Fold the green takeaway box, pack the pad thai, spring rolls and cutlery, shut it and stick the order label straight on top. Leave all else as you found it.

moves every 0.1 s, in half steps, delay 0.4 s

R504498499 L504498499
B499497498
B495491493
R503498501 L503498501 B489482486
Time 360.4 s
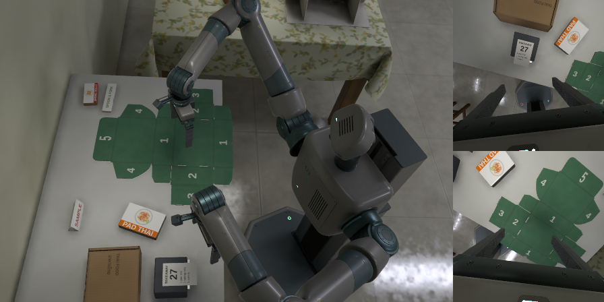C557 R487819472500600500458500591128e536733539 L511811364500600500458500591128e560757296

B483472479
B478463472
B474455467
B470450462
B467445458
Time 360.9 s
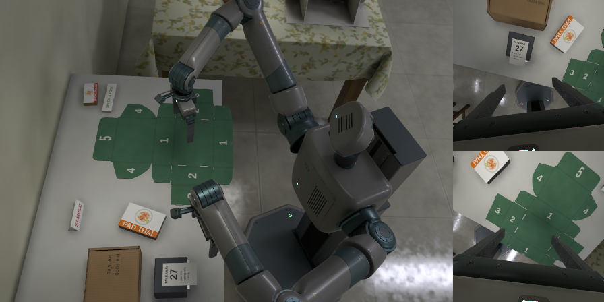C557 R489819480500600501461500592128e539733545 L510812372500600501461500592128e558757301

B464442455
B463440454
B463440454
B464441454
B465443456
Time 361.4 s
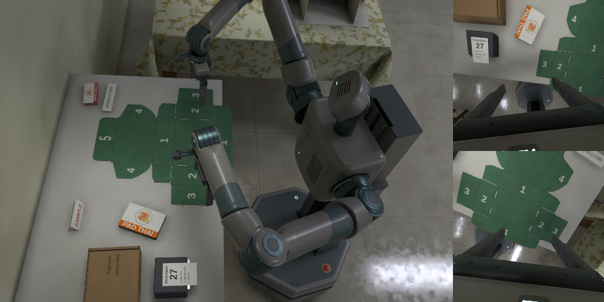C557 R502819528500600500473500596128e559733582 L508812418500600500473500596128e547756338

B468448459
B472453464
B476460469
B481468475
B486477482
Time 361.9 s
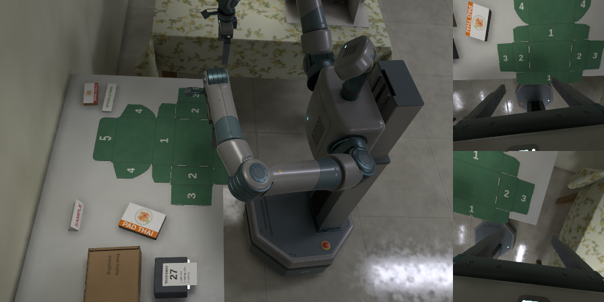C557 R527819583500600500489500599128e592733626 L515811473500600500489500599128e540757388

B492486489
hold
hold
hold
hold
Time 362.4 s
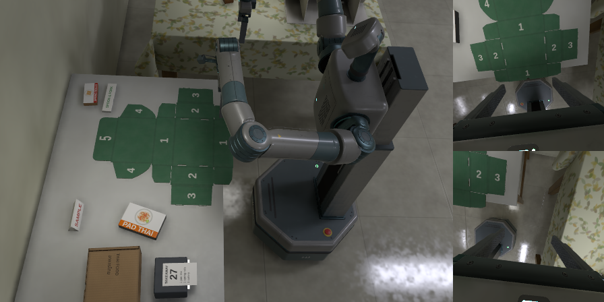C557 R545819612500600499499501600128e616732651 L524811503500600500498500600128e540757419

hold
hold
hold
hold
hold
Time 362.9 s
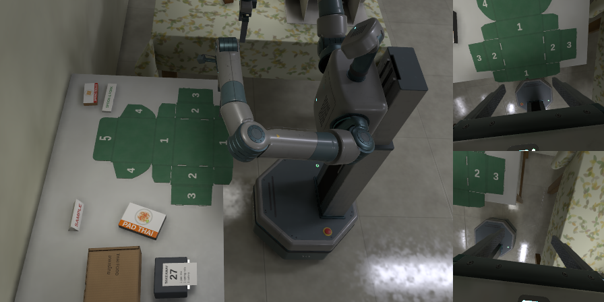C557 R545819612500600500499500600128e618733653 L523812504500600500499500600128e540757421

R501504497e496508499 L504506499e499508503
R504520499e496522499 L504520501e499524503
R504538499e496540499 L504538499e499542503
R502548499e496550499 L501548497e499554503
R501546497e496550499 L501546497e499552503
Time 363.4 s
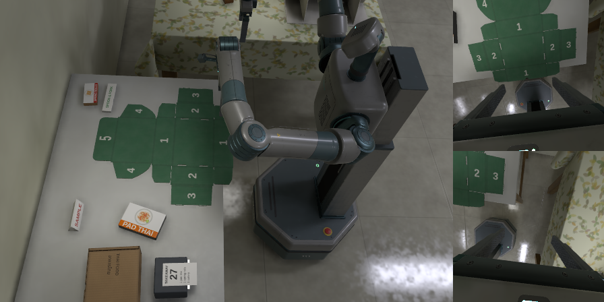C557 R546819612500600500499500600128e618733653 L524811504500600500499500600128e540757422

R501532497e496538499 L501532497e499538503
Re496520499
hold
hold
hold
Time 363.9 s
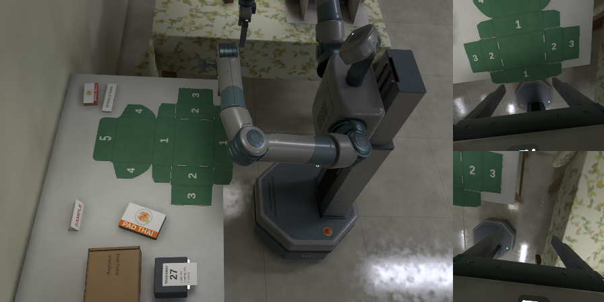C557 R546828612500600500499500600128e618740653 L524820504500600500499500600128e540764422

hold
R531512485475500500482 L461522492
R559524473451502500500e571598571 L423542486501500502500
R571530467439502500500e588630584 L406552484
R563526468444500498500e575612563 L415546487499500504500
R553518469453500499500e558600546 L427538485
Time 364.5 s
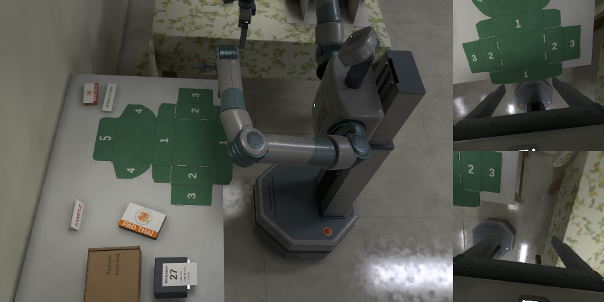C557 R546829612500600500499500600128e618742653 L524821504500600500499500600128e540766422

R548514468459500497500 L433534483
R547518452461500499500 L424540482
R549526422460500499500 L403552483499500504500
R541526412468500498500 L401554483
R526518423e494546513 L421542485
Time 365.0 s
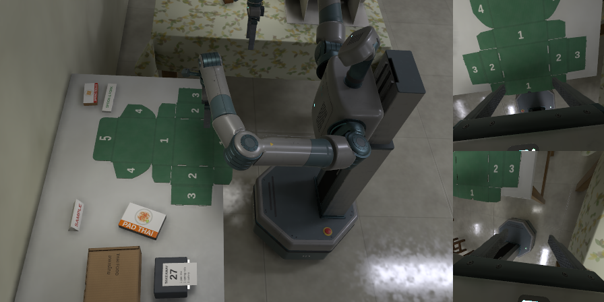C557 R557834607500594465500535594110e633764667 L508829502499600500499500600128e538773423

R511508447e477548512 L447526489
R501504461502500499500e463562515 L465516491501500504500
R498502469504500501500e458568514 L472514493
R497504467506498500500e445598517 L473514495
R496504470506500500500e434624512 L473514495
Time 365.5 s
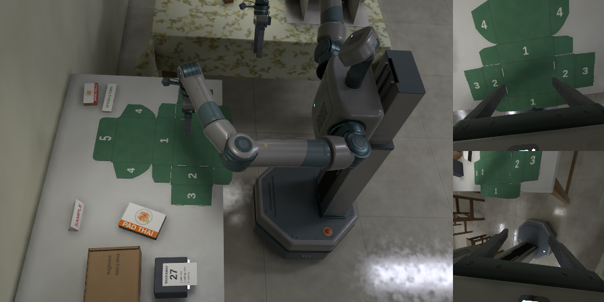C557 R565839594501582443501557582110e640777671 L490839499498600500499500600128e535781426

R498504471e424664507 L473514495
R499504473504502499500e406694492 L473514495499502503500
R498504469504502501500e389694473 L472516493
R493506460509502501500e382642465 L465522491
R489506451511500501500e386588463 L461532490501500502500
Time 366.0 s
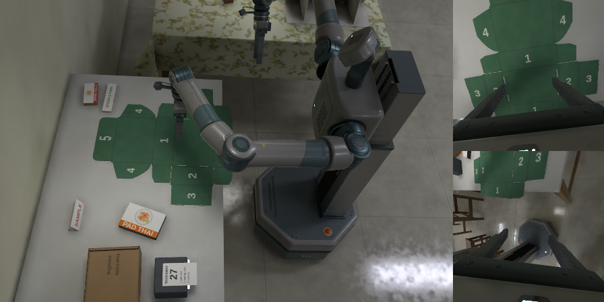C557 R565840586501584445500555584110e631792674 L483843497497600500499500600128e534783428

R489506444513500500500e387552461 L456538490
R490504442511498501500 L456540490
R488508434513500500500 L457552492
R484510410517500500500 L459582491
R477514385523500500500 L468596492
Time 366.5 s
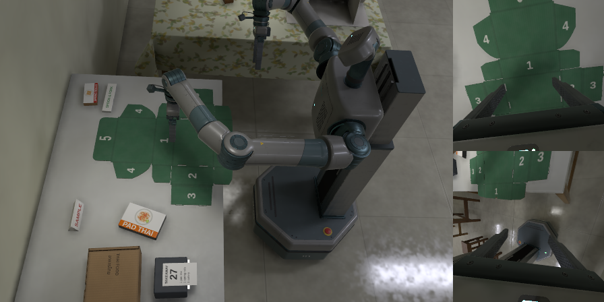C557 R563841580500586449502551586110e611824670 L476847496496600500500500600128e533786431

R473514367526500502500e302480374 L479576495501500502500
R471514362528500501500e318440372 L492538494
R476514364528502501500e344406372
R477514366528502501500e358404365
R475516367526502502500e376402350
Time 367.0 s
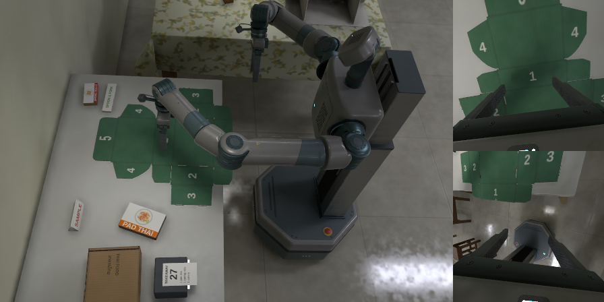C557 R560843564501591459502541591110e582831656 L467861495496600500500500600128e531794436

R473516366525500500500e392408341
R472516364525500500500e407408335 Le498502507
R474522365525502500500e423430328
R476534369523502500500e441448328
R478554383522502501500e457470350 L502498499
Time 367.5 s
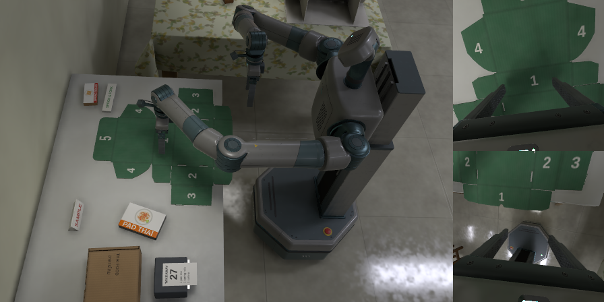C557 R554847537500598479502521598110e548815628 L466866495495600500500500600128e531797436

R482582411515500501500e473504386
R489590443509500501500
R497570472
hold
R501510497
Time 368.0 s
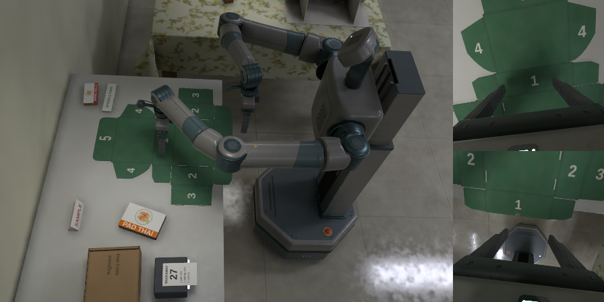C557 R549852512500600496503504600110e532799592 L466866494495600500500500600128e531797436

hold
hold
hold
hold
hold
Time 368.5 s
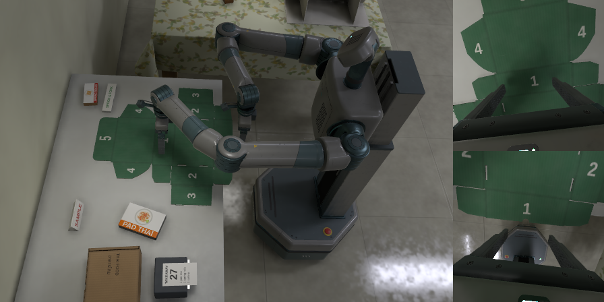C557 R547865502500600503503497600110e530803583 L466866495495600500500500600128e531797436

L504496501
R502496499
hold
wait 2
R502530499 L502530499
R504560499 L502558499
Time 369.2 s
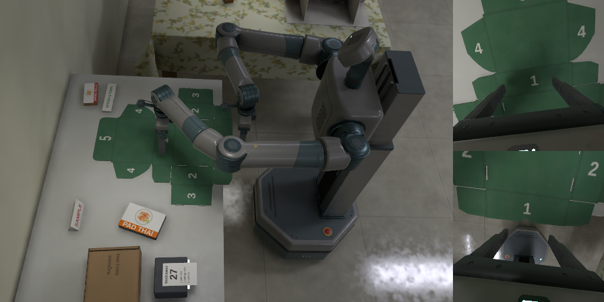C557 R547865502500600502503498600110e530804583 L466866494495600500500500600128e531797436

R504568499 L502570499
R502552499 L502556499
R503526501 L503530501
R503510501 L504512501
hold
L504512501500500500500
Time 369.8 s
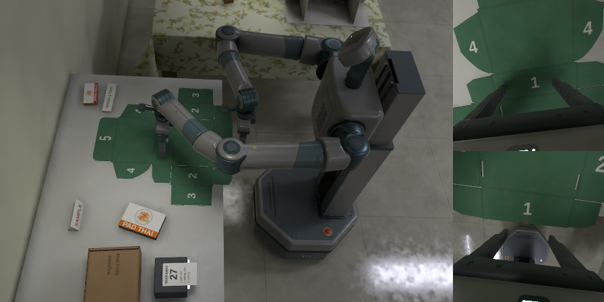C557 R547872502500600502503498600110e530809583 L466873494495600500500500600128e531801436

R500500500
hold
hold
R494500500502504499500 L504514501
R485500499502508499500 L504518501
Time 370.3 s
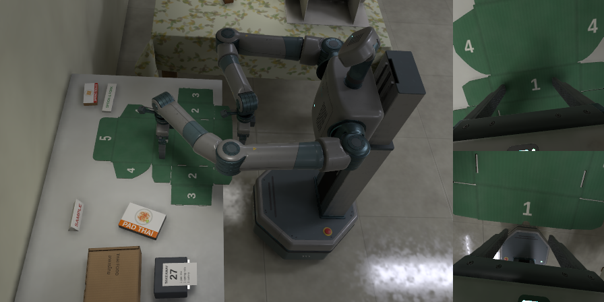C557 R547876502500600502503498600110e530811583 L466875494495600500500500600128e531803436

R474500498
R470498500
R475498500
R485498501498500501500
R489494499491502503500
R489488499480504505500
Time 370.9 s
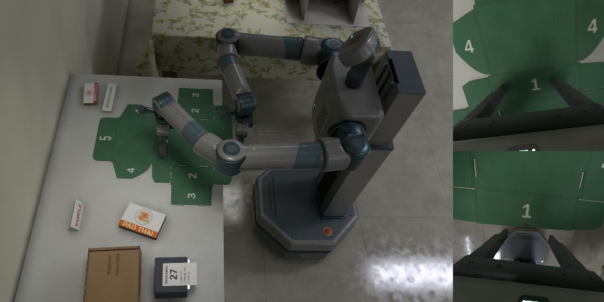C557 R545876502500600503506497600110e530811583 L466875494494600500500500600128e531803436

R490484501474504505500
R488482502472504505500
R486486503480498503500
R484492501488492502500
R484496503497490503500
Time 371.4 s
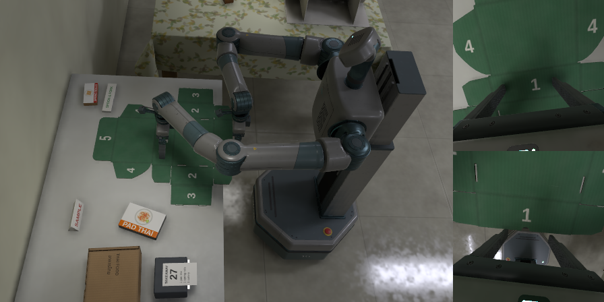C557 R543875502501600499504501600110e531812586 L466875494494600500500500600128e531803436

R488498502499492504500
R492498501501490504500 L506518500
R496498499506488504500
R496500499514490504500
R493500498522496507500
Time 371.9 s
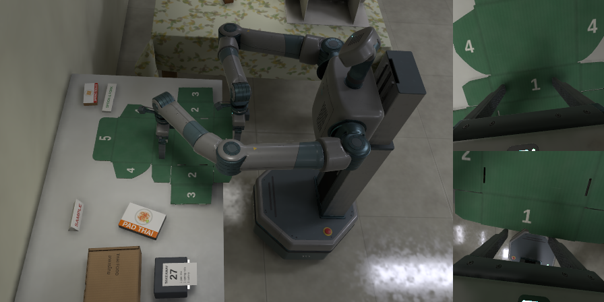C557 R542873502502599486499514599110e533814595 L465875494494600500499500600128e531803436

R489500498522504520500
R485494494516508535500
R484478495507506546500
R480462496502502550500
R474442498501500551500e496434470
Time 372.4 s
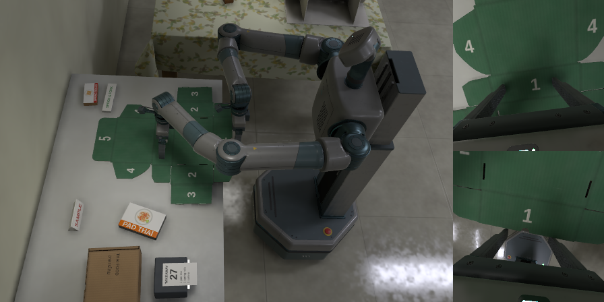C557 R542874503501600493496507600110e532812591 L465875494494600500499500600128e531803436

R468430498500500549500e498426471
R457418498499500547500e504398475
R446410497499500540500e511390483
R432402500499502528500e516394509
R424398501e518418528
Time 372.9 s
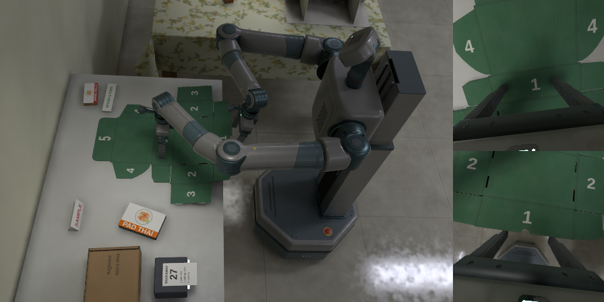C557 R540870502477597500499500600110e530804582 L465875494494600500499500600128e531803436

R416400502500502506500
R411404501
R415416500
R424428501
R439446500
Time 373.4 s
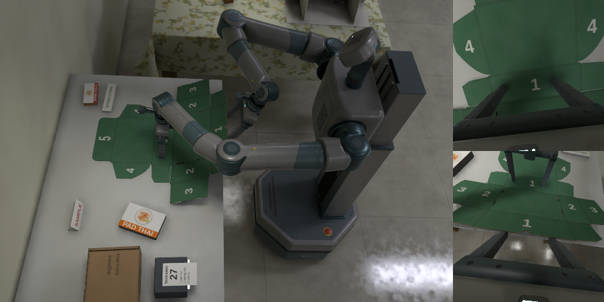C557 R529851502451587500499500600110e531783580 L465875494494600500499500600128e531803436

R456464500
R494494500
R532524500
R559548501
R572564500e490526484
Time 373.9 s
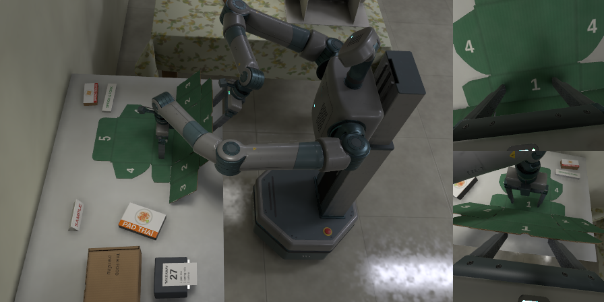C557 R513835502450587500500500600110e534775586 L465875494494600500499500600128e531803436

R578580500
R582594499
R580606500
R574608500
R561604500
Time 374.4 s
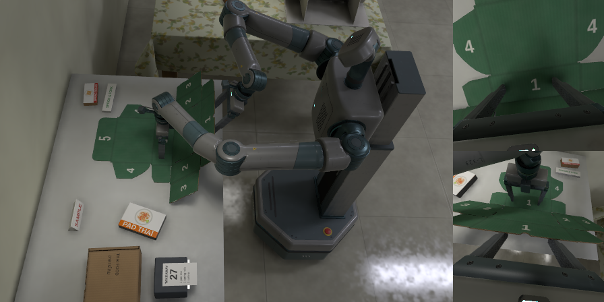C557 R518839502450586500500500600110e533777585 L465875494494600500499500600128e531803436

R551594499
R538578500e492556475
R528560501
R517536500
R509518501
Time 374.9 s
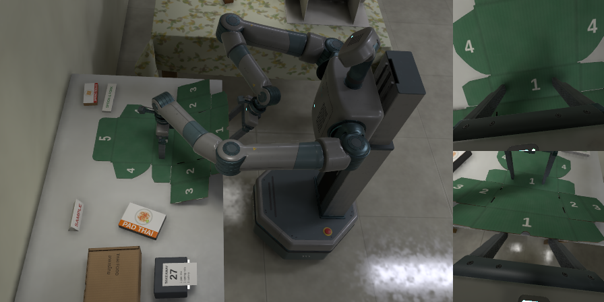C557 R533860502449586500500500600110e530790577 L465875494494600500499500600128e531803436

hold
hold
hold
R500504500 L527482493500500494500
R500508500 L552450484501500489500
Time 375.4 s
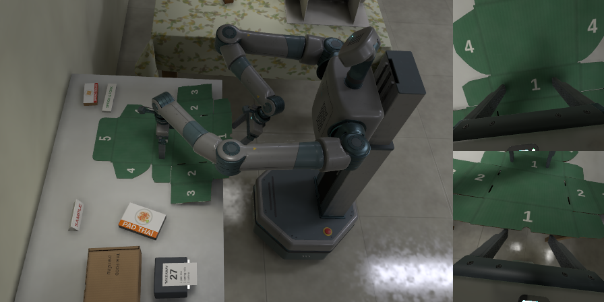C557 R539872502450586500500500600110e529798573 L465875494494600500499500600128e531803436

R500508500 L589438471500500481500
L618448461500502477462e513470428
L627494458500502475500
L613530461500502475500
L577550473500500481500
L542550488
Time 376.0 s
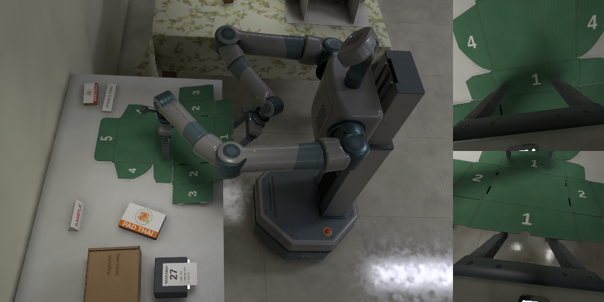C557 R538873502450587500500500600110e529799573 L472870492499600500499500600128e531800431

R496494501 L518538496
R490486501 L508528499
R477470502 L508528499
R464454500
R448446501
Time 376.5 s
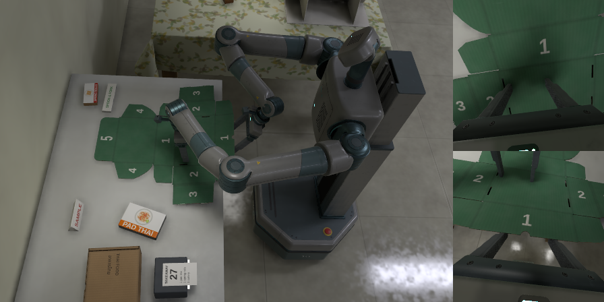C557 R538873502450587500500500600110e529799573 L491873486513599500500500600090e534801418

R437446501
R424456501
R416470502
R411490501e506492536
R409508500
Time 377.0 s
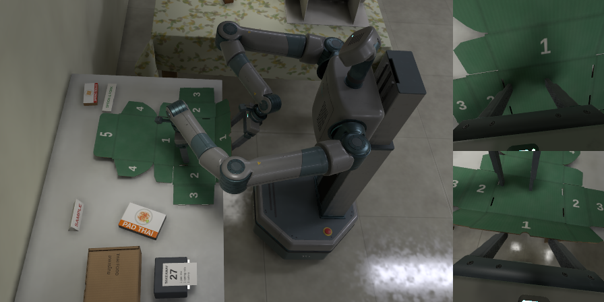C557 R534867502450587500499499600110e529795576 L491874486512599500500500600090e534802418

R420528500
R430544501
R446556502
R460560501
R471552502
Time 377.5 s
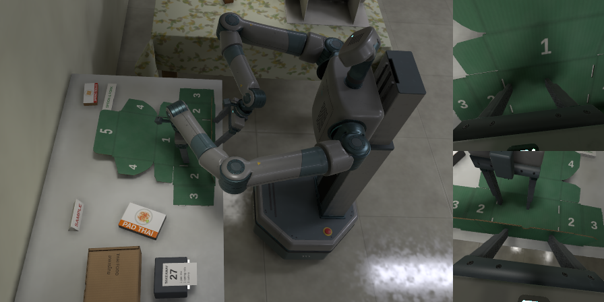C557 R520862502451587500499500600110e531791583 L491875486512599500500500600090e534803418

R480540503
R507500502
R534456505e503464503
R555416517497500497500e510436524
R564392537492498494460
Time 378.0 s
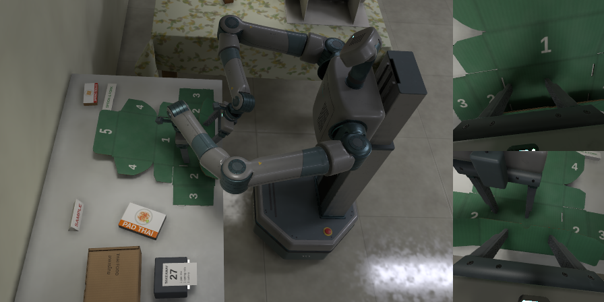C557 R509869502449586499499500600110e530797584 L492875486512599500500500600090e534803418

R545412575484494491460
R521448611478490486460
R505478636473488484500
R498492647471486483500
R495498650469486483500e633546721
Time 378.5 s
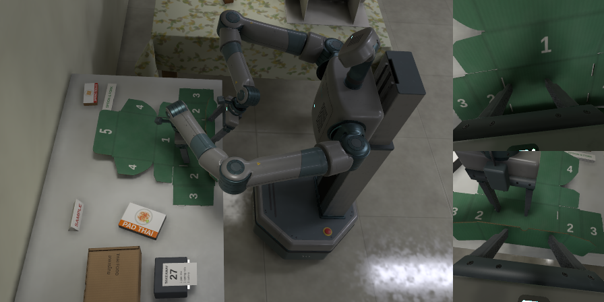C557 R515859504450587498498502600110e532789588 L492875486513599500499500600090e534803418

R486496642469486483460e643546694
R456502617469490479470e619544641
R423512588469494473500e578548585
R388520556471496470500e523542524
R368526533472500469500e482542485
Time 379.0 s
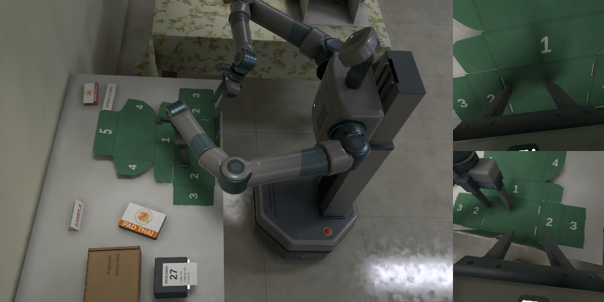C557 R517852530461589478491520598070e548793629 L492875486513599500499500600090e534803418

R359528519472500469500e456544458
R357528516474502469500e438542437
R365528513475502471500e431540424
R373526512476502474500
R387522509480500477500
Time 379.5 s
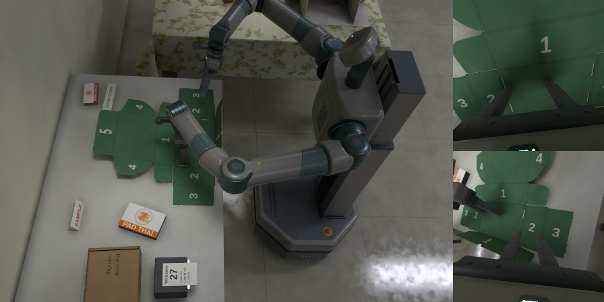C557 R501855548479588457493543590040e563802646 L492875486513599500499500600090e534803418

R405518507483500481500
R419516505488500483500
R427514504488502483500
R447510499492500488500
R470506498
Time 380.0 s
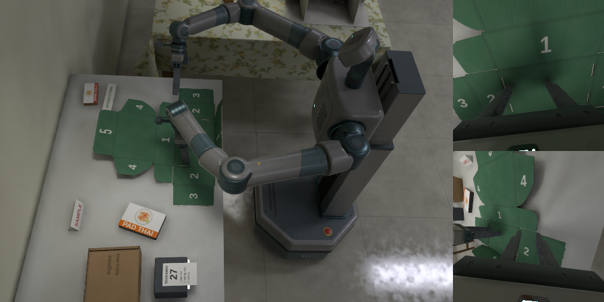C557 R473860552497581441504559581040e550810632 L492875486513599500499500600090e534803418

hold
hold
hold
hold
hold
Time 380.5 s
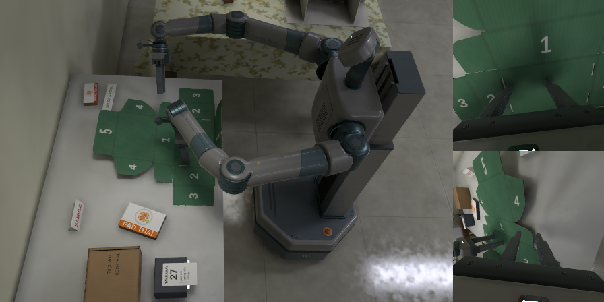C557 R459863553506575434511565575040e539813614 L492875486513599500499500600090e534803418

hold
hold
R501500497
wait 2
R507524478499486511500
R512546462498476520500
R512550456498476520500
R508534461
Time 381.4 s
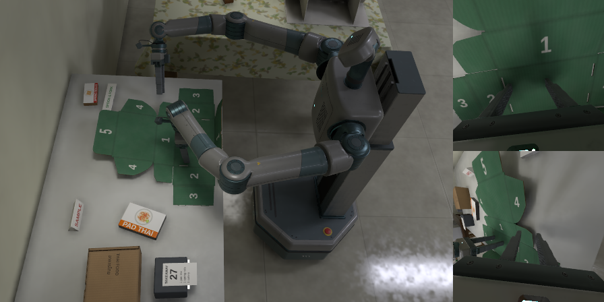C557 R459863553506575435511565575040e539813613 L492875486513599500499500600090e534803418

R503514465499494504500
R505502465501498502486e492498484
R515486469501494502500e495488493
R529470473503490501481
R536464477501482497500
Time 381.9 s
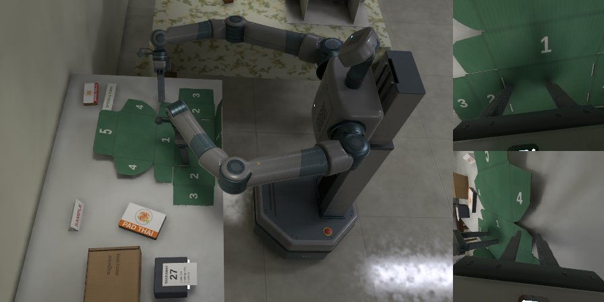C557 R460870547506575435496566575040e539818612 L492875486513599500499500600090e534803418

R539468478504480492495 L503518501500500500500
R537470479506480487490 L504520501500500506500
R539482478516484486500 L506520498500498513500
R538488476534488495500 L508520497500498517500
R534486469551492506500 L508520497500496519500
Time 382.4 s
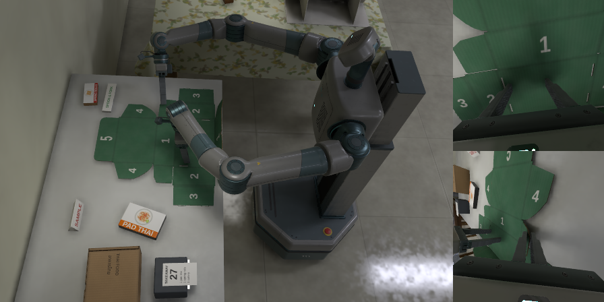C557 R464867542508576436491565576010e539815612 L492875486513599500499500600090e534803418

R536484462566502520500 L508520497498496520500
R536486458571512528500e495408480 L510518499500496519500
R541492460567520540500 L508518499500498513500
R545500465557524550500
R549506470549524557500
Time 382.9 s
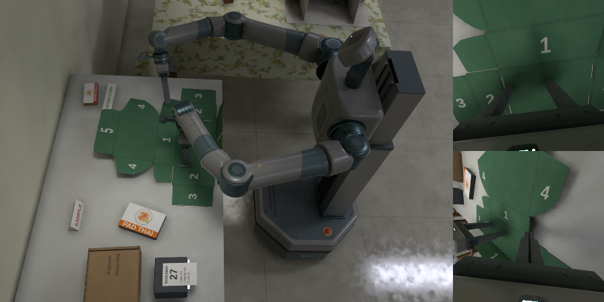C557 R468861538515584447488554583002e537808608 L492875486504600500500500600090e535802414

R550514480534520562500 L504518499500500500500
R553520488518512566500
R558530495505502551500
R566542501500498525500e509516526
R568556502500496500500e503522514
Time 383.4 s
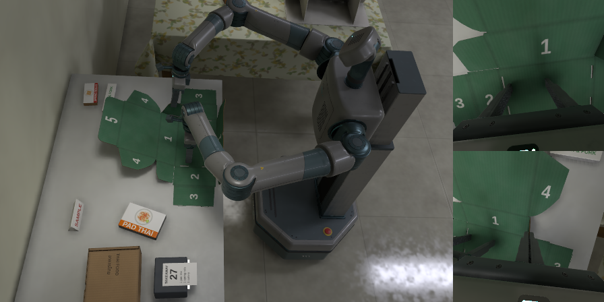C557 R475856531479597491495508600002e537788607 L493875486495600500499500600090e536801411

R570570499e498528507
R552582499500498483500e494538502
R530590500502498480500e490546497
R511594501e490550495
R496596501e490554495
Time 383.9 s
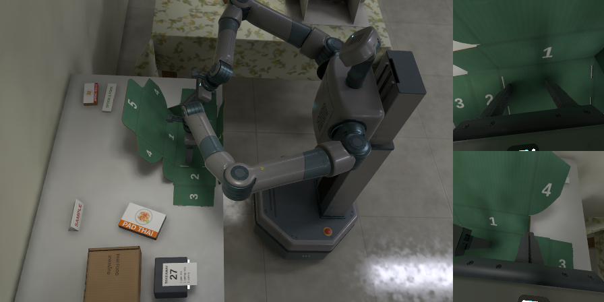C557 R486857530445583499499500600003e540785611 L493875486494600500499500600090e536801411

R491582503501500489500e492546496 L502520499499500498500
R493574505e494538494
Le500506500
hold
hold
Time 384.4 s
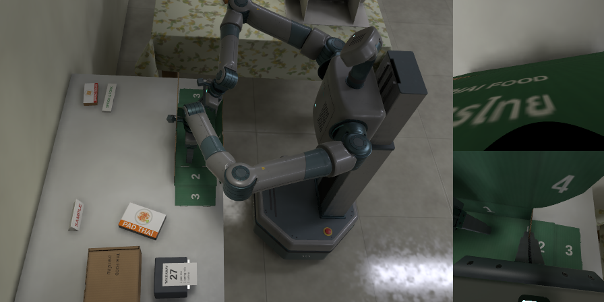C557 R494867529449586499498500600003e539790611 L493875486494600500498500600090e536801411

hold
hold
R493548505
R489548506 L496518499 B498500500
R483548506 L489518499 B495500500
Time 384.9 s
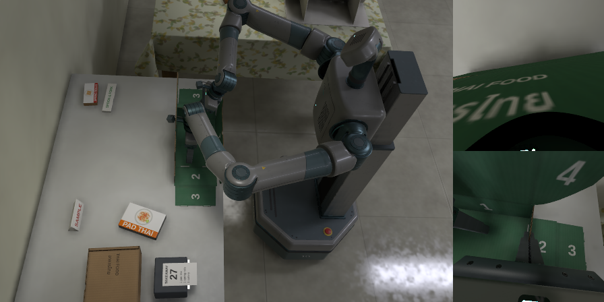C557 R493870529450587499498500600002e539792611 L493875486494600500498500600090e536801411

R476548504 L482518498 B491500500
R470546504 L476518498 B488500500
R466546505 L472518499 B487500500
R465546504 L472518497 B486500500
R465546504 L472518497 B486500500
R468546505 L474518498 B486499500
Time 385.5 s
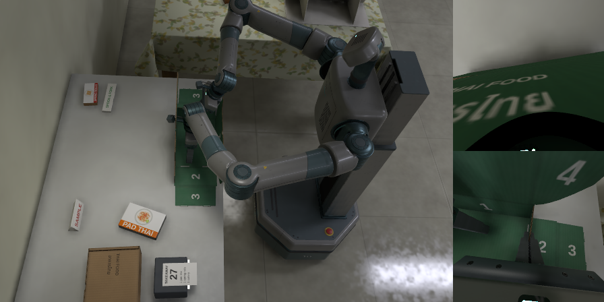C557 R493870529450587499498500600002e540792611 L493875486494600500498500600090e538801412

R472546503 L478520497 B488499500
R477546506 L483520500 B491500500
R485546505 L491520499 B494500500
R491546505
hold
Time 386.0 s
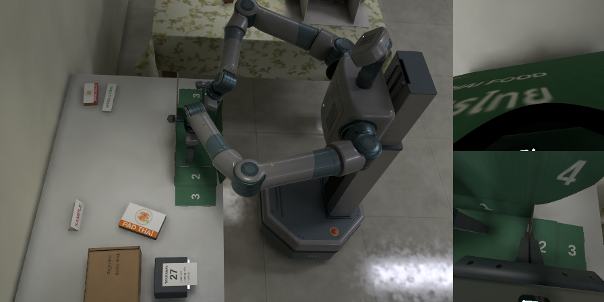C557 R493870529451587499498500600002e547793610 L493875486493600500498500600090e544801415

hold
R493526505501500496500 L500464500499500498460
R488546508500502494500 L504424501499500498460
R486550509 L508378499502500499460
L523362494502500499460
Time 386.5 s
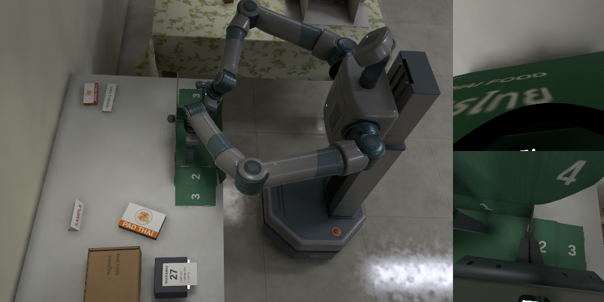C557 R493870529451587499498500600002e549793609 L493875486494600500498500600090e546801417

L548390473506502504461
L573428449508502510500
L598468428512502515500
L608488416513502519500
L614500414515502518500e593508345
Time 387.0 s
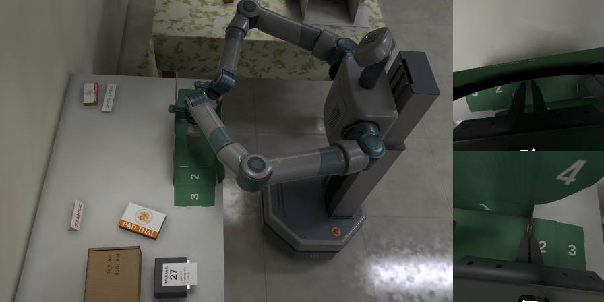C557 R492870529451587499498500600002e549794609 L496857485494600501498499600004e547793416

L614504414515502520500
L617506415515502518500
L613510417515502518500
L598530428514502516500
L574558445513502514500
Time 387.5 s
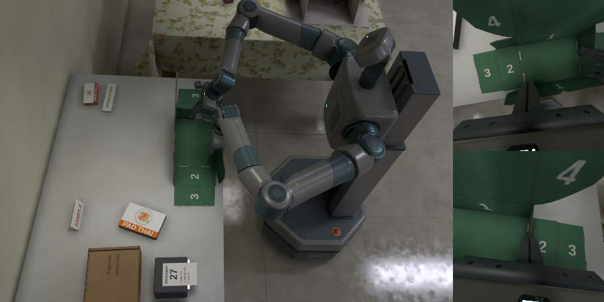C557 R492870529451587499498500600002e549794609 L516850470481598509501491600003e560789390

L529592475e552556455
L485612501e506560492
Re497522499 L434590506502500493500e473538520
R495550510 L401556500500500483500
L380518503500500475500
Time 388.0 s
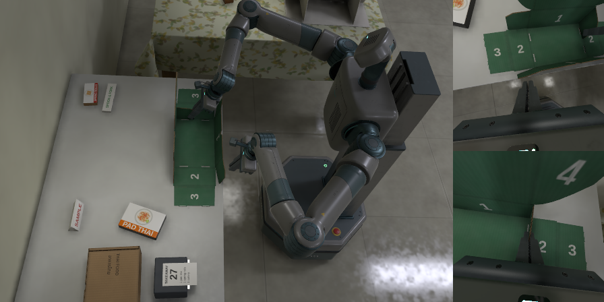C557 R492870529451587499498500600002e549794609 L537855455468593519504481598003e583795364

L379504523501500466500
L392504556500500462500
L411508586501500461500
L445506604499500466500
L475510606499498473500
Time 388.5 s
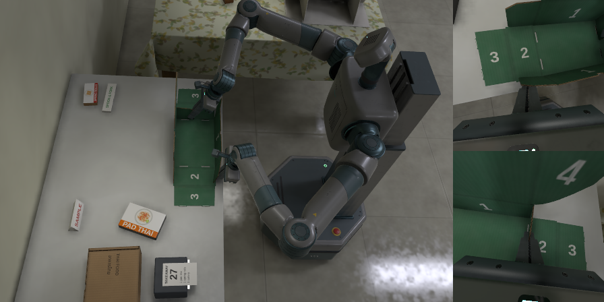C557 R492870529451587499498500600002e549794609 L525868454474594521503479598004e580803366

L505516594500498481500
L524518576501498489500e468506549
L532516557e485502529
L530512538
L515506518
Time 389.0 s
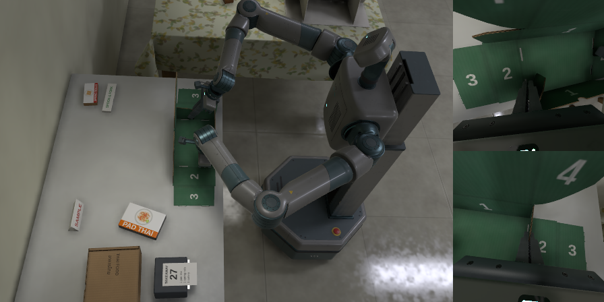C557 R492870529451587499498500600002e549794609 L509870472501598521497479598003e560803388

L498502501
L490498495
hold
hold
hold
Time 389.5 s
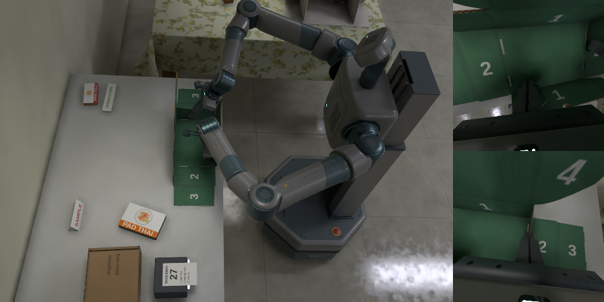C557 R492870529451587499498500600002e549794609 L514872481504598521496479598003e555803395

hold
hold
hold
L494506502
hold
L494506502
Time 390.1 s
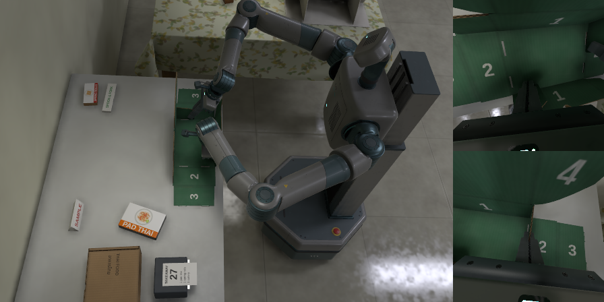C557 R492870529451587499498500600002e549794609 L513871480504598521496479598003e555803395

hold
hold
L479496458510500503500
L460488414519500506500
L439484377530498509500
L428486372537496510500
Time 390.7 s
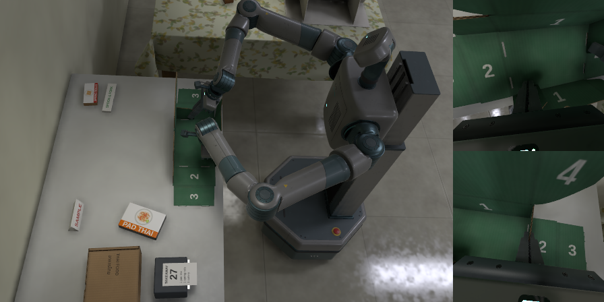C557 R492870529451587499498500600002e549794609 L513872480504598521496479598003e555803395

L416492379543492508500
L406498387547490507500
L399502391550488504500
L397502398548488505500e511550494
L390502428541488503500e479540531
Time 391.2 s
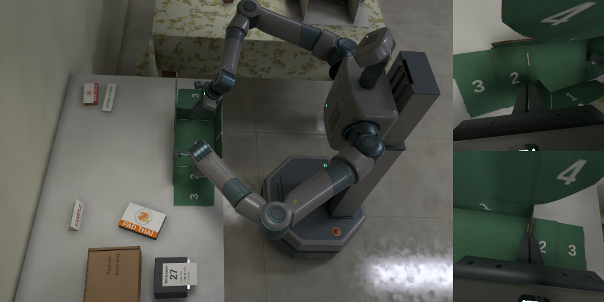C557 R492870529451587499498500600002e549794609 L503869462499593538496462593003e564807382

L386500465532490500500e446524570
L396502517523492498500
L424502569514494497500
L472502590
L531500572
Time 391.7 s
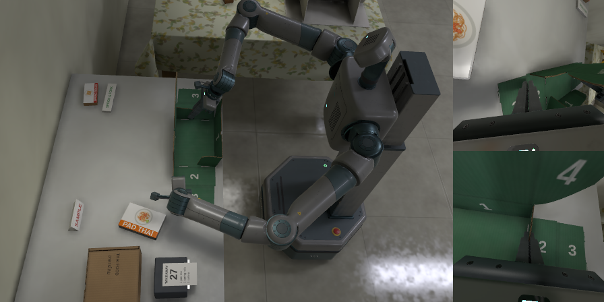C557 R492870529451587499498500600002e549794609 L483869441493575566491434575003e570818376

L572502543494500506500
L593500529483504519500
L592502545470510529500
L578500572458514538500
L559502592450512539500e499444492
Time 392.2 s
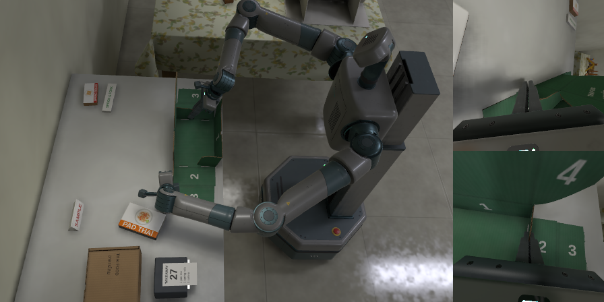C557 R492870529451587499498500600002e549794609 L475869452492570571488428569003e561821388

L533502601447506535500e461434535
L504500602447498531500
L471502607453492525500
L450504606466492518500
L442502571479494512500
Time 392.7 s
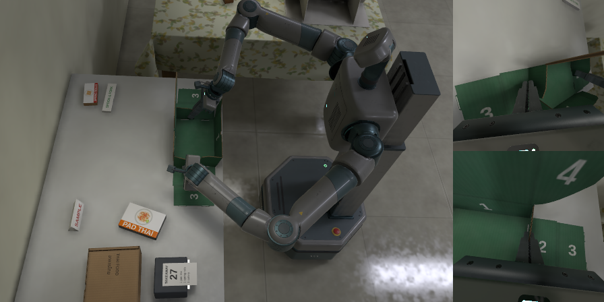C557 R492870529451587499498500600002e549794609 L490869461480581556505444583003e571815375

L453500535
hold
L491500503
L507500495
R503536503 L523498480498498501500
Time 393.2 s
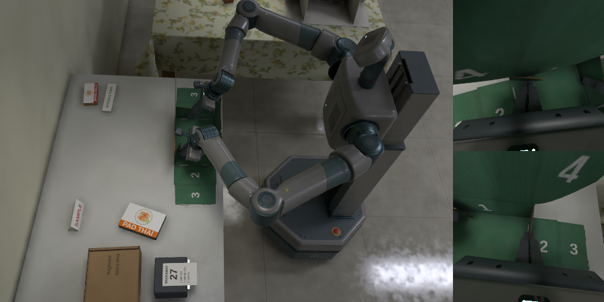C557 R491871530450587499499500600002e549794609 L484869481464589527508474596003e558805391

R503516503 L544492449494496502500
R503504503 L559478425489494506500
R503502503 L568462415483492512500
L574442426477488519540
L575422447471486525540
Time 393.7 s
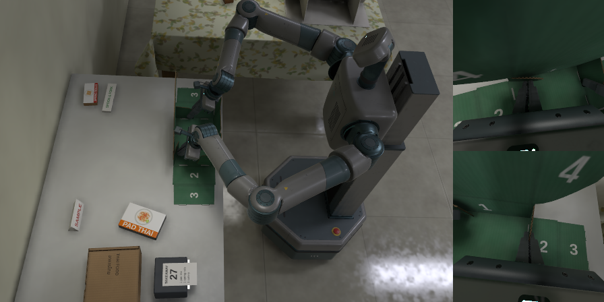C557 R491871530451587500500500600002e549794609 L485869480463589526508475596003e557805393

L577414471469484532540
L582422499474484541540
L577440516481488543540
L555464517490494531540
R503504501 L529484511495498516534
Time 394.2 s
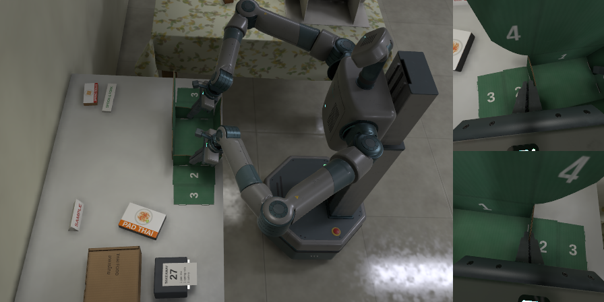C557 R491871530452588500499500600002e549794609 L498859465451587511503489599003e565798381

hold
hold
hold
hold
hold
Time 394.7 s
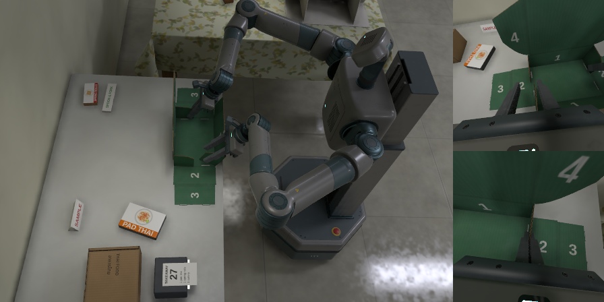C557 R491871530453588499499500600002e549793609 L510849467433574499498500600046e564792384

hold
hold
L504498501
hold
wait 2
L477530506500498500500e488516515
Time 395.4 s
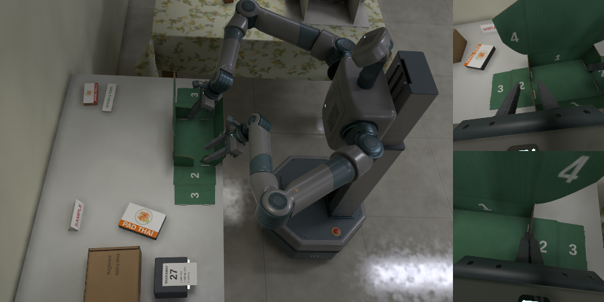C557 R491871530453588499499500600002e549793609 L510850467433574498498500600046e563792384

L451560511500496500500e480532522
L427588510e476552527
L425590503
L445566500
L470536500500500500460
L491510505500500500460
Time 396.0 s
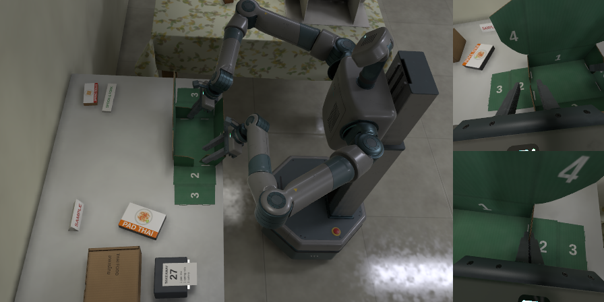C557 R491871530453588499499500600002e549793609 L507853468433574498497500600046e562794386

L498500507500500500466
L501502508
L501508504499500498500
L499524503501500485500
L498542501500500470500
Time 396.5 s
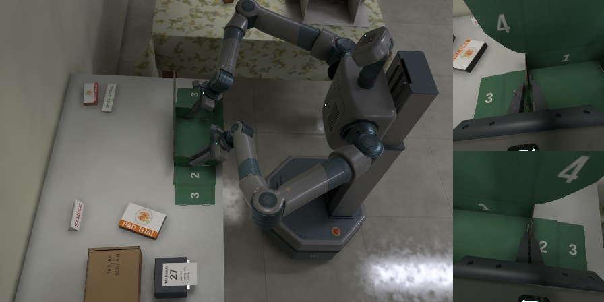C557 R491871530453588499499500600002e549793609 L497865468434575497496500600004e559801389

L496558501501500455500
L496570499501500447500
L494574500501500442500
L496568499503500446500
L497554499502500463500
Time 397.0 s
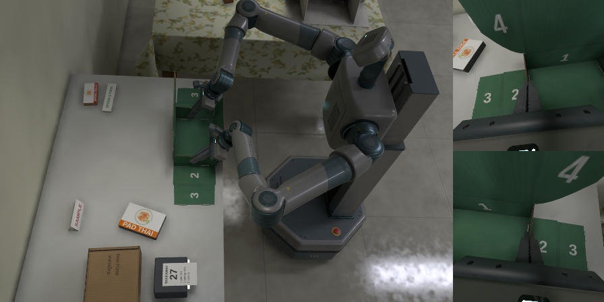C557 R492871530452587499499500600002e549794609 L497866469436577498496500600002e559801390

hold
hold
L499536498501500489500
hold
hold
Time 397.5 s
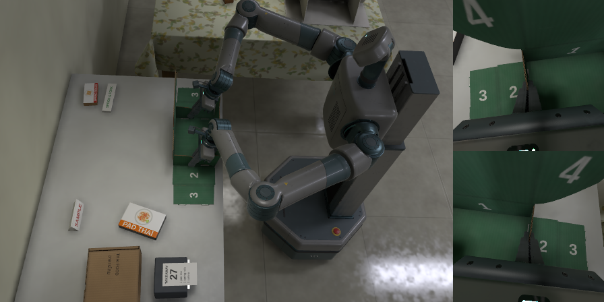C557 R492871530453588500499500600002e549794609 L496873470463593499496500600003e556800394

hold
L499532498
L501532497501500489500
L504532499500500481500
L506532498501500472500
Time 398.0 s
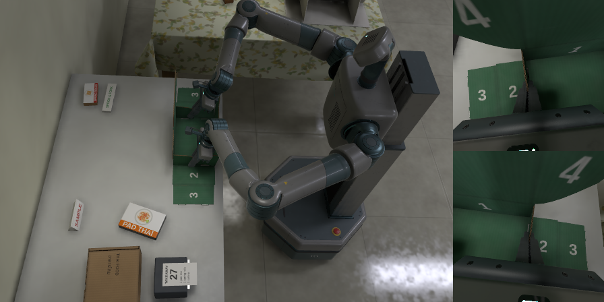C557 R492871530453588500499500600002e549794609 L496873470467594499496500600003e556800395

L508532499500500464500
L508530499501500461500
L510528499501500460500
R499502498500498500500 L510528499500500462500
hold
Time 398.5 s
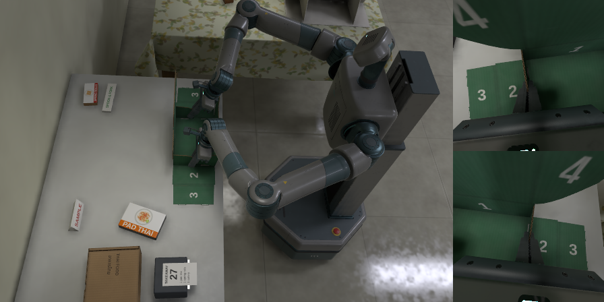C557 R492871530453588500499500600002e549794609 L496874470471596499496500600003e555800396

R499500498
hold
hold
hold
L503516497
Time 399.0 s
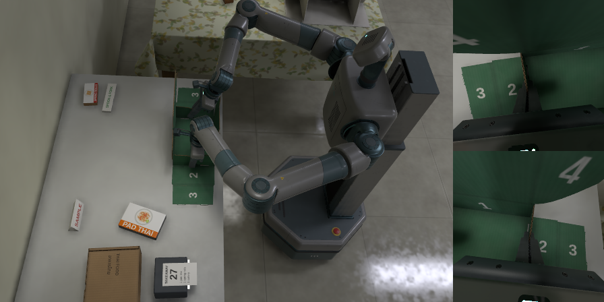C557 R492871530453588499499500600002e549794609 L497875470488599500496500600003e553800401

L503508497499500492536
L503506497
hold
L506504504
L504504505500500500500
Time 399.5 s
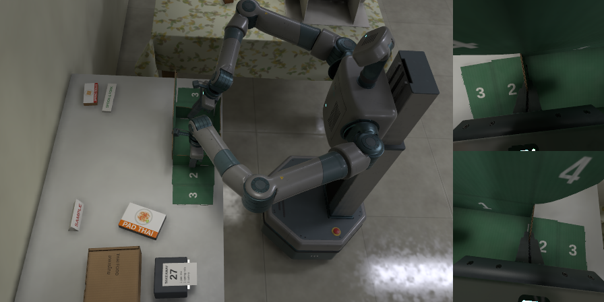C557 R492871530453588499499500600002e549794609 L497875470490599500496500600006e552800401

L503498503500502513500
L501492502499502528500
L499484498499502540500
L499478498499502545500
L499472498499502547500e521488463
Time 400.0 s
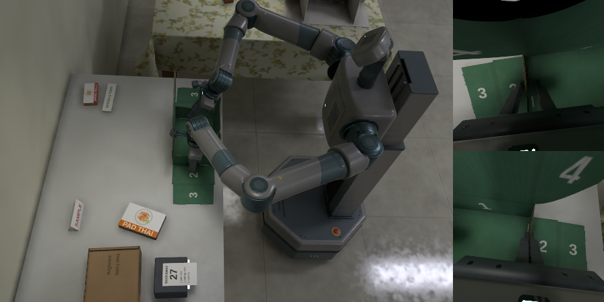C557 R491871530453588500499500600002e549793609 L497875469492600499496500600037e552800401

L497472499499502547500e519492468
L497472499499502547500e519498468
L499474498499502547500e515506476
L499474498499502545500
L500472500500500542500
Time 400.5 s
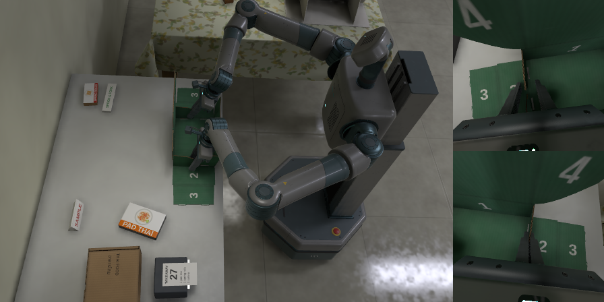C557 R491871530453588499498500600002e549793609 L496872469465594498497501600038e556799395

L501480502500500532500
L501490502501500516462
L501496504500500506500
hold
L502500506
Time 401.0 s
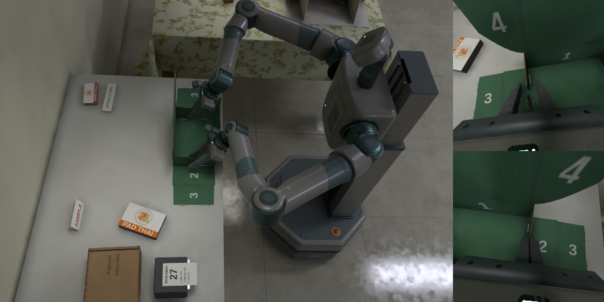C557 R491871530453588499498500600002e549793609 L496867468439579498498500600038e559799389

L502508506499500498500
L501524504501502489500
L499542503500502477500
L498560501500502464500
L496574501501500453500
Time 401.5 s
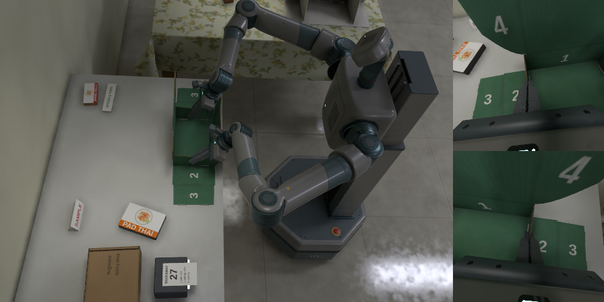C557 R491871530453588499498500600002e549793609 L496866469433575498497500600002e559800389

L494580500500500445500
L494578500500502445500
L496560501501502460500
hold
L500542500500502483500
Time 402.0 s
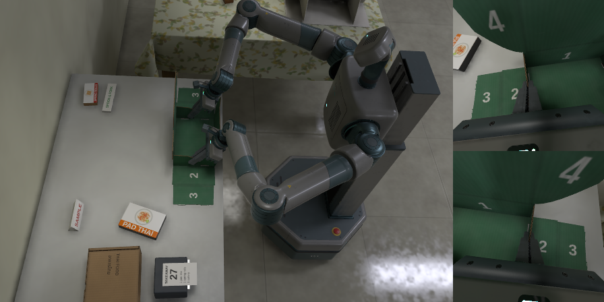C557 R492871530453588500499500600002e549794609 L495869469446584499497500600003e558799390

hold
hold
hold
L499534498500500494500
hold
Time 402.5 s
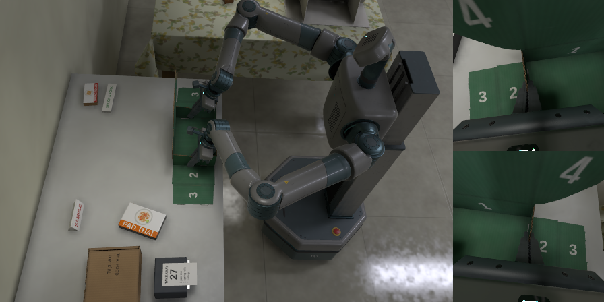C557 R492871530453588500499500600002e549794609 L495873470463593499498500600003e556799394

hold
R499500498500498500512
hold
hold
hold
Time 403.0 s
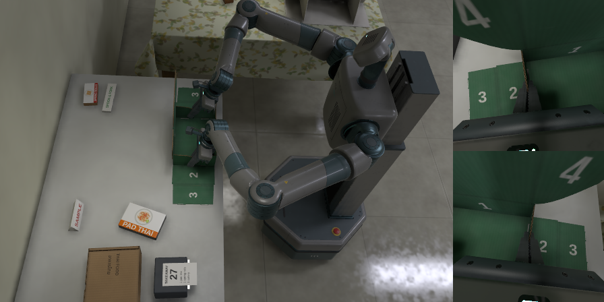C557 R492871530453588500499500600002e549794609 L495874470464593499498500600002e556799395

R508480506499498496500
R529444515495498491500
R545408527490496484493e533444552
R559390537486494473500
R574402542483492468500
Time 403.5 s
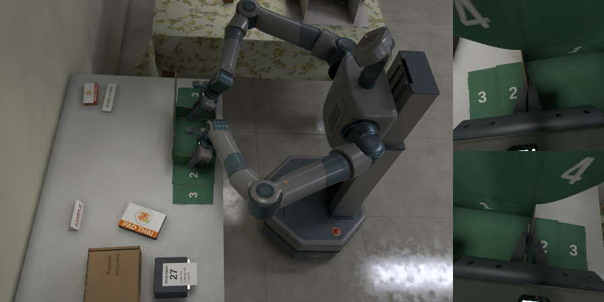C557 R492871530453588499498500600014e549794609 L495874470465594499498500600002e556799395

R595426548481492464500
R614460554482494466500
R625484556485496469500e563504590
R621510551488496472500e558518582
R604542538490496476500e545532563
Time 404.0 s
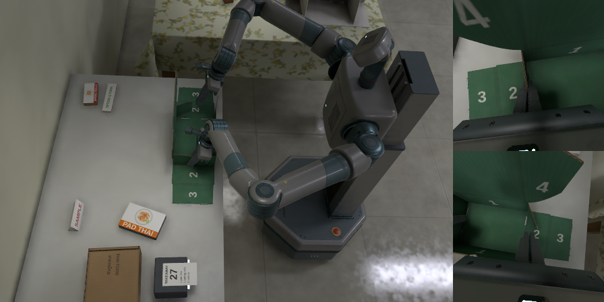C557 R502854536466594491495508600004e555785619 L495874470465594500498500600002e556799395

R574578517492498482500e524546540
R535608496
R488602489
R439568496501500496500
R403530495500500494500
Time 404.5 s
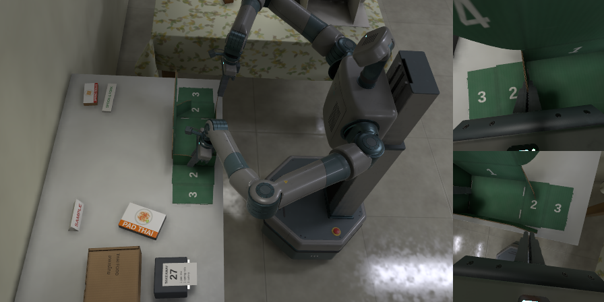C557 R526854547485597480495519598004e567786637 L495874470465594500498500600002e556799395

R391508485501500491500
R398502457500500487500
R413500426501500485500e429498393
R439504403500500483500
R469508392500500483500
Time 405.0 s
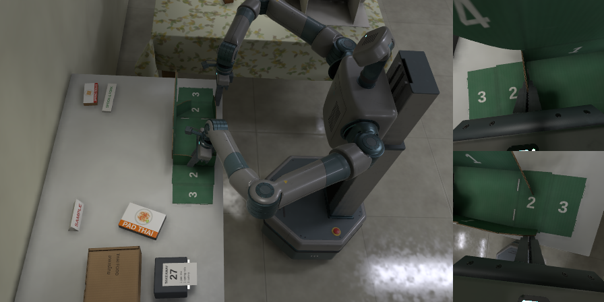C557 R519869546490597479496521598004e565795636 L495874470465594499498500600002e556799395

R505514397502500487500
R534516408501502491500
R549516426501502496500
R550512449
R534508471499500498500
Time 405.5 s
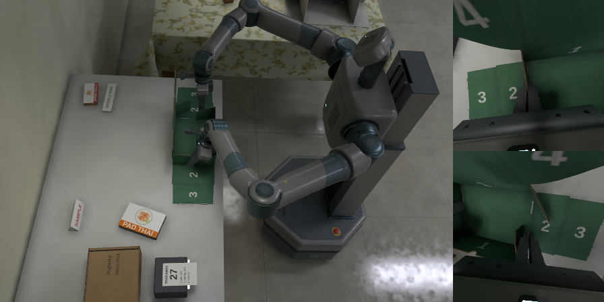C557 R505869532501598479498521598004e552796616 L494874470465594499498500600002e556799395

R510502492
R494498502
hold
hold
R498500501
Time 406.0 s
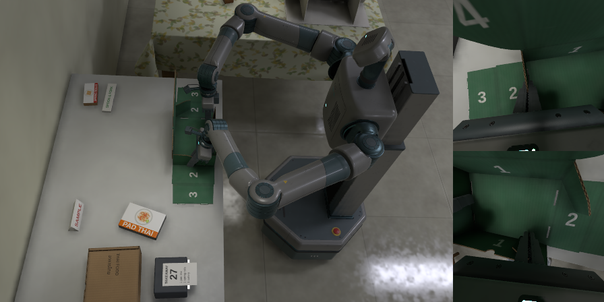C557 R513872518505598480499520598004e548798607 L494874470465594499498500600002e555799395

hold
hold
hold
hold
hold
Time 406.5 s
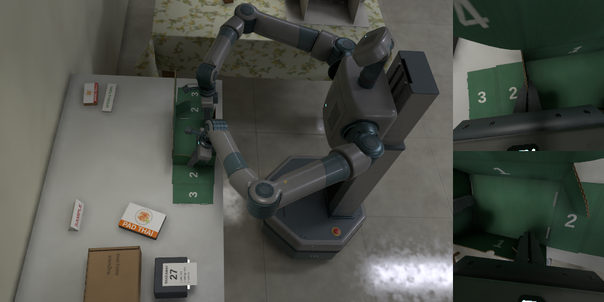C557 R512872518506598480499521598004e547798606 L494874470465594499498500600002e556799395

R498502501
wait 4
R483494536492500503500e515504537
R464488574483500506500e532510576
R448484607473502507500e553520611
R446484614465502508500
R456490604451508506500
R462494592441512506500
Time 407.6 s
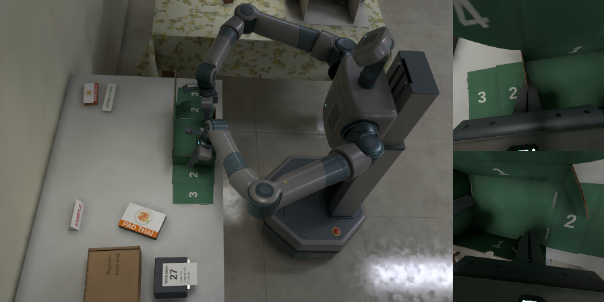C557 R511872519506598479499521598004e548798607 L494874470465594499498500600002e555799395

R455498583437516503500
R436498579441516501500
R410498571457514498500
R394500556472510497500e481540470 L501530496
R397500508484506497500e447520434
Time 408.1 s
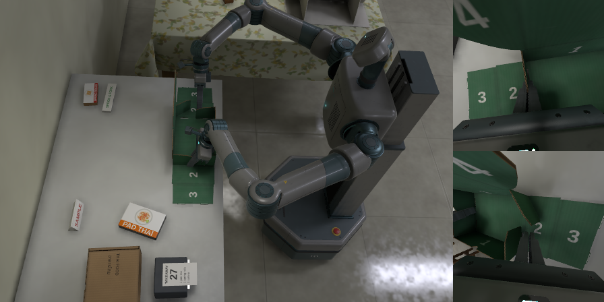C557 R502869540500588453501547588004e561806632 L494874470465594499498500600002e556799395

R416500459494502500500e439504422
R470502432510498511500e463490456
R524502428524494526500e499470504
R559498425536490538500
R566498416545488544500
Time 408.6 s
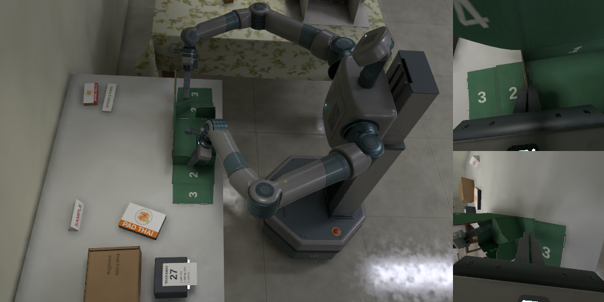C557 R487869554496571429508571570004e565818635 L494874470465594499498500600002e556799395

R547498403550492542500
R523500401553500537500
R492500403548506530500
R466500402542510524500
R448500423529510517500
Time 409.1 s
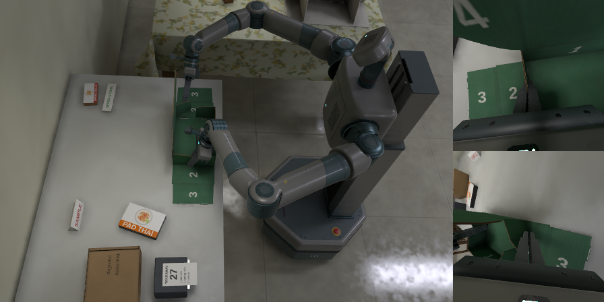C557 R487869540486579440494560580004e562812633 L494874470465594499498500600002e556799395

R448498446516506509500
R463500473
hold
R492500496
hold
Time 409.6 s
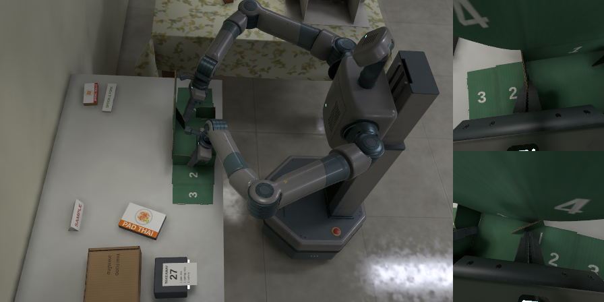C557 R485869521467589469487528595004e551799614 L494874470465594499498500600002e555799395

R506500504e501496504
R522500514e509492520
R537500544499500496500 L503522497
R546500579498500488500 L503510497
R547500611499500484500 L503508497
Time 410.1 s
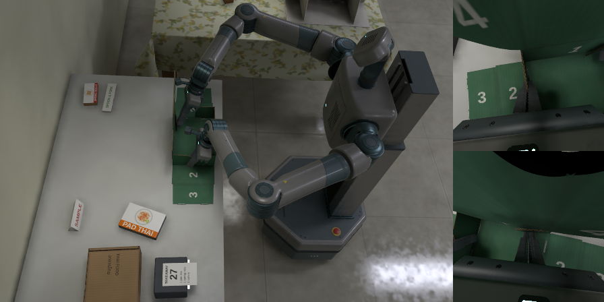C557 R481869517465589472487526596004e548799608 L494874470465594499497500600002e555799395

R549496623500500481500e554496594
R554494625505500484500 L504506499
R556490625508502487500
R558492624511502490500
R556492627514502491500
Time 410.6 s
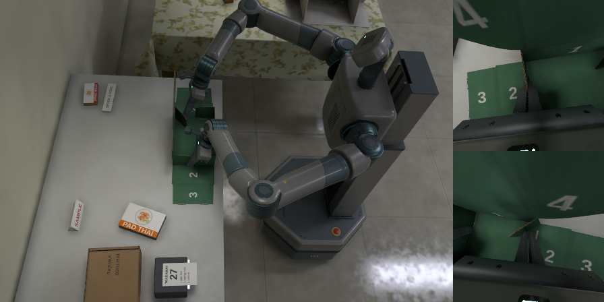C557 R487869528469591471489527596004e553798619 L494874470465594499498500600002e556799395

R556490625514502491500e562486570
R552490626512502492500e566486568
R540496628511502494500e567494566
R524502629507502495500e565504560
R509504600
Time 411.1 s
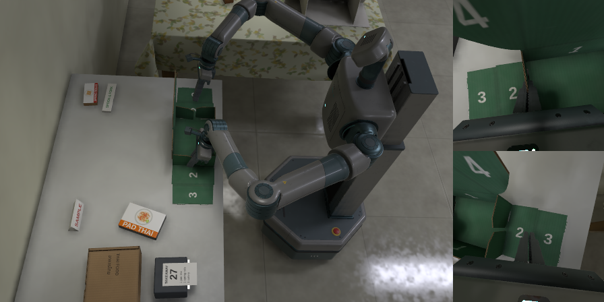C557 R498868554477594476492523597004e566796637 L494874470465594499498500600002e556799395

R504504560
hold
L501506497
hold
hold
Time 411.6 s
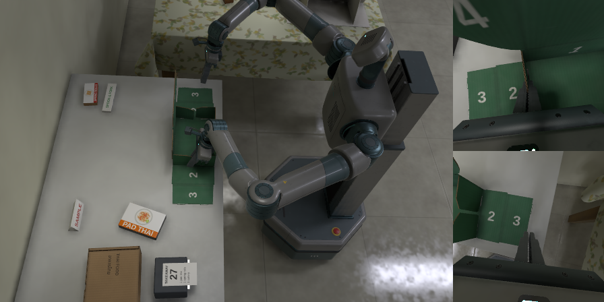C557 R505867580480596482494517598004e580795651 L494874470465594499498500600002e556799395

hold
hold
R501496497
hold
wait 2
R505518496 L503504497508500497500
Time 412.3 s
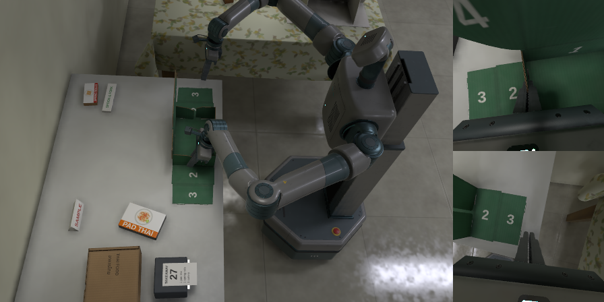C557 R505868583480596482494517598004e581795652 L494874470465594499498500600002e556799395

R507534495 L504504499516500499500
R506540494 L502502499523500498500
R503530490498500501500 L502500499521500499500
R501518472490500501500 L502500499514500497500
R502510457483498500500 L502502499
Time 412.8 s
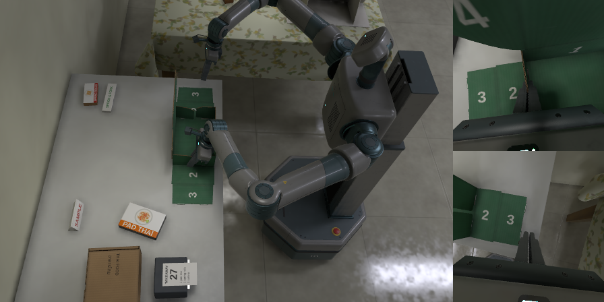C557 R505869582480596482494517598004e581795652 L494874470465594501498499600002e556799395

R503502459483498500500 L502504499495500498500
R503492472 L502506499487500498500
R502470480 L502512499482500498500
R502446480e490474491 L504516499482500498500
R500422468506500500500e478456478 L504516499489500498500
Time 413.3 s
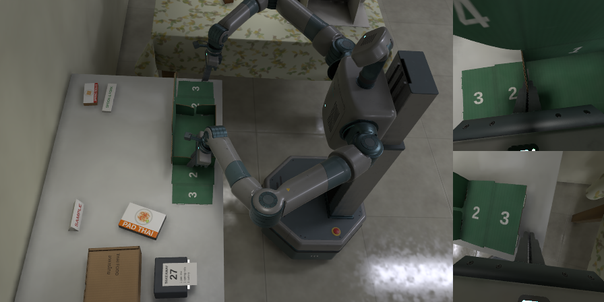C557 R506874578481595477494522597004e580799652 L494874470465593510498489599002e559801389

R500408456513502500500e464444464 L503516497
R502406438519502500500e449436446 L503516497
R502412427522504501500e440432430
R503424412526504502500
R502436402528506501500
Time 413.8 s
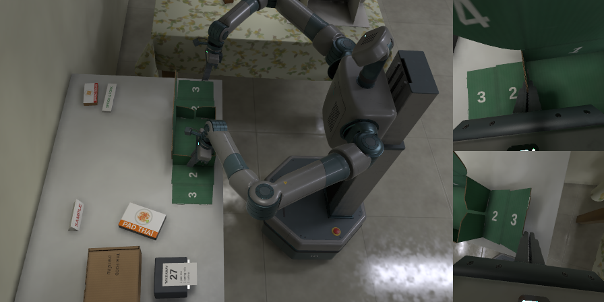C557 R506866573481595475494524597004e579797650 L494874470465594500498499600002e556799394

R503450393525506500500
R504460389522504501500
R503472387515502499500e437460386
R503482385e446470394
R503496391e454482404
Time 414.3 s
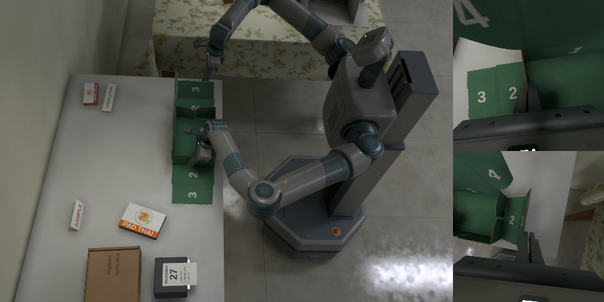C557 R506849557480598491497508600004e568783636 L494874470465594500498500600002e556799395

R504510401501500502526
R508522425498500507500
R512528449499500511540
R512528479499500509534
R507526495500500506528
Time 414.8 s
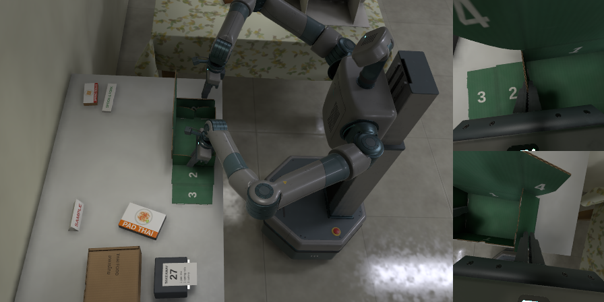C557 R507845535480598500498500600004e555774614 L494874470465594500498500600002e556799395

R503532501499500503500
R503540501
R503554501
R503564501
R501568504
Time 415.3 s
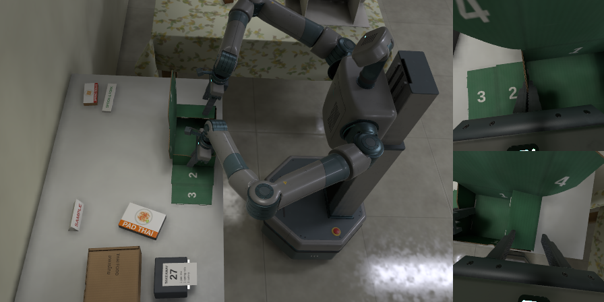C557 R508850527474597500499500600072e552775607 L494874470465594500499500600002e556799395

R502568506502498499492e492536501
R501562508e494532500
R499554511502500499479e494530502
R500542513e498524505
R500530513500500500489
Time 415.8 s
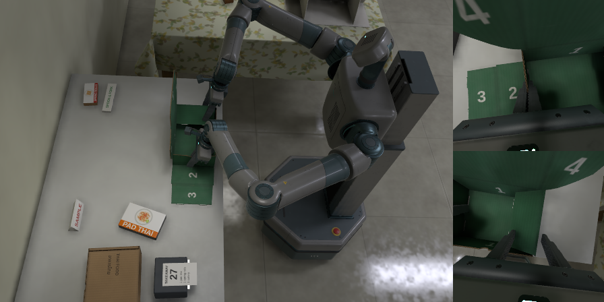C557 R508861526474597499499500600071e550782607 L494874470465594500499500600002e556799395

R501520515
R501510516500500500484
R500506517
R501502515
R499500511
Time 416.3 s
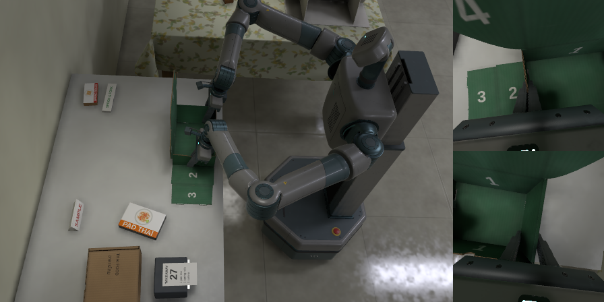C557 R508870528474597499498500600040e549787608 L494874470465594500499500600002e556799395

hold
hold
R501498502502500499488
hold
R501498504
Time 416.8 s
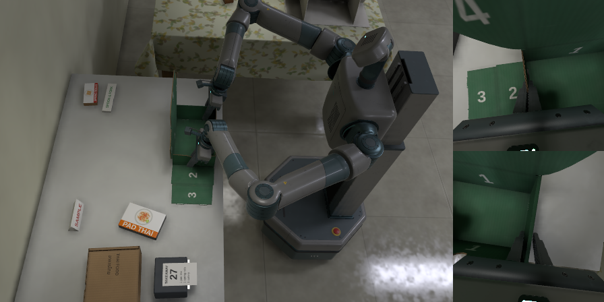C557 R508871531474597499498500600024e550788611 L494874470465594500499500600002e556799395

hold
R501498504500500500488
hold
R503498501
hold
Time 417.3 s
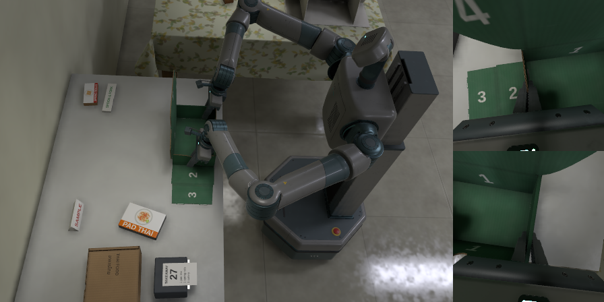C557 R508871531475597500498500600012e550788610 L494874470465594500499499600002e556799395

hold
L500498500500500500500
hold
hold
hold
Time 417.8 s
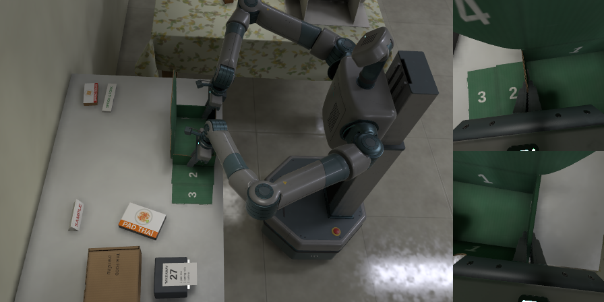C557 R508871531475597500499500600008e550788610 L494874470465594500499500600002e556799395

L502498499
L502498499500500500515
hold
hold
hold
L502494499
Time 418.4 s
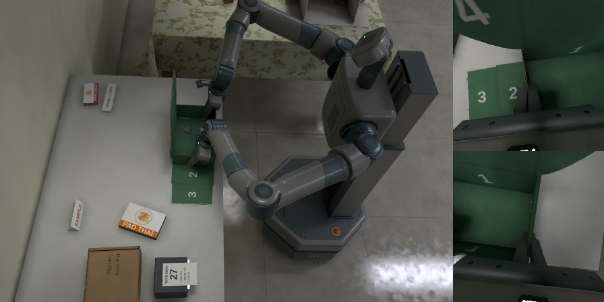C557 R508871531475597500499500600008e550788611 L494874470465594500499500600002e556799395

L504472499499498498500
L506446498
L504420499
L504406499
L502400499
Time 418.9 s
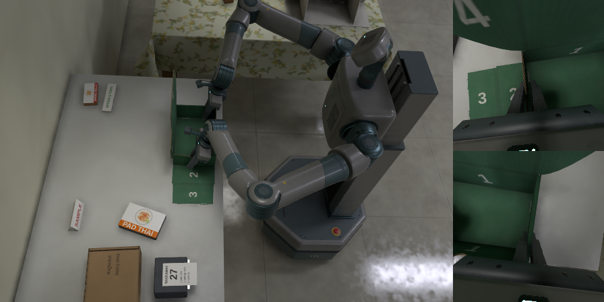C557 R508871531475597500498500600008e550788611 L494874470465594500499500600017e556799395

L506402511504500499500
L520418552512504492500
L536438598521506482500
L540456634530508477500
L533470650534508476490e465508569
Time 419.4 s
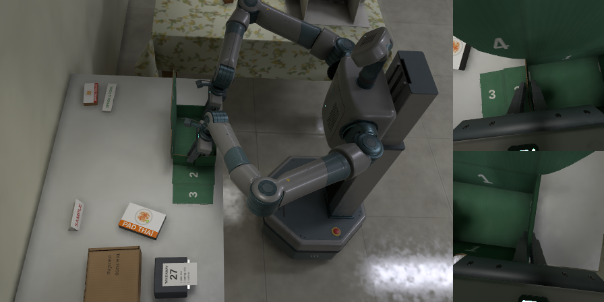C557 R508871531475597500498500600008e550788611 L494859469466594499498500600017e557791395

L511486653535508479500
L490500654534508482500
L473510653535506486500
L464512652535504486500
L461514651534504488500
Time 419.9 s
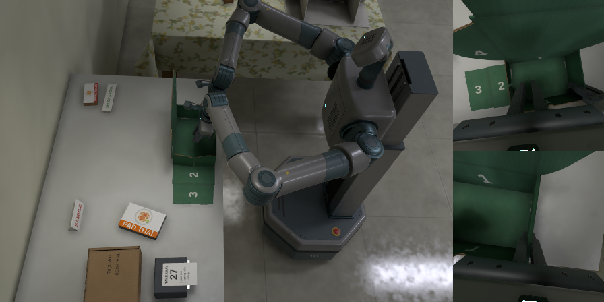C557 R508871531475597500498500600008e550788611 L500847488477596514501485599009e553787402

L464512640532504489500
L475508598523502492500
hold
L498500513504500501500
hold
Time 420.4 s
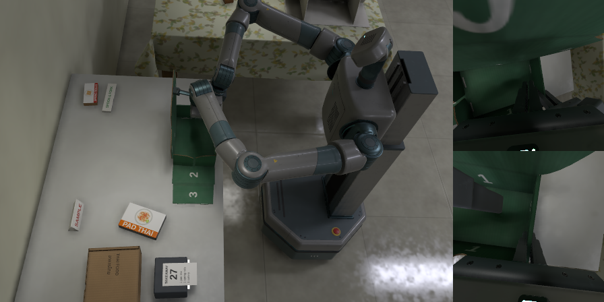C557 R508871531475597500498500600008e550788611 L495848519490592538502462593005e545796421

hold
hold
hold
hold
L501496497
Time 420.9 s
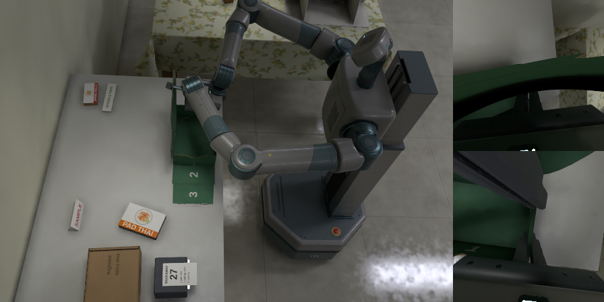C557 R508871531475597500498500600008e550788611 L491849532494588547501453588005e543800430

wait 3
L502500499
L504510499
L506522500
L508530499
L506534498
L503536497
L503540497
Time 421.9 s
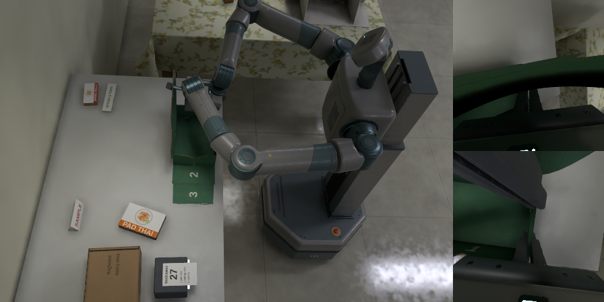C557 R508871531475597500498500600008e550788611 L491850532493588547501453588005e543801430

L501552497
L502560499
L502562499
hold
hold
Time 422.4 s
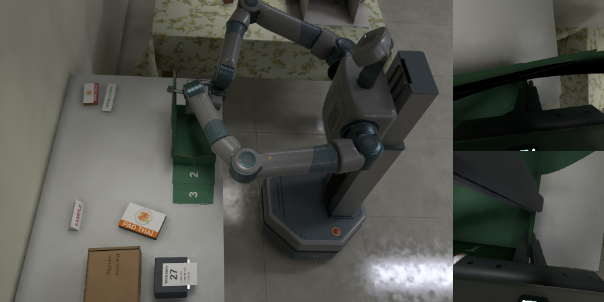C557 R508871531474597500498500600008e550788611 L492853532493587548502452588003e543803429

L503566501
L503570501
L503572501
hold
hold
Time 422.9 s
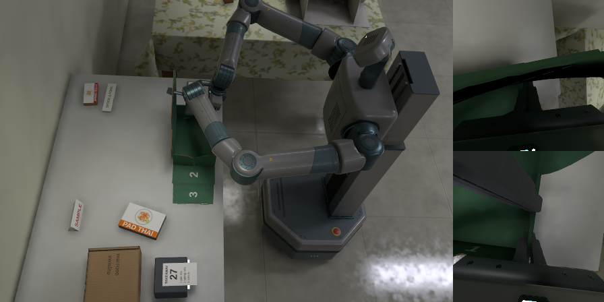C557 R508871531474597500498500600008e550788611 L492853531493586550502450587002e543805428

R498502501
hold
hold
hold
R498502501500500500510
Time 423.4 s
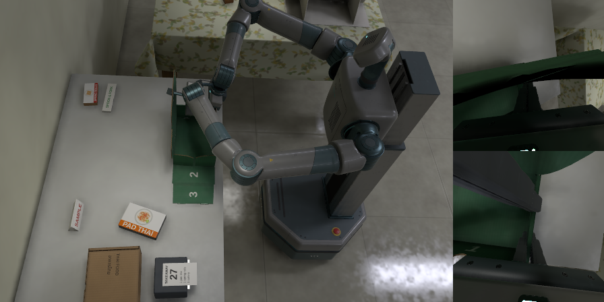C557 R508871531474597500498500600008e550788611 L492853531493586551502449586001e543806428

R498502501500500500504
hold
hold
hold
hold
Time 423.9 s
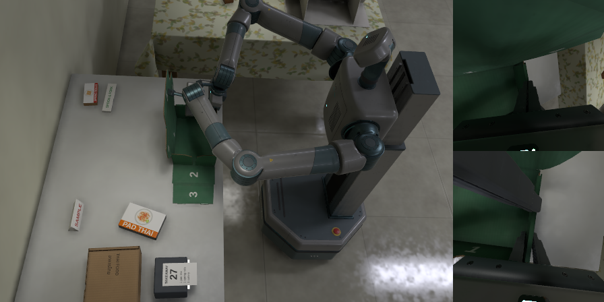C557 R508872531474597500498500600016e550789611 L492854531493586551502449586001e543806428

hold
hold
R495502504
R493502505
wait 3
R496502501500500500488 L502530499
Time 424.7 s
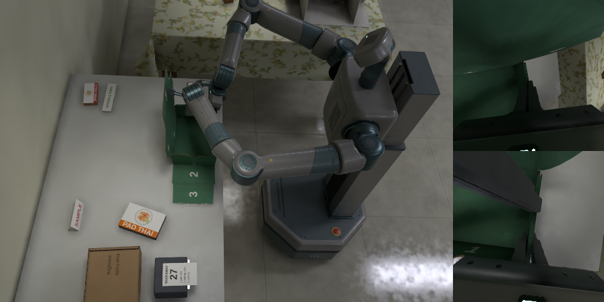C557 R508871532474597500498500600012e550789611 L492854531493586551502449586002e543806428

L504498494
R497502503 L509480465488500502500
L518468428487500505500
R504500501 L523464390486498509500
R510500499 L530474367484498510500
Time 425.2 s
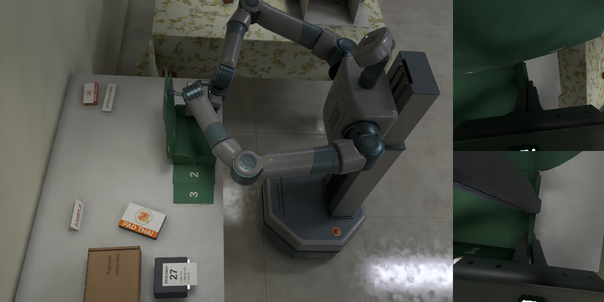C557 R507872532474597500498500600009e550789611 L492854531493586550501450587003e543806428

L531490358484498508500
R506500498 L531496356484498508500
L529500357484498508500e546486395
L531500356484498508500e551482398
L529498357484498508500
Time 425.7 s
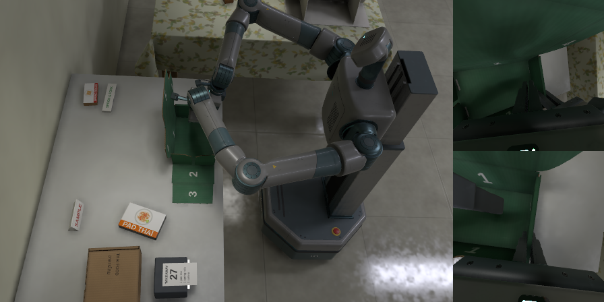C557 R507871532474597500499500600009e551788611 L495850514489590541502459591005e546800416

L531500356484498508500
L529504357485500505500
L528510359485500505500
L524526362489498504500
L522544368490498501500
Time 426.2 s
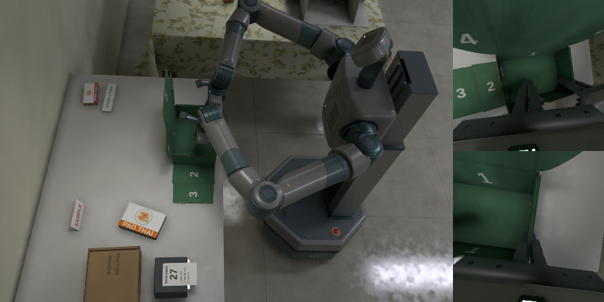C557 R508872532474597500499500600009e551788611 L501850484483594531503469595005e556796394

L519558371491498499500e566524428
L517562371491498499500
L517562371491498499500
L517558371492498501500
L514546368
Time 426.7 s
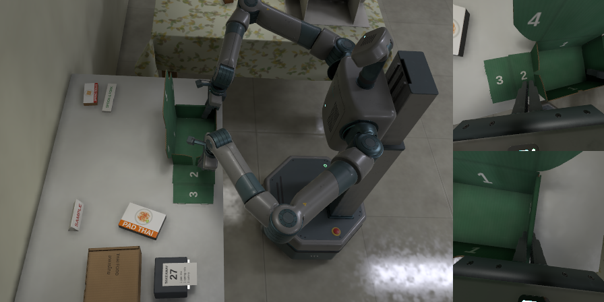C557 R508872532474597500498500600009e551788611 L506854455479595523503477597005e571798375

L511530371
L505514405
hold
L501500485
hold
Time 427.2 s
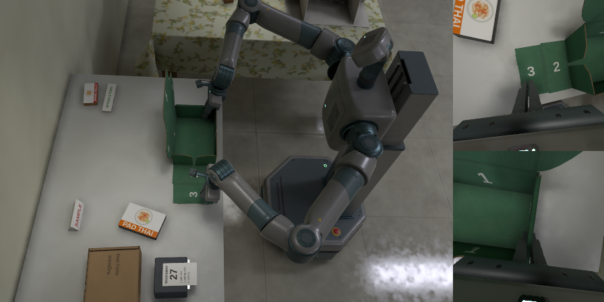C557 R508872532474597500498500600009e551788611 L509866431479596518502482598005e585803361

hold
hold
hold
L501496504
L502496506
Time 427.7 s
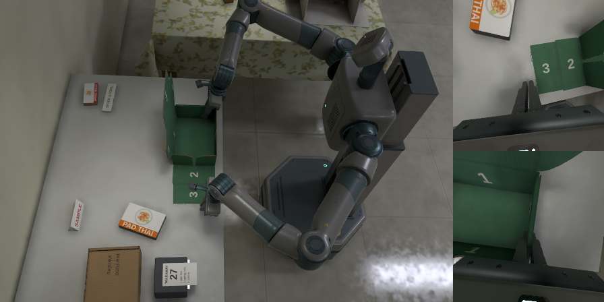C557 R508872532474597500498500600009e551788611 L509868419479596518502482598005e592804357

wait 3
R503498501494500500500 L503518501
R501496504487500500500 L503534503
R501496504483500500500 L504540505
R501496504485500499500 L504530511e493510505
R501496502489500499500 L503518528508502499500e493508505
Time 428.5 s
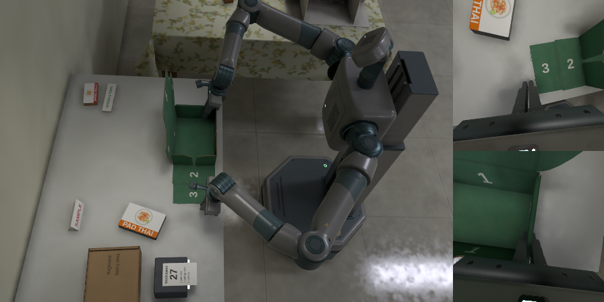C557 R508872532474597500498500600009e551788611 L509867419479596518502482598005e592804357

L502510544517504500500e493506505
R502498499503500501500 L499502540e493506505
R502500499511500501500 L501492527511502501500e493502505
R502506499515500501500 L501470521
R501508497513500502500 L502446523
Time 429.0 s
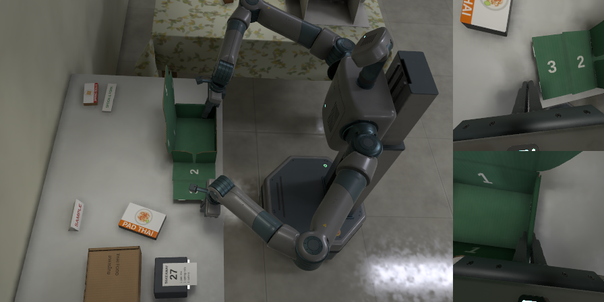C557 R508871532475596492498508600009e553790616 L510874421479596518502482598005e591806357

R504510499 L501422534494500500500
R502510499502500499500 L501406546487498500500
L500406561481496500500
L500410574478496499500
L500424587475496500500
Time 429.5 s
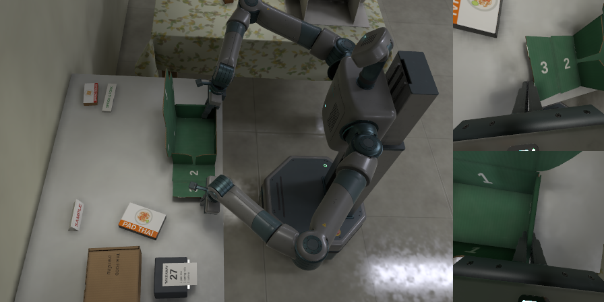C557 R507871532474597499498501600009e551789612 L509871427480594526503474597004e591806358

L500436597472494499500
L501448606475494500500e409440599
L500456610478496499500e412448607
L499468613485498501500e423456603
L499480614
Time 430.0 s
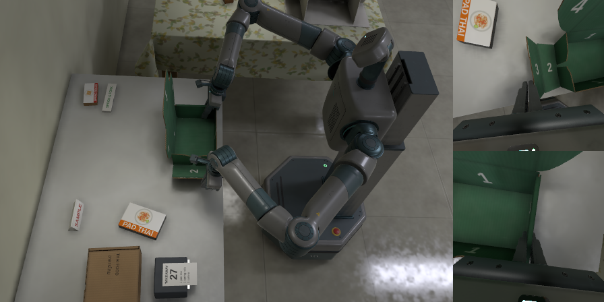C557 R507872532474597500498500600009e551789611 L509853438479597514501486599004e580796366

L499496608
L502508597500500500526
L505522575502500506500
L509528550501500510540
L511530519501500510534
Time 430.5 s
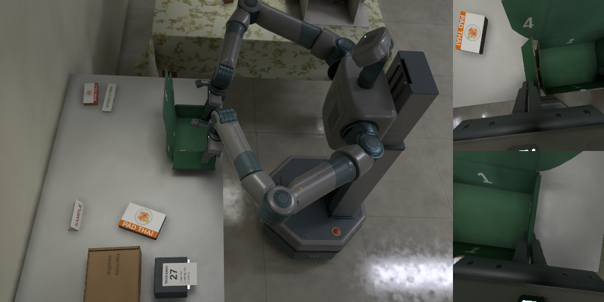C557 R507872532475597500498500600009e550789611 L509845460479598500498500600004e563786386

L509526501500500506512
L506530498
L503538501
L501550504
R503508501 L501558502
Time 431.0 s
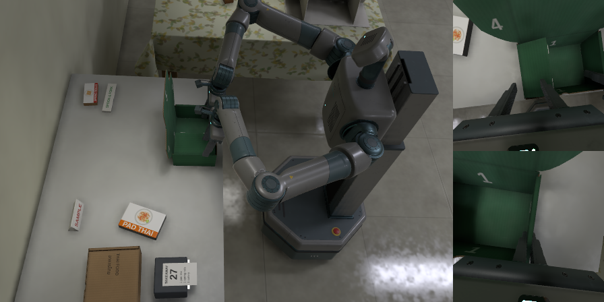C557 R507872532475597499498500600009e550789611 L509849475475597500498500600064e557787396

L502562499
L502564495500500500492
L502558493
L501552491500500500488
L501540489
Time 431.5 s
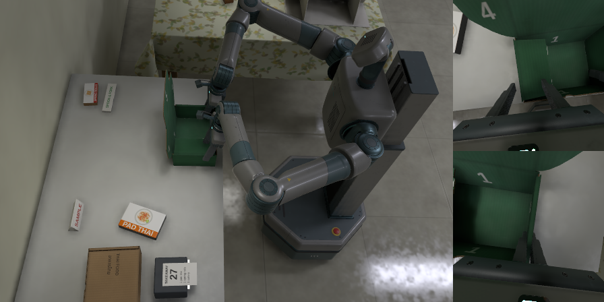C557 R507872532475597499498500600009e550789611 L510857475474597500498500600071e556792396

L501530489498500501488
L502518487
L502508487500500500485
L501504485
L500502483
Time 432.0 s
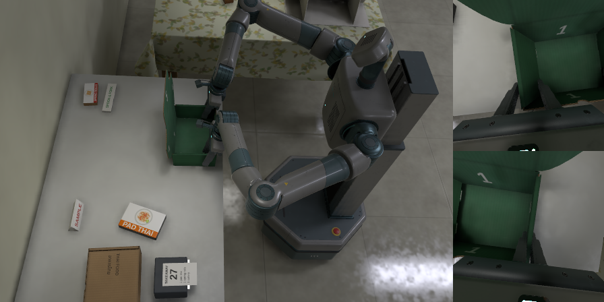C557 R507872532475597499498500600009e550789611 L510868474474597500498499600051e556799394

hold
L502502487496500499490
L500502487496500499490
L501504491496500499491
hold
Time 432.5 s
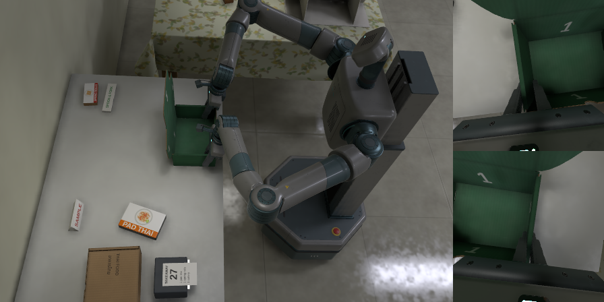C557 R508872531475597499498500600009e550789611 L510871472474597501498498600026e557800392

L501504496496500499492
L501504496496500499493
L502504499498500501495
hold
hold
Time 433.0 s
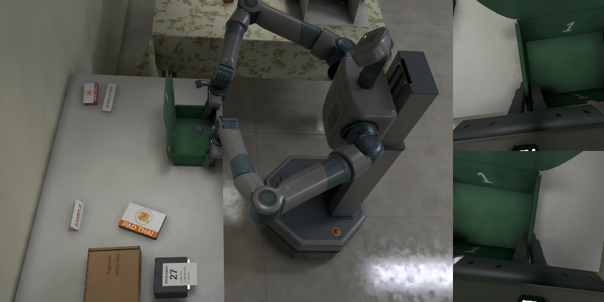C557 R508872531475597499498500600009e550789611 L510870471474597501498498600015e558800391

hold
hold
hold
R500498500500500500500
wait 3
R503498501500500500515
hold
hold
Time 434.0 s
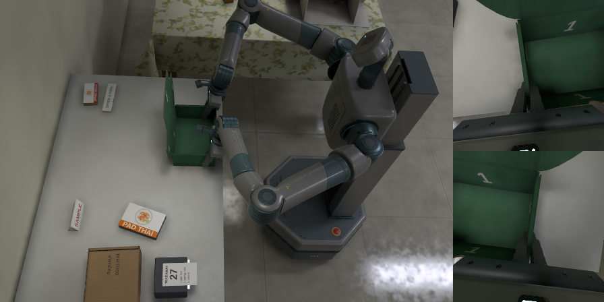C557 R507872531475597499498500600009e550789611 L510870470474597500498500600008e558800391

R502500499
R502486499
R503452501501500502500
R503412501
R503384501
R496382482497500499500e509440490
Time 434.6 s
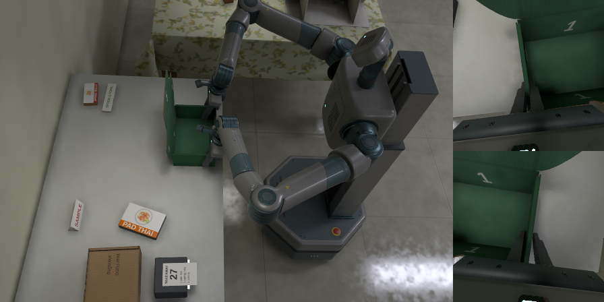C557 R507871532475597499498500600024e550789611 L510870470474597499498500600008e558800391

R485406439485498494500e495460466
R474434395476494491500
R467458363469492490500
R465474351466492488483
R464488347466494486500e463540411
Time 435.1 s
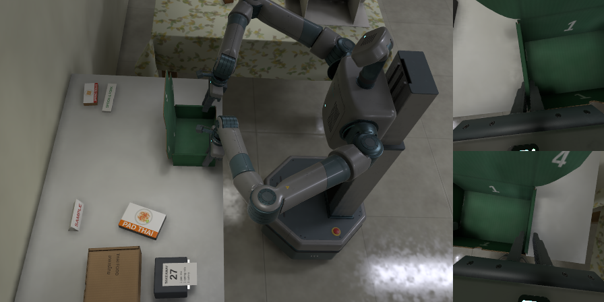C557 R507856531474597499498500600024e552780612 L510870470474597499498500600008e558800391

R466502347466496486500
R467510349466496486500
R467514349466496486500
R465514349466496486500e474568393
R469512367471496489500e484558404
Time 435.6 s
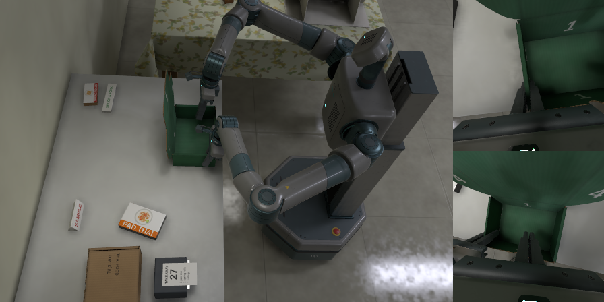C557 R501846506483596479494520598003e547781598 L510870470474597499498500600008e558800391

R480508412478498493500e490538434
R492504458e495522468
hold
hold
hold
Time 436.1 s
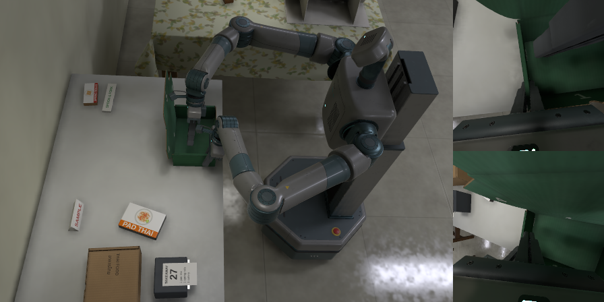C557 R494848475494590457495542590003e541793577 L510870470474597499498500600008e558800392

hold
hold
R505498502
R505496502
hold
hold
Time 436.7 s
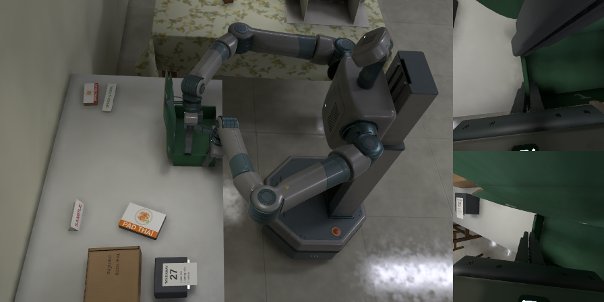C557 R493849469495588453495547588003e541795574 L510870470474597499498500600008e558800391

hold
R502510499
R500524500
R502534499
R501534502
R503536501
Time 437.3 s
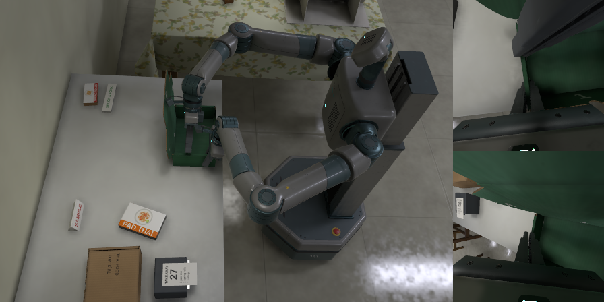C557 R493849470495588453495547588003e541795574 L510870470474597499498500600008e558800391

R503538501
R503548501
R503558501
R503560501
hold
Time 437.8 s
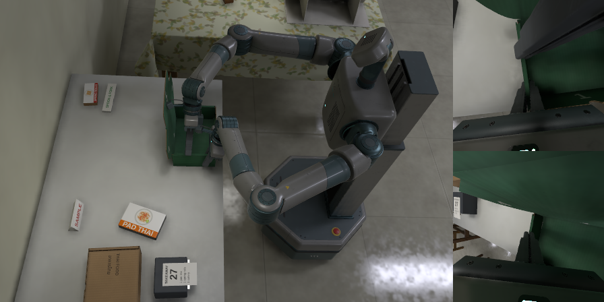C557 R493853469495588452495548588002e540798574 L510870470475597499498500600008e558800391

L501504504500502500509
L501502504
hold
hold
hold
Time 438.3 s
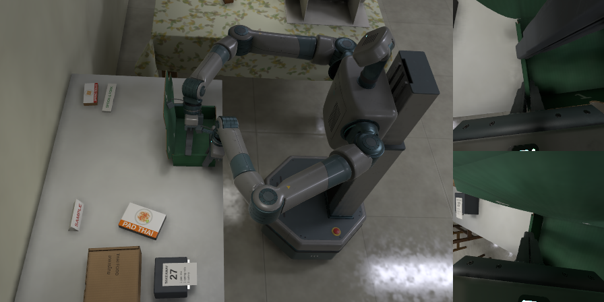C557 R493854470495586450495550586001e540800575 L510871470474597499498500600009e558800391

hold
L497502499500500500500
hold
hold
hold
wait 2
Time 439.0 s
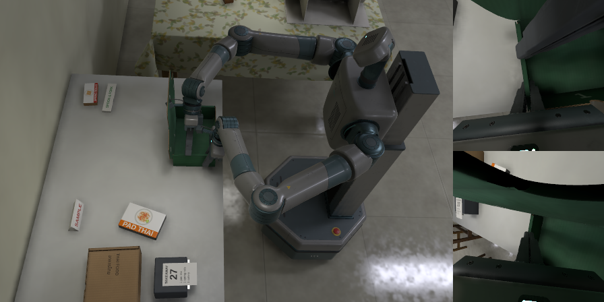C557 R493854470495586450496550586001e540801575 L510871470474597500498500600009e558801391

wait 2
R504524499509498501500 L497502499500500500517
R505496502511498502500 L497496499
R514468523523500505500 L500462500
R528446550535502509538 L503418503
R543440587534498512500e512412536 L506382506
R554454621529492509500 L507376502500498500540
R555478642521486505500 L498400482506482500540
R554488651516484505500 L484428459513462500540
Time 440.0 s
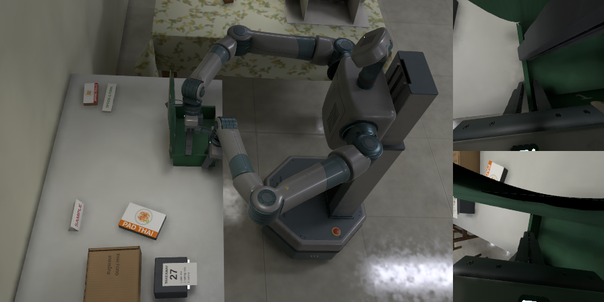C557 R493853471495590456495544590008e540799574 L509869469475597500498500600026e558800391

R556490650516484503500e531482620 L476460436519442500540
R559488647516484503500e536482617 L474480424522432501540
R559488647516484503500e544480616 L474494420523428500500
R559490647516484503500 L474500418523428500500
R558490649516484503500 L472500419523428500500
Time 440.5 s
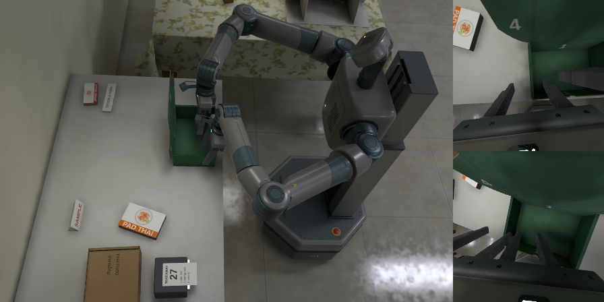C557 R503846496491595472487527595040e544786590 L508848466474597501486495599093e560789389

R558490649516486503500 L470498419522428503500
R556488650516486503500 L468498420522428503500e533514461
R556488650516486503500 L466500421523428500500e531508466
R557488647516484503500 L459500425523428500500e523508475
R558488649518484502500 L451500432525428500500
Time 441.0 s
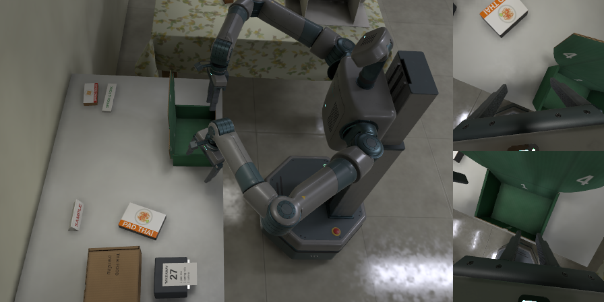C557 R515843526490598481475516596040e554781615 L502847449473596504440480577118e568792379

R558488649518484502500e585504593 L444500441525428500500
R556488650516484503500e593506591 L437500446527428497500
R555486648516484503500e598508589 L434498449527428497500
R555488640516486503500e595516579 L430498450527428497500
R541490600e570512554 L430498450525430498500
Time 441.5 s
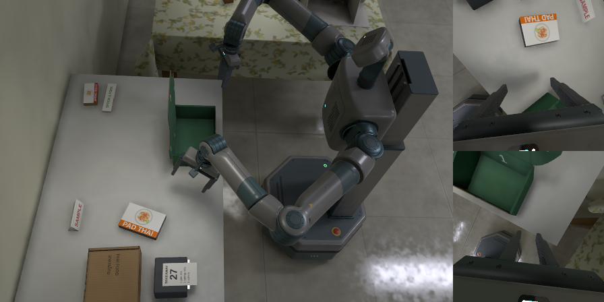C557 R526841556488599491465505594040e569781637 L494847434471595506410470533118e574794372

R523496554506494500500 L430500450527430497500
L428500451527430497500
L428500451527428497500
L428498451527428497500
R503498501 L430498450525428498500
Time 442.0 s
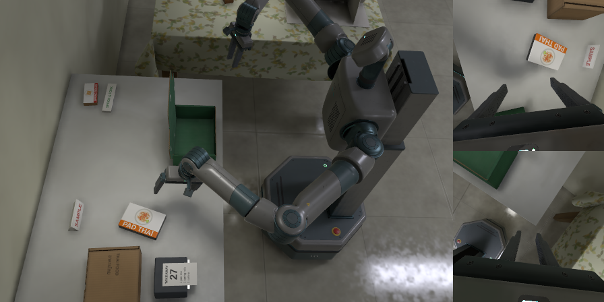C557 R536839583486599499457495590040e589783655 L480847423470595508406472478118e572796373

L432500451525428498500
L435508453527430497500
L441528459527430497500
L452544466525434498500
L471540478516452499500
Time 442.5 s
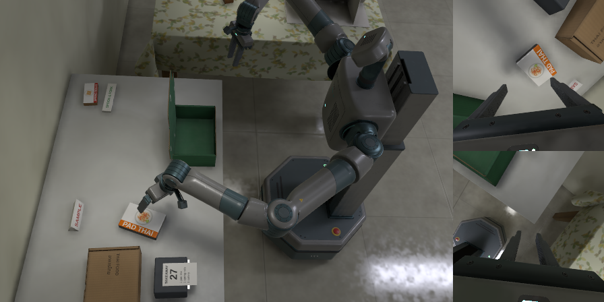C557 R536839584486599500456494589040e590783656 L464847413468594511430484431118e567797379

hold
hold
hold
L502498499
hold
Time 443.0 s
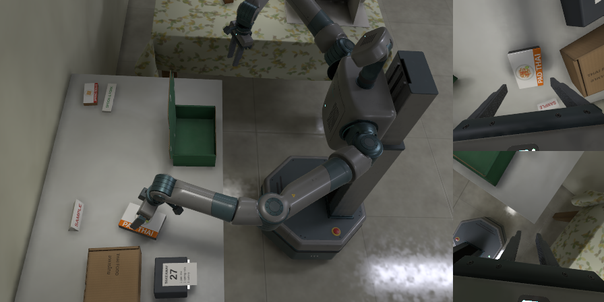C557 R536839584486599500456494589040e590783656 L454854406466593512467500406118e562800386

hold
hold
hold
R504498499 L504498499
hold
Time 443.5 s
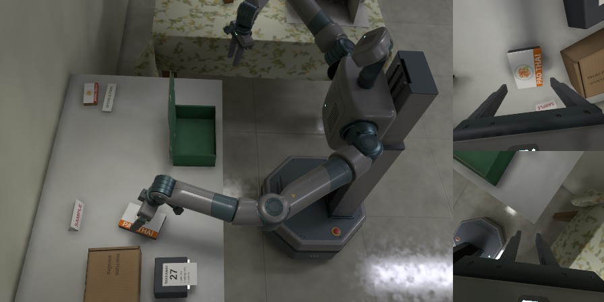C557 R536839584486599500456494589040e590783656 L454854406465593512468500405118e562801386

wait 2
R502498499 L503530501
L503562501
L504592499
L502596499
L502582499
R502498499 L503562501
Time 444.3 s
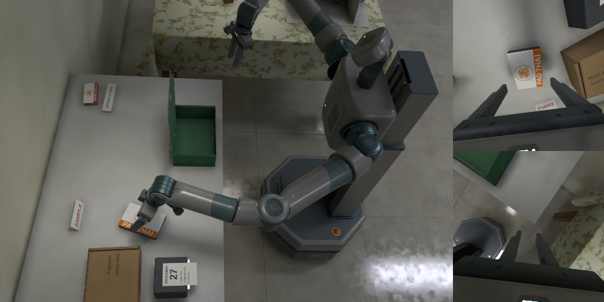C557 R537839584486599500456494589040e590783656 L454856405465593512468500405118e562801385

L503536501
hold
L503504501
L503500501500500500497
L502498499500500500496
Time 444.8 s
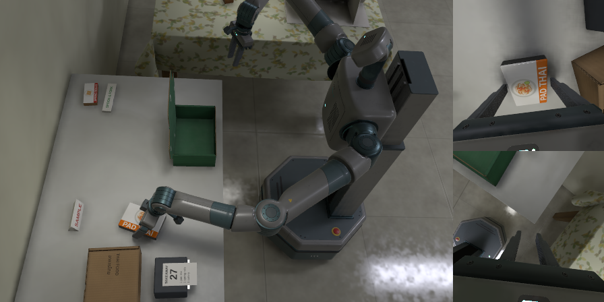C557 R537839584486599500456494589040e590783656 L454873405465593512468500405118e562810385

L502498499
L502498499500500500497
hold
L503498501500500500497
hold
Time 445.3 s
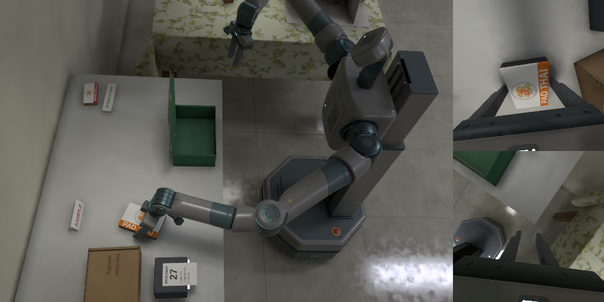C557 R537839584486599500456494589040e590783656 L454875405465593512468500405114e562811385

L503498501501500502497
hold
L504498499500500500497
hold
L502498499500500500497
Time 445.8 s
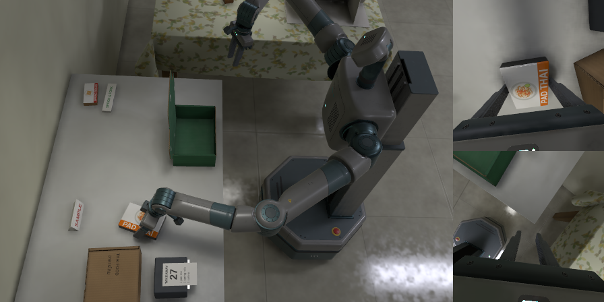C557 R537839584486599500456494589040e590783656 L454875405465593512468500405105e562811385

hold
L502498499500500500497
hold
hold
L503494501500500500508
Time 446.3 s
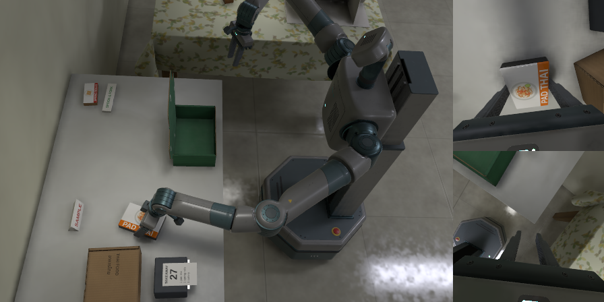C557 R537839584486599500456494589040e590783656 L454875405465593512468500405100e562811385

L503478501
L503458501
L503440501
L503436501
L502452499
L502472499
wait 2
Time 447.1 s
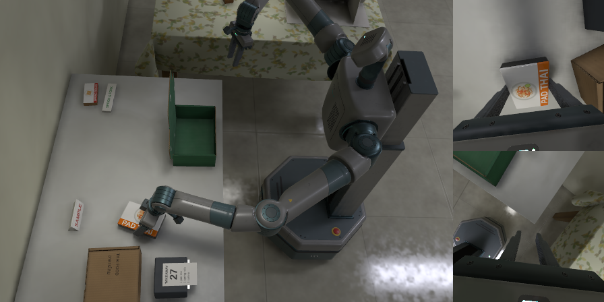C557 R536839584487599500456494589040e590783656 L454870405465593512468500405100e562809385

hold
L508448504500506500500
L518406509499516498500
L548386523497526499500
L585404538497534497500
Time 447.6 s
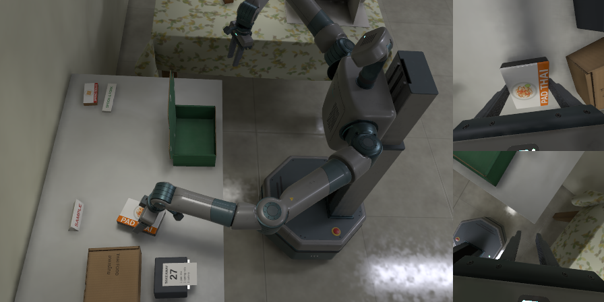C557 R536839584487599500456494589040e590783656 L454865405465593512468500405100e562807385

L616442553497538497500
L633470560498542494500e561492432
L640492564498542494500e559500437
L643498565500542494500e560500441
L643498571500542494500
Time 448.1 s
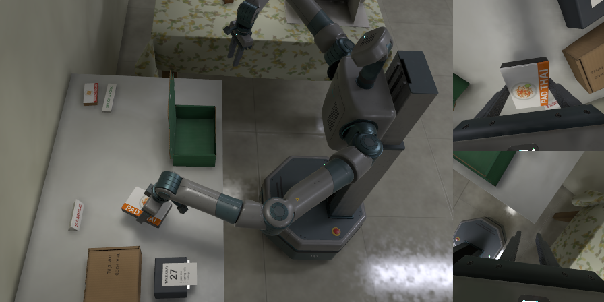C557 R537839584487599499456494589040e590783656 L462849409468593515455499411100e565800382

L636498580500542494500
L612498599501544496500
L584500619501546497500
L548500638504544499500
L521500652504542499500
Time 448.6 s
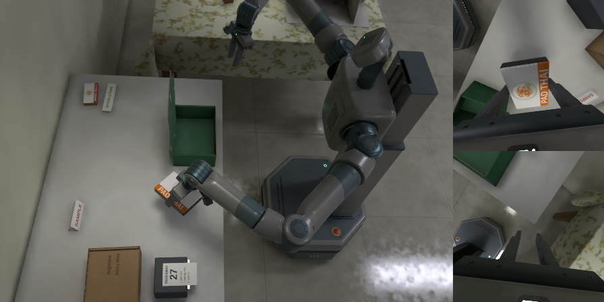C557 R537839584487599500456494589040e590783656 L490847423476595522431499428100e578799368

L503498656504540501500
L497498656504540501500e419500589
L496496654505540502500e424500592
L495496652505540502500e425502600
L495496650505540502500e428506605
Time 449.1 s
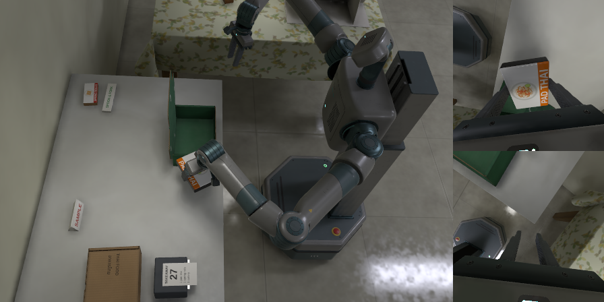C557 R537839584487599500456494589040e590783656 L502847449485595529412500453100e575800370

L495500650505540502500e431508613
L496514641505536502500e439516610
L497526626505532502500e449520602
L500524585504522501500
hold
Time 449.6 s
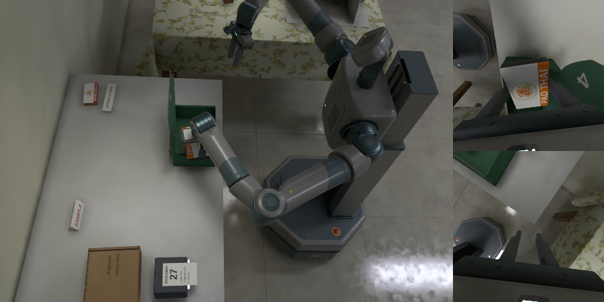C557 R537839584486599500456494589040e590783656 L501847480494594534402501480100e559800390

hold
hold
hold
hold
hold
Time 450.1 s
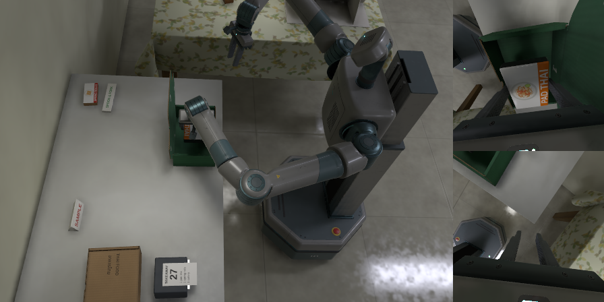C557 R536839584487599499456494589040e590783656 L500851501500593537400501498100e550803407

hold
L501496497
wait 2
L501536497
L501574497
L503610497
L503610497
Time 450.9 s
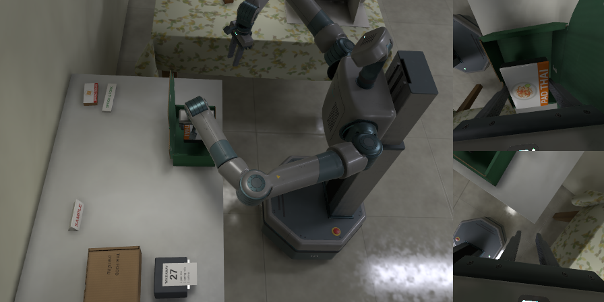C557 R537839584486599499456494589040e590783656 L500851500500593537400501498100e550803407

L503588497
L504556499
L502526499
hold
hold
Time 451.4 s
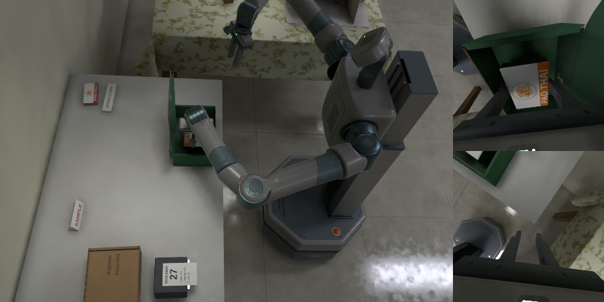C557 R536839584487599499456494589040e590783656 L500866500500593537400501498100e550811407

hold
hold
L504498499500500500511
hold
hold
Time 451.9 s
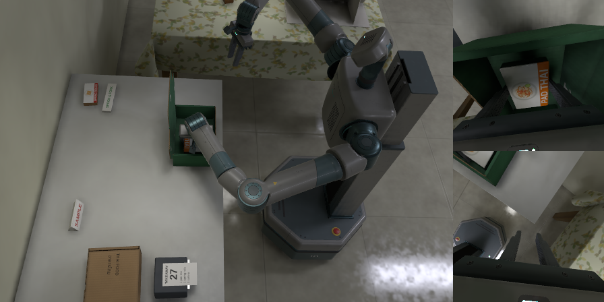C557 R537839584486599499456494589040e590783656 L500874500500593537400501498100e551815406

L501500497
R486500520500496500535 L501474497
R458504555498488501500 L501428497
R430508592496482501500 L504382494499502503500
R417512614494478502500 L511360483497506503500
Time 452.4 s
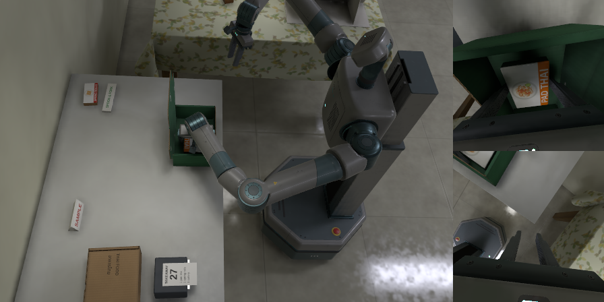C557 R537839584486599499456494589040e590783656 L500874500500593537400501498111e551815406

R412512619494476502500e524526519 L525372457494516506497
R410512620497474503500e512518511 L543402422488530508500
R408512619497474503500e498510501 L557436389485542512497
R408512619497474503500 L567462369481550513500
R408512621497476503500 L571478361479552514497e555474409
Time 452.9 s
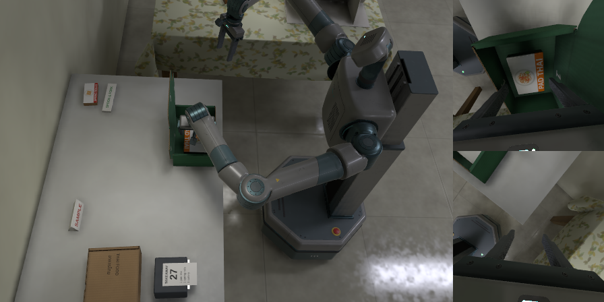C557 R527840596487599496448496586075e594787659 L500859499499593537400500499111e550808406

R408512621497476503500 L572484361479554514500
R408510621498476505500 L572486361479554514497
R408510621498474505500 L572486361479554514500
R415510610498476505500 L567488369479550514497
R425510596499480503500 L559490384481544513500
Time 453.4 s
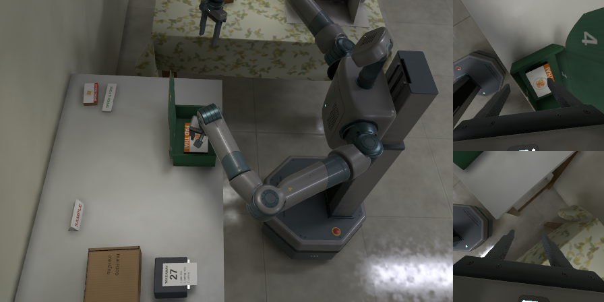C557 R506844623488599489432500574075e594790660 L512845476499597526405492530102e558798392

R435508582499484503500 L550490400484538510497
R447506567501486502500 L548490405484536510500
R466502543 L553488395484540510497
L562486379481546513500e590496429
L568484366479552514497e607496423
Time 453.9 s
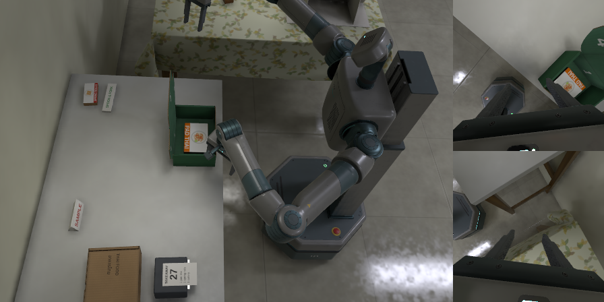C557 R489846647489598483421501561075e583792652 L525842450496599513422489562093e572795373

L565484376481548513500
R501498497501500502500 L543490415486532509497
L522496459
L506500487496506501497
hold
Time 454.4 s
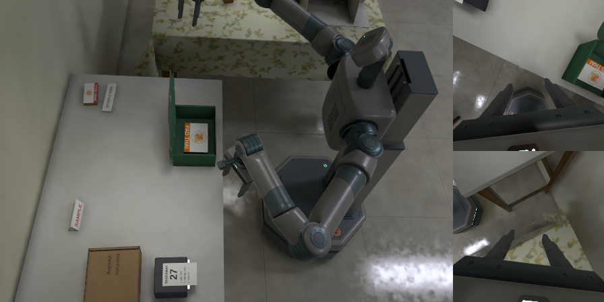C557 R483847654489598483418501557075e573792644 L537840427489599503447492584087e589795359

L502498499500500500497
hold
L502498499500500500497
R504496499
R504496499 L502500499500500500497
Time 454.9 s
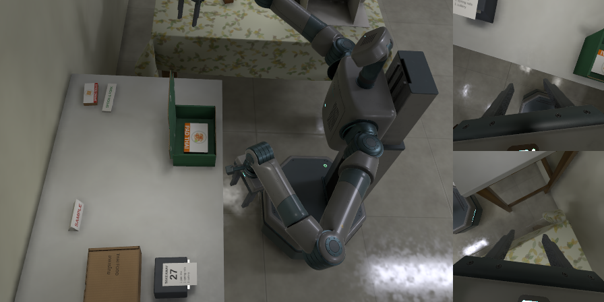C557 R483847654489598483418500557075e573792644 L541839419486599500456494590078e599795353

hold
L502498499500500500497
hold
L503498501500500500497
R504498499
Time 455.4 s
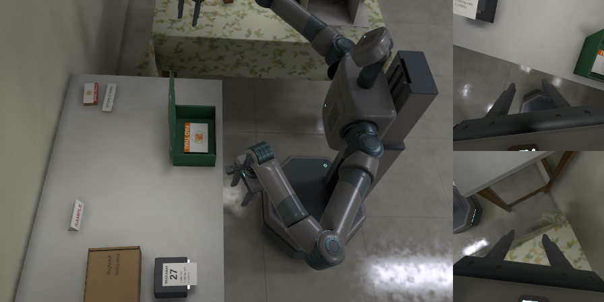C557 R483847654489598483418500557075e573792644 L541839419486599500456494590072e599795354

L502498499500500500497
L502498499 B500499501
L502498499500500500497 B502495507
B505486518
L501498502500500500497 B509476532
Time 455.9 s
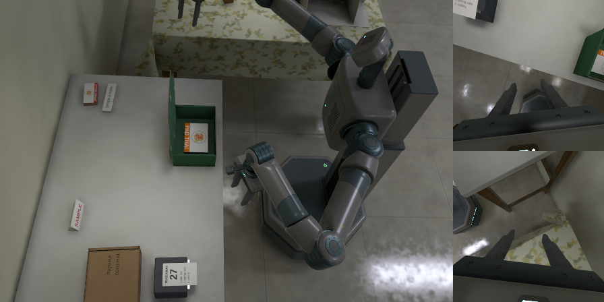C557 R483847654489598483418500557075e573792644 L541839419486599500456494590063e599795354

B513466544
L499498504500500500497 B517459554
B520452563
L503498501500500500497 B523447570
B525443576
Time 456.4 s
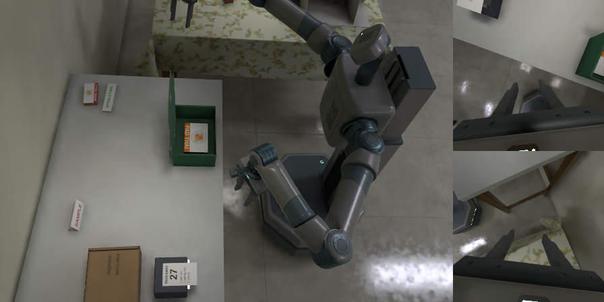C557 R472846648489598482414500552075e565792645 L544839417486599499450494587057e604795356

L503498501500500500497 B526441580
B527440581
L502500499500500500497 B526441580
B525443577
L502500499500500500497 B523447572
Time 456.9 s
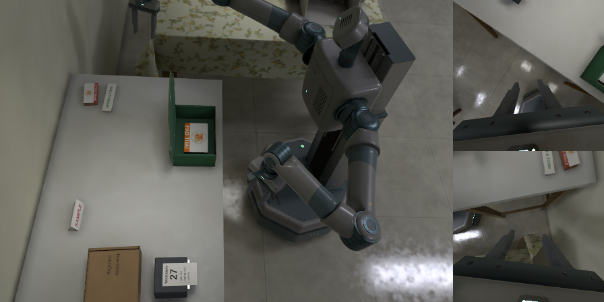C557 R430847623494598480404500530075e524792642 L556839417487599496431494572048e628795370

L504498499 B521452564
R504496499 B517459555
B513467545
B510475534
B506484521
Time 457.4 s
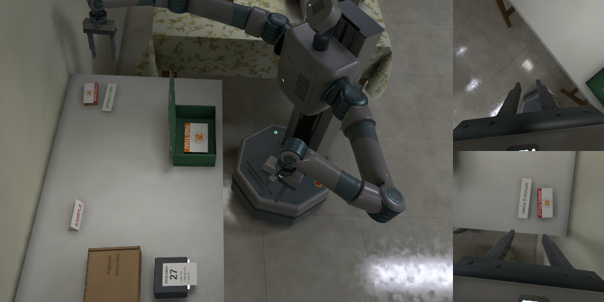C557 R393847582500598479400501502075e476792626 L570839419489599492414494550042e653795394

L504500499500500500497
L503500501500500500497
hold
hold
L500498500
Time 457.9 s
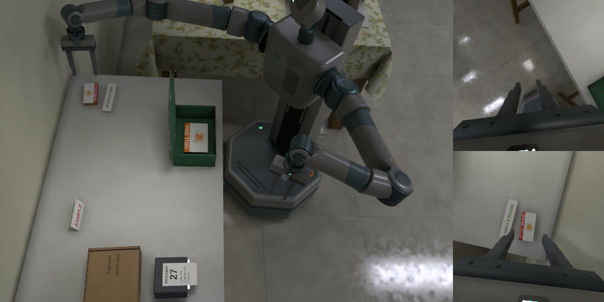C557 R379847560503598480401501489075e454792612 L576839421490599491408494539041e663795409

hold
hold
hold
hold
hold
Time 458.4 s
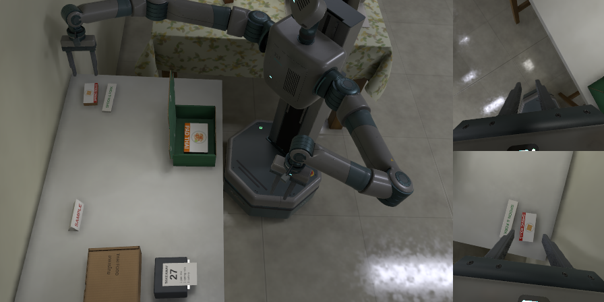C557 R380847560502598480401500490075e454792612 L576839420490599491408494539039e663795409

R502502499
R502528495
R504558488
R505582484500498500500
R503592484
R504594488
R504592492
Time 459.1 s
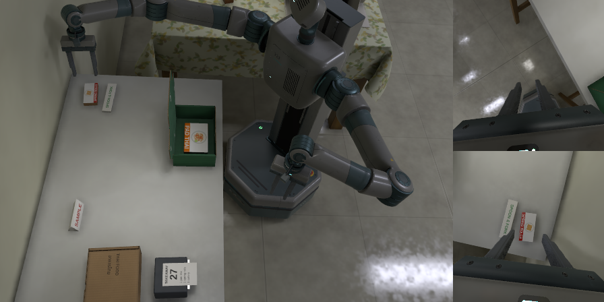C557 R379848560502598480401500490075e454793612 L576839420490599491408494539039e663795409

R502578495
R502560499
R502536499e501514496 Le497500499
hold
hold
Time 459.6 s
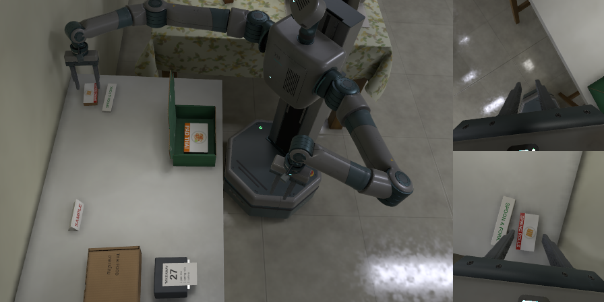C557 R380866557503598480401501489075e453802612 L576839420490599491408494539039e663795409

R503498501498500501497
R503496501498500501496
R503498501500500500497
hold
R503498501500500500497
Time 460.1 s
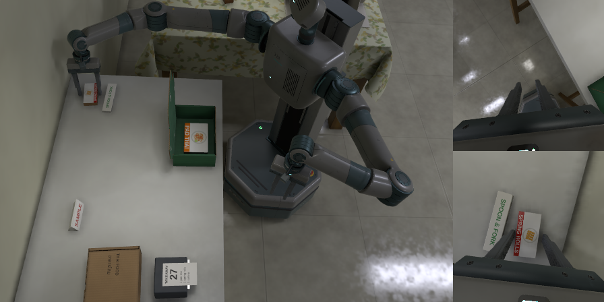C557 R380875557503598480401500489075e453805612 L576839421490599491408494539039e663795409

hold
R503496501500500500497
hold
R502496499500500500497
hold
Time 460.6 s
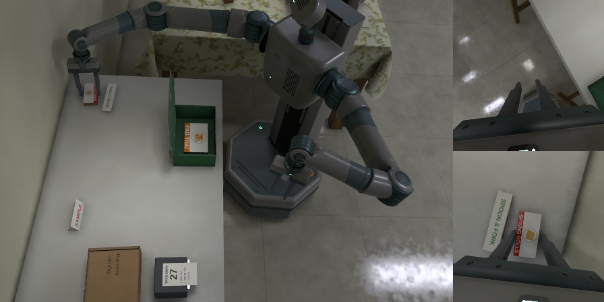C557 R380875557503598479401500489066e453806612 L576839420490599491408494539039e663795409

R502498499500500500497
hold
R503498501501500502497
hold
R503496501
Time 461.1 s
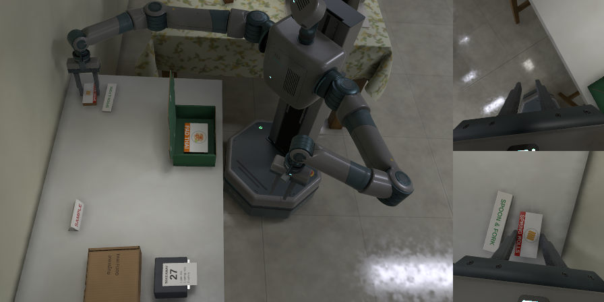C557 R380874557503598479401500489060e453805612 L576839420490599491408494539039e663795409

R503480501500500500500
R503460501
R503442501
R504438501
R504454501
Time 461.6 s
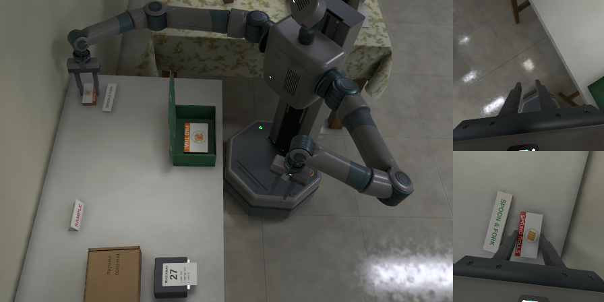C557 R380874557502598479401500489057e453805612 L576839421490599491408494539039e663795409

hold
hold
hold
hold
hold
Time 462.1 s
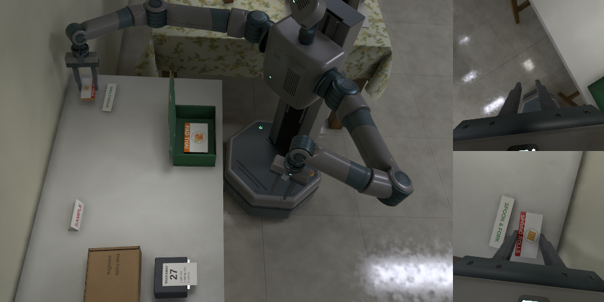C557 R380865557502598479401500489057e453801613 L576839421490599491408494539039e663795409

R503448501
R503400501
R503358501e502428470
R507348502
R520348504500502500500
R537360508
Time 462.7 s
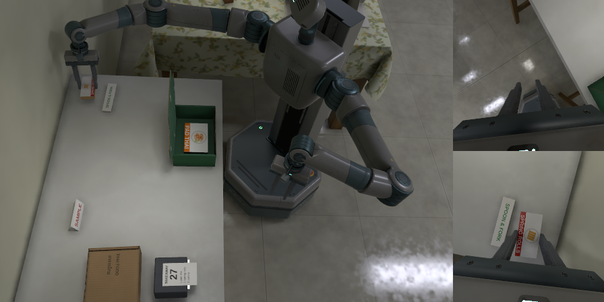C557 R380864557502598479401500489057e453801612 L576839420490599491408494539039e663795409

R563398512
R585438519
R603472524e517502610
R621486526499502498500
R636496527499502498500
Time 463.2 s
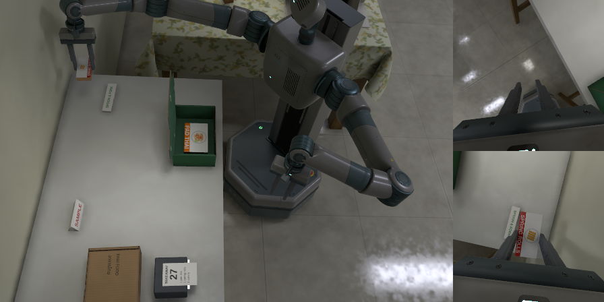C557 R383832557502598479401500490057e454786610 L576839420490599491408494539039e663795409

R648498529
R652500530499502498500
R653500532
R653500532e538516586
R655500531
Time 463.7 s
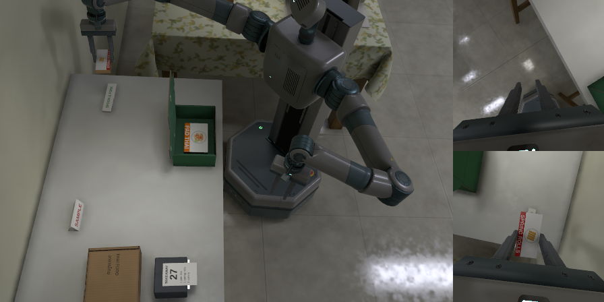C557 R405826562501598480400499491057e459786633 L576839421490599491408494539039e663795409

R655500531499500496500
R655500531499502496500
R654500529
R655500527
R656500522
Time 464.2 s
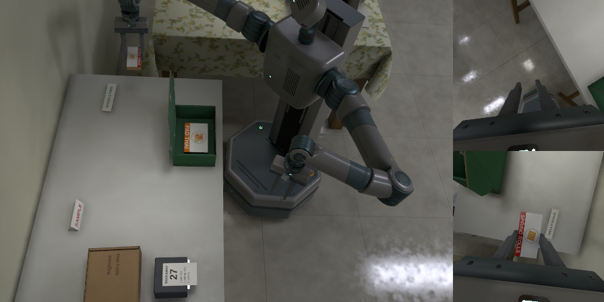C557 R436826568500598479400498492057e466790654 L576839421490599491408494539039e663795409

R656500516501502497500
R654500504
R646500477e485470475
R631500444501500496500e466448438
R603498405501502496500
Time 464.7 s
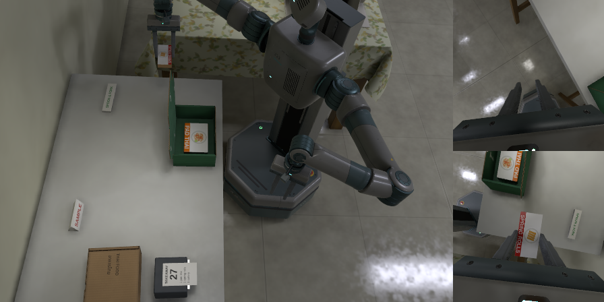C557 R467826574500598479400498493057e473793665 L576839421490599491408494539039e663795409

R572498378
R545498360
R529500350
R521500347
R519500345497502499500e468458335
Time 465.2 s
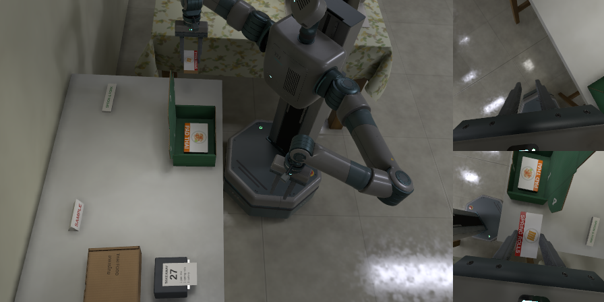C557 R492826565500598480400499495057e470786659 L577839421490599491408494539039e663795409

R517498346e480462338
R517500346e489468341
R517504346497502499500e496480343
R515518353e502492353
R513552377
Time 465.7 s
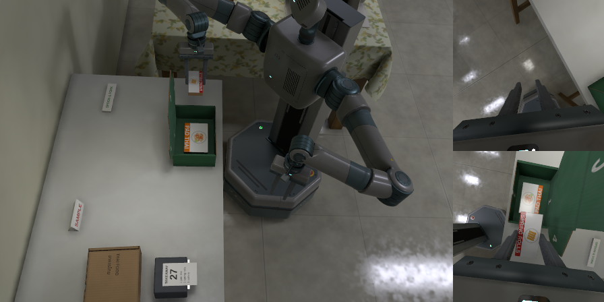C557 R497826535500598480400500496057e459775626 L576839420490599491408494539039e663795409

R509592410
R506626449
R503632478
R502598495
hold
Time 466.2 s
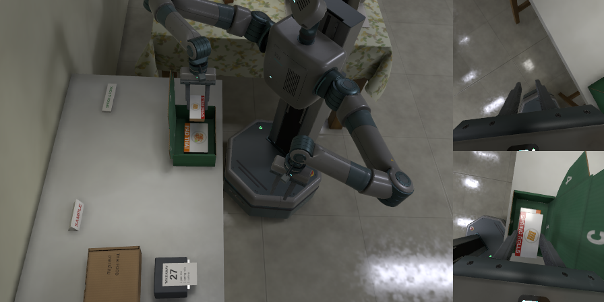C557 R500831506500598480400500497057e458770595 L577839420490599491408494539039e663795409

hold
hold
hold
hold
hold
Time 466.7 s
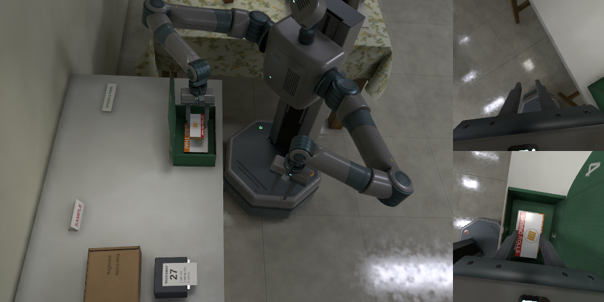C557 R501851501501598479400500497057e456782587 L576839420490599491408494539039e663795409

R499500503
R496500501
hold
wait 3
Re504484499
Re509460501
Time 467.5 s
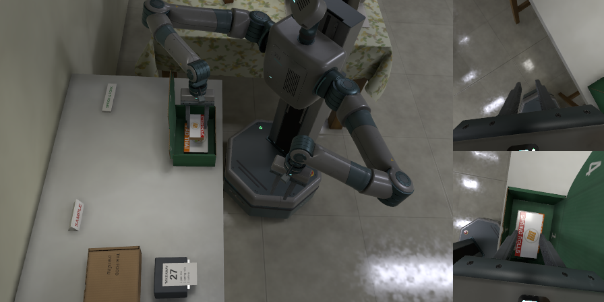C557 R500851501501598479400500497057e456783588 L577839420490599491408494539039e663795409

Re515440501
R501498504e519432500
Re522428501
Re525428498
Re522440497
hold
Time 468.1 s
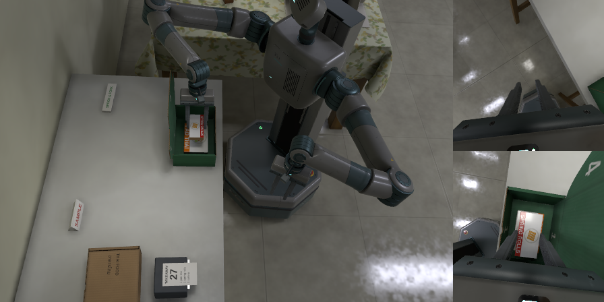C557 R500851501501598479400500497057e457778588 L577839420490599491408494539039e663795409

hold
hold
hold
R501550502
R501596502e486550473
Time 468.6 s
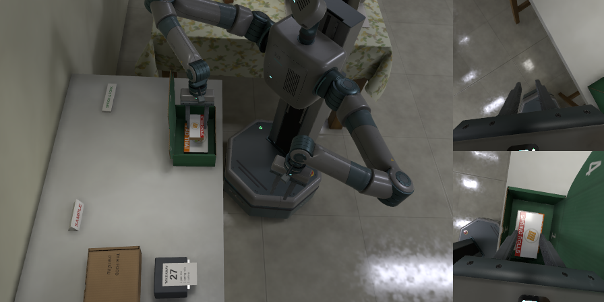C557 R500851501501598479400500497057e461765588 L577839420490599491408494539039e663795409

R501606504e484558472
R501574502
R501534504
R501512504
hold
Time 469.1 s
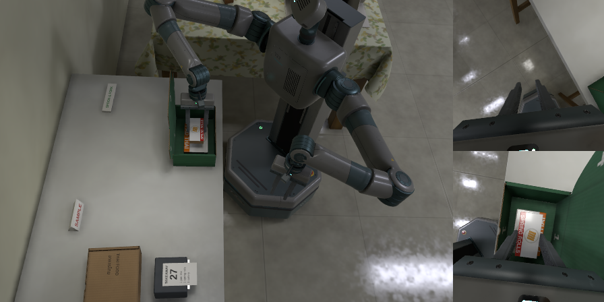C557 R500860501501598479400500497057e460767586 L577839420490599491408494539039e663795409

hold
hold
R501500502500502500511
hold
hold
hold
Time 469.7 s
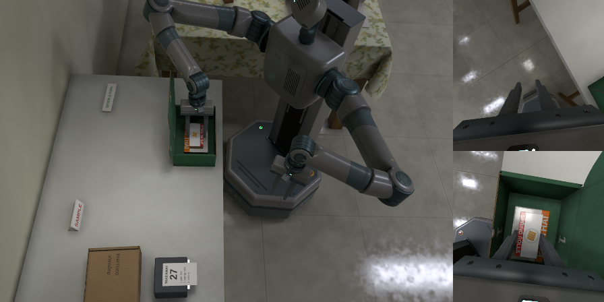C557 R500867501501598479400500497057e459773584 L577839420490599491408494539039e663795409

R501472502
R501428502
R500384506e517438530
R500360513e522428539
R499376539501500502497e518438559
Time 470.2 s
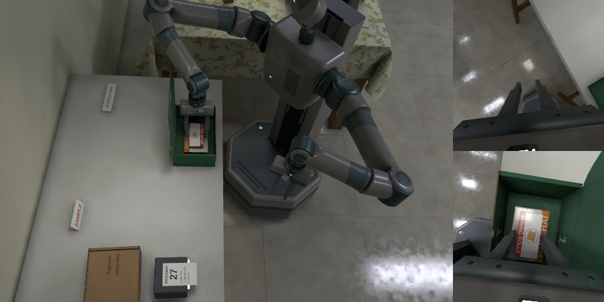C557 R500867501501598479400500498068e459773584 L577839420490599491408494539039e663795409

R494418580503500501496e507466587
R489460620504500501497e497492615
R486486644506500498500e496510635
R485496651506500498497
R487500653508502499500
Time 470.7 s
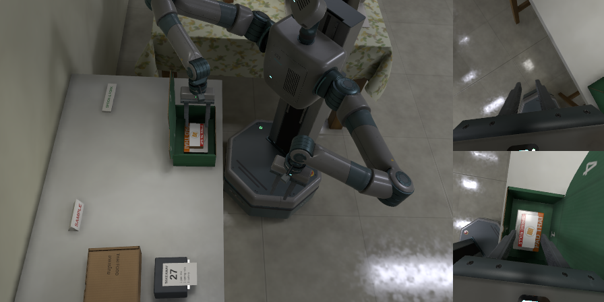C557 R500850502500598479400500498068e462762591 L577839420490599491408494539039e663795409

R487500653508502499500
R485500651508502499500
R466500639508500499500e525556646
R435500618508500499500e528560630
R400500583509500501500e521556598
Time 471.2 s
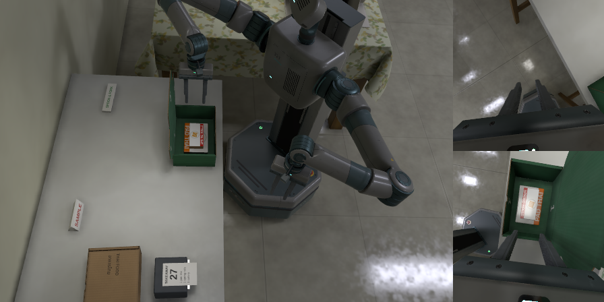C557 R497842530500598482400500498059e462763618 L577839420490599491408494539039e663795409

R373500550e513546557
R360502523509502501500e502530523
R353502510e496518499
R350500501507502502500e489506481
R349498497507502502500e485496469
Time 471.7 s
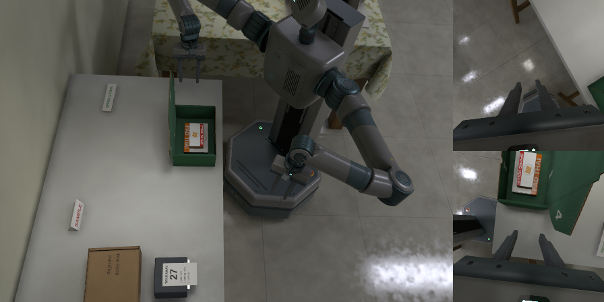C557 R488842556501599486400500499059e467774647 L577839421490599491408494539039e663795409

R349500493507502502500e481492456
R349500491508502504500e479488444
R350500488e476490436
R349500487506502504500e475488428
R350500488506502504500e475488422
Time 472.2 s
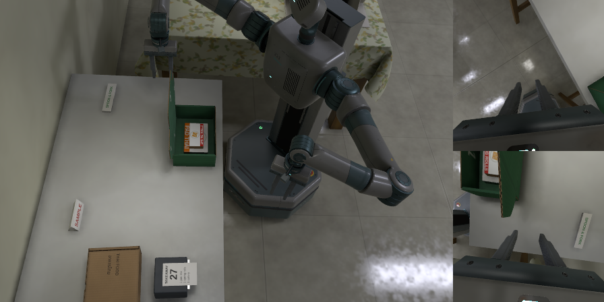C557 R459842558501600491400501500059e466779649 L576839420490599491408494539039e663795409

R348500489508502504500
R353508490
R361520489505502502500
R389552492505502502500
R430592494506500504500e479538440
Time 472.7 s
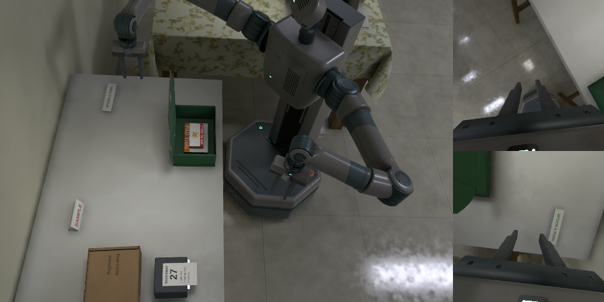C557 R428842556501600495400501501059e462776637 L576839420490599491408494539039e663795409

R470600498e485540469
R492572501e491526486
hold
hold
R500500500
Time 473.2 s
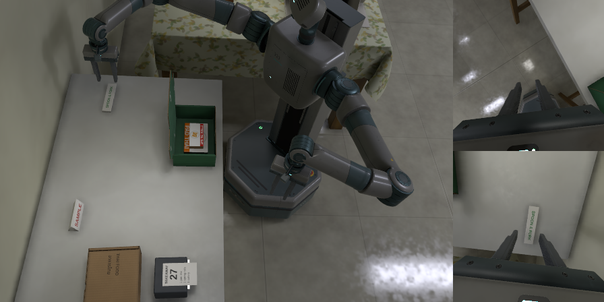C557 R403849554502600499400502502059e457779620 L576839420490599491408494539039e663795409

hold
hold
hold
hold
hold
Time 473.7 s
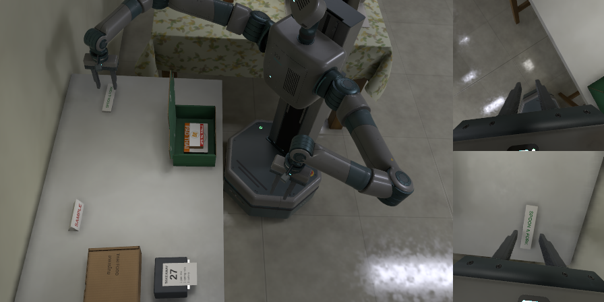C557 R402858554500600500400500501059e456782619 L577839420490599491408494539039e663795409

R502498499
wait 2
R503524501
R503548501
R503572501
R501576502
R500568500
R503556501e497520491
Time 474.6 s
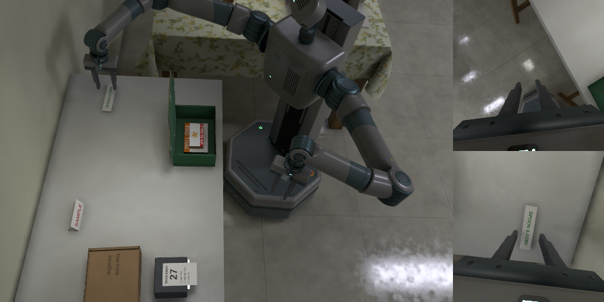C557 R401860553500600500400500501059e456783619 L577839420490599491408494539039e663795409

R503534501e496512489
R503516501
hold
R503500501500502500497
hold
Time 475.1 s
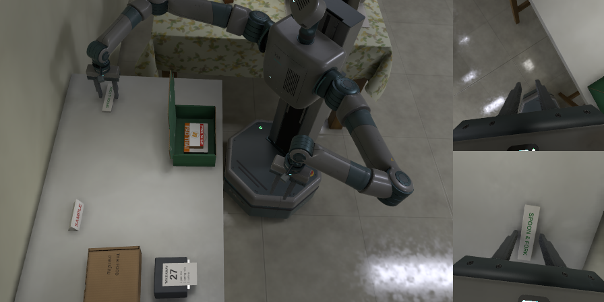C557 R401874554500600500400500501059e455789618 L576839420490599491408494539039e663795409

R503498501500500500497
hold
R501498502500500500497
hold
R501498502500500500497
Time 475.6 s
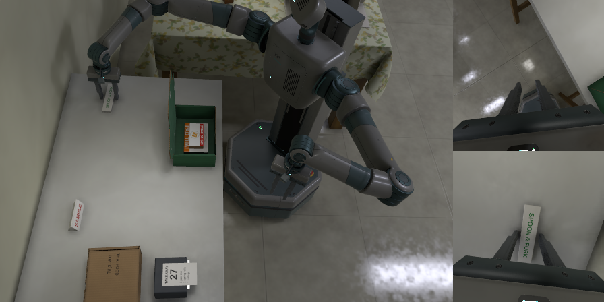C557 R401876553500600500400500502056e455790618 L576839420490599491408494539039e663795409

hold
R503496501500500500497
hold
R503498501500500500497
R502498499
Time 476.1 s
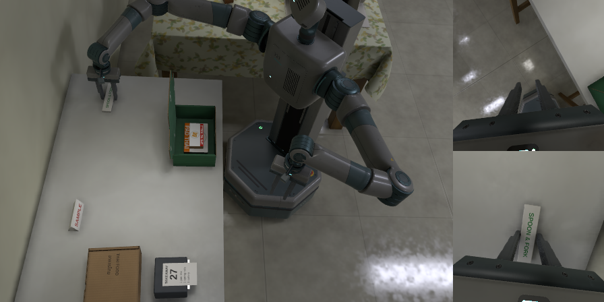C557 R401876554500600500400500502046e455790618 L576839420490599491408494539039e663795409

R502498499500500500497
hold
R503492501
R503460501
R501422502
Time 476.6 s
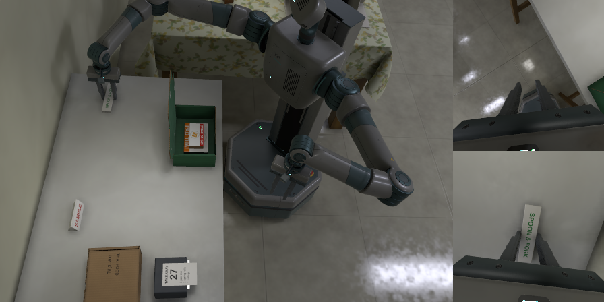C557 R401875554500600500400500502039e455790618 L576839420490599491408494539039e663795409

R501392502
R503380501e509450497
R503378501e510448492
R503384501e508452487
R503416501e507466489
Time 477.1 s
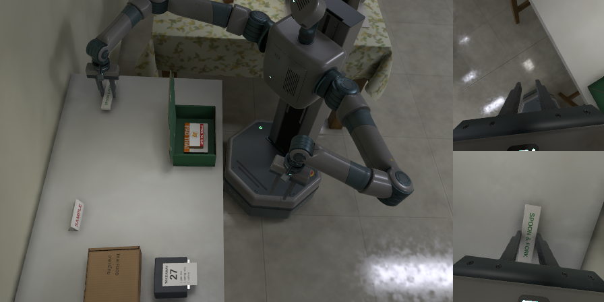C557 R401869553500600500400500502039e455788619 L576839420490599491408494539039e663795409

hold
hold
hold
hold
hold
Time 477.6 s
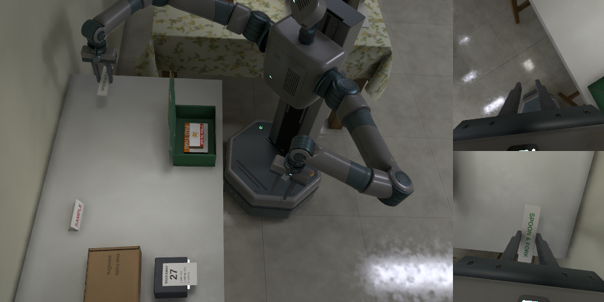C557 R401847553500600500400500502039e457778619 L577839420490599491408494539039e663795409

B499502497
B497508487
B493517473
B489527458
B486535447
B485541437
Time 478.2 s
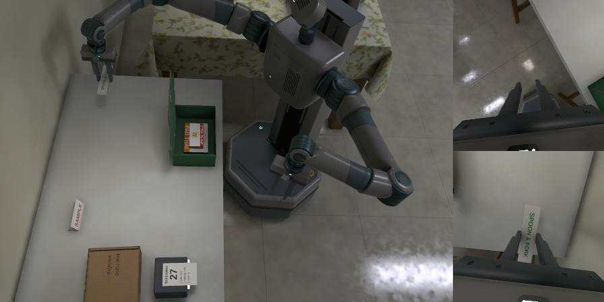C557 R401846554500600500400500502039e457777619 L576839420490599491408494539039e663795409

B484545429
B483548424
B482549422
B482549424
B483546428
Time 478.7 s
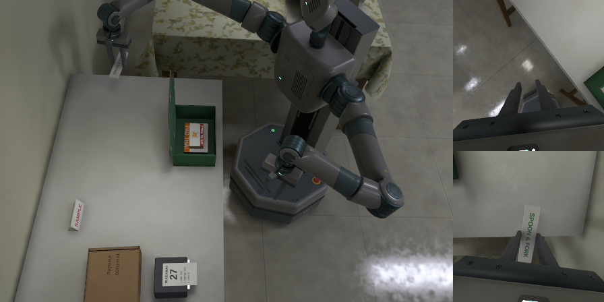C557 R415846580500600500402500518039e480777635 L567839421489599493415494553039e651795396

B485541436
B488534446
B490526458
B493517471
B496508486
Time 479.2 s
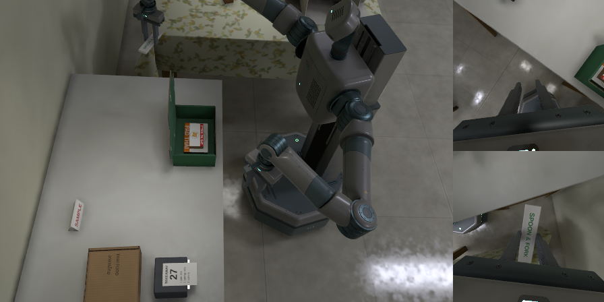C557 R448846618500600500410500544039e525778654 L551839424487599496433494574039e625795378

hold
hold
hold
hold
hold
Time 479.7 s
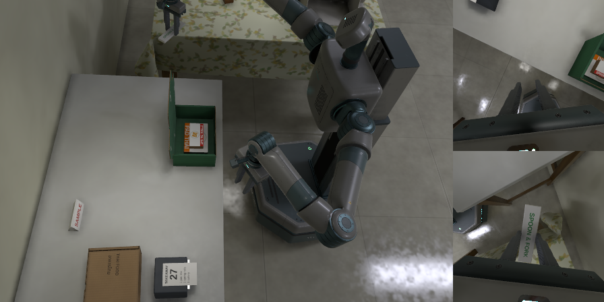C557 R467846634500600500417500555039e549778659 L543839427487599498444494582039e610795372

hold
hold
hold
R520498453500494500500
R538498407500488500500
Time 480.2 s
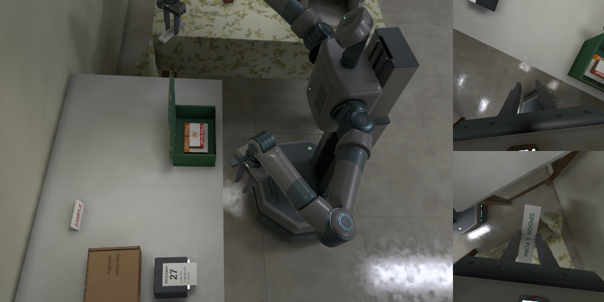C557 R467846634500600500417500555039e549777659 L543839428487599498443494582039e610795372

R554498367500482500500e493484486
R558498355500480500500e488480477
R559498353500480500500e483476468
R560500354500480500500e476482462
R560498354497480499500e471480453
R560498354497480499500
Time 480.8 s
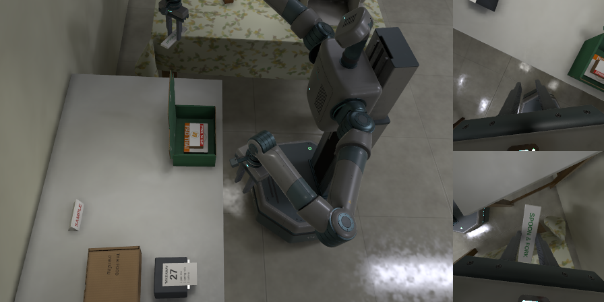C557 R471846623500600500414500551039e549777659 L543839428487599498443494582039e610795372

R557498353497480499500
R558500355499480498500e461482429
R558500355499482498500e460480421
R557498353498482501500e459480413
R551498353498480501500e459482406
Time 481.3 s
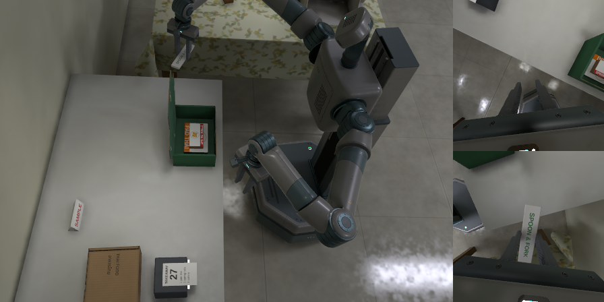C557 R483846592500600500407499538039e544772651 L543839428487599498443494582039e610795372

R544500352498480501500e456486392
R532500349499480498500e454494380
R523500346499480498500e457498371
R517498346499480498500e462502365
R512498346498480501500e469504362
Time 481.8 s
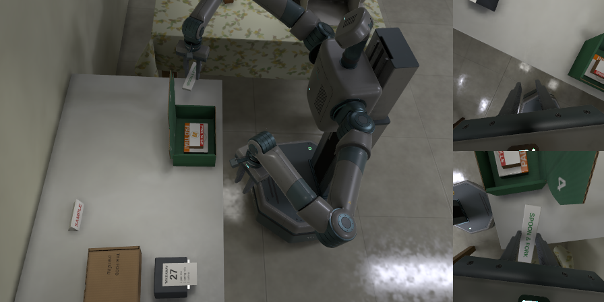C557 R494846562499600501403499525039e537767635 L543839427487599498443494582039e610795372

R510498346498480501500e475508360
R511504348498480501500e481516360
R510518359498482501500e485526365
R508534377498484501500e490532381
R507532417e495528417
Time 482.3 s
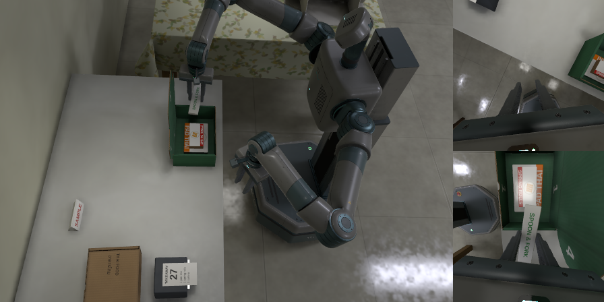C557 R499846530500600501401500511039e528766609 L543839427487599498443494582039e610795372

Re498516456
R502504489
hold
hold
hold
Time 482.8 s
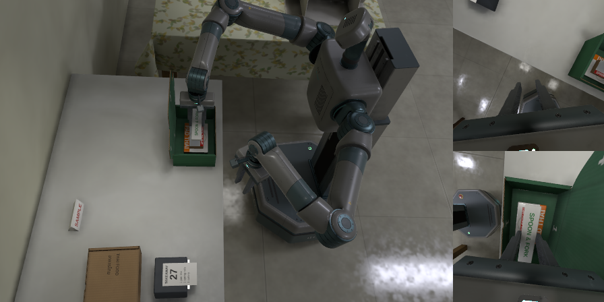C557 R500851502501600501400501498039e526770582 L543839427487599498443494582039e610795372

hold
hold
R502498506
hold
hold
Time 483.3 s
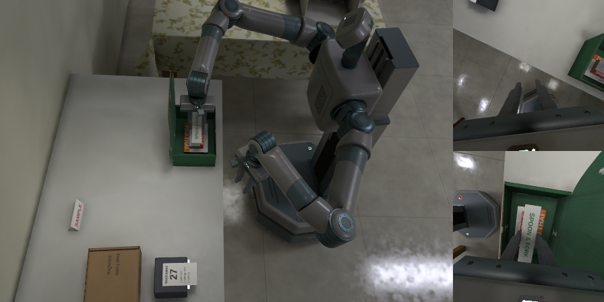C557 R500852500500600500400500498039e526770581 L543839427487599498443494582039e610795372

hold
hold
R503532501
R503562501
R503570503
R501552502
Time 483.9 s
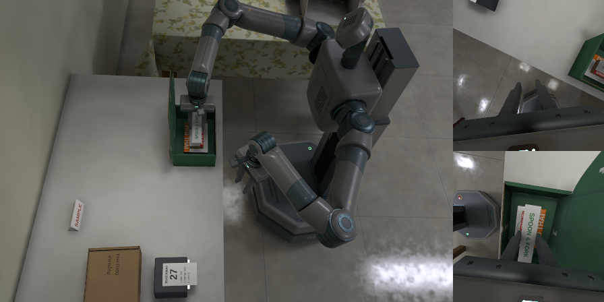C557 R500852501500600500400500498039e526770581 L543839427487599498443494582039e610795372

R501526504
hold
R503502501
R503500501
hold
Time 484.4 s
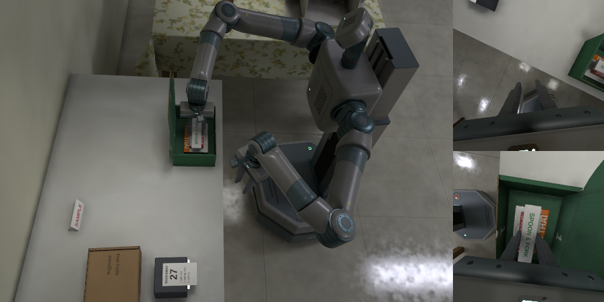C557 R500862501500600500400500498039e524776581 L543839427487599498443494582039e610795372

hold
hold
R501498502500500500511
hold
hold
hold
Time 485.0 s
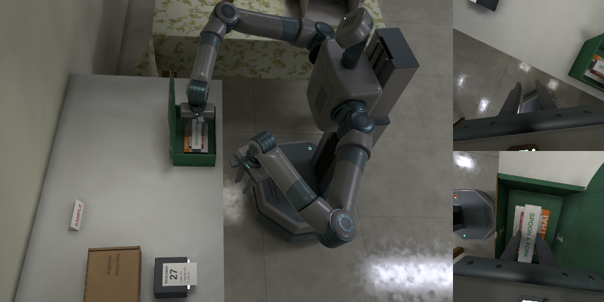C557 R500863501500600500400500498039e524777581 L543839427487599498443494582039e610795372

R503472508499508503500
R505428513497524503500e512452517
R505384520496538506500e522424528
R504360524494546506500e528412533
R502354525494552506500e532414531 L487500517498510505497
R496354525494560506500e535416528 L456504545494528513500
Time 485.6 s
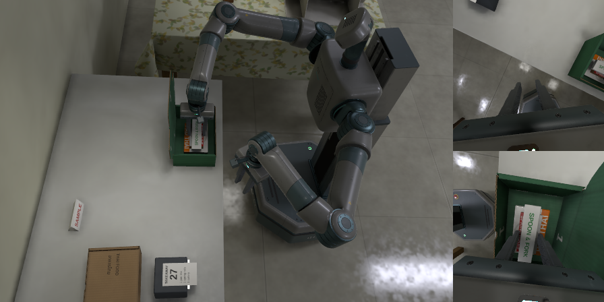C557 R500862501500600500400500499050e524777581 L543839427487599498443494582039e610795372

R486360522492568507500e539420520 L428510574488546519500
R476372523490576508500e538426512 L411514590485556524500
R469382521490582508500e538432506 L408514595485560524500
R467388520490586508500e538438500 L409514597488558525500
R467390520491586510500e539440491 L419516602489552523500
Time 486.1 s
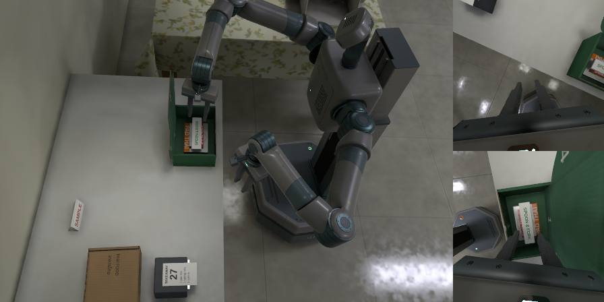C557 R500836505495600497405496531050e530759588 L541839429484599498448494585036e608795372

R465392521491586510500e540444486 L434522608491540518500
R463392521491586510500e540446480 L449528615494526513500
R461392522489586510500e536452470 L465534620
R441406520491576510500e525470455 L480532600
R412426516494558508500e505502435 L491520565
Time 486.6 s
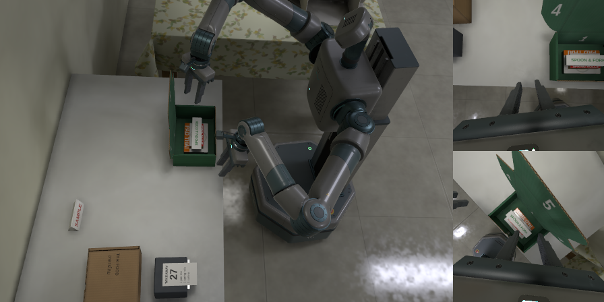C557 R494812509487599495437496578050e538744590 L522843448468595498486498599036e590796381

R408454509496536506500e489522432
R436478503499518503500
hold
hold
hold
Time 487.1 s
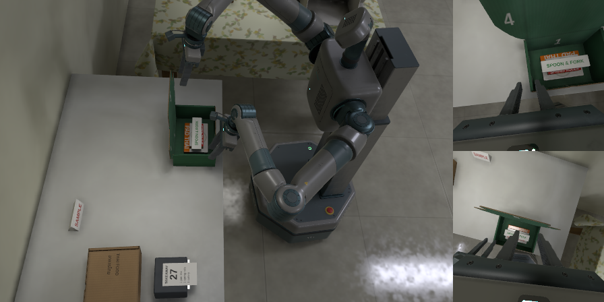C557 R485793512479598498486499599050e545735584 L515849468463593499497500600036e573799393

hold
hold
hold
L501498502
L501498504
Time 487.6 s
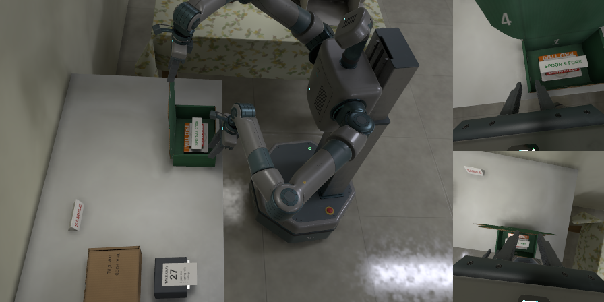C557 R475789513478598500498500600050e544738578 L515849470462593499497500600036e573799394

hold
R501500502
hold
L501498502
hold
R503500503500500500482 L499504503
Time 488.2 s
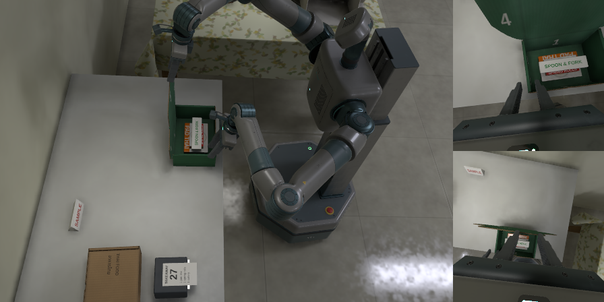C557 R475789513478598500497500600050e544738578 L515849470462593499497500600036e573799394

R501510502 L492534503
R496518501 L484570501
R496518501 L479598501
R496514501 L479602501500500500464
R501516502 L488576502
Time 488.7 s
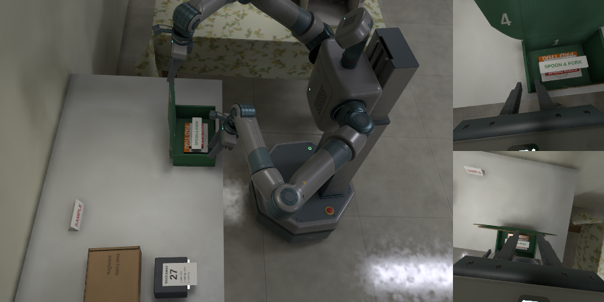C557 R475789512478598500497500600036e543738578 L514850470462593499497500600036e573799394

R505522502499500498500 L494542502
R508524504 L499528503
R511520502
R540514501500500500500
R575514502499500503500e523466547
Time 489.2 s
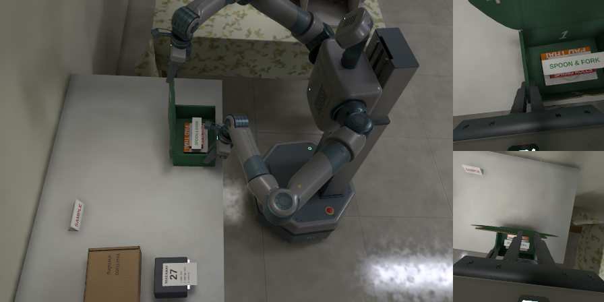C557 R474792512478598500497500600032e542739578 L511865470463593499497500600009e572808395

R598524502500500506500e533454558
R601532503501500508500e536454555
R586540504501500510500e532464544
R566546502500498513500e526472533
R558556503501498515500
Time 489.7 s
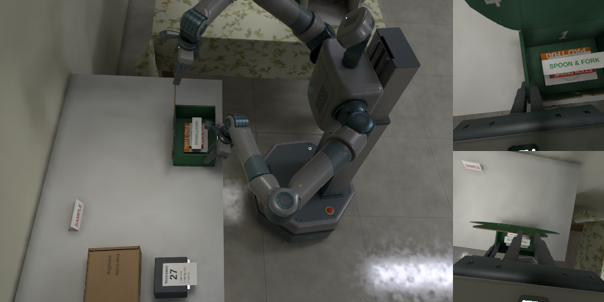C557 R482795513477597499498500600032e543738583 L511865470462593499497500600009e572809395

R556566502500498519500
R552580503501498521500
R543588502499500522500
R530596502499500522500e512490479
R515598501501500521500e505496466
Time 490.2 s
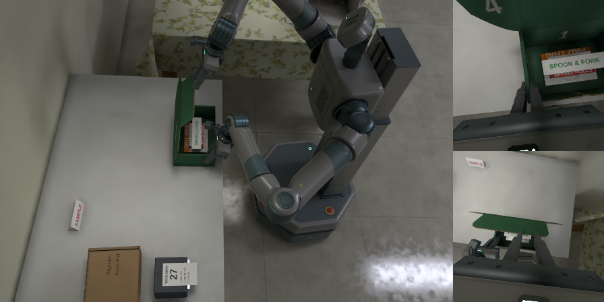C557 R499801513467594499498500600032e550729592 L511865470462593499497500600009e572809395

R504578501501498515500e500500468
R498544501
R503482501499500498500
R507424502501500491500 L499528503500500500521
R492374503500500481500
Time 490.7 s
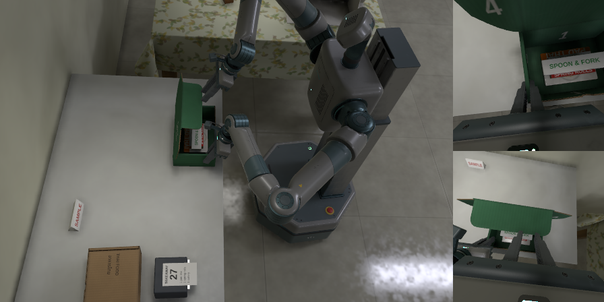C557 R506819513452587499498500600032e554726591 L510865470462593499497500600009e572809395

R477356506502496474500 L499510503
R474384528503474473500e484516558 L520448504
R483430555505450479500e477530586 L539400501500496500500
R491470577506430487500 L537372491504480494500
R492488587507422489500 L522368478511460488500
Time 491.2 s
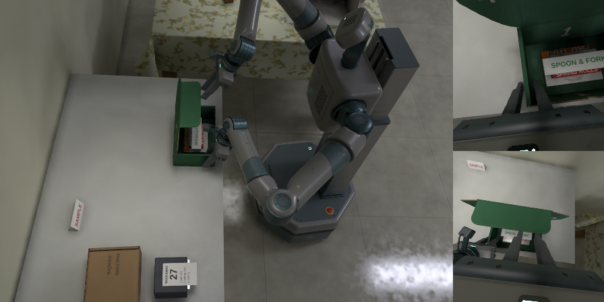C557 R505810513455589499497500600032e556724592 L510869470463593499497500600030e572811395

R493492589507420491500 L498382465517438481503
R491494585507420491500e476564603 L480396454521424476500
R490496582507420491500e478564590 L472406450523418475500
R485502579507420491500e476564572 L468410450523416475500e489444518
R464520567507422491500e464570542 L468410452521416476500e496428518
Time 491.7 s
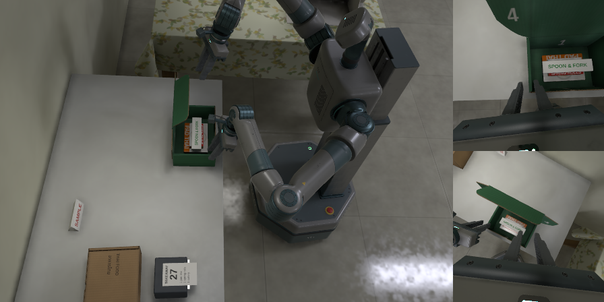C557 R501798525470595489459498591032e552730610 L515849468466594498484497599031e573801394

R442538552507422489500e451576513 L464410451523414475500e496424520
R418558537507424489500e438580481 L458414453523414475500e495418527
R405566526507424491500 L446420459523416475500e485432537
R402572521508426493500 L421436474520422478500
R405568520506430494500 L397456491519430481500
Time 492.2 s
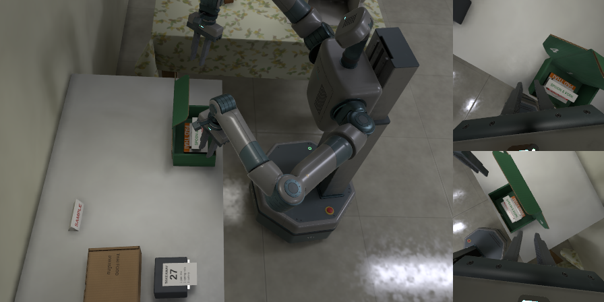C557 R497799541485597480417498555032e547743628 L509830458485599499431490572033e572789396

R431552515505448496500 L387474505514440485500
R461530509 L389486511513450487500
L398490512509458489500
L427492508506468494500
R504496501 L460496506503482497500
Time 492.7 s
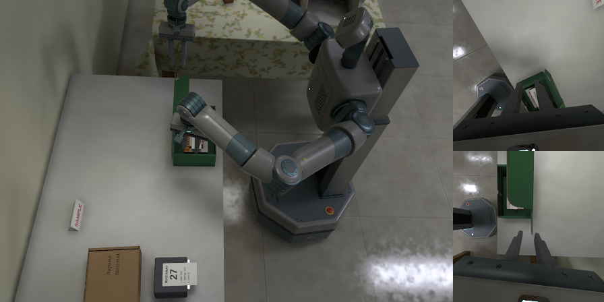C557 R477812546503598482400504506032e535759621 L493816452500599511403497522033e567776405

R503498501500500500500
hold
L500500500
hold
hold
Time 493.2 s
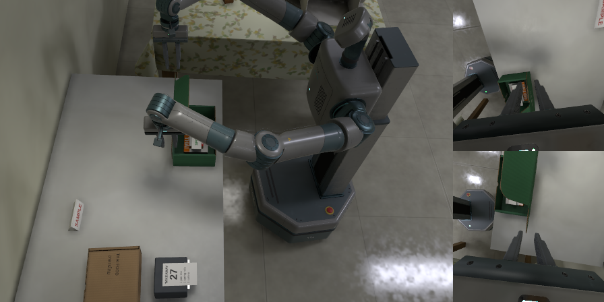C557 R474815547504598483400504498032e532762618 L477814453504598518400505497033e554774425

hold
hold
R504496499 L506498500
hold
hold
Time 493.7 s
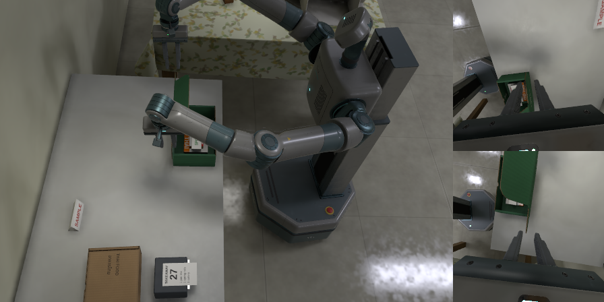C557 R474815547505598483400504497032e532762617 L476814453503598518400504497033e554774426

hold
R502498499
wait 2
R515514499500500506500 L512514504500500506500
R525530498499500511500 L522532507499500511500
R525552493499500511500e505514532 L523554511499500511500
R516562490 L515564514
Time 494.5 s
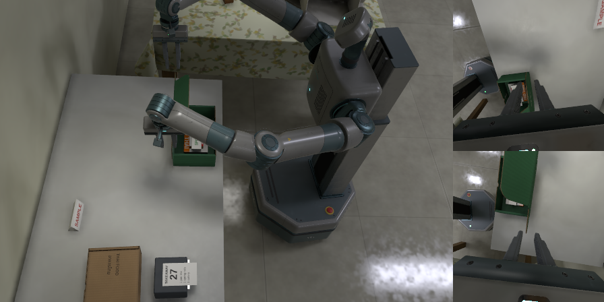C557 R474815547505598483400504497032e532762617 L476814453503598518400504497033e554774426

R507558489 L506558513
R500544494500502500468 L501544508500500500467
R501524496 L499522504
hold
hold
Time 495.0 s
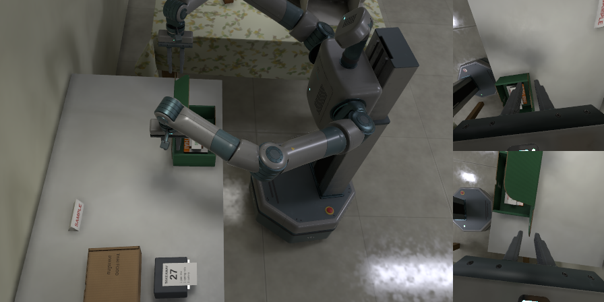C557 R477821546499599483400499497032e533764622 L479821455498599517400499497033e558778417

R506500500498504501500 L507502502500496500500
R523500498499528503500 L523502505501470504500
R541502496498556507500e521476531 L541504507502442506500
R556504489497580510500e530460532 L555504513503420509500
R562506483495590510500e531452521 L562506519505410509500e555494432
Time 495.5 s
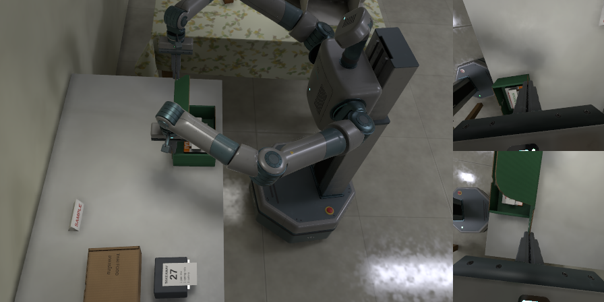C557 R477827545499599483400499498002e532766623 L479827456498599517400498498002e558781415

R559506475493592509500e526450502 L560508526507408508500
R555508470492594507500e520448485 L556508534509406507500
R550508466490594508500e515448465 L552510539511408507500
R546508461490594508500e510448448 L547510543511408509500
R540508457488592508500e506448432 L540510548513410508500
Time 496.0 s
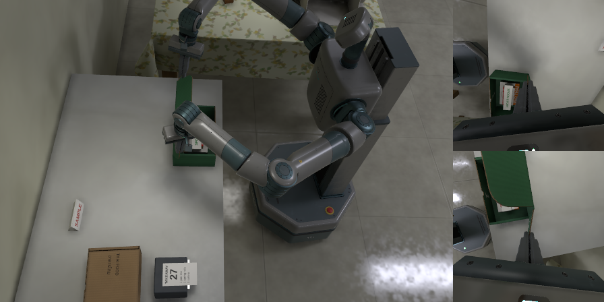C557 R484828544487598484407494536002e537760628 L486827457486598515408493460002e566781404

R534508452487592506500e504450420 L535510551513410508500
R527508450486592507500 L527510554516410509500
R523510452484586510500 L523512554517414511500
R528518465486562522500 L526522540514438523500
R534530482492534537500 L534532524509468537500
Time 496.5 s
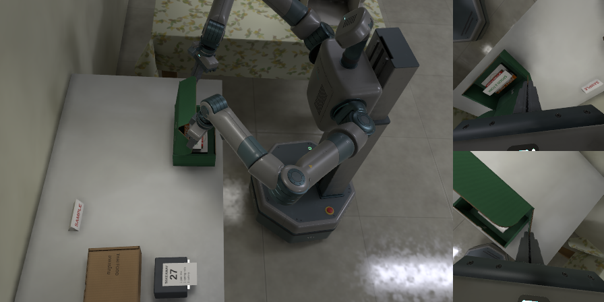C557 R494829538473596490444493583002e541749623 L495829463472596508448492415002e573778398

R540540494497512546500 L539544510503490546500
R540544501500502549500 L542548505500500549500
R534544501499500547500e494496422 L535548503499500547500
R527542499500500542500 L528546503500500542500
R523538498500500530500 L523542505500500530500e502546487
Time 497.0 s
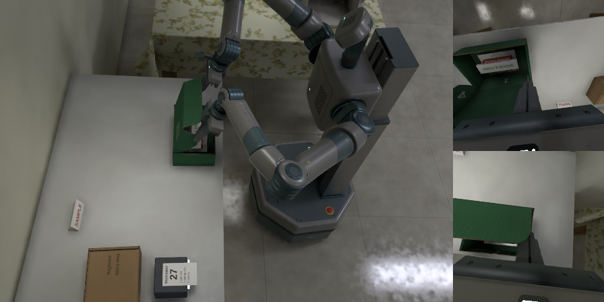C557 R500833529456590499501501600002e543740607 L501832473456590498505500400002e572776400

R518532498500500517500 L518536504
L512526504499502504500
R508512499
R504506501502498495500
hold
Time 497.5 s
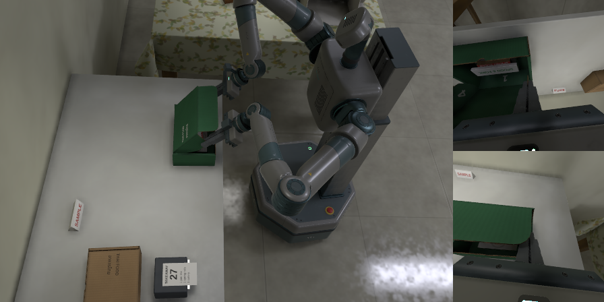C557 R506842529429570499501503600002e542739593 L507841473428570498506502400002e576787393

L505510502
R504502499
R504502499502498493512
hold
hold
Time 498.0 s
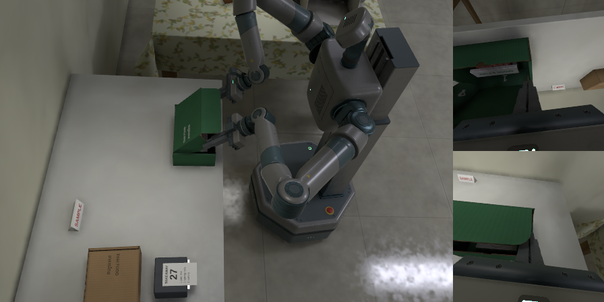C557 R507844529425566499501503600002e540741588 L508843473424565498505502400002e576790393

hold
R510490503
R528474503
R540462505
R542462511
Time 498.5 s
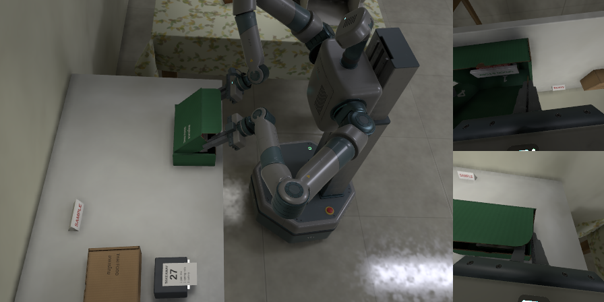C557 R508845528427568499500502600014e540741589 L508844473425566498505502400002e576790393

R528470533500502494500e523472541
R508480565502502480500e523478598
R497476577504490469500e541474636
R494460561512468466500e556468650
R497442533514448468500e565470638
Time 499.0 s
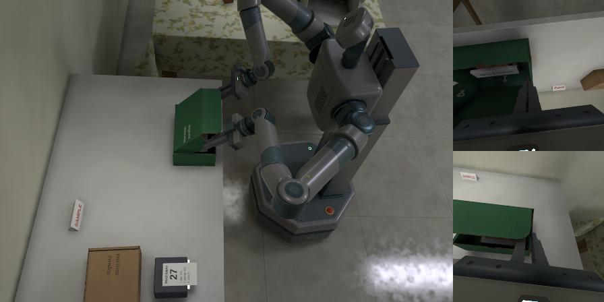C557 R513839529427568499500502600014e543737590 L508844473425566498505502400002e576790393

R498430513517438471500
R498428507516436473500e534510611
R499430504516434473500e504546602
R498432501518430473500e472578590
R498436494519426470540e451592559
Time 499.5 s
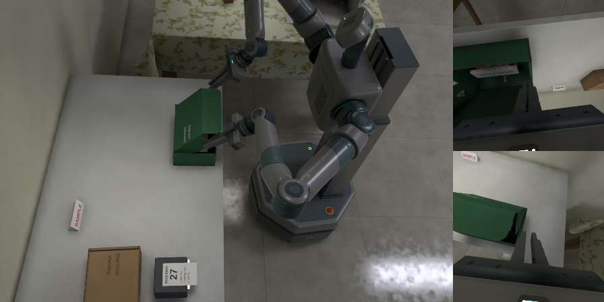C557 R513832540443582493483497598014e552731614 L509844473425566498505502400002e576790392

R493452475521420468540e436580505
R489470451522418465540
R485486427524414464500
R484494410524414464500 L502506499500500494500
R489502394522418467500
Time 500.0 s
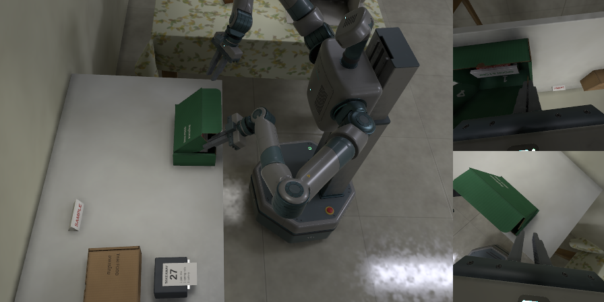C557 R512818540467593482438494578037e553739634 L509844473425566498505502400002e576790392

R495508381519424470500e435540317
R500514371518432473500e449542304
R503520374516440478500e466542309
R507532409510458486500e478540362
R509542452
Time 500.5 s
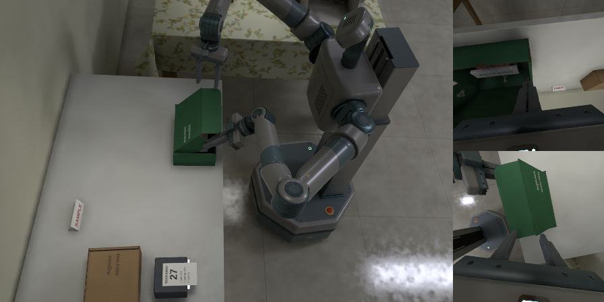C557 R509816524502599488405506530062e538750616 L509844473425566497505502400002e576790393

R509542489501494504500
R505534502499500511500 L501506504500500494512
R505518502499500511500
hold
R503502501
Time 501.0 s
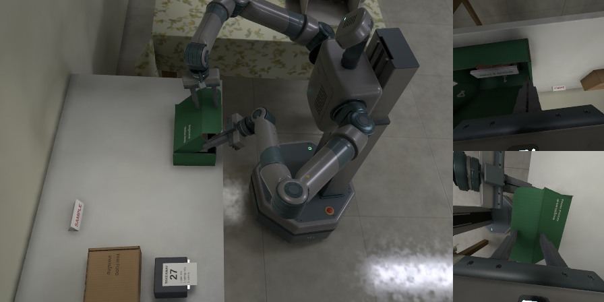C557 R510822504517598501402517498062e531757583 L509844473425566498505502400002e575789393

R503500501498500501500 L504494501
L520480502
L536466500
L543460496
L538464487499500498500
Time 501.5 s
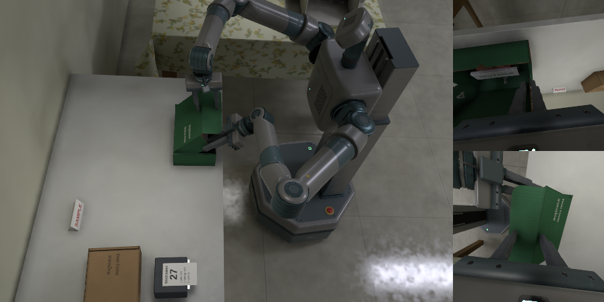C557 R510825505512599501401512498062e530758585 L509845473427568498505502400014e576789393

L520476455499498485500e549476464
L505486428500504475526e573480449
L489496436495530472500
L484504465492562477500e586504443
L480510492490582484500e570508457
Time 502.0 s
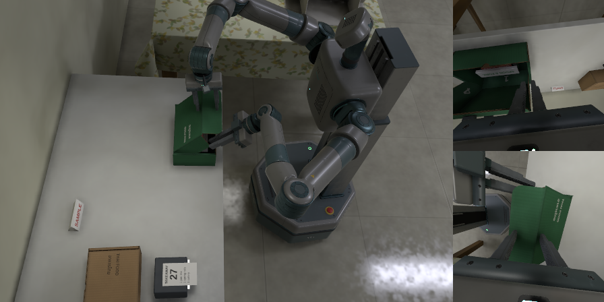C557 R510825505512599500401512498062e530758585 L515839472427568498505502400014e578786391

L482510502490588489500e551508470
L482510504490588491500
L485510505491586493500
L485512505491588493500
L486510503489588493500e470532510
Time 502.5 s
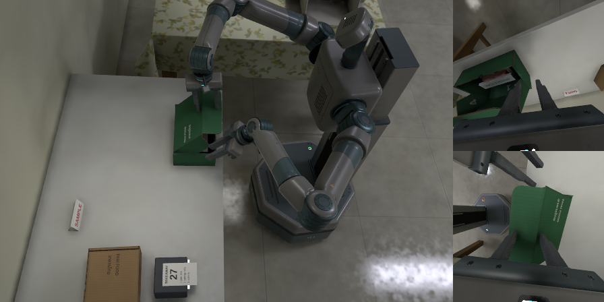C557 R510825504512599500401512498062e530758585 L513840463442580515473498404040e594784381

L487510500489590491500e448546522
L489512499488594489500e431544534
L489516499488598489530
L485532518490586491500
L479554543492568494500
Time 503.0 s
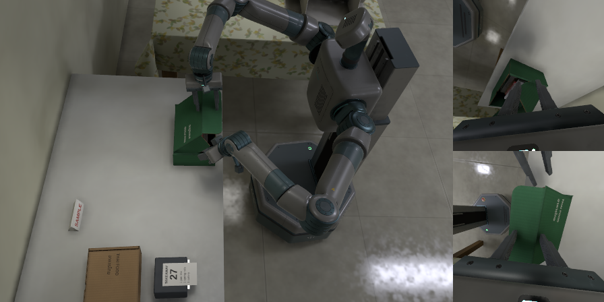C557 R510825504512599500401512498062e530758585 L509842463464585539422496437040e596787379

L482552546494542496500
L490534533
hold
hold
hold
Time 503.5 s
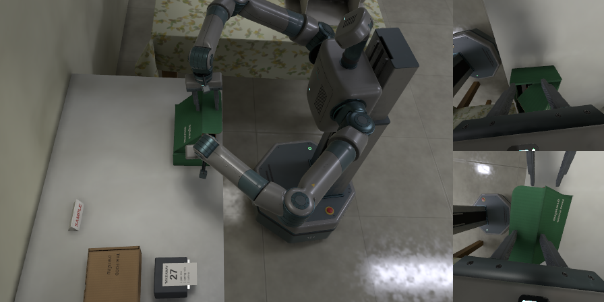C557 R510825504512599500401512498062e530758585 L505849466496589545400500492070e580795388

hold
hold
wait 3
R502500506 L501496502
R500500506
hold
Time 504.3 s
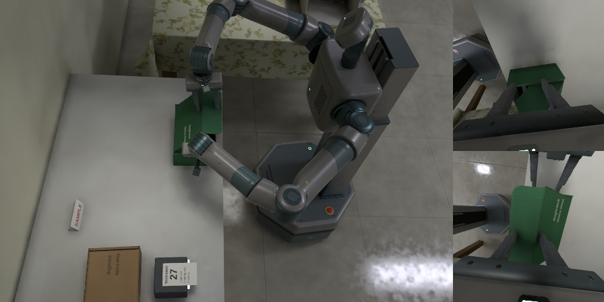C557 R510825504512599500401512498062e530758585 L504852468499590544400500498070e575797392

hold
L501498504
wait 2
L504512505
R503502503501500504500 L505526509
R502510506501500521500 L505532509
R503520508499500540500 L504526505
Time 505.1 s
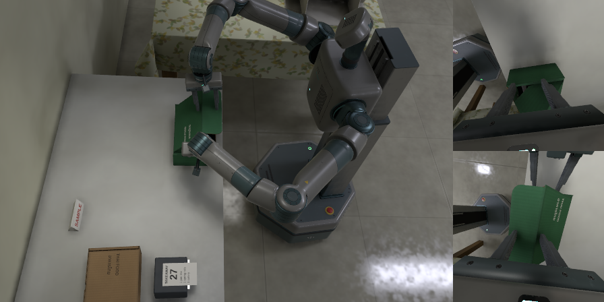C557 R510825505512599500401512498062e530758585 L504852468499590544400500498070e575797392

R499536509499500558500e524452526 L503516503
R492550507499498564500e525454512
R482560504499498551500e514476497
R473562501498498530500e499504492
R468558500499500509500
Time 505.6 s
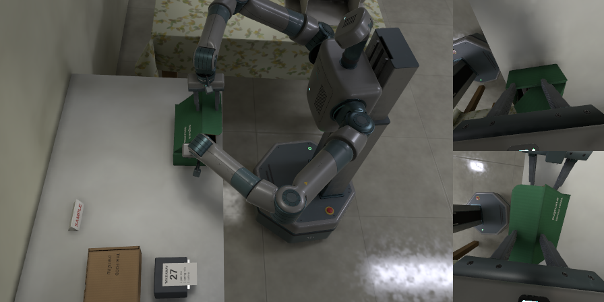C557 R510826505503600500400503498062e531756587 L504855469499590544400500497069e575798392

R471556502
R484548501499500504500
R499542503500500517500
R516536503499500534500
R528532503500500538500
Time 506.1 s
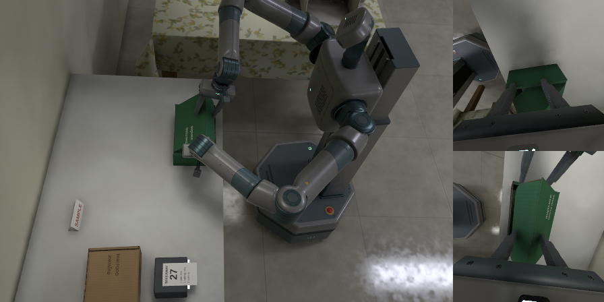C557 R507837506472596499404472497062e534751588 L504855469499589545400500497069e575799392

R541524503500500513500
R550518504500500477500
R547516503500500445500e474544524
R537522502502500432503e464566525
R526530502501500436500e463574515
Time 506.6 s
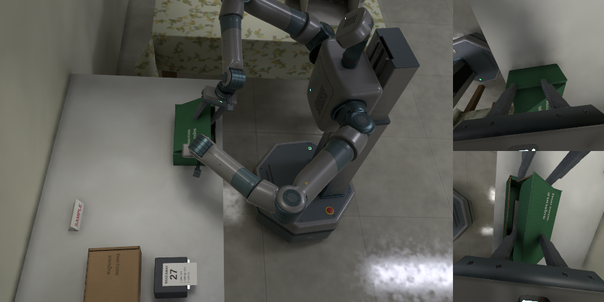C557 R506846506459591499409459498063e534752585 L504855469499589545400500497069e575799392

R517534500501500449500e467574507 L503516501
R511538501499500466500e477558500
R507536502e484542497 L503512501
R504526501 L502494495
R503510501 L504476482496498501467
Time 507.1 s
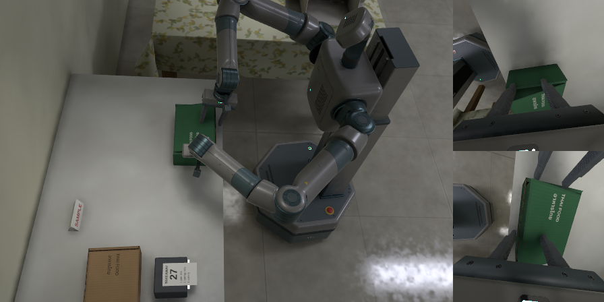C557 R514850506485599500401485498066e530759587 L504855469499589545400500498069e575799392

R503486501 L509466442491496511500
R501462508 L513464398486494526500e579474441
R488440538 L519472364482492534500
R472428573497500499461 L522474350480490539500
R453442603494500500500e509490607 L522476350480490539500
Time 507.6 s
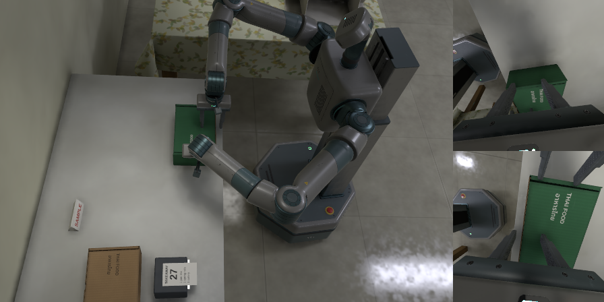C557 R515855506499600500400499498066e527765588 L505854469499590544400500498061e576798391

R437458617491500499500e511502617 L520476351480490539500
R427472620489500499500e511516617 L519478352480490539500
R425478619489500499500e513522610 L519480347480490539500
R424480617489500499500e515526605 L517484346479490537500
R429482611492500501500e517526592 L515490347481490536500
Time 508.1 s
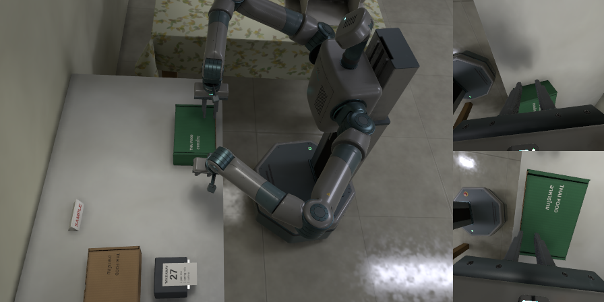C557 R512846515500600499400500498027e529762598 L508849443476591533403477493036e596795378

R450486581494500500500e513520561 L511500348483490536500
R473492545 L507508347484492533500
L504514346484492533500
R499498504 L501516345484492533500
L502518347484492533500
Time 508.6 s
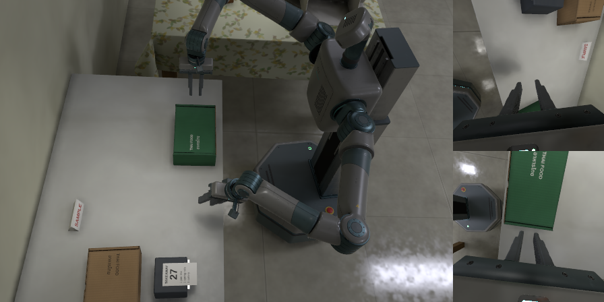C557 R496841539501600491400500498027e532765622 L511845411450585518413451492036e623798368

L503516349484490533500
L503514349484490533500
L503512357484492533500
L505508397489494523500
L504504444
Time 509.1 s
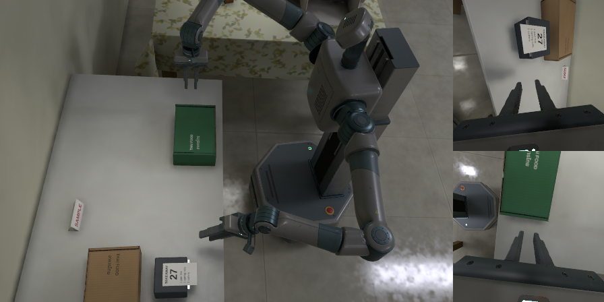C557 R492840544500599489400500498027e533767626 L512848379431572506428431493036e643803365

hold
hold
hold
hold
hold
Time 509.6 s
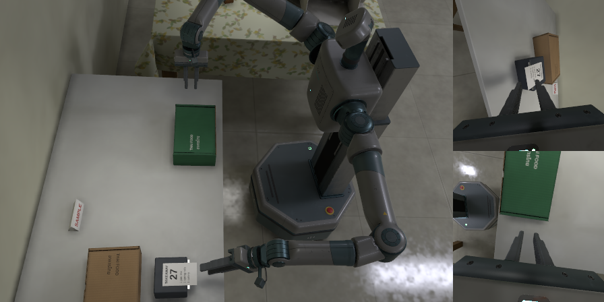C557 R492840544500599490400500498027e533767626 L512851354418558497442418497036e652805365

hold
R503498501 L499496504
hold
hold
L501498504
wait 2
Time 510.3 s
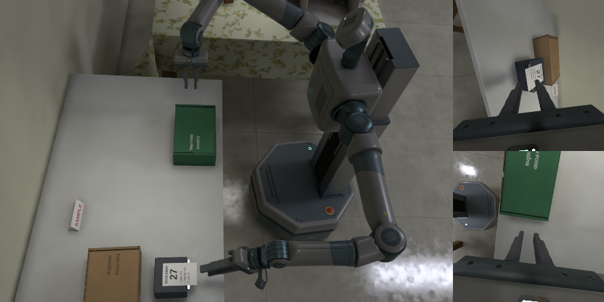C557 R492840544500599490400500498027e533767626 L512851353418558496443418497036e652805365

hold
R501498502 L479510501
L458524500
L443532501
L447528499e439504500
L464510500e456500500
L481492500498500501464e475496500
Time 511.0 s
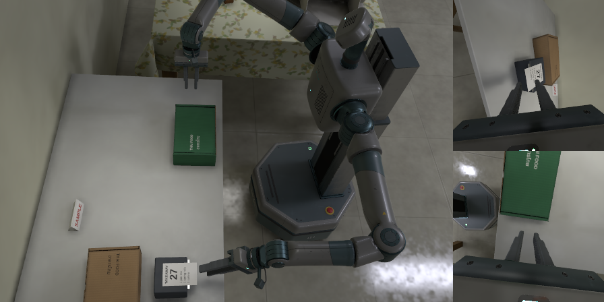C557 R493840544500599490400500498027e533766626 L510852354418557496443418497036e651805365

L492482501e487496500
L496480501
hold
L505490502
L507456502500500500500
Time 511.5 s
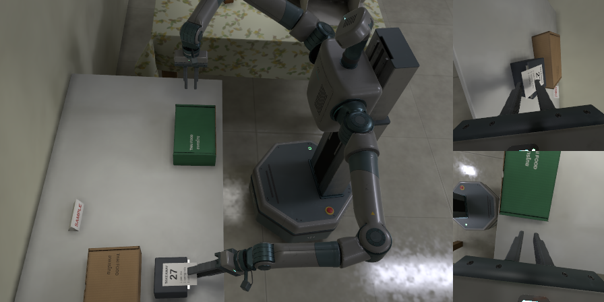C557 R492840544500599490400500498027e533766626 L502856353418558496442418497019e641806365

L511412502
L520380504
L527376505
L525410504
L516450503
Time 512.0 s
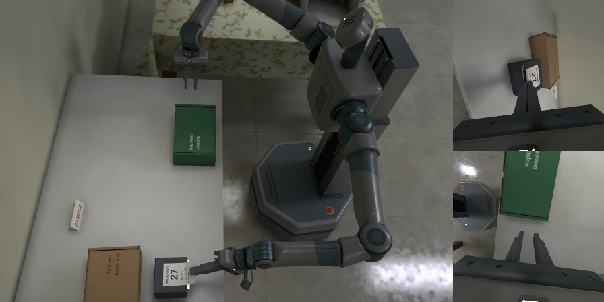C557 R492840544500599490400500498027e533766626 L501851353418557496443418497000e641805365

hold
hold
hold
hold
hold
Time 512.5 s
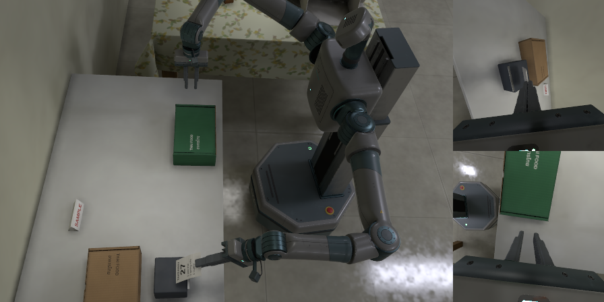C557 R492840544500599490400500498027e533766626 L505833353418557496443418497000e645802365

L500496549
L498496598
L497494639
L497492649
L497494651
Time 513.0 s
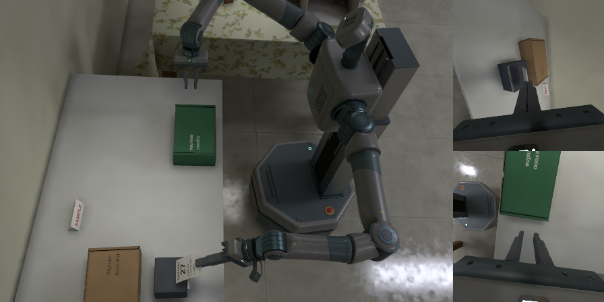C557 R492840544500599490400500498027e533766626 L505833353418557496443418497000e645802365

L499496651e459492504
L498496649e451490504
L499494651
L499494651500502500500
L497494651
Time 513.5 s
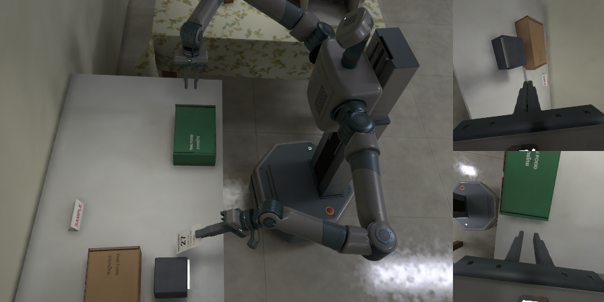C557 R492840544500599490400500498027e533766626 L504832380418557496443418498000e643802365

L497494649
L497496649e395486521
L499496651502502499500
L499494651
L499496651
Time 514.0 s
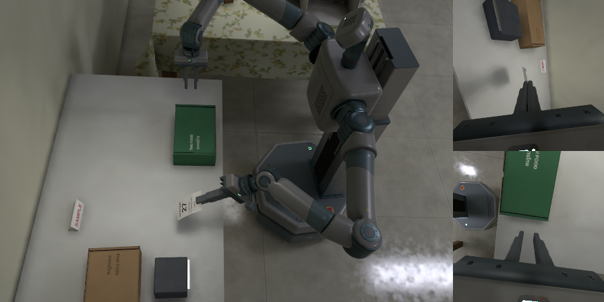C557 R492840544500599490400500498027e533766626 L504831411418557496443418498000e631801366

L498494649500502500500e362486560
L498496649e360482572
L499494651e357480583
L499496651e357482596
L497494651e360484608
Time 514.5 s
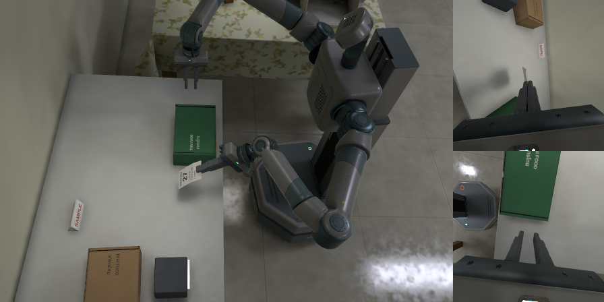C557 R492840544500599490400500498027e533766626 L503831441418557497443418498000e608798372

L498496649e367484618
L498496649e376486623
L498494649500502500500e386486635
L500496648e396490640
L499504644e409496640
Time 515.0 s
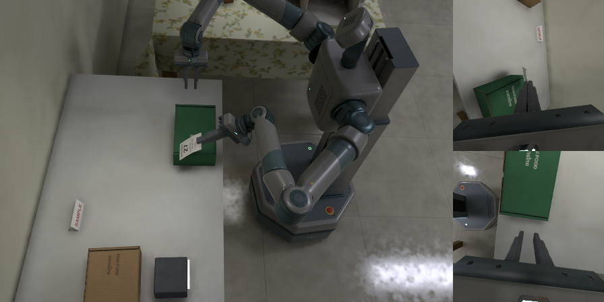C557 R492840544500599490400500498027e533766626 L502831472418557497443418498000e579794389

L501514631
L500514591
L502508548
hold
hold
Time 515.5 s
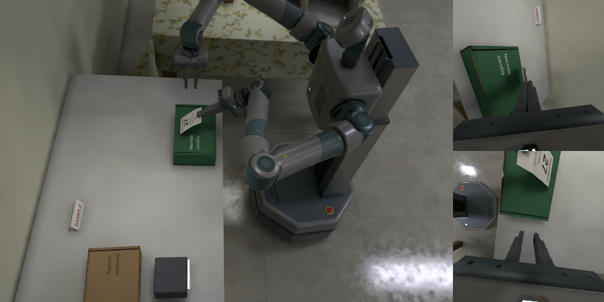C557 R492840544500599490400500498027e533766626 L501831502418558498442418498000e555791417

hold
hold
hold
hold
L502498495
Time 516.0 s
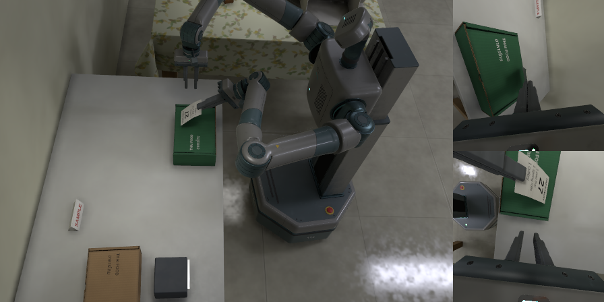C557 R492840544500599489400500498027e533766626 L501832511418558498442418499000e549792429

hold
hold
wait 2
L506518498
L508538497
L514554497
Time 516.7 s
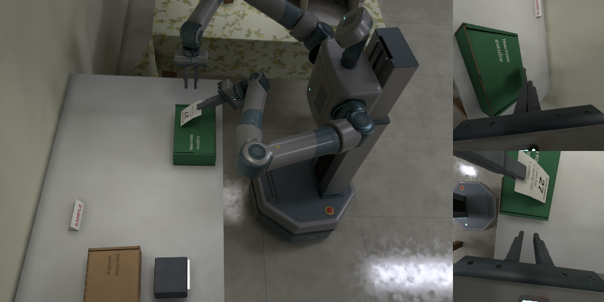C557 R492840544500599489400500498027e533766626 L501832510418558498442418499000e549792428

R503500490 L521556499
R499506449 L525556500
R498512401e470504407 L526556502
R497518362e462508371 L523552498
R496526347e466510357 L518544496e499514503
R498546359 L514532497e499496503
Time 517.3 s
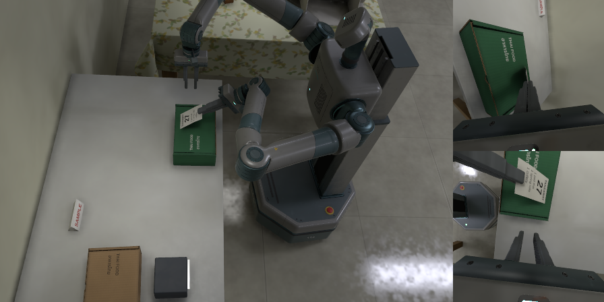C557 R492840544500599489400500498027e533766626 L502840510418558498442418499000e549797428

R498564384 L511520501e499482503
R498570427 L507506502e499482498
R500562464 L504496501500500500512
R501540489
R502518499
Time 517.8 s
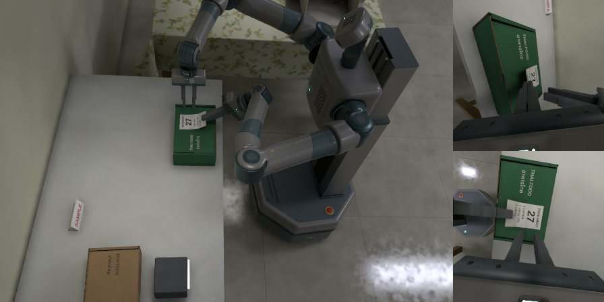C557 R491845519501599490400501498027e527768603 L506850510418557498443418499000e548802429

hold
L502498499
L513496500
L528490501e498478507
L545486501e496454514
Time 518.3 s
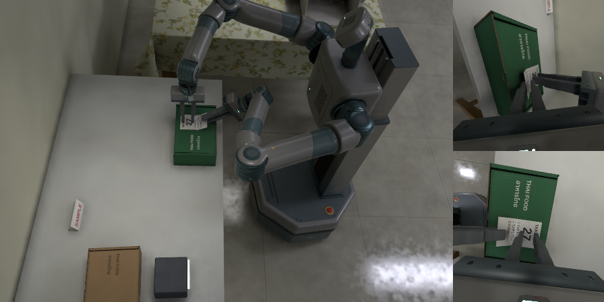C557 R491854510500599490400500498027e524773594 L507851510418557498443418499012e548800429

L555482494499500498528e500438513
L549478458499500492500e523436462
R504510501 L536474414500500481500e557444402
R508500499 L523470378500500475500e589452353
R521488499 L519468364501500472500e611456339
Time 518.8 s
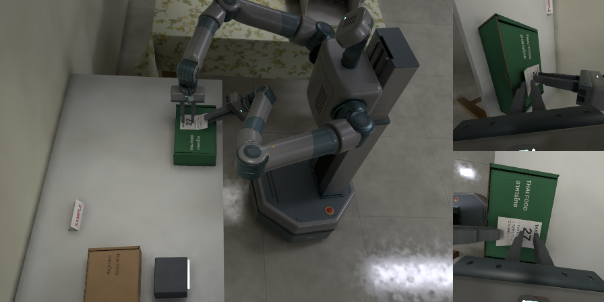C557 R491854510500599490400500498027e524773594 L510850510418557498443418498012e547797430

R557484499500500500500 L519466364501500472500e624462345
R588484503 L520464375502500474500e626470363
R580500506 L518472411500500481500
R548520505
R516526503
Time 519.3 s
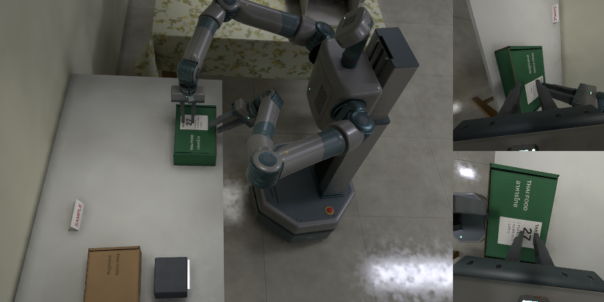C557 R491854510500599490400500498027e524773594 L517845497424565498435424499040e559785413

hold
hold
hold
L500498500
hold
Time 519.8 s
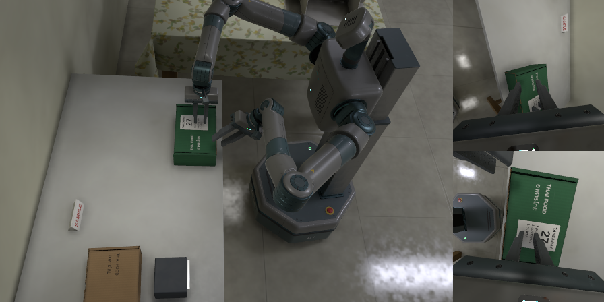C557 R503855510500599490400500498027e526770598 L521840477434575499425434499040e576781394

R503490509 L504490475500500494520
R504458524 L512474430500500483500
R509430550499500498533 L521456385501500472500
R515414573e525456574 L528444359501500466500e633484414
R519420593 L528450378502500470500
R519430604500500500500 L517468426502500480500
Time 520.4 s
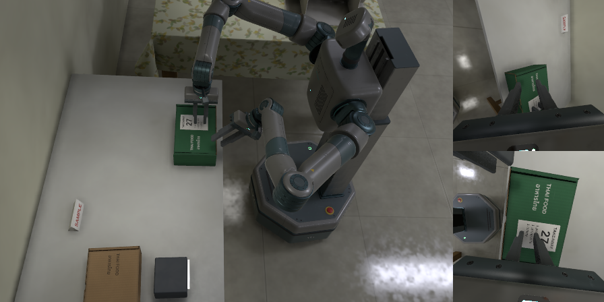C557 R503855510500599490400499498027e526770598 L520840476434576499424434499052e576781394

R516436609
R517438610e540476596
R515448592
R511466557
R508484525
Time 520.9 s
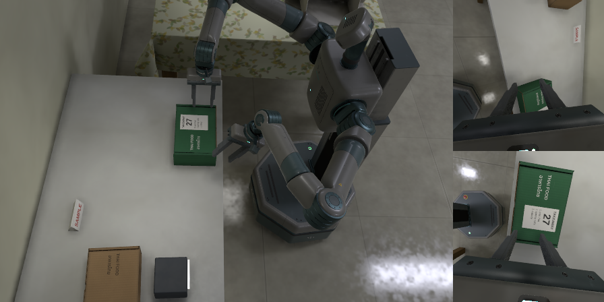C557 R506840524500599489400500498060e531762613 L525832453450587500413450498060e599779379

hold
hold
hold
L503498501
hold
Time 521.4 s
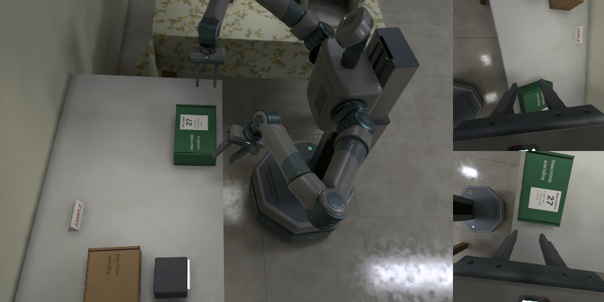C557 R508831540500599489400500498060e537759628 L525831452451587499413451498060e599779379

hold
hold
hold
hold
hold
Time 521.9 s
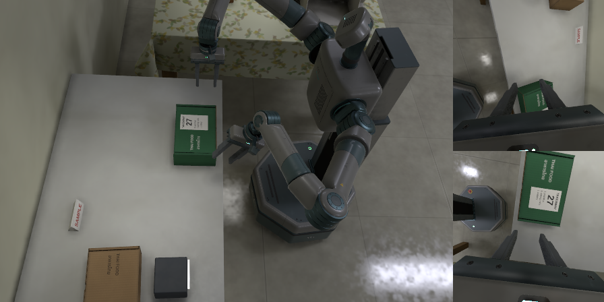C557 R508831540500599489400500498060e537759628 L524831452451587499413451498060e599779379

hold
hold
hold
hold
hold
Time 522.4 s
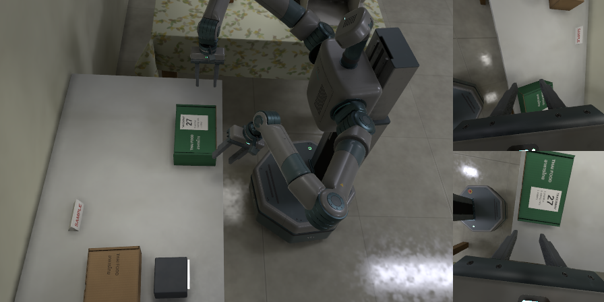C557 R508831540500599490400500498060e537759627 L524831452451587499413451498060e599779379

done
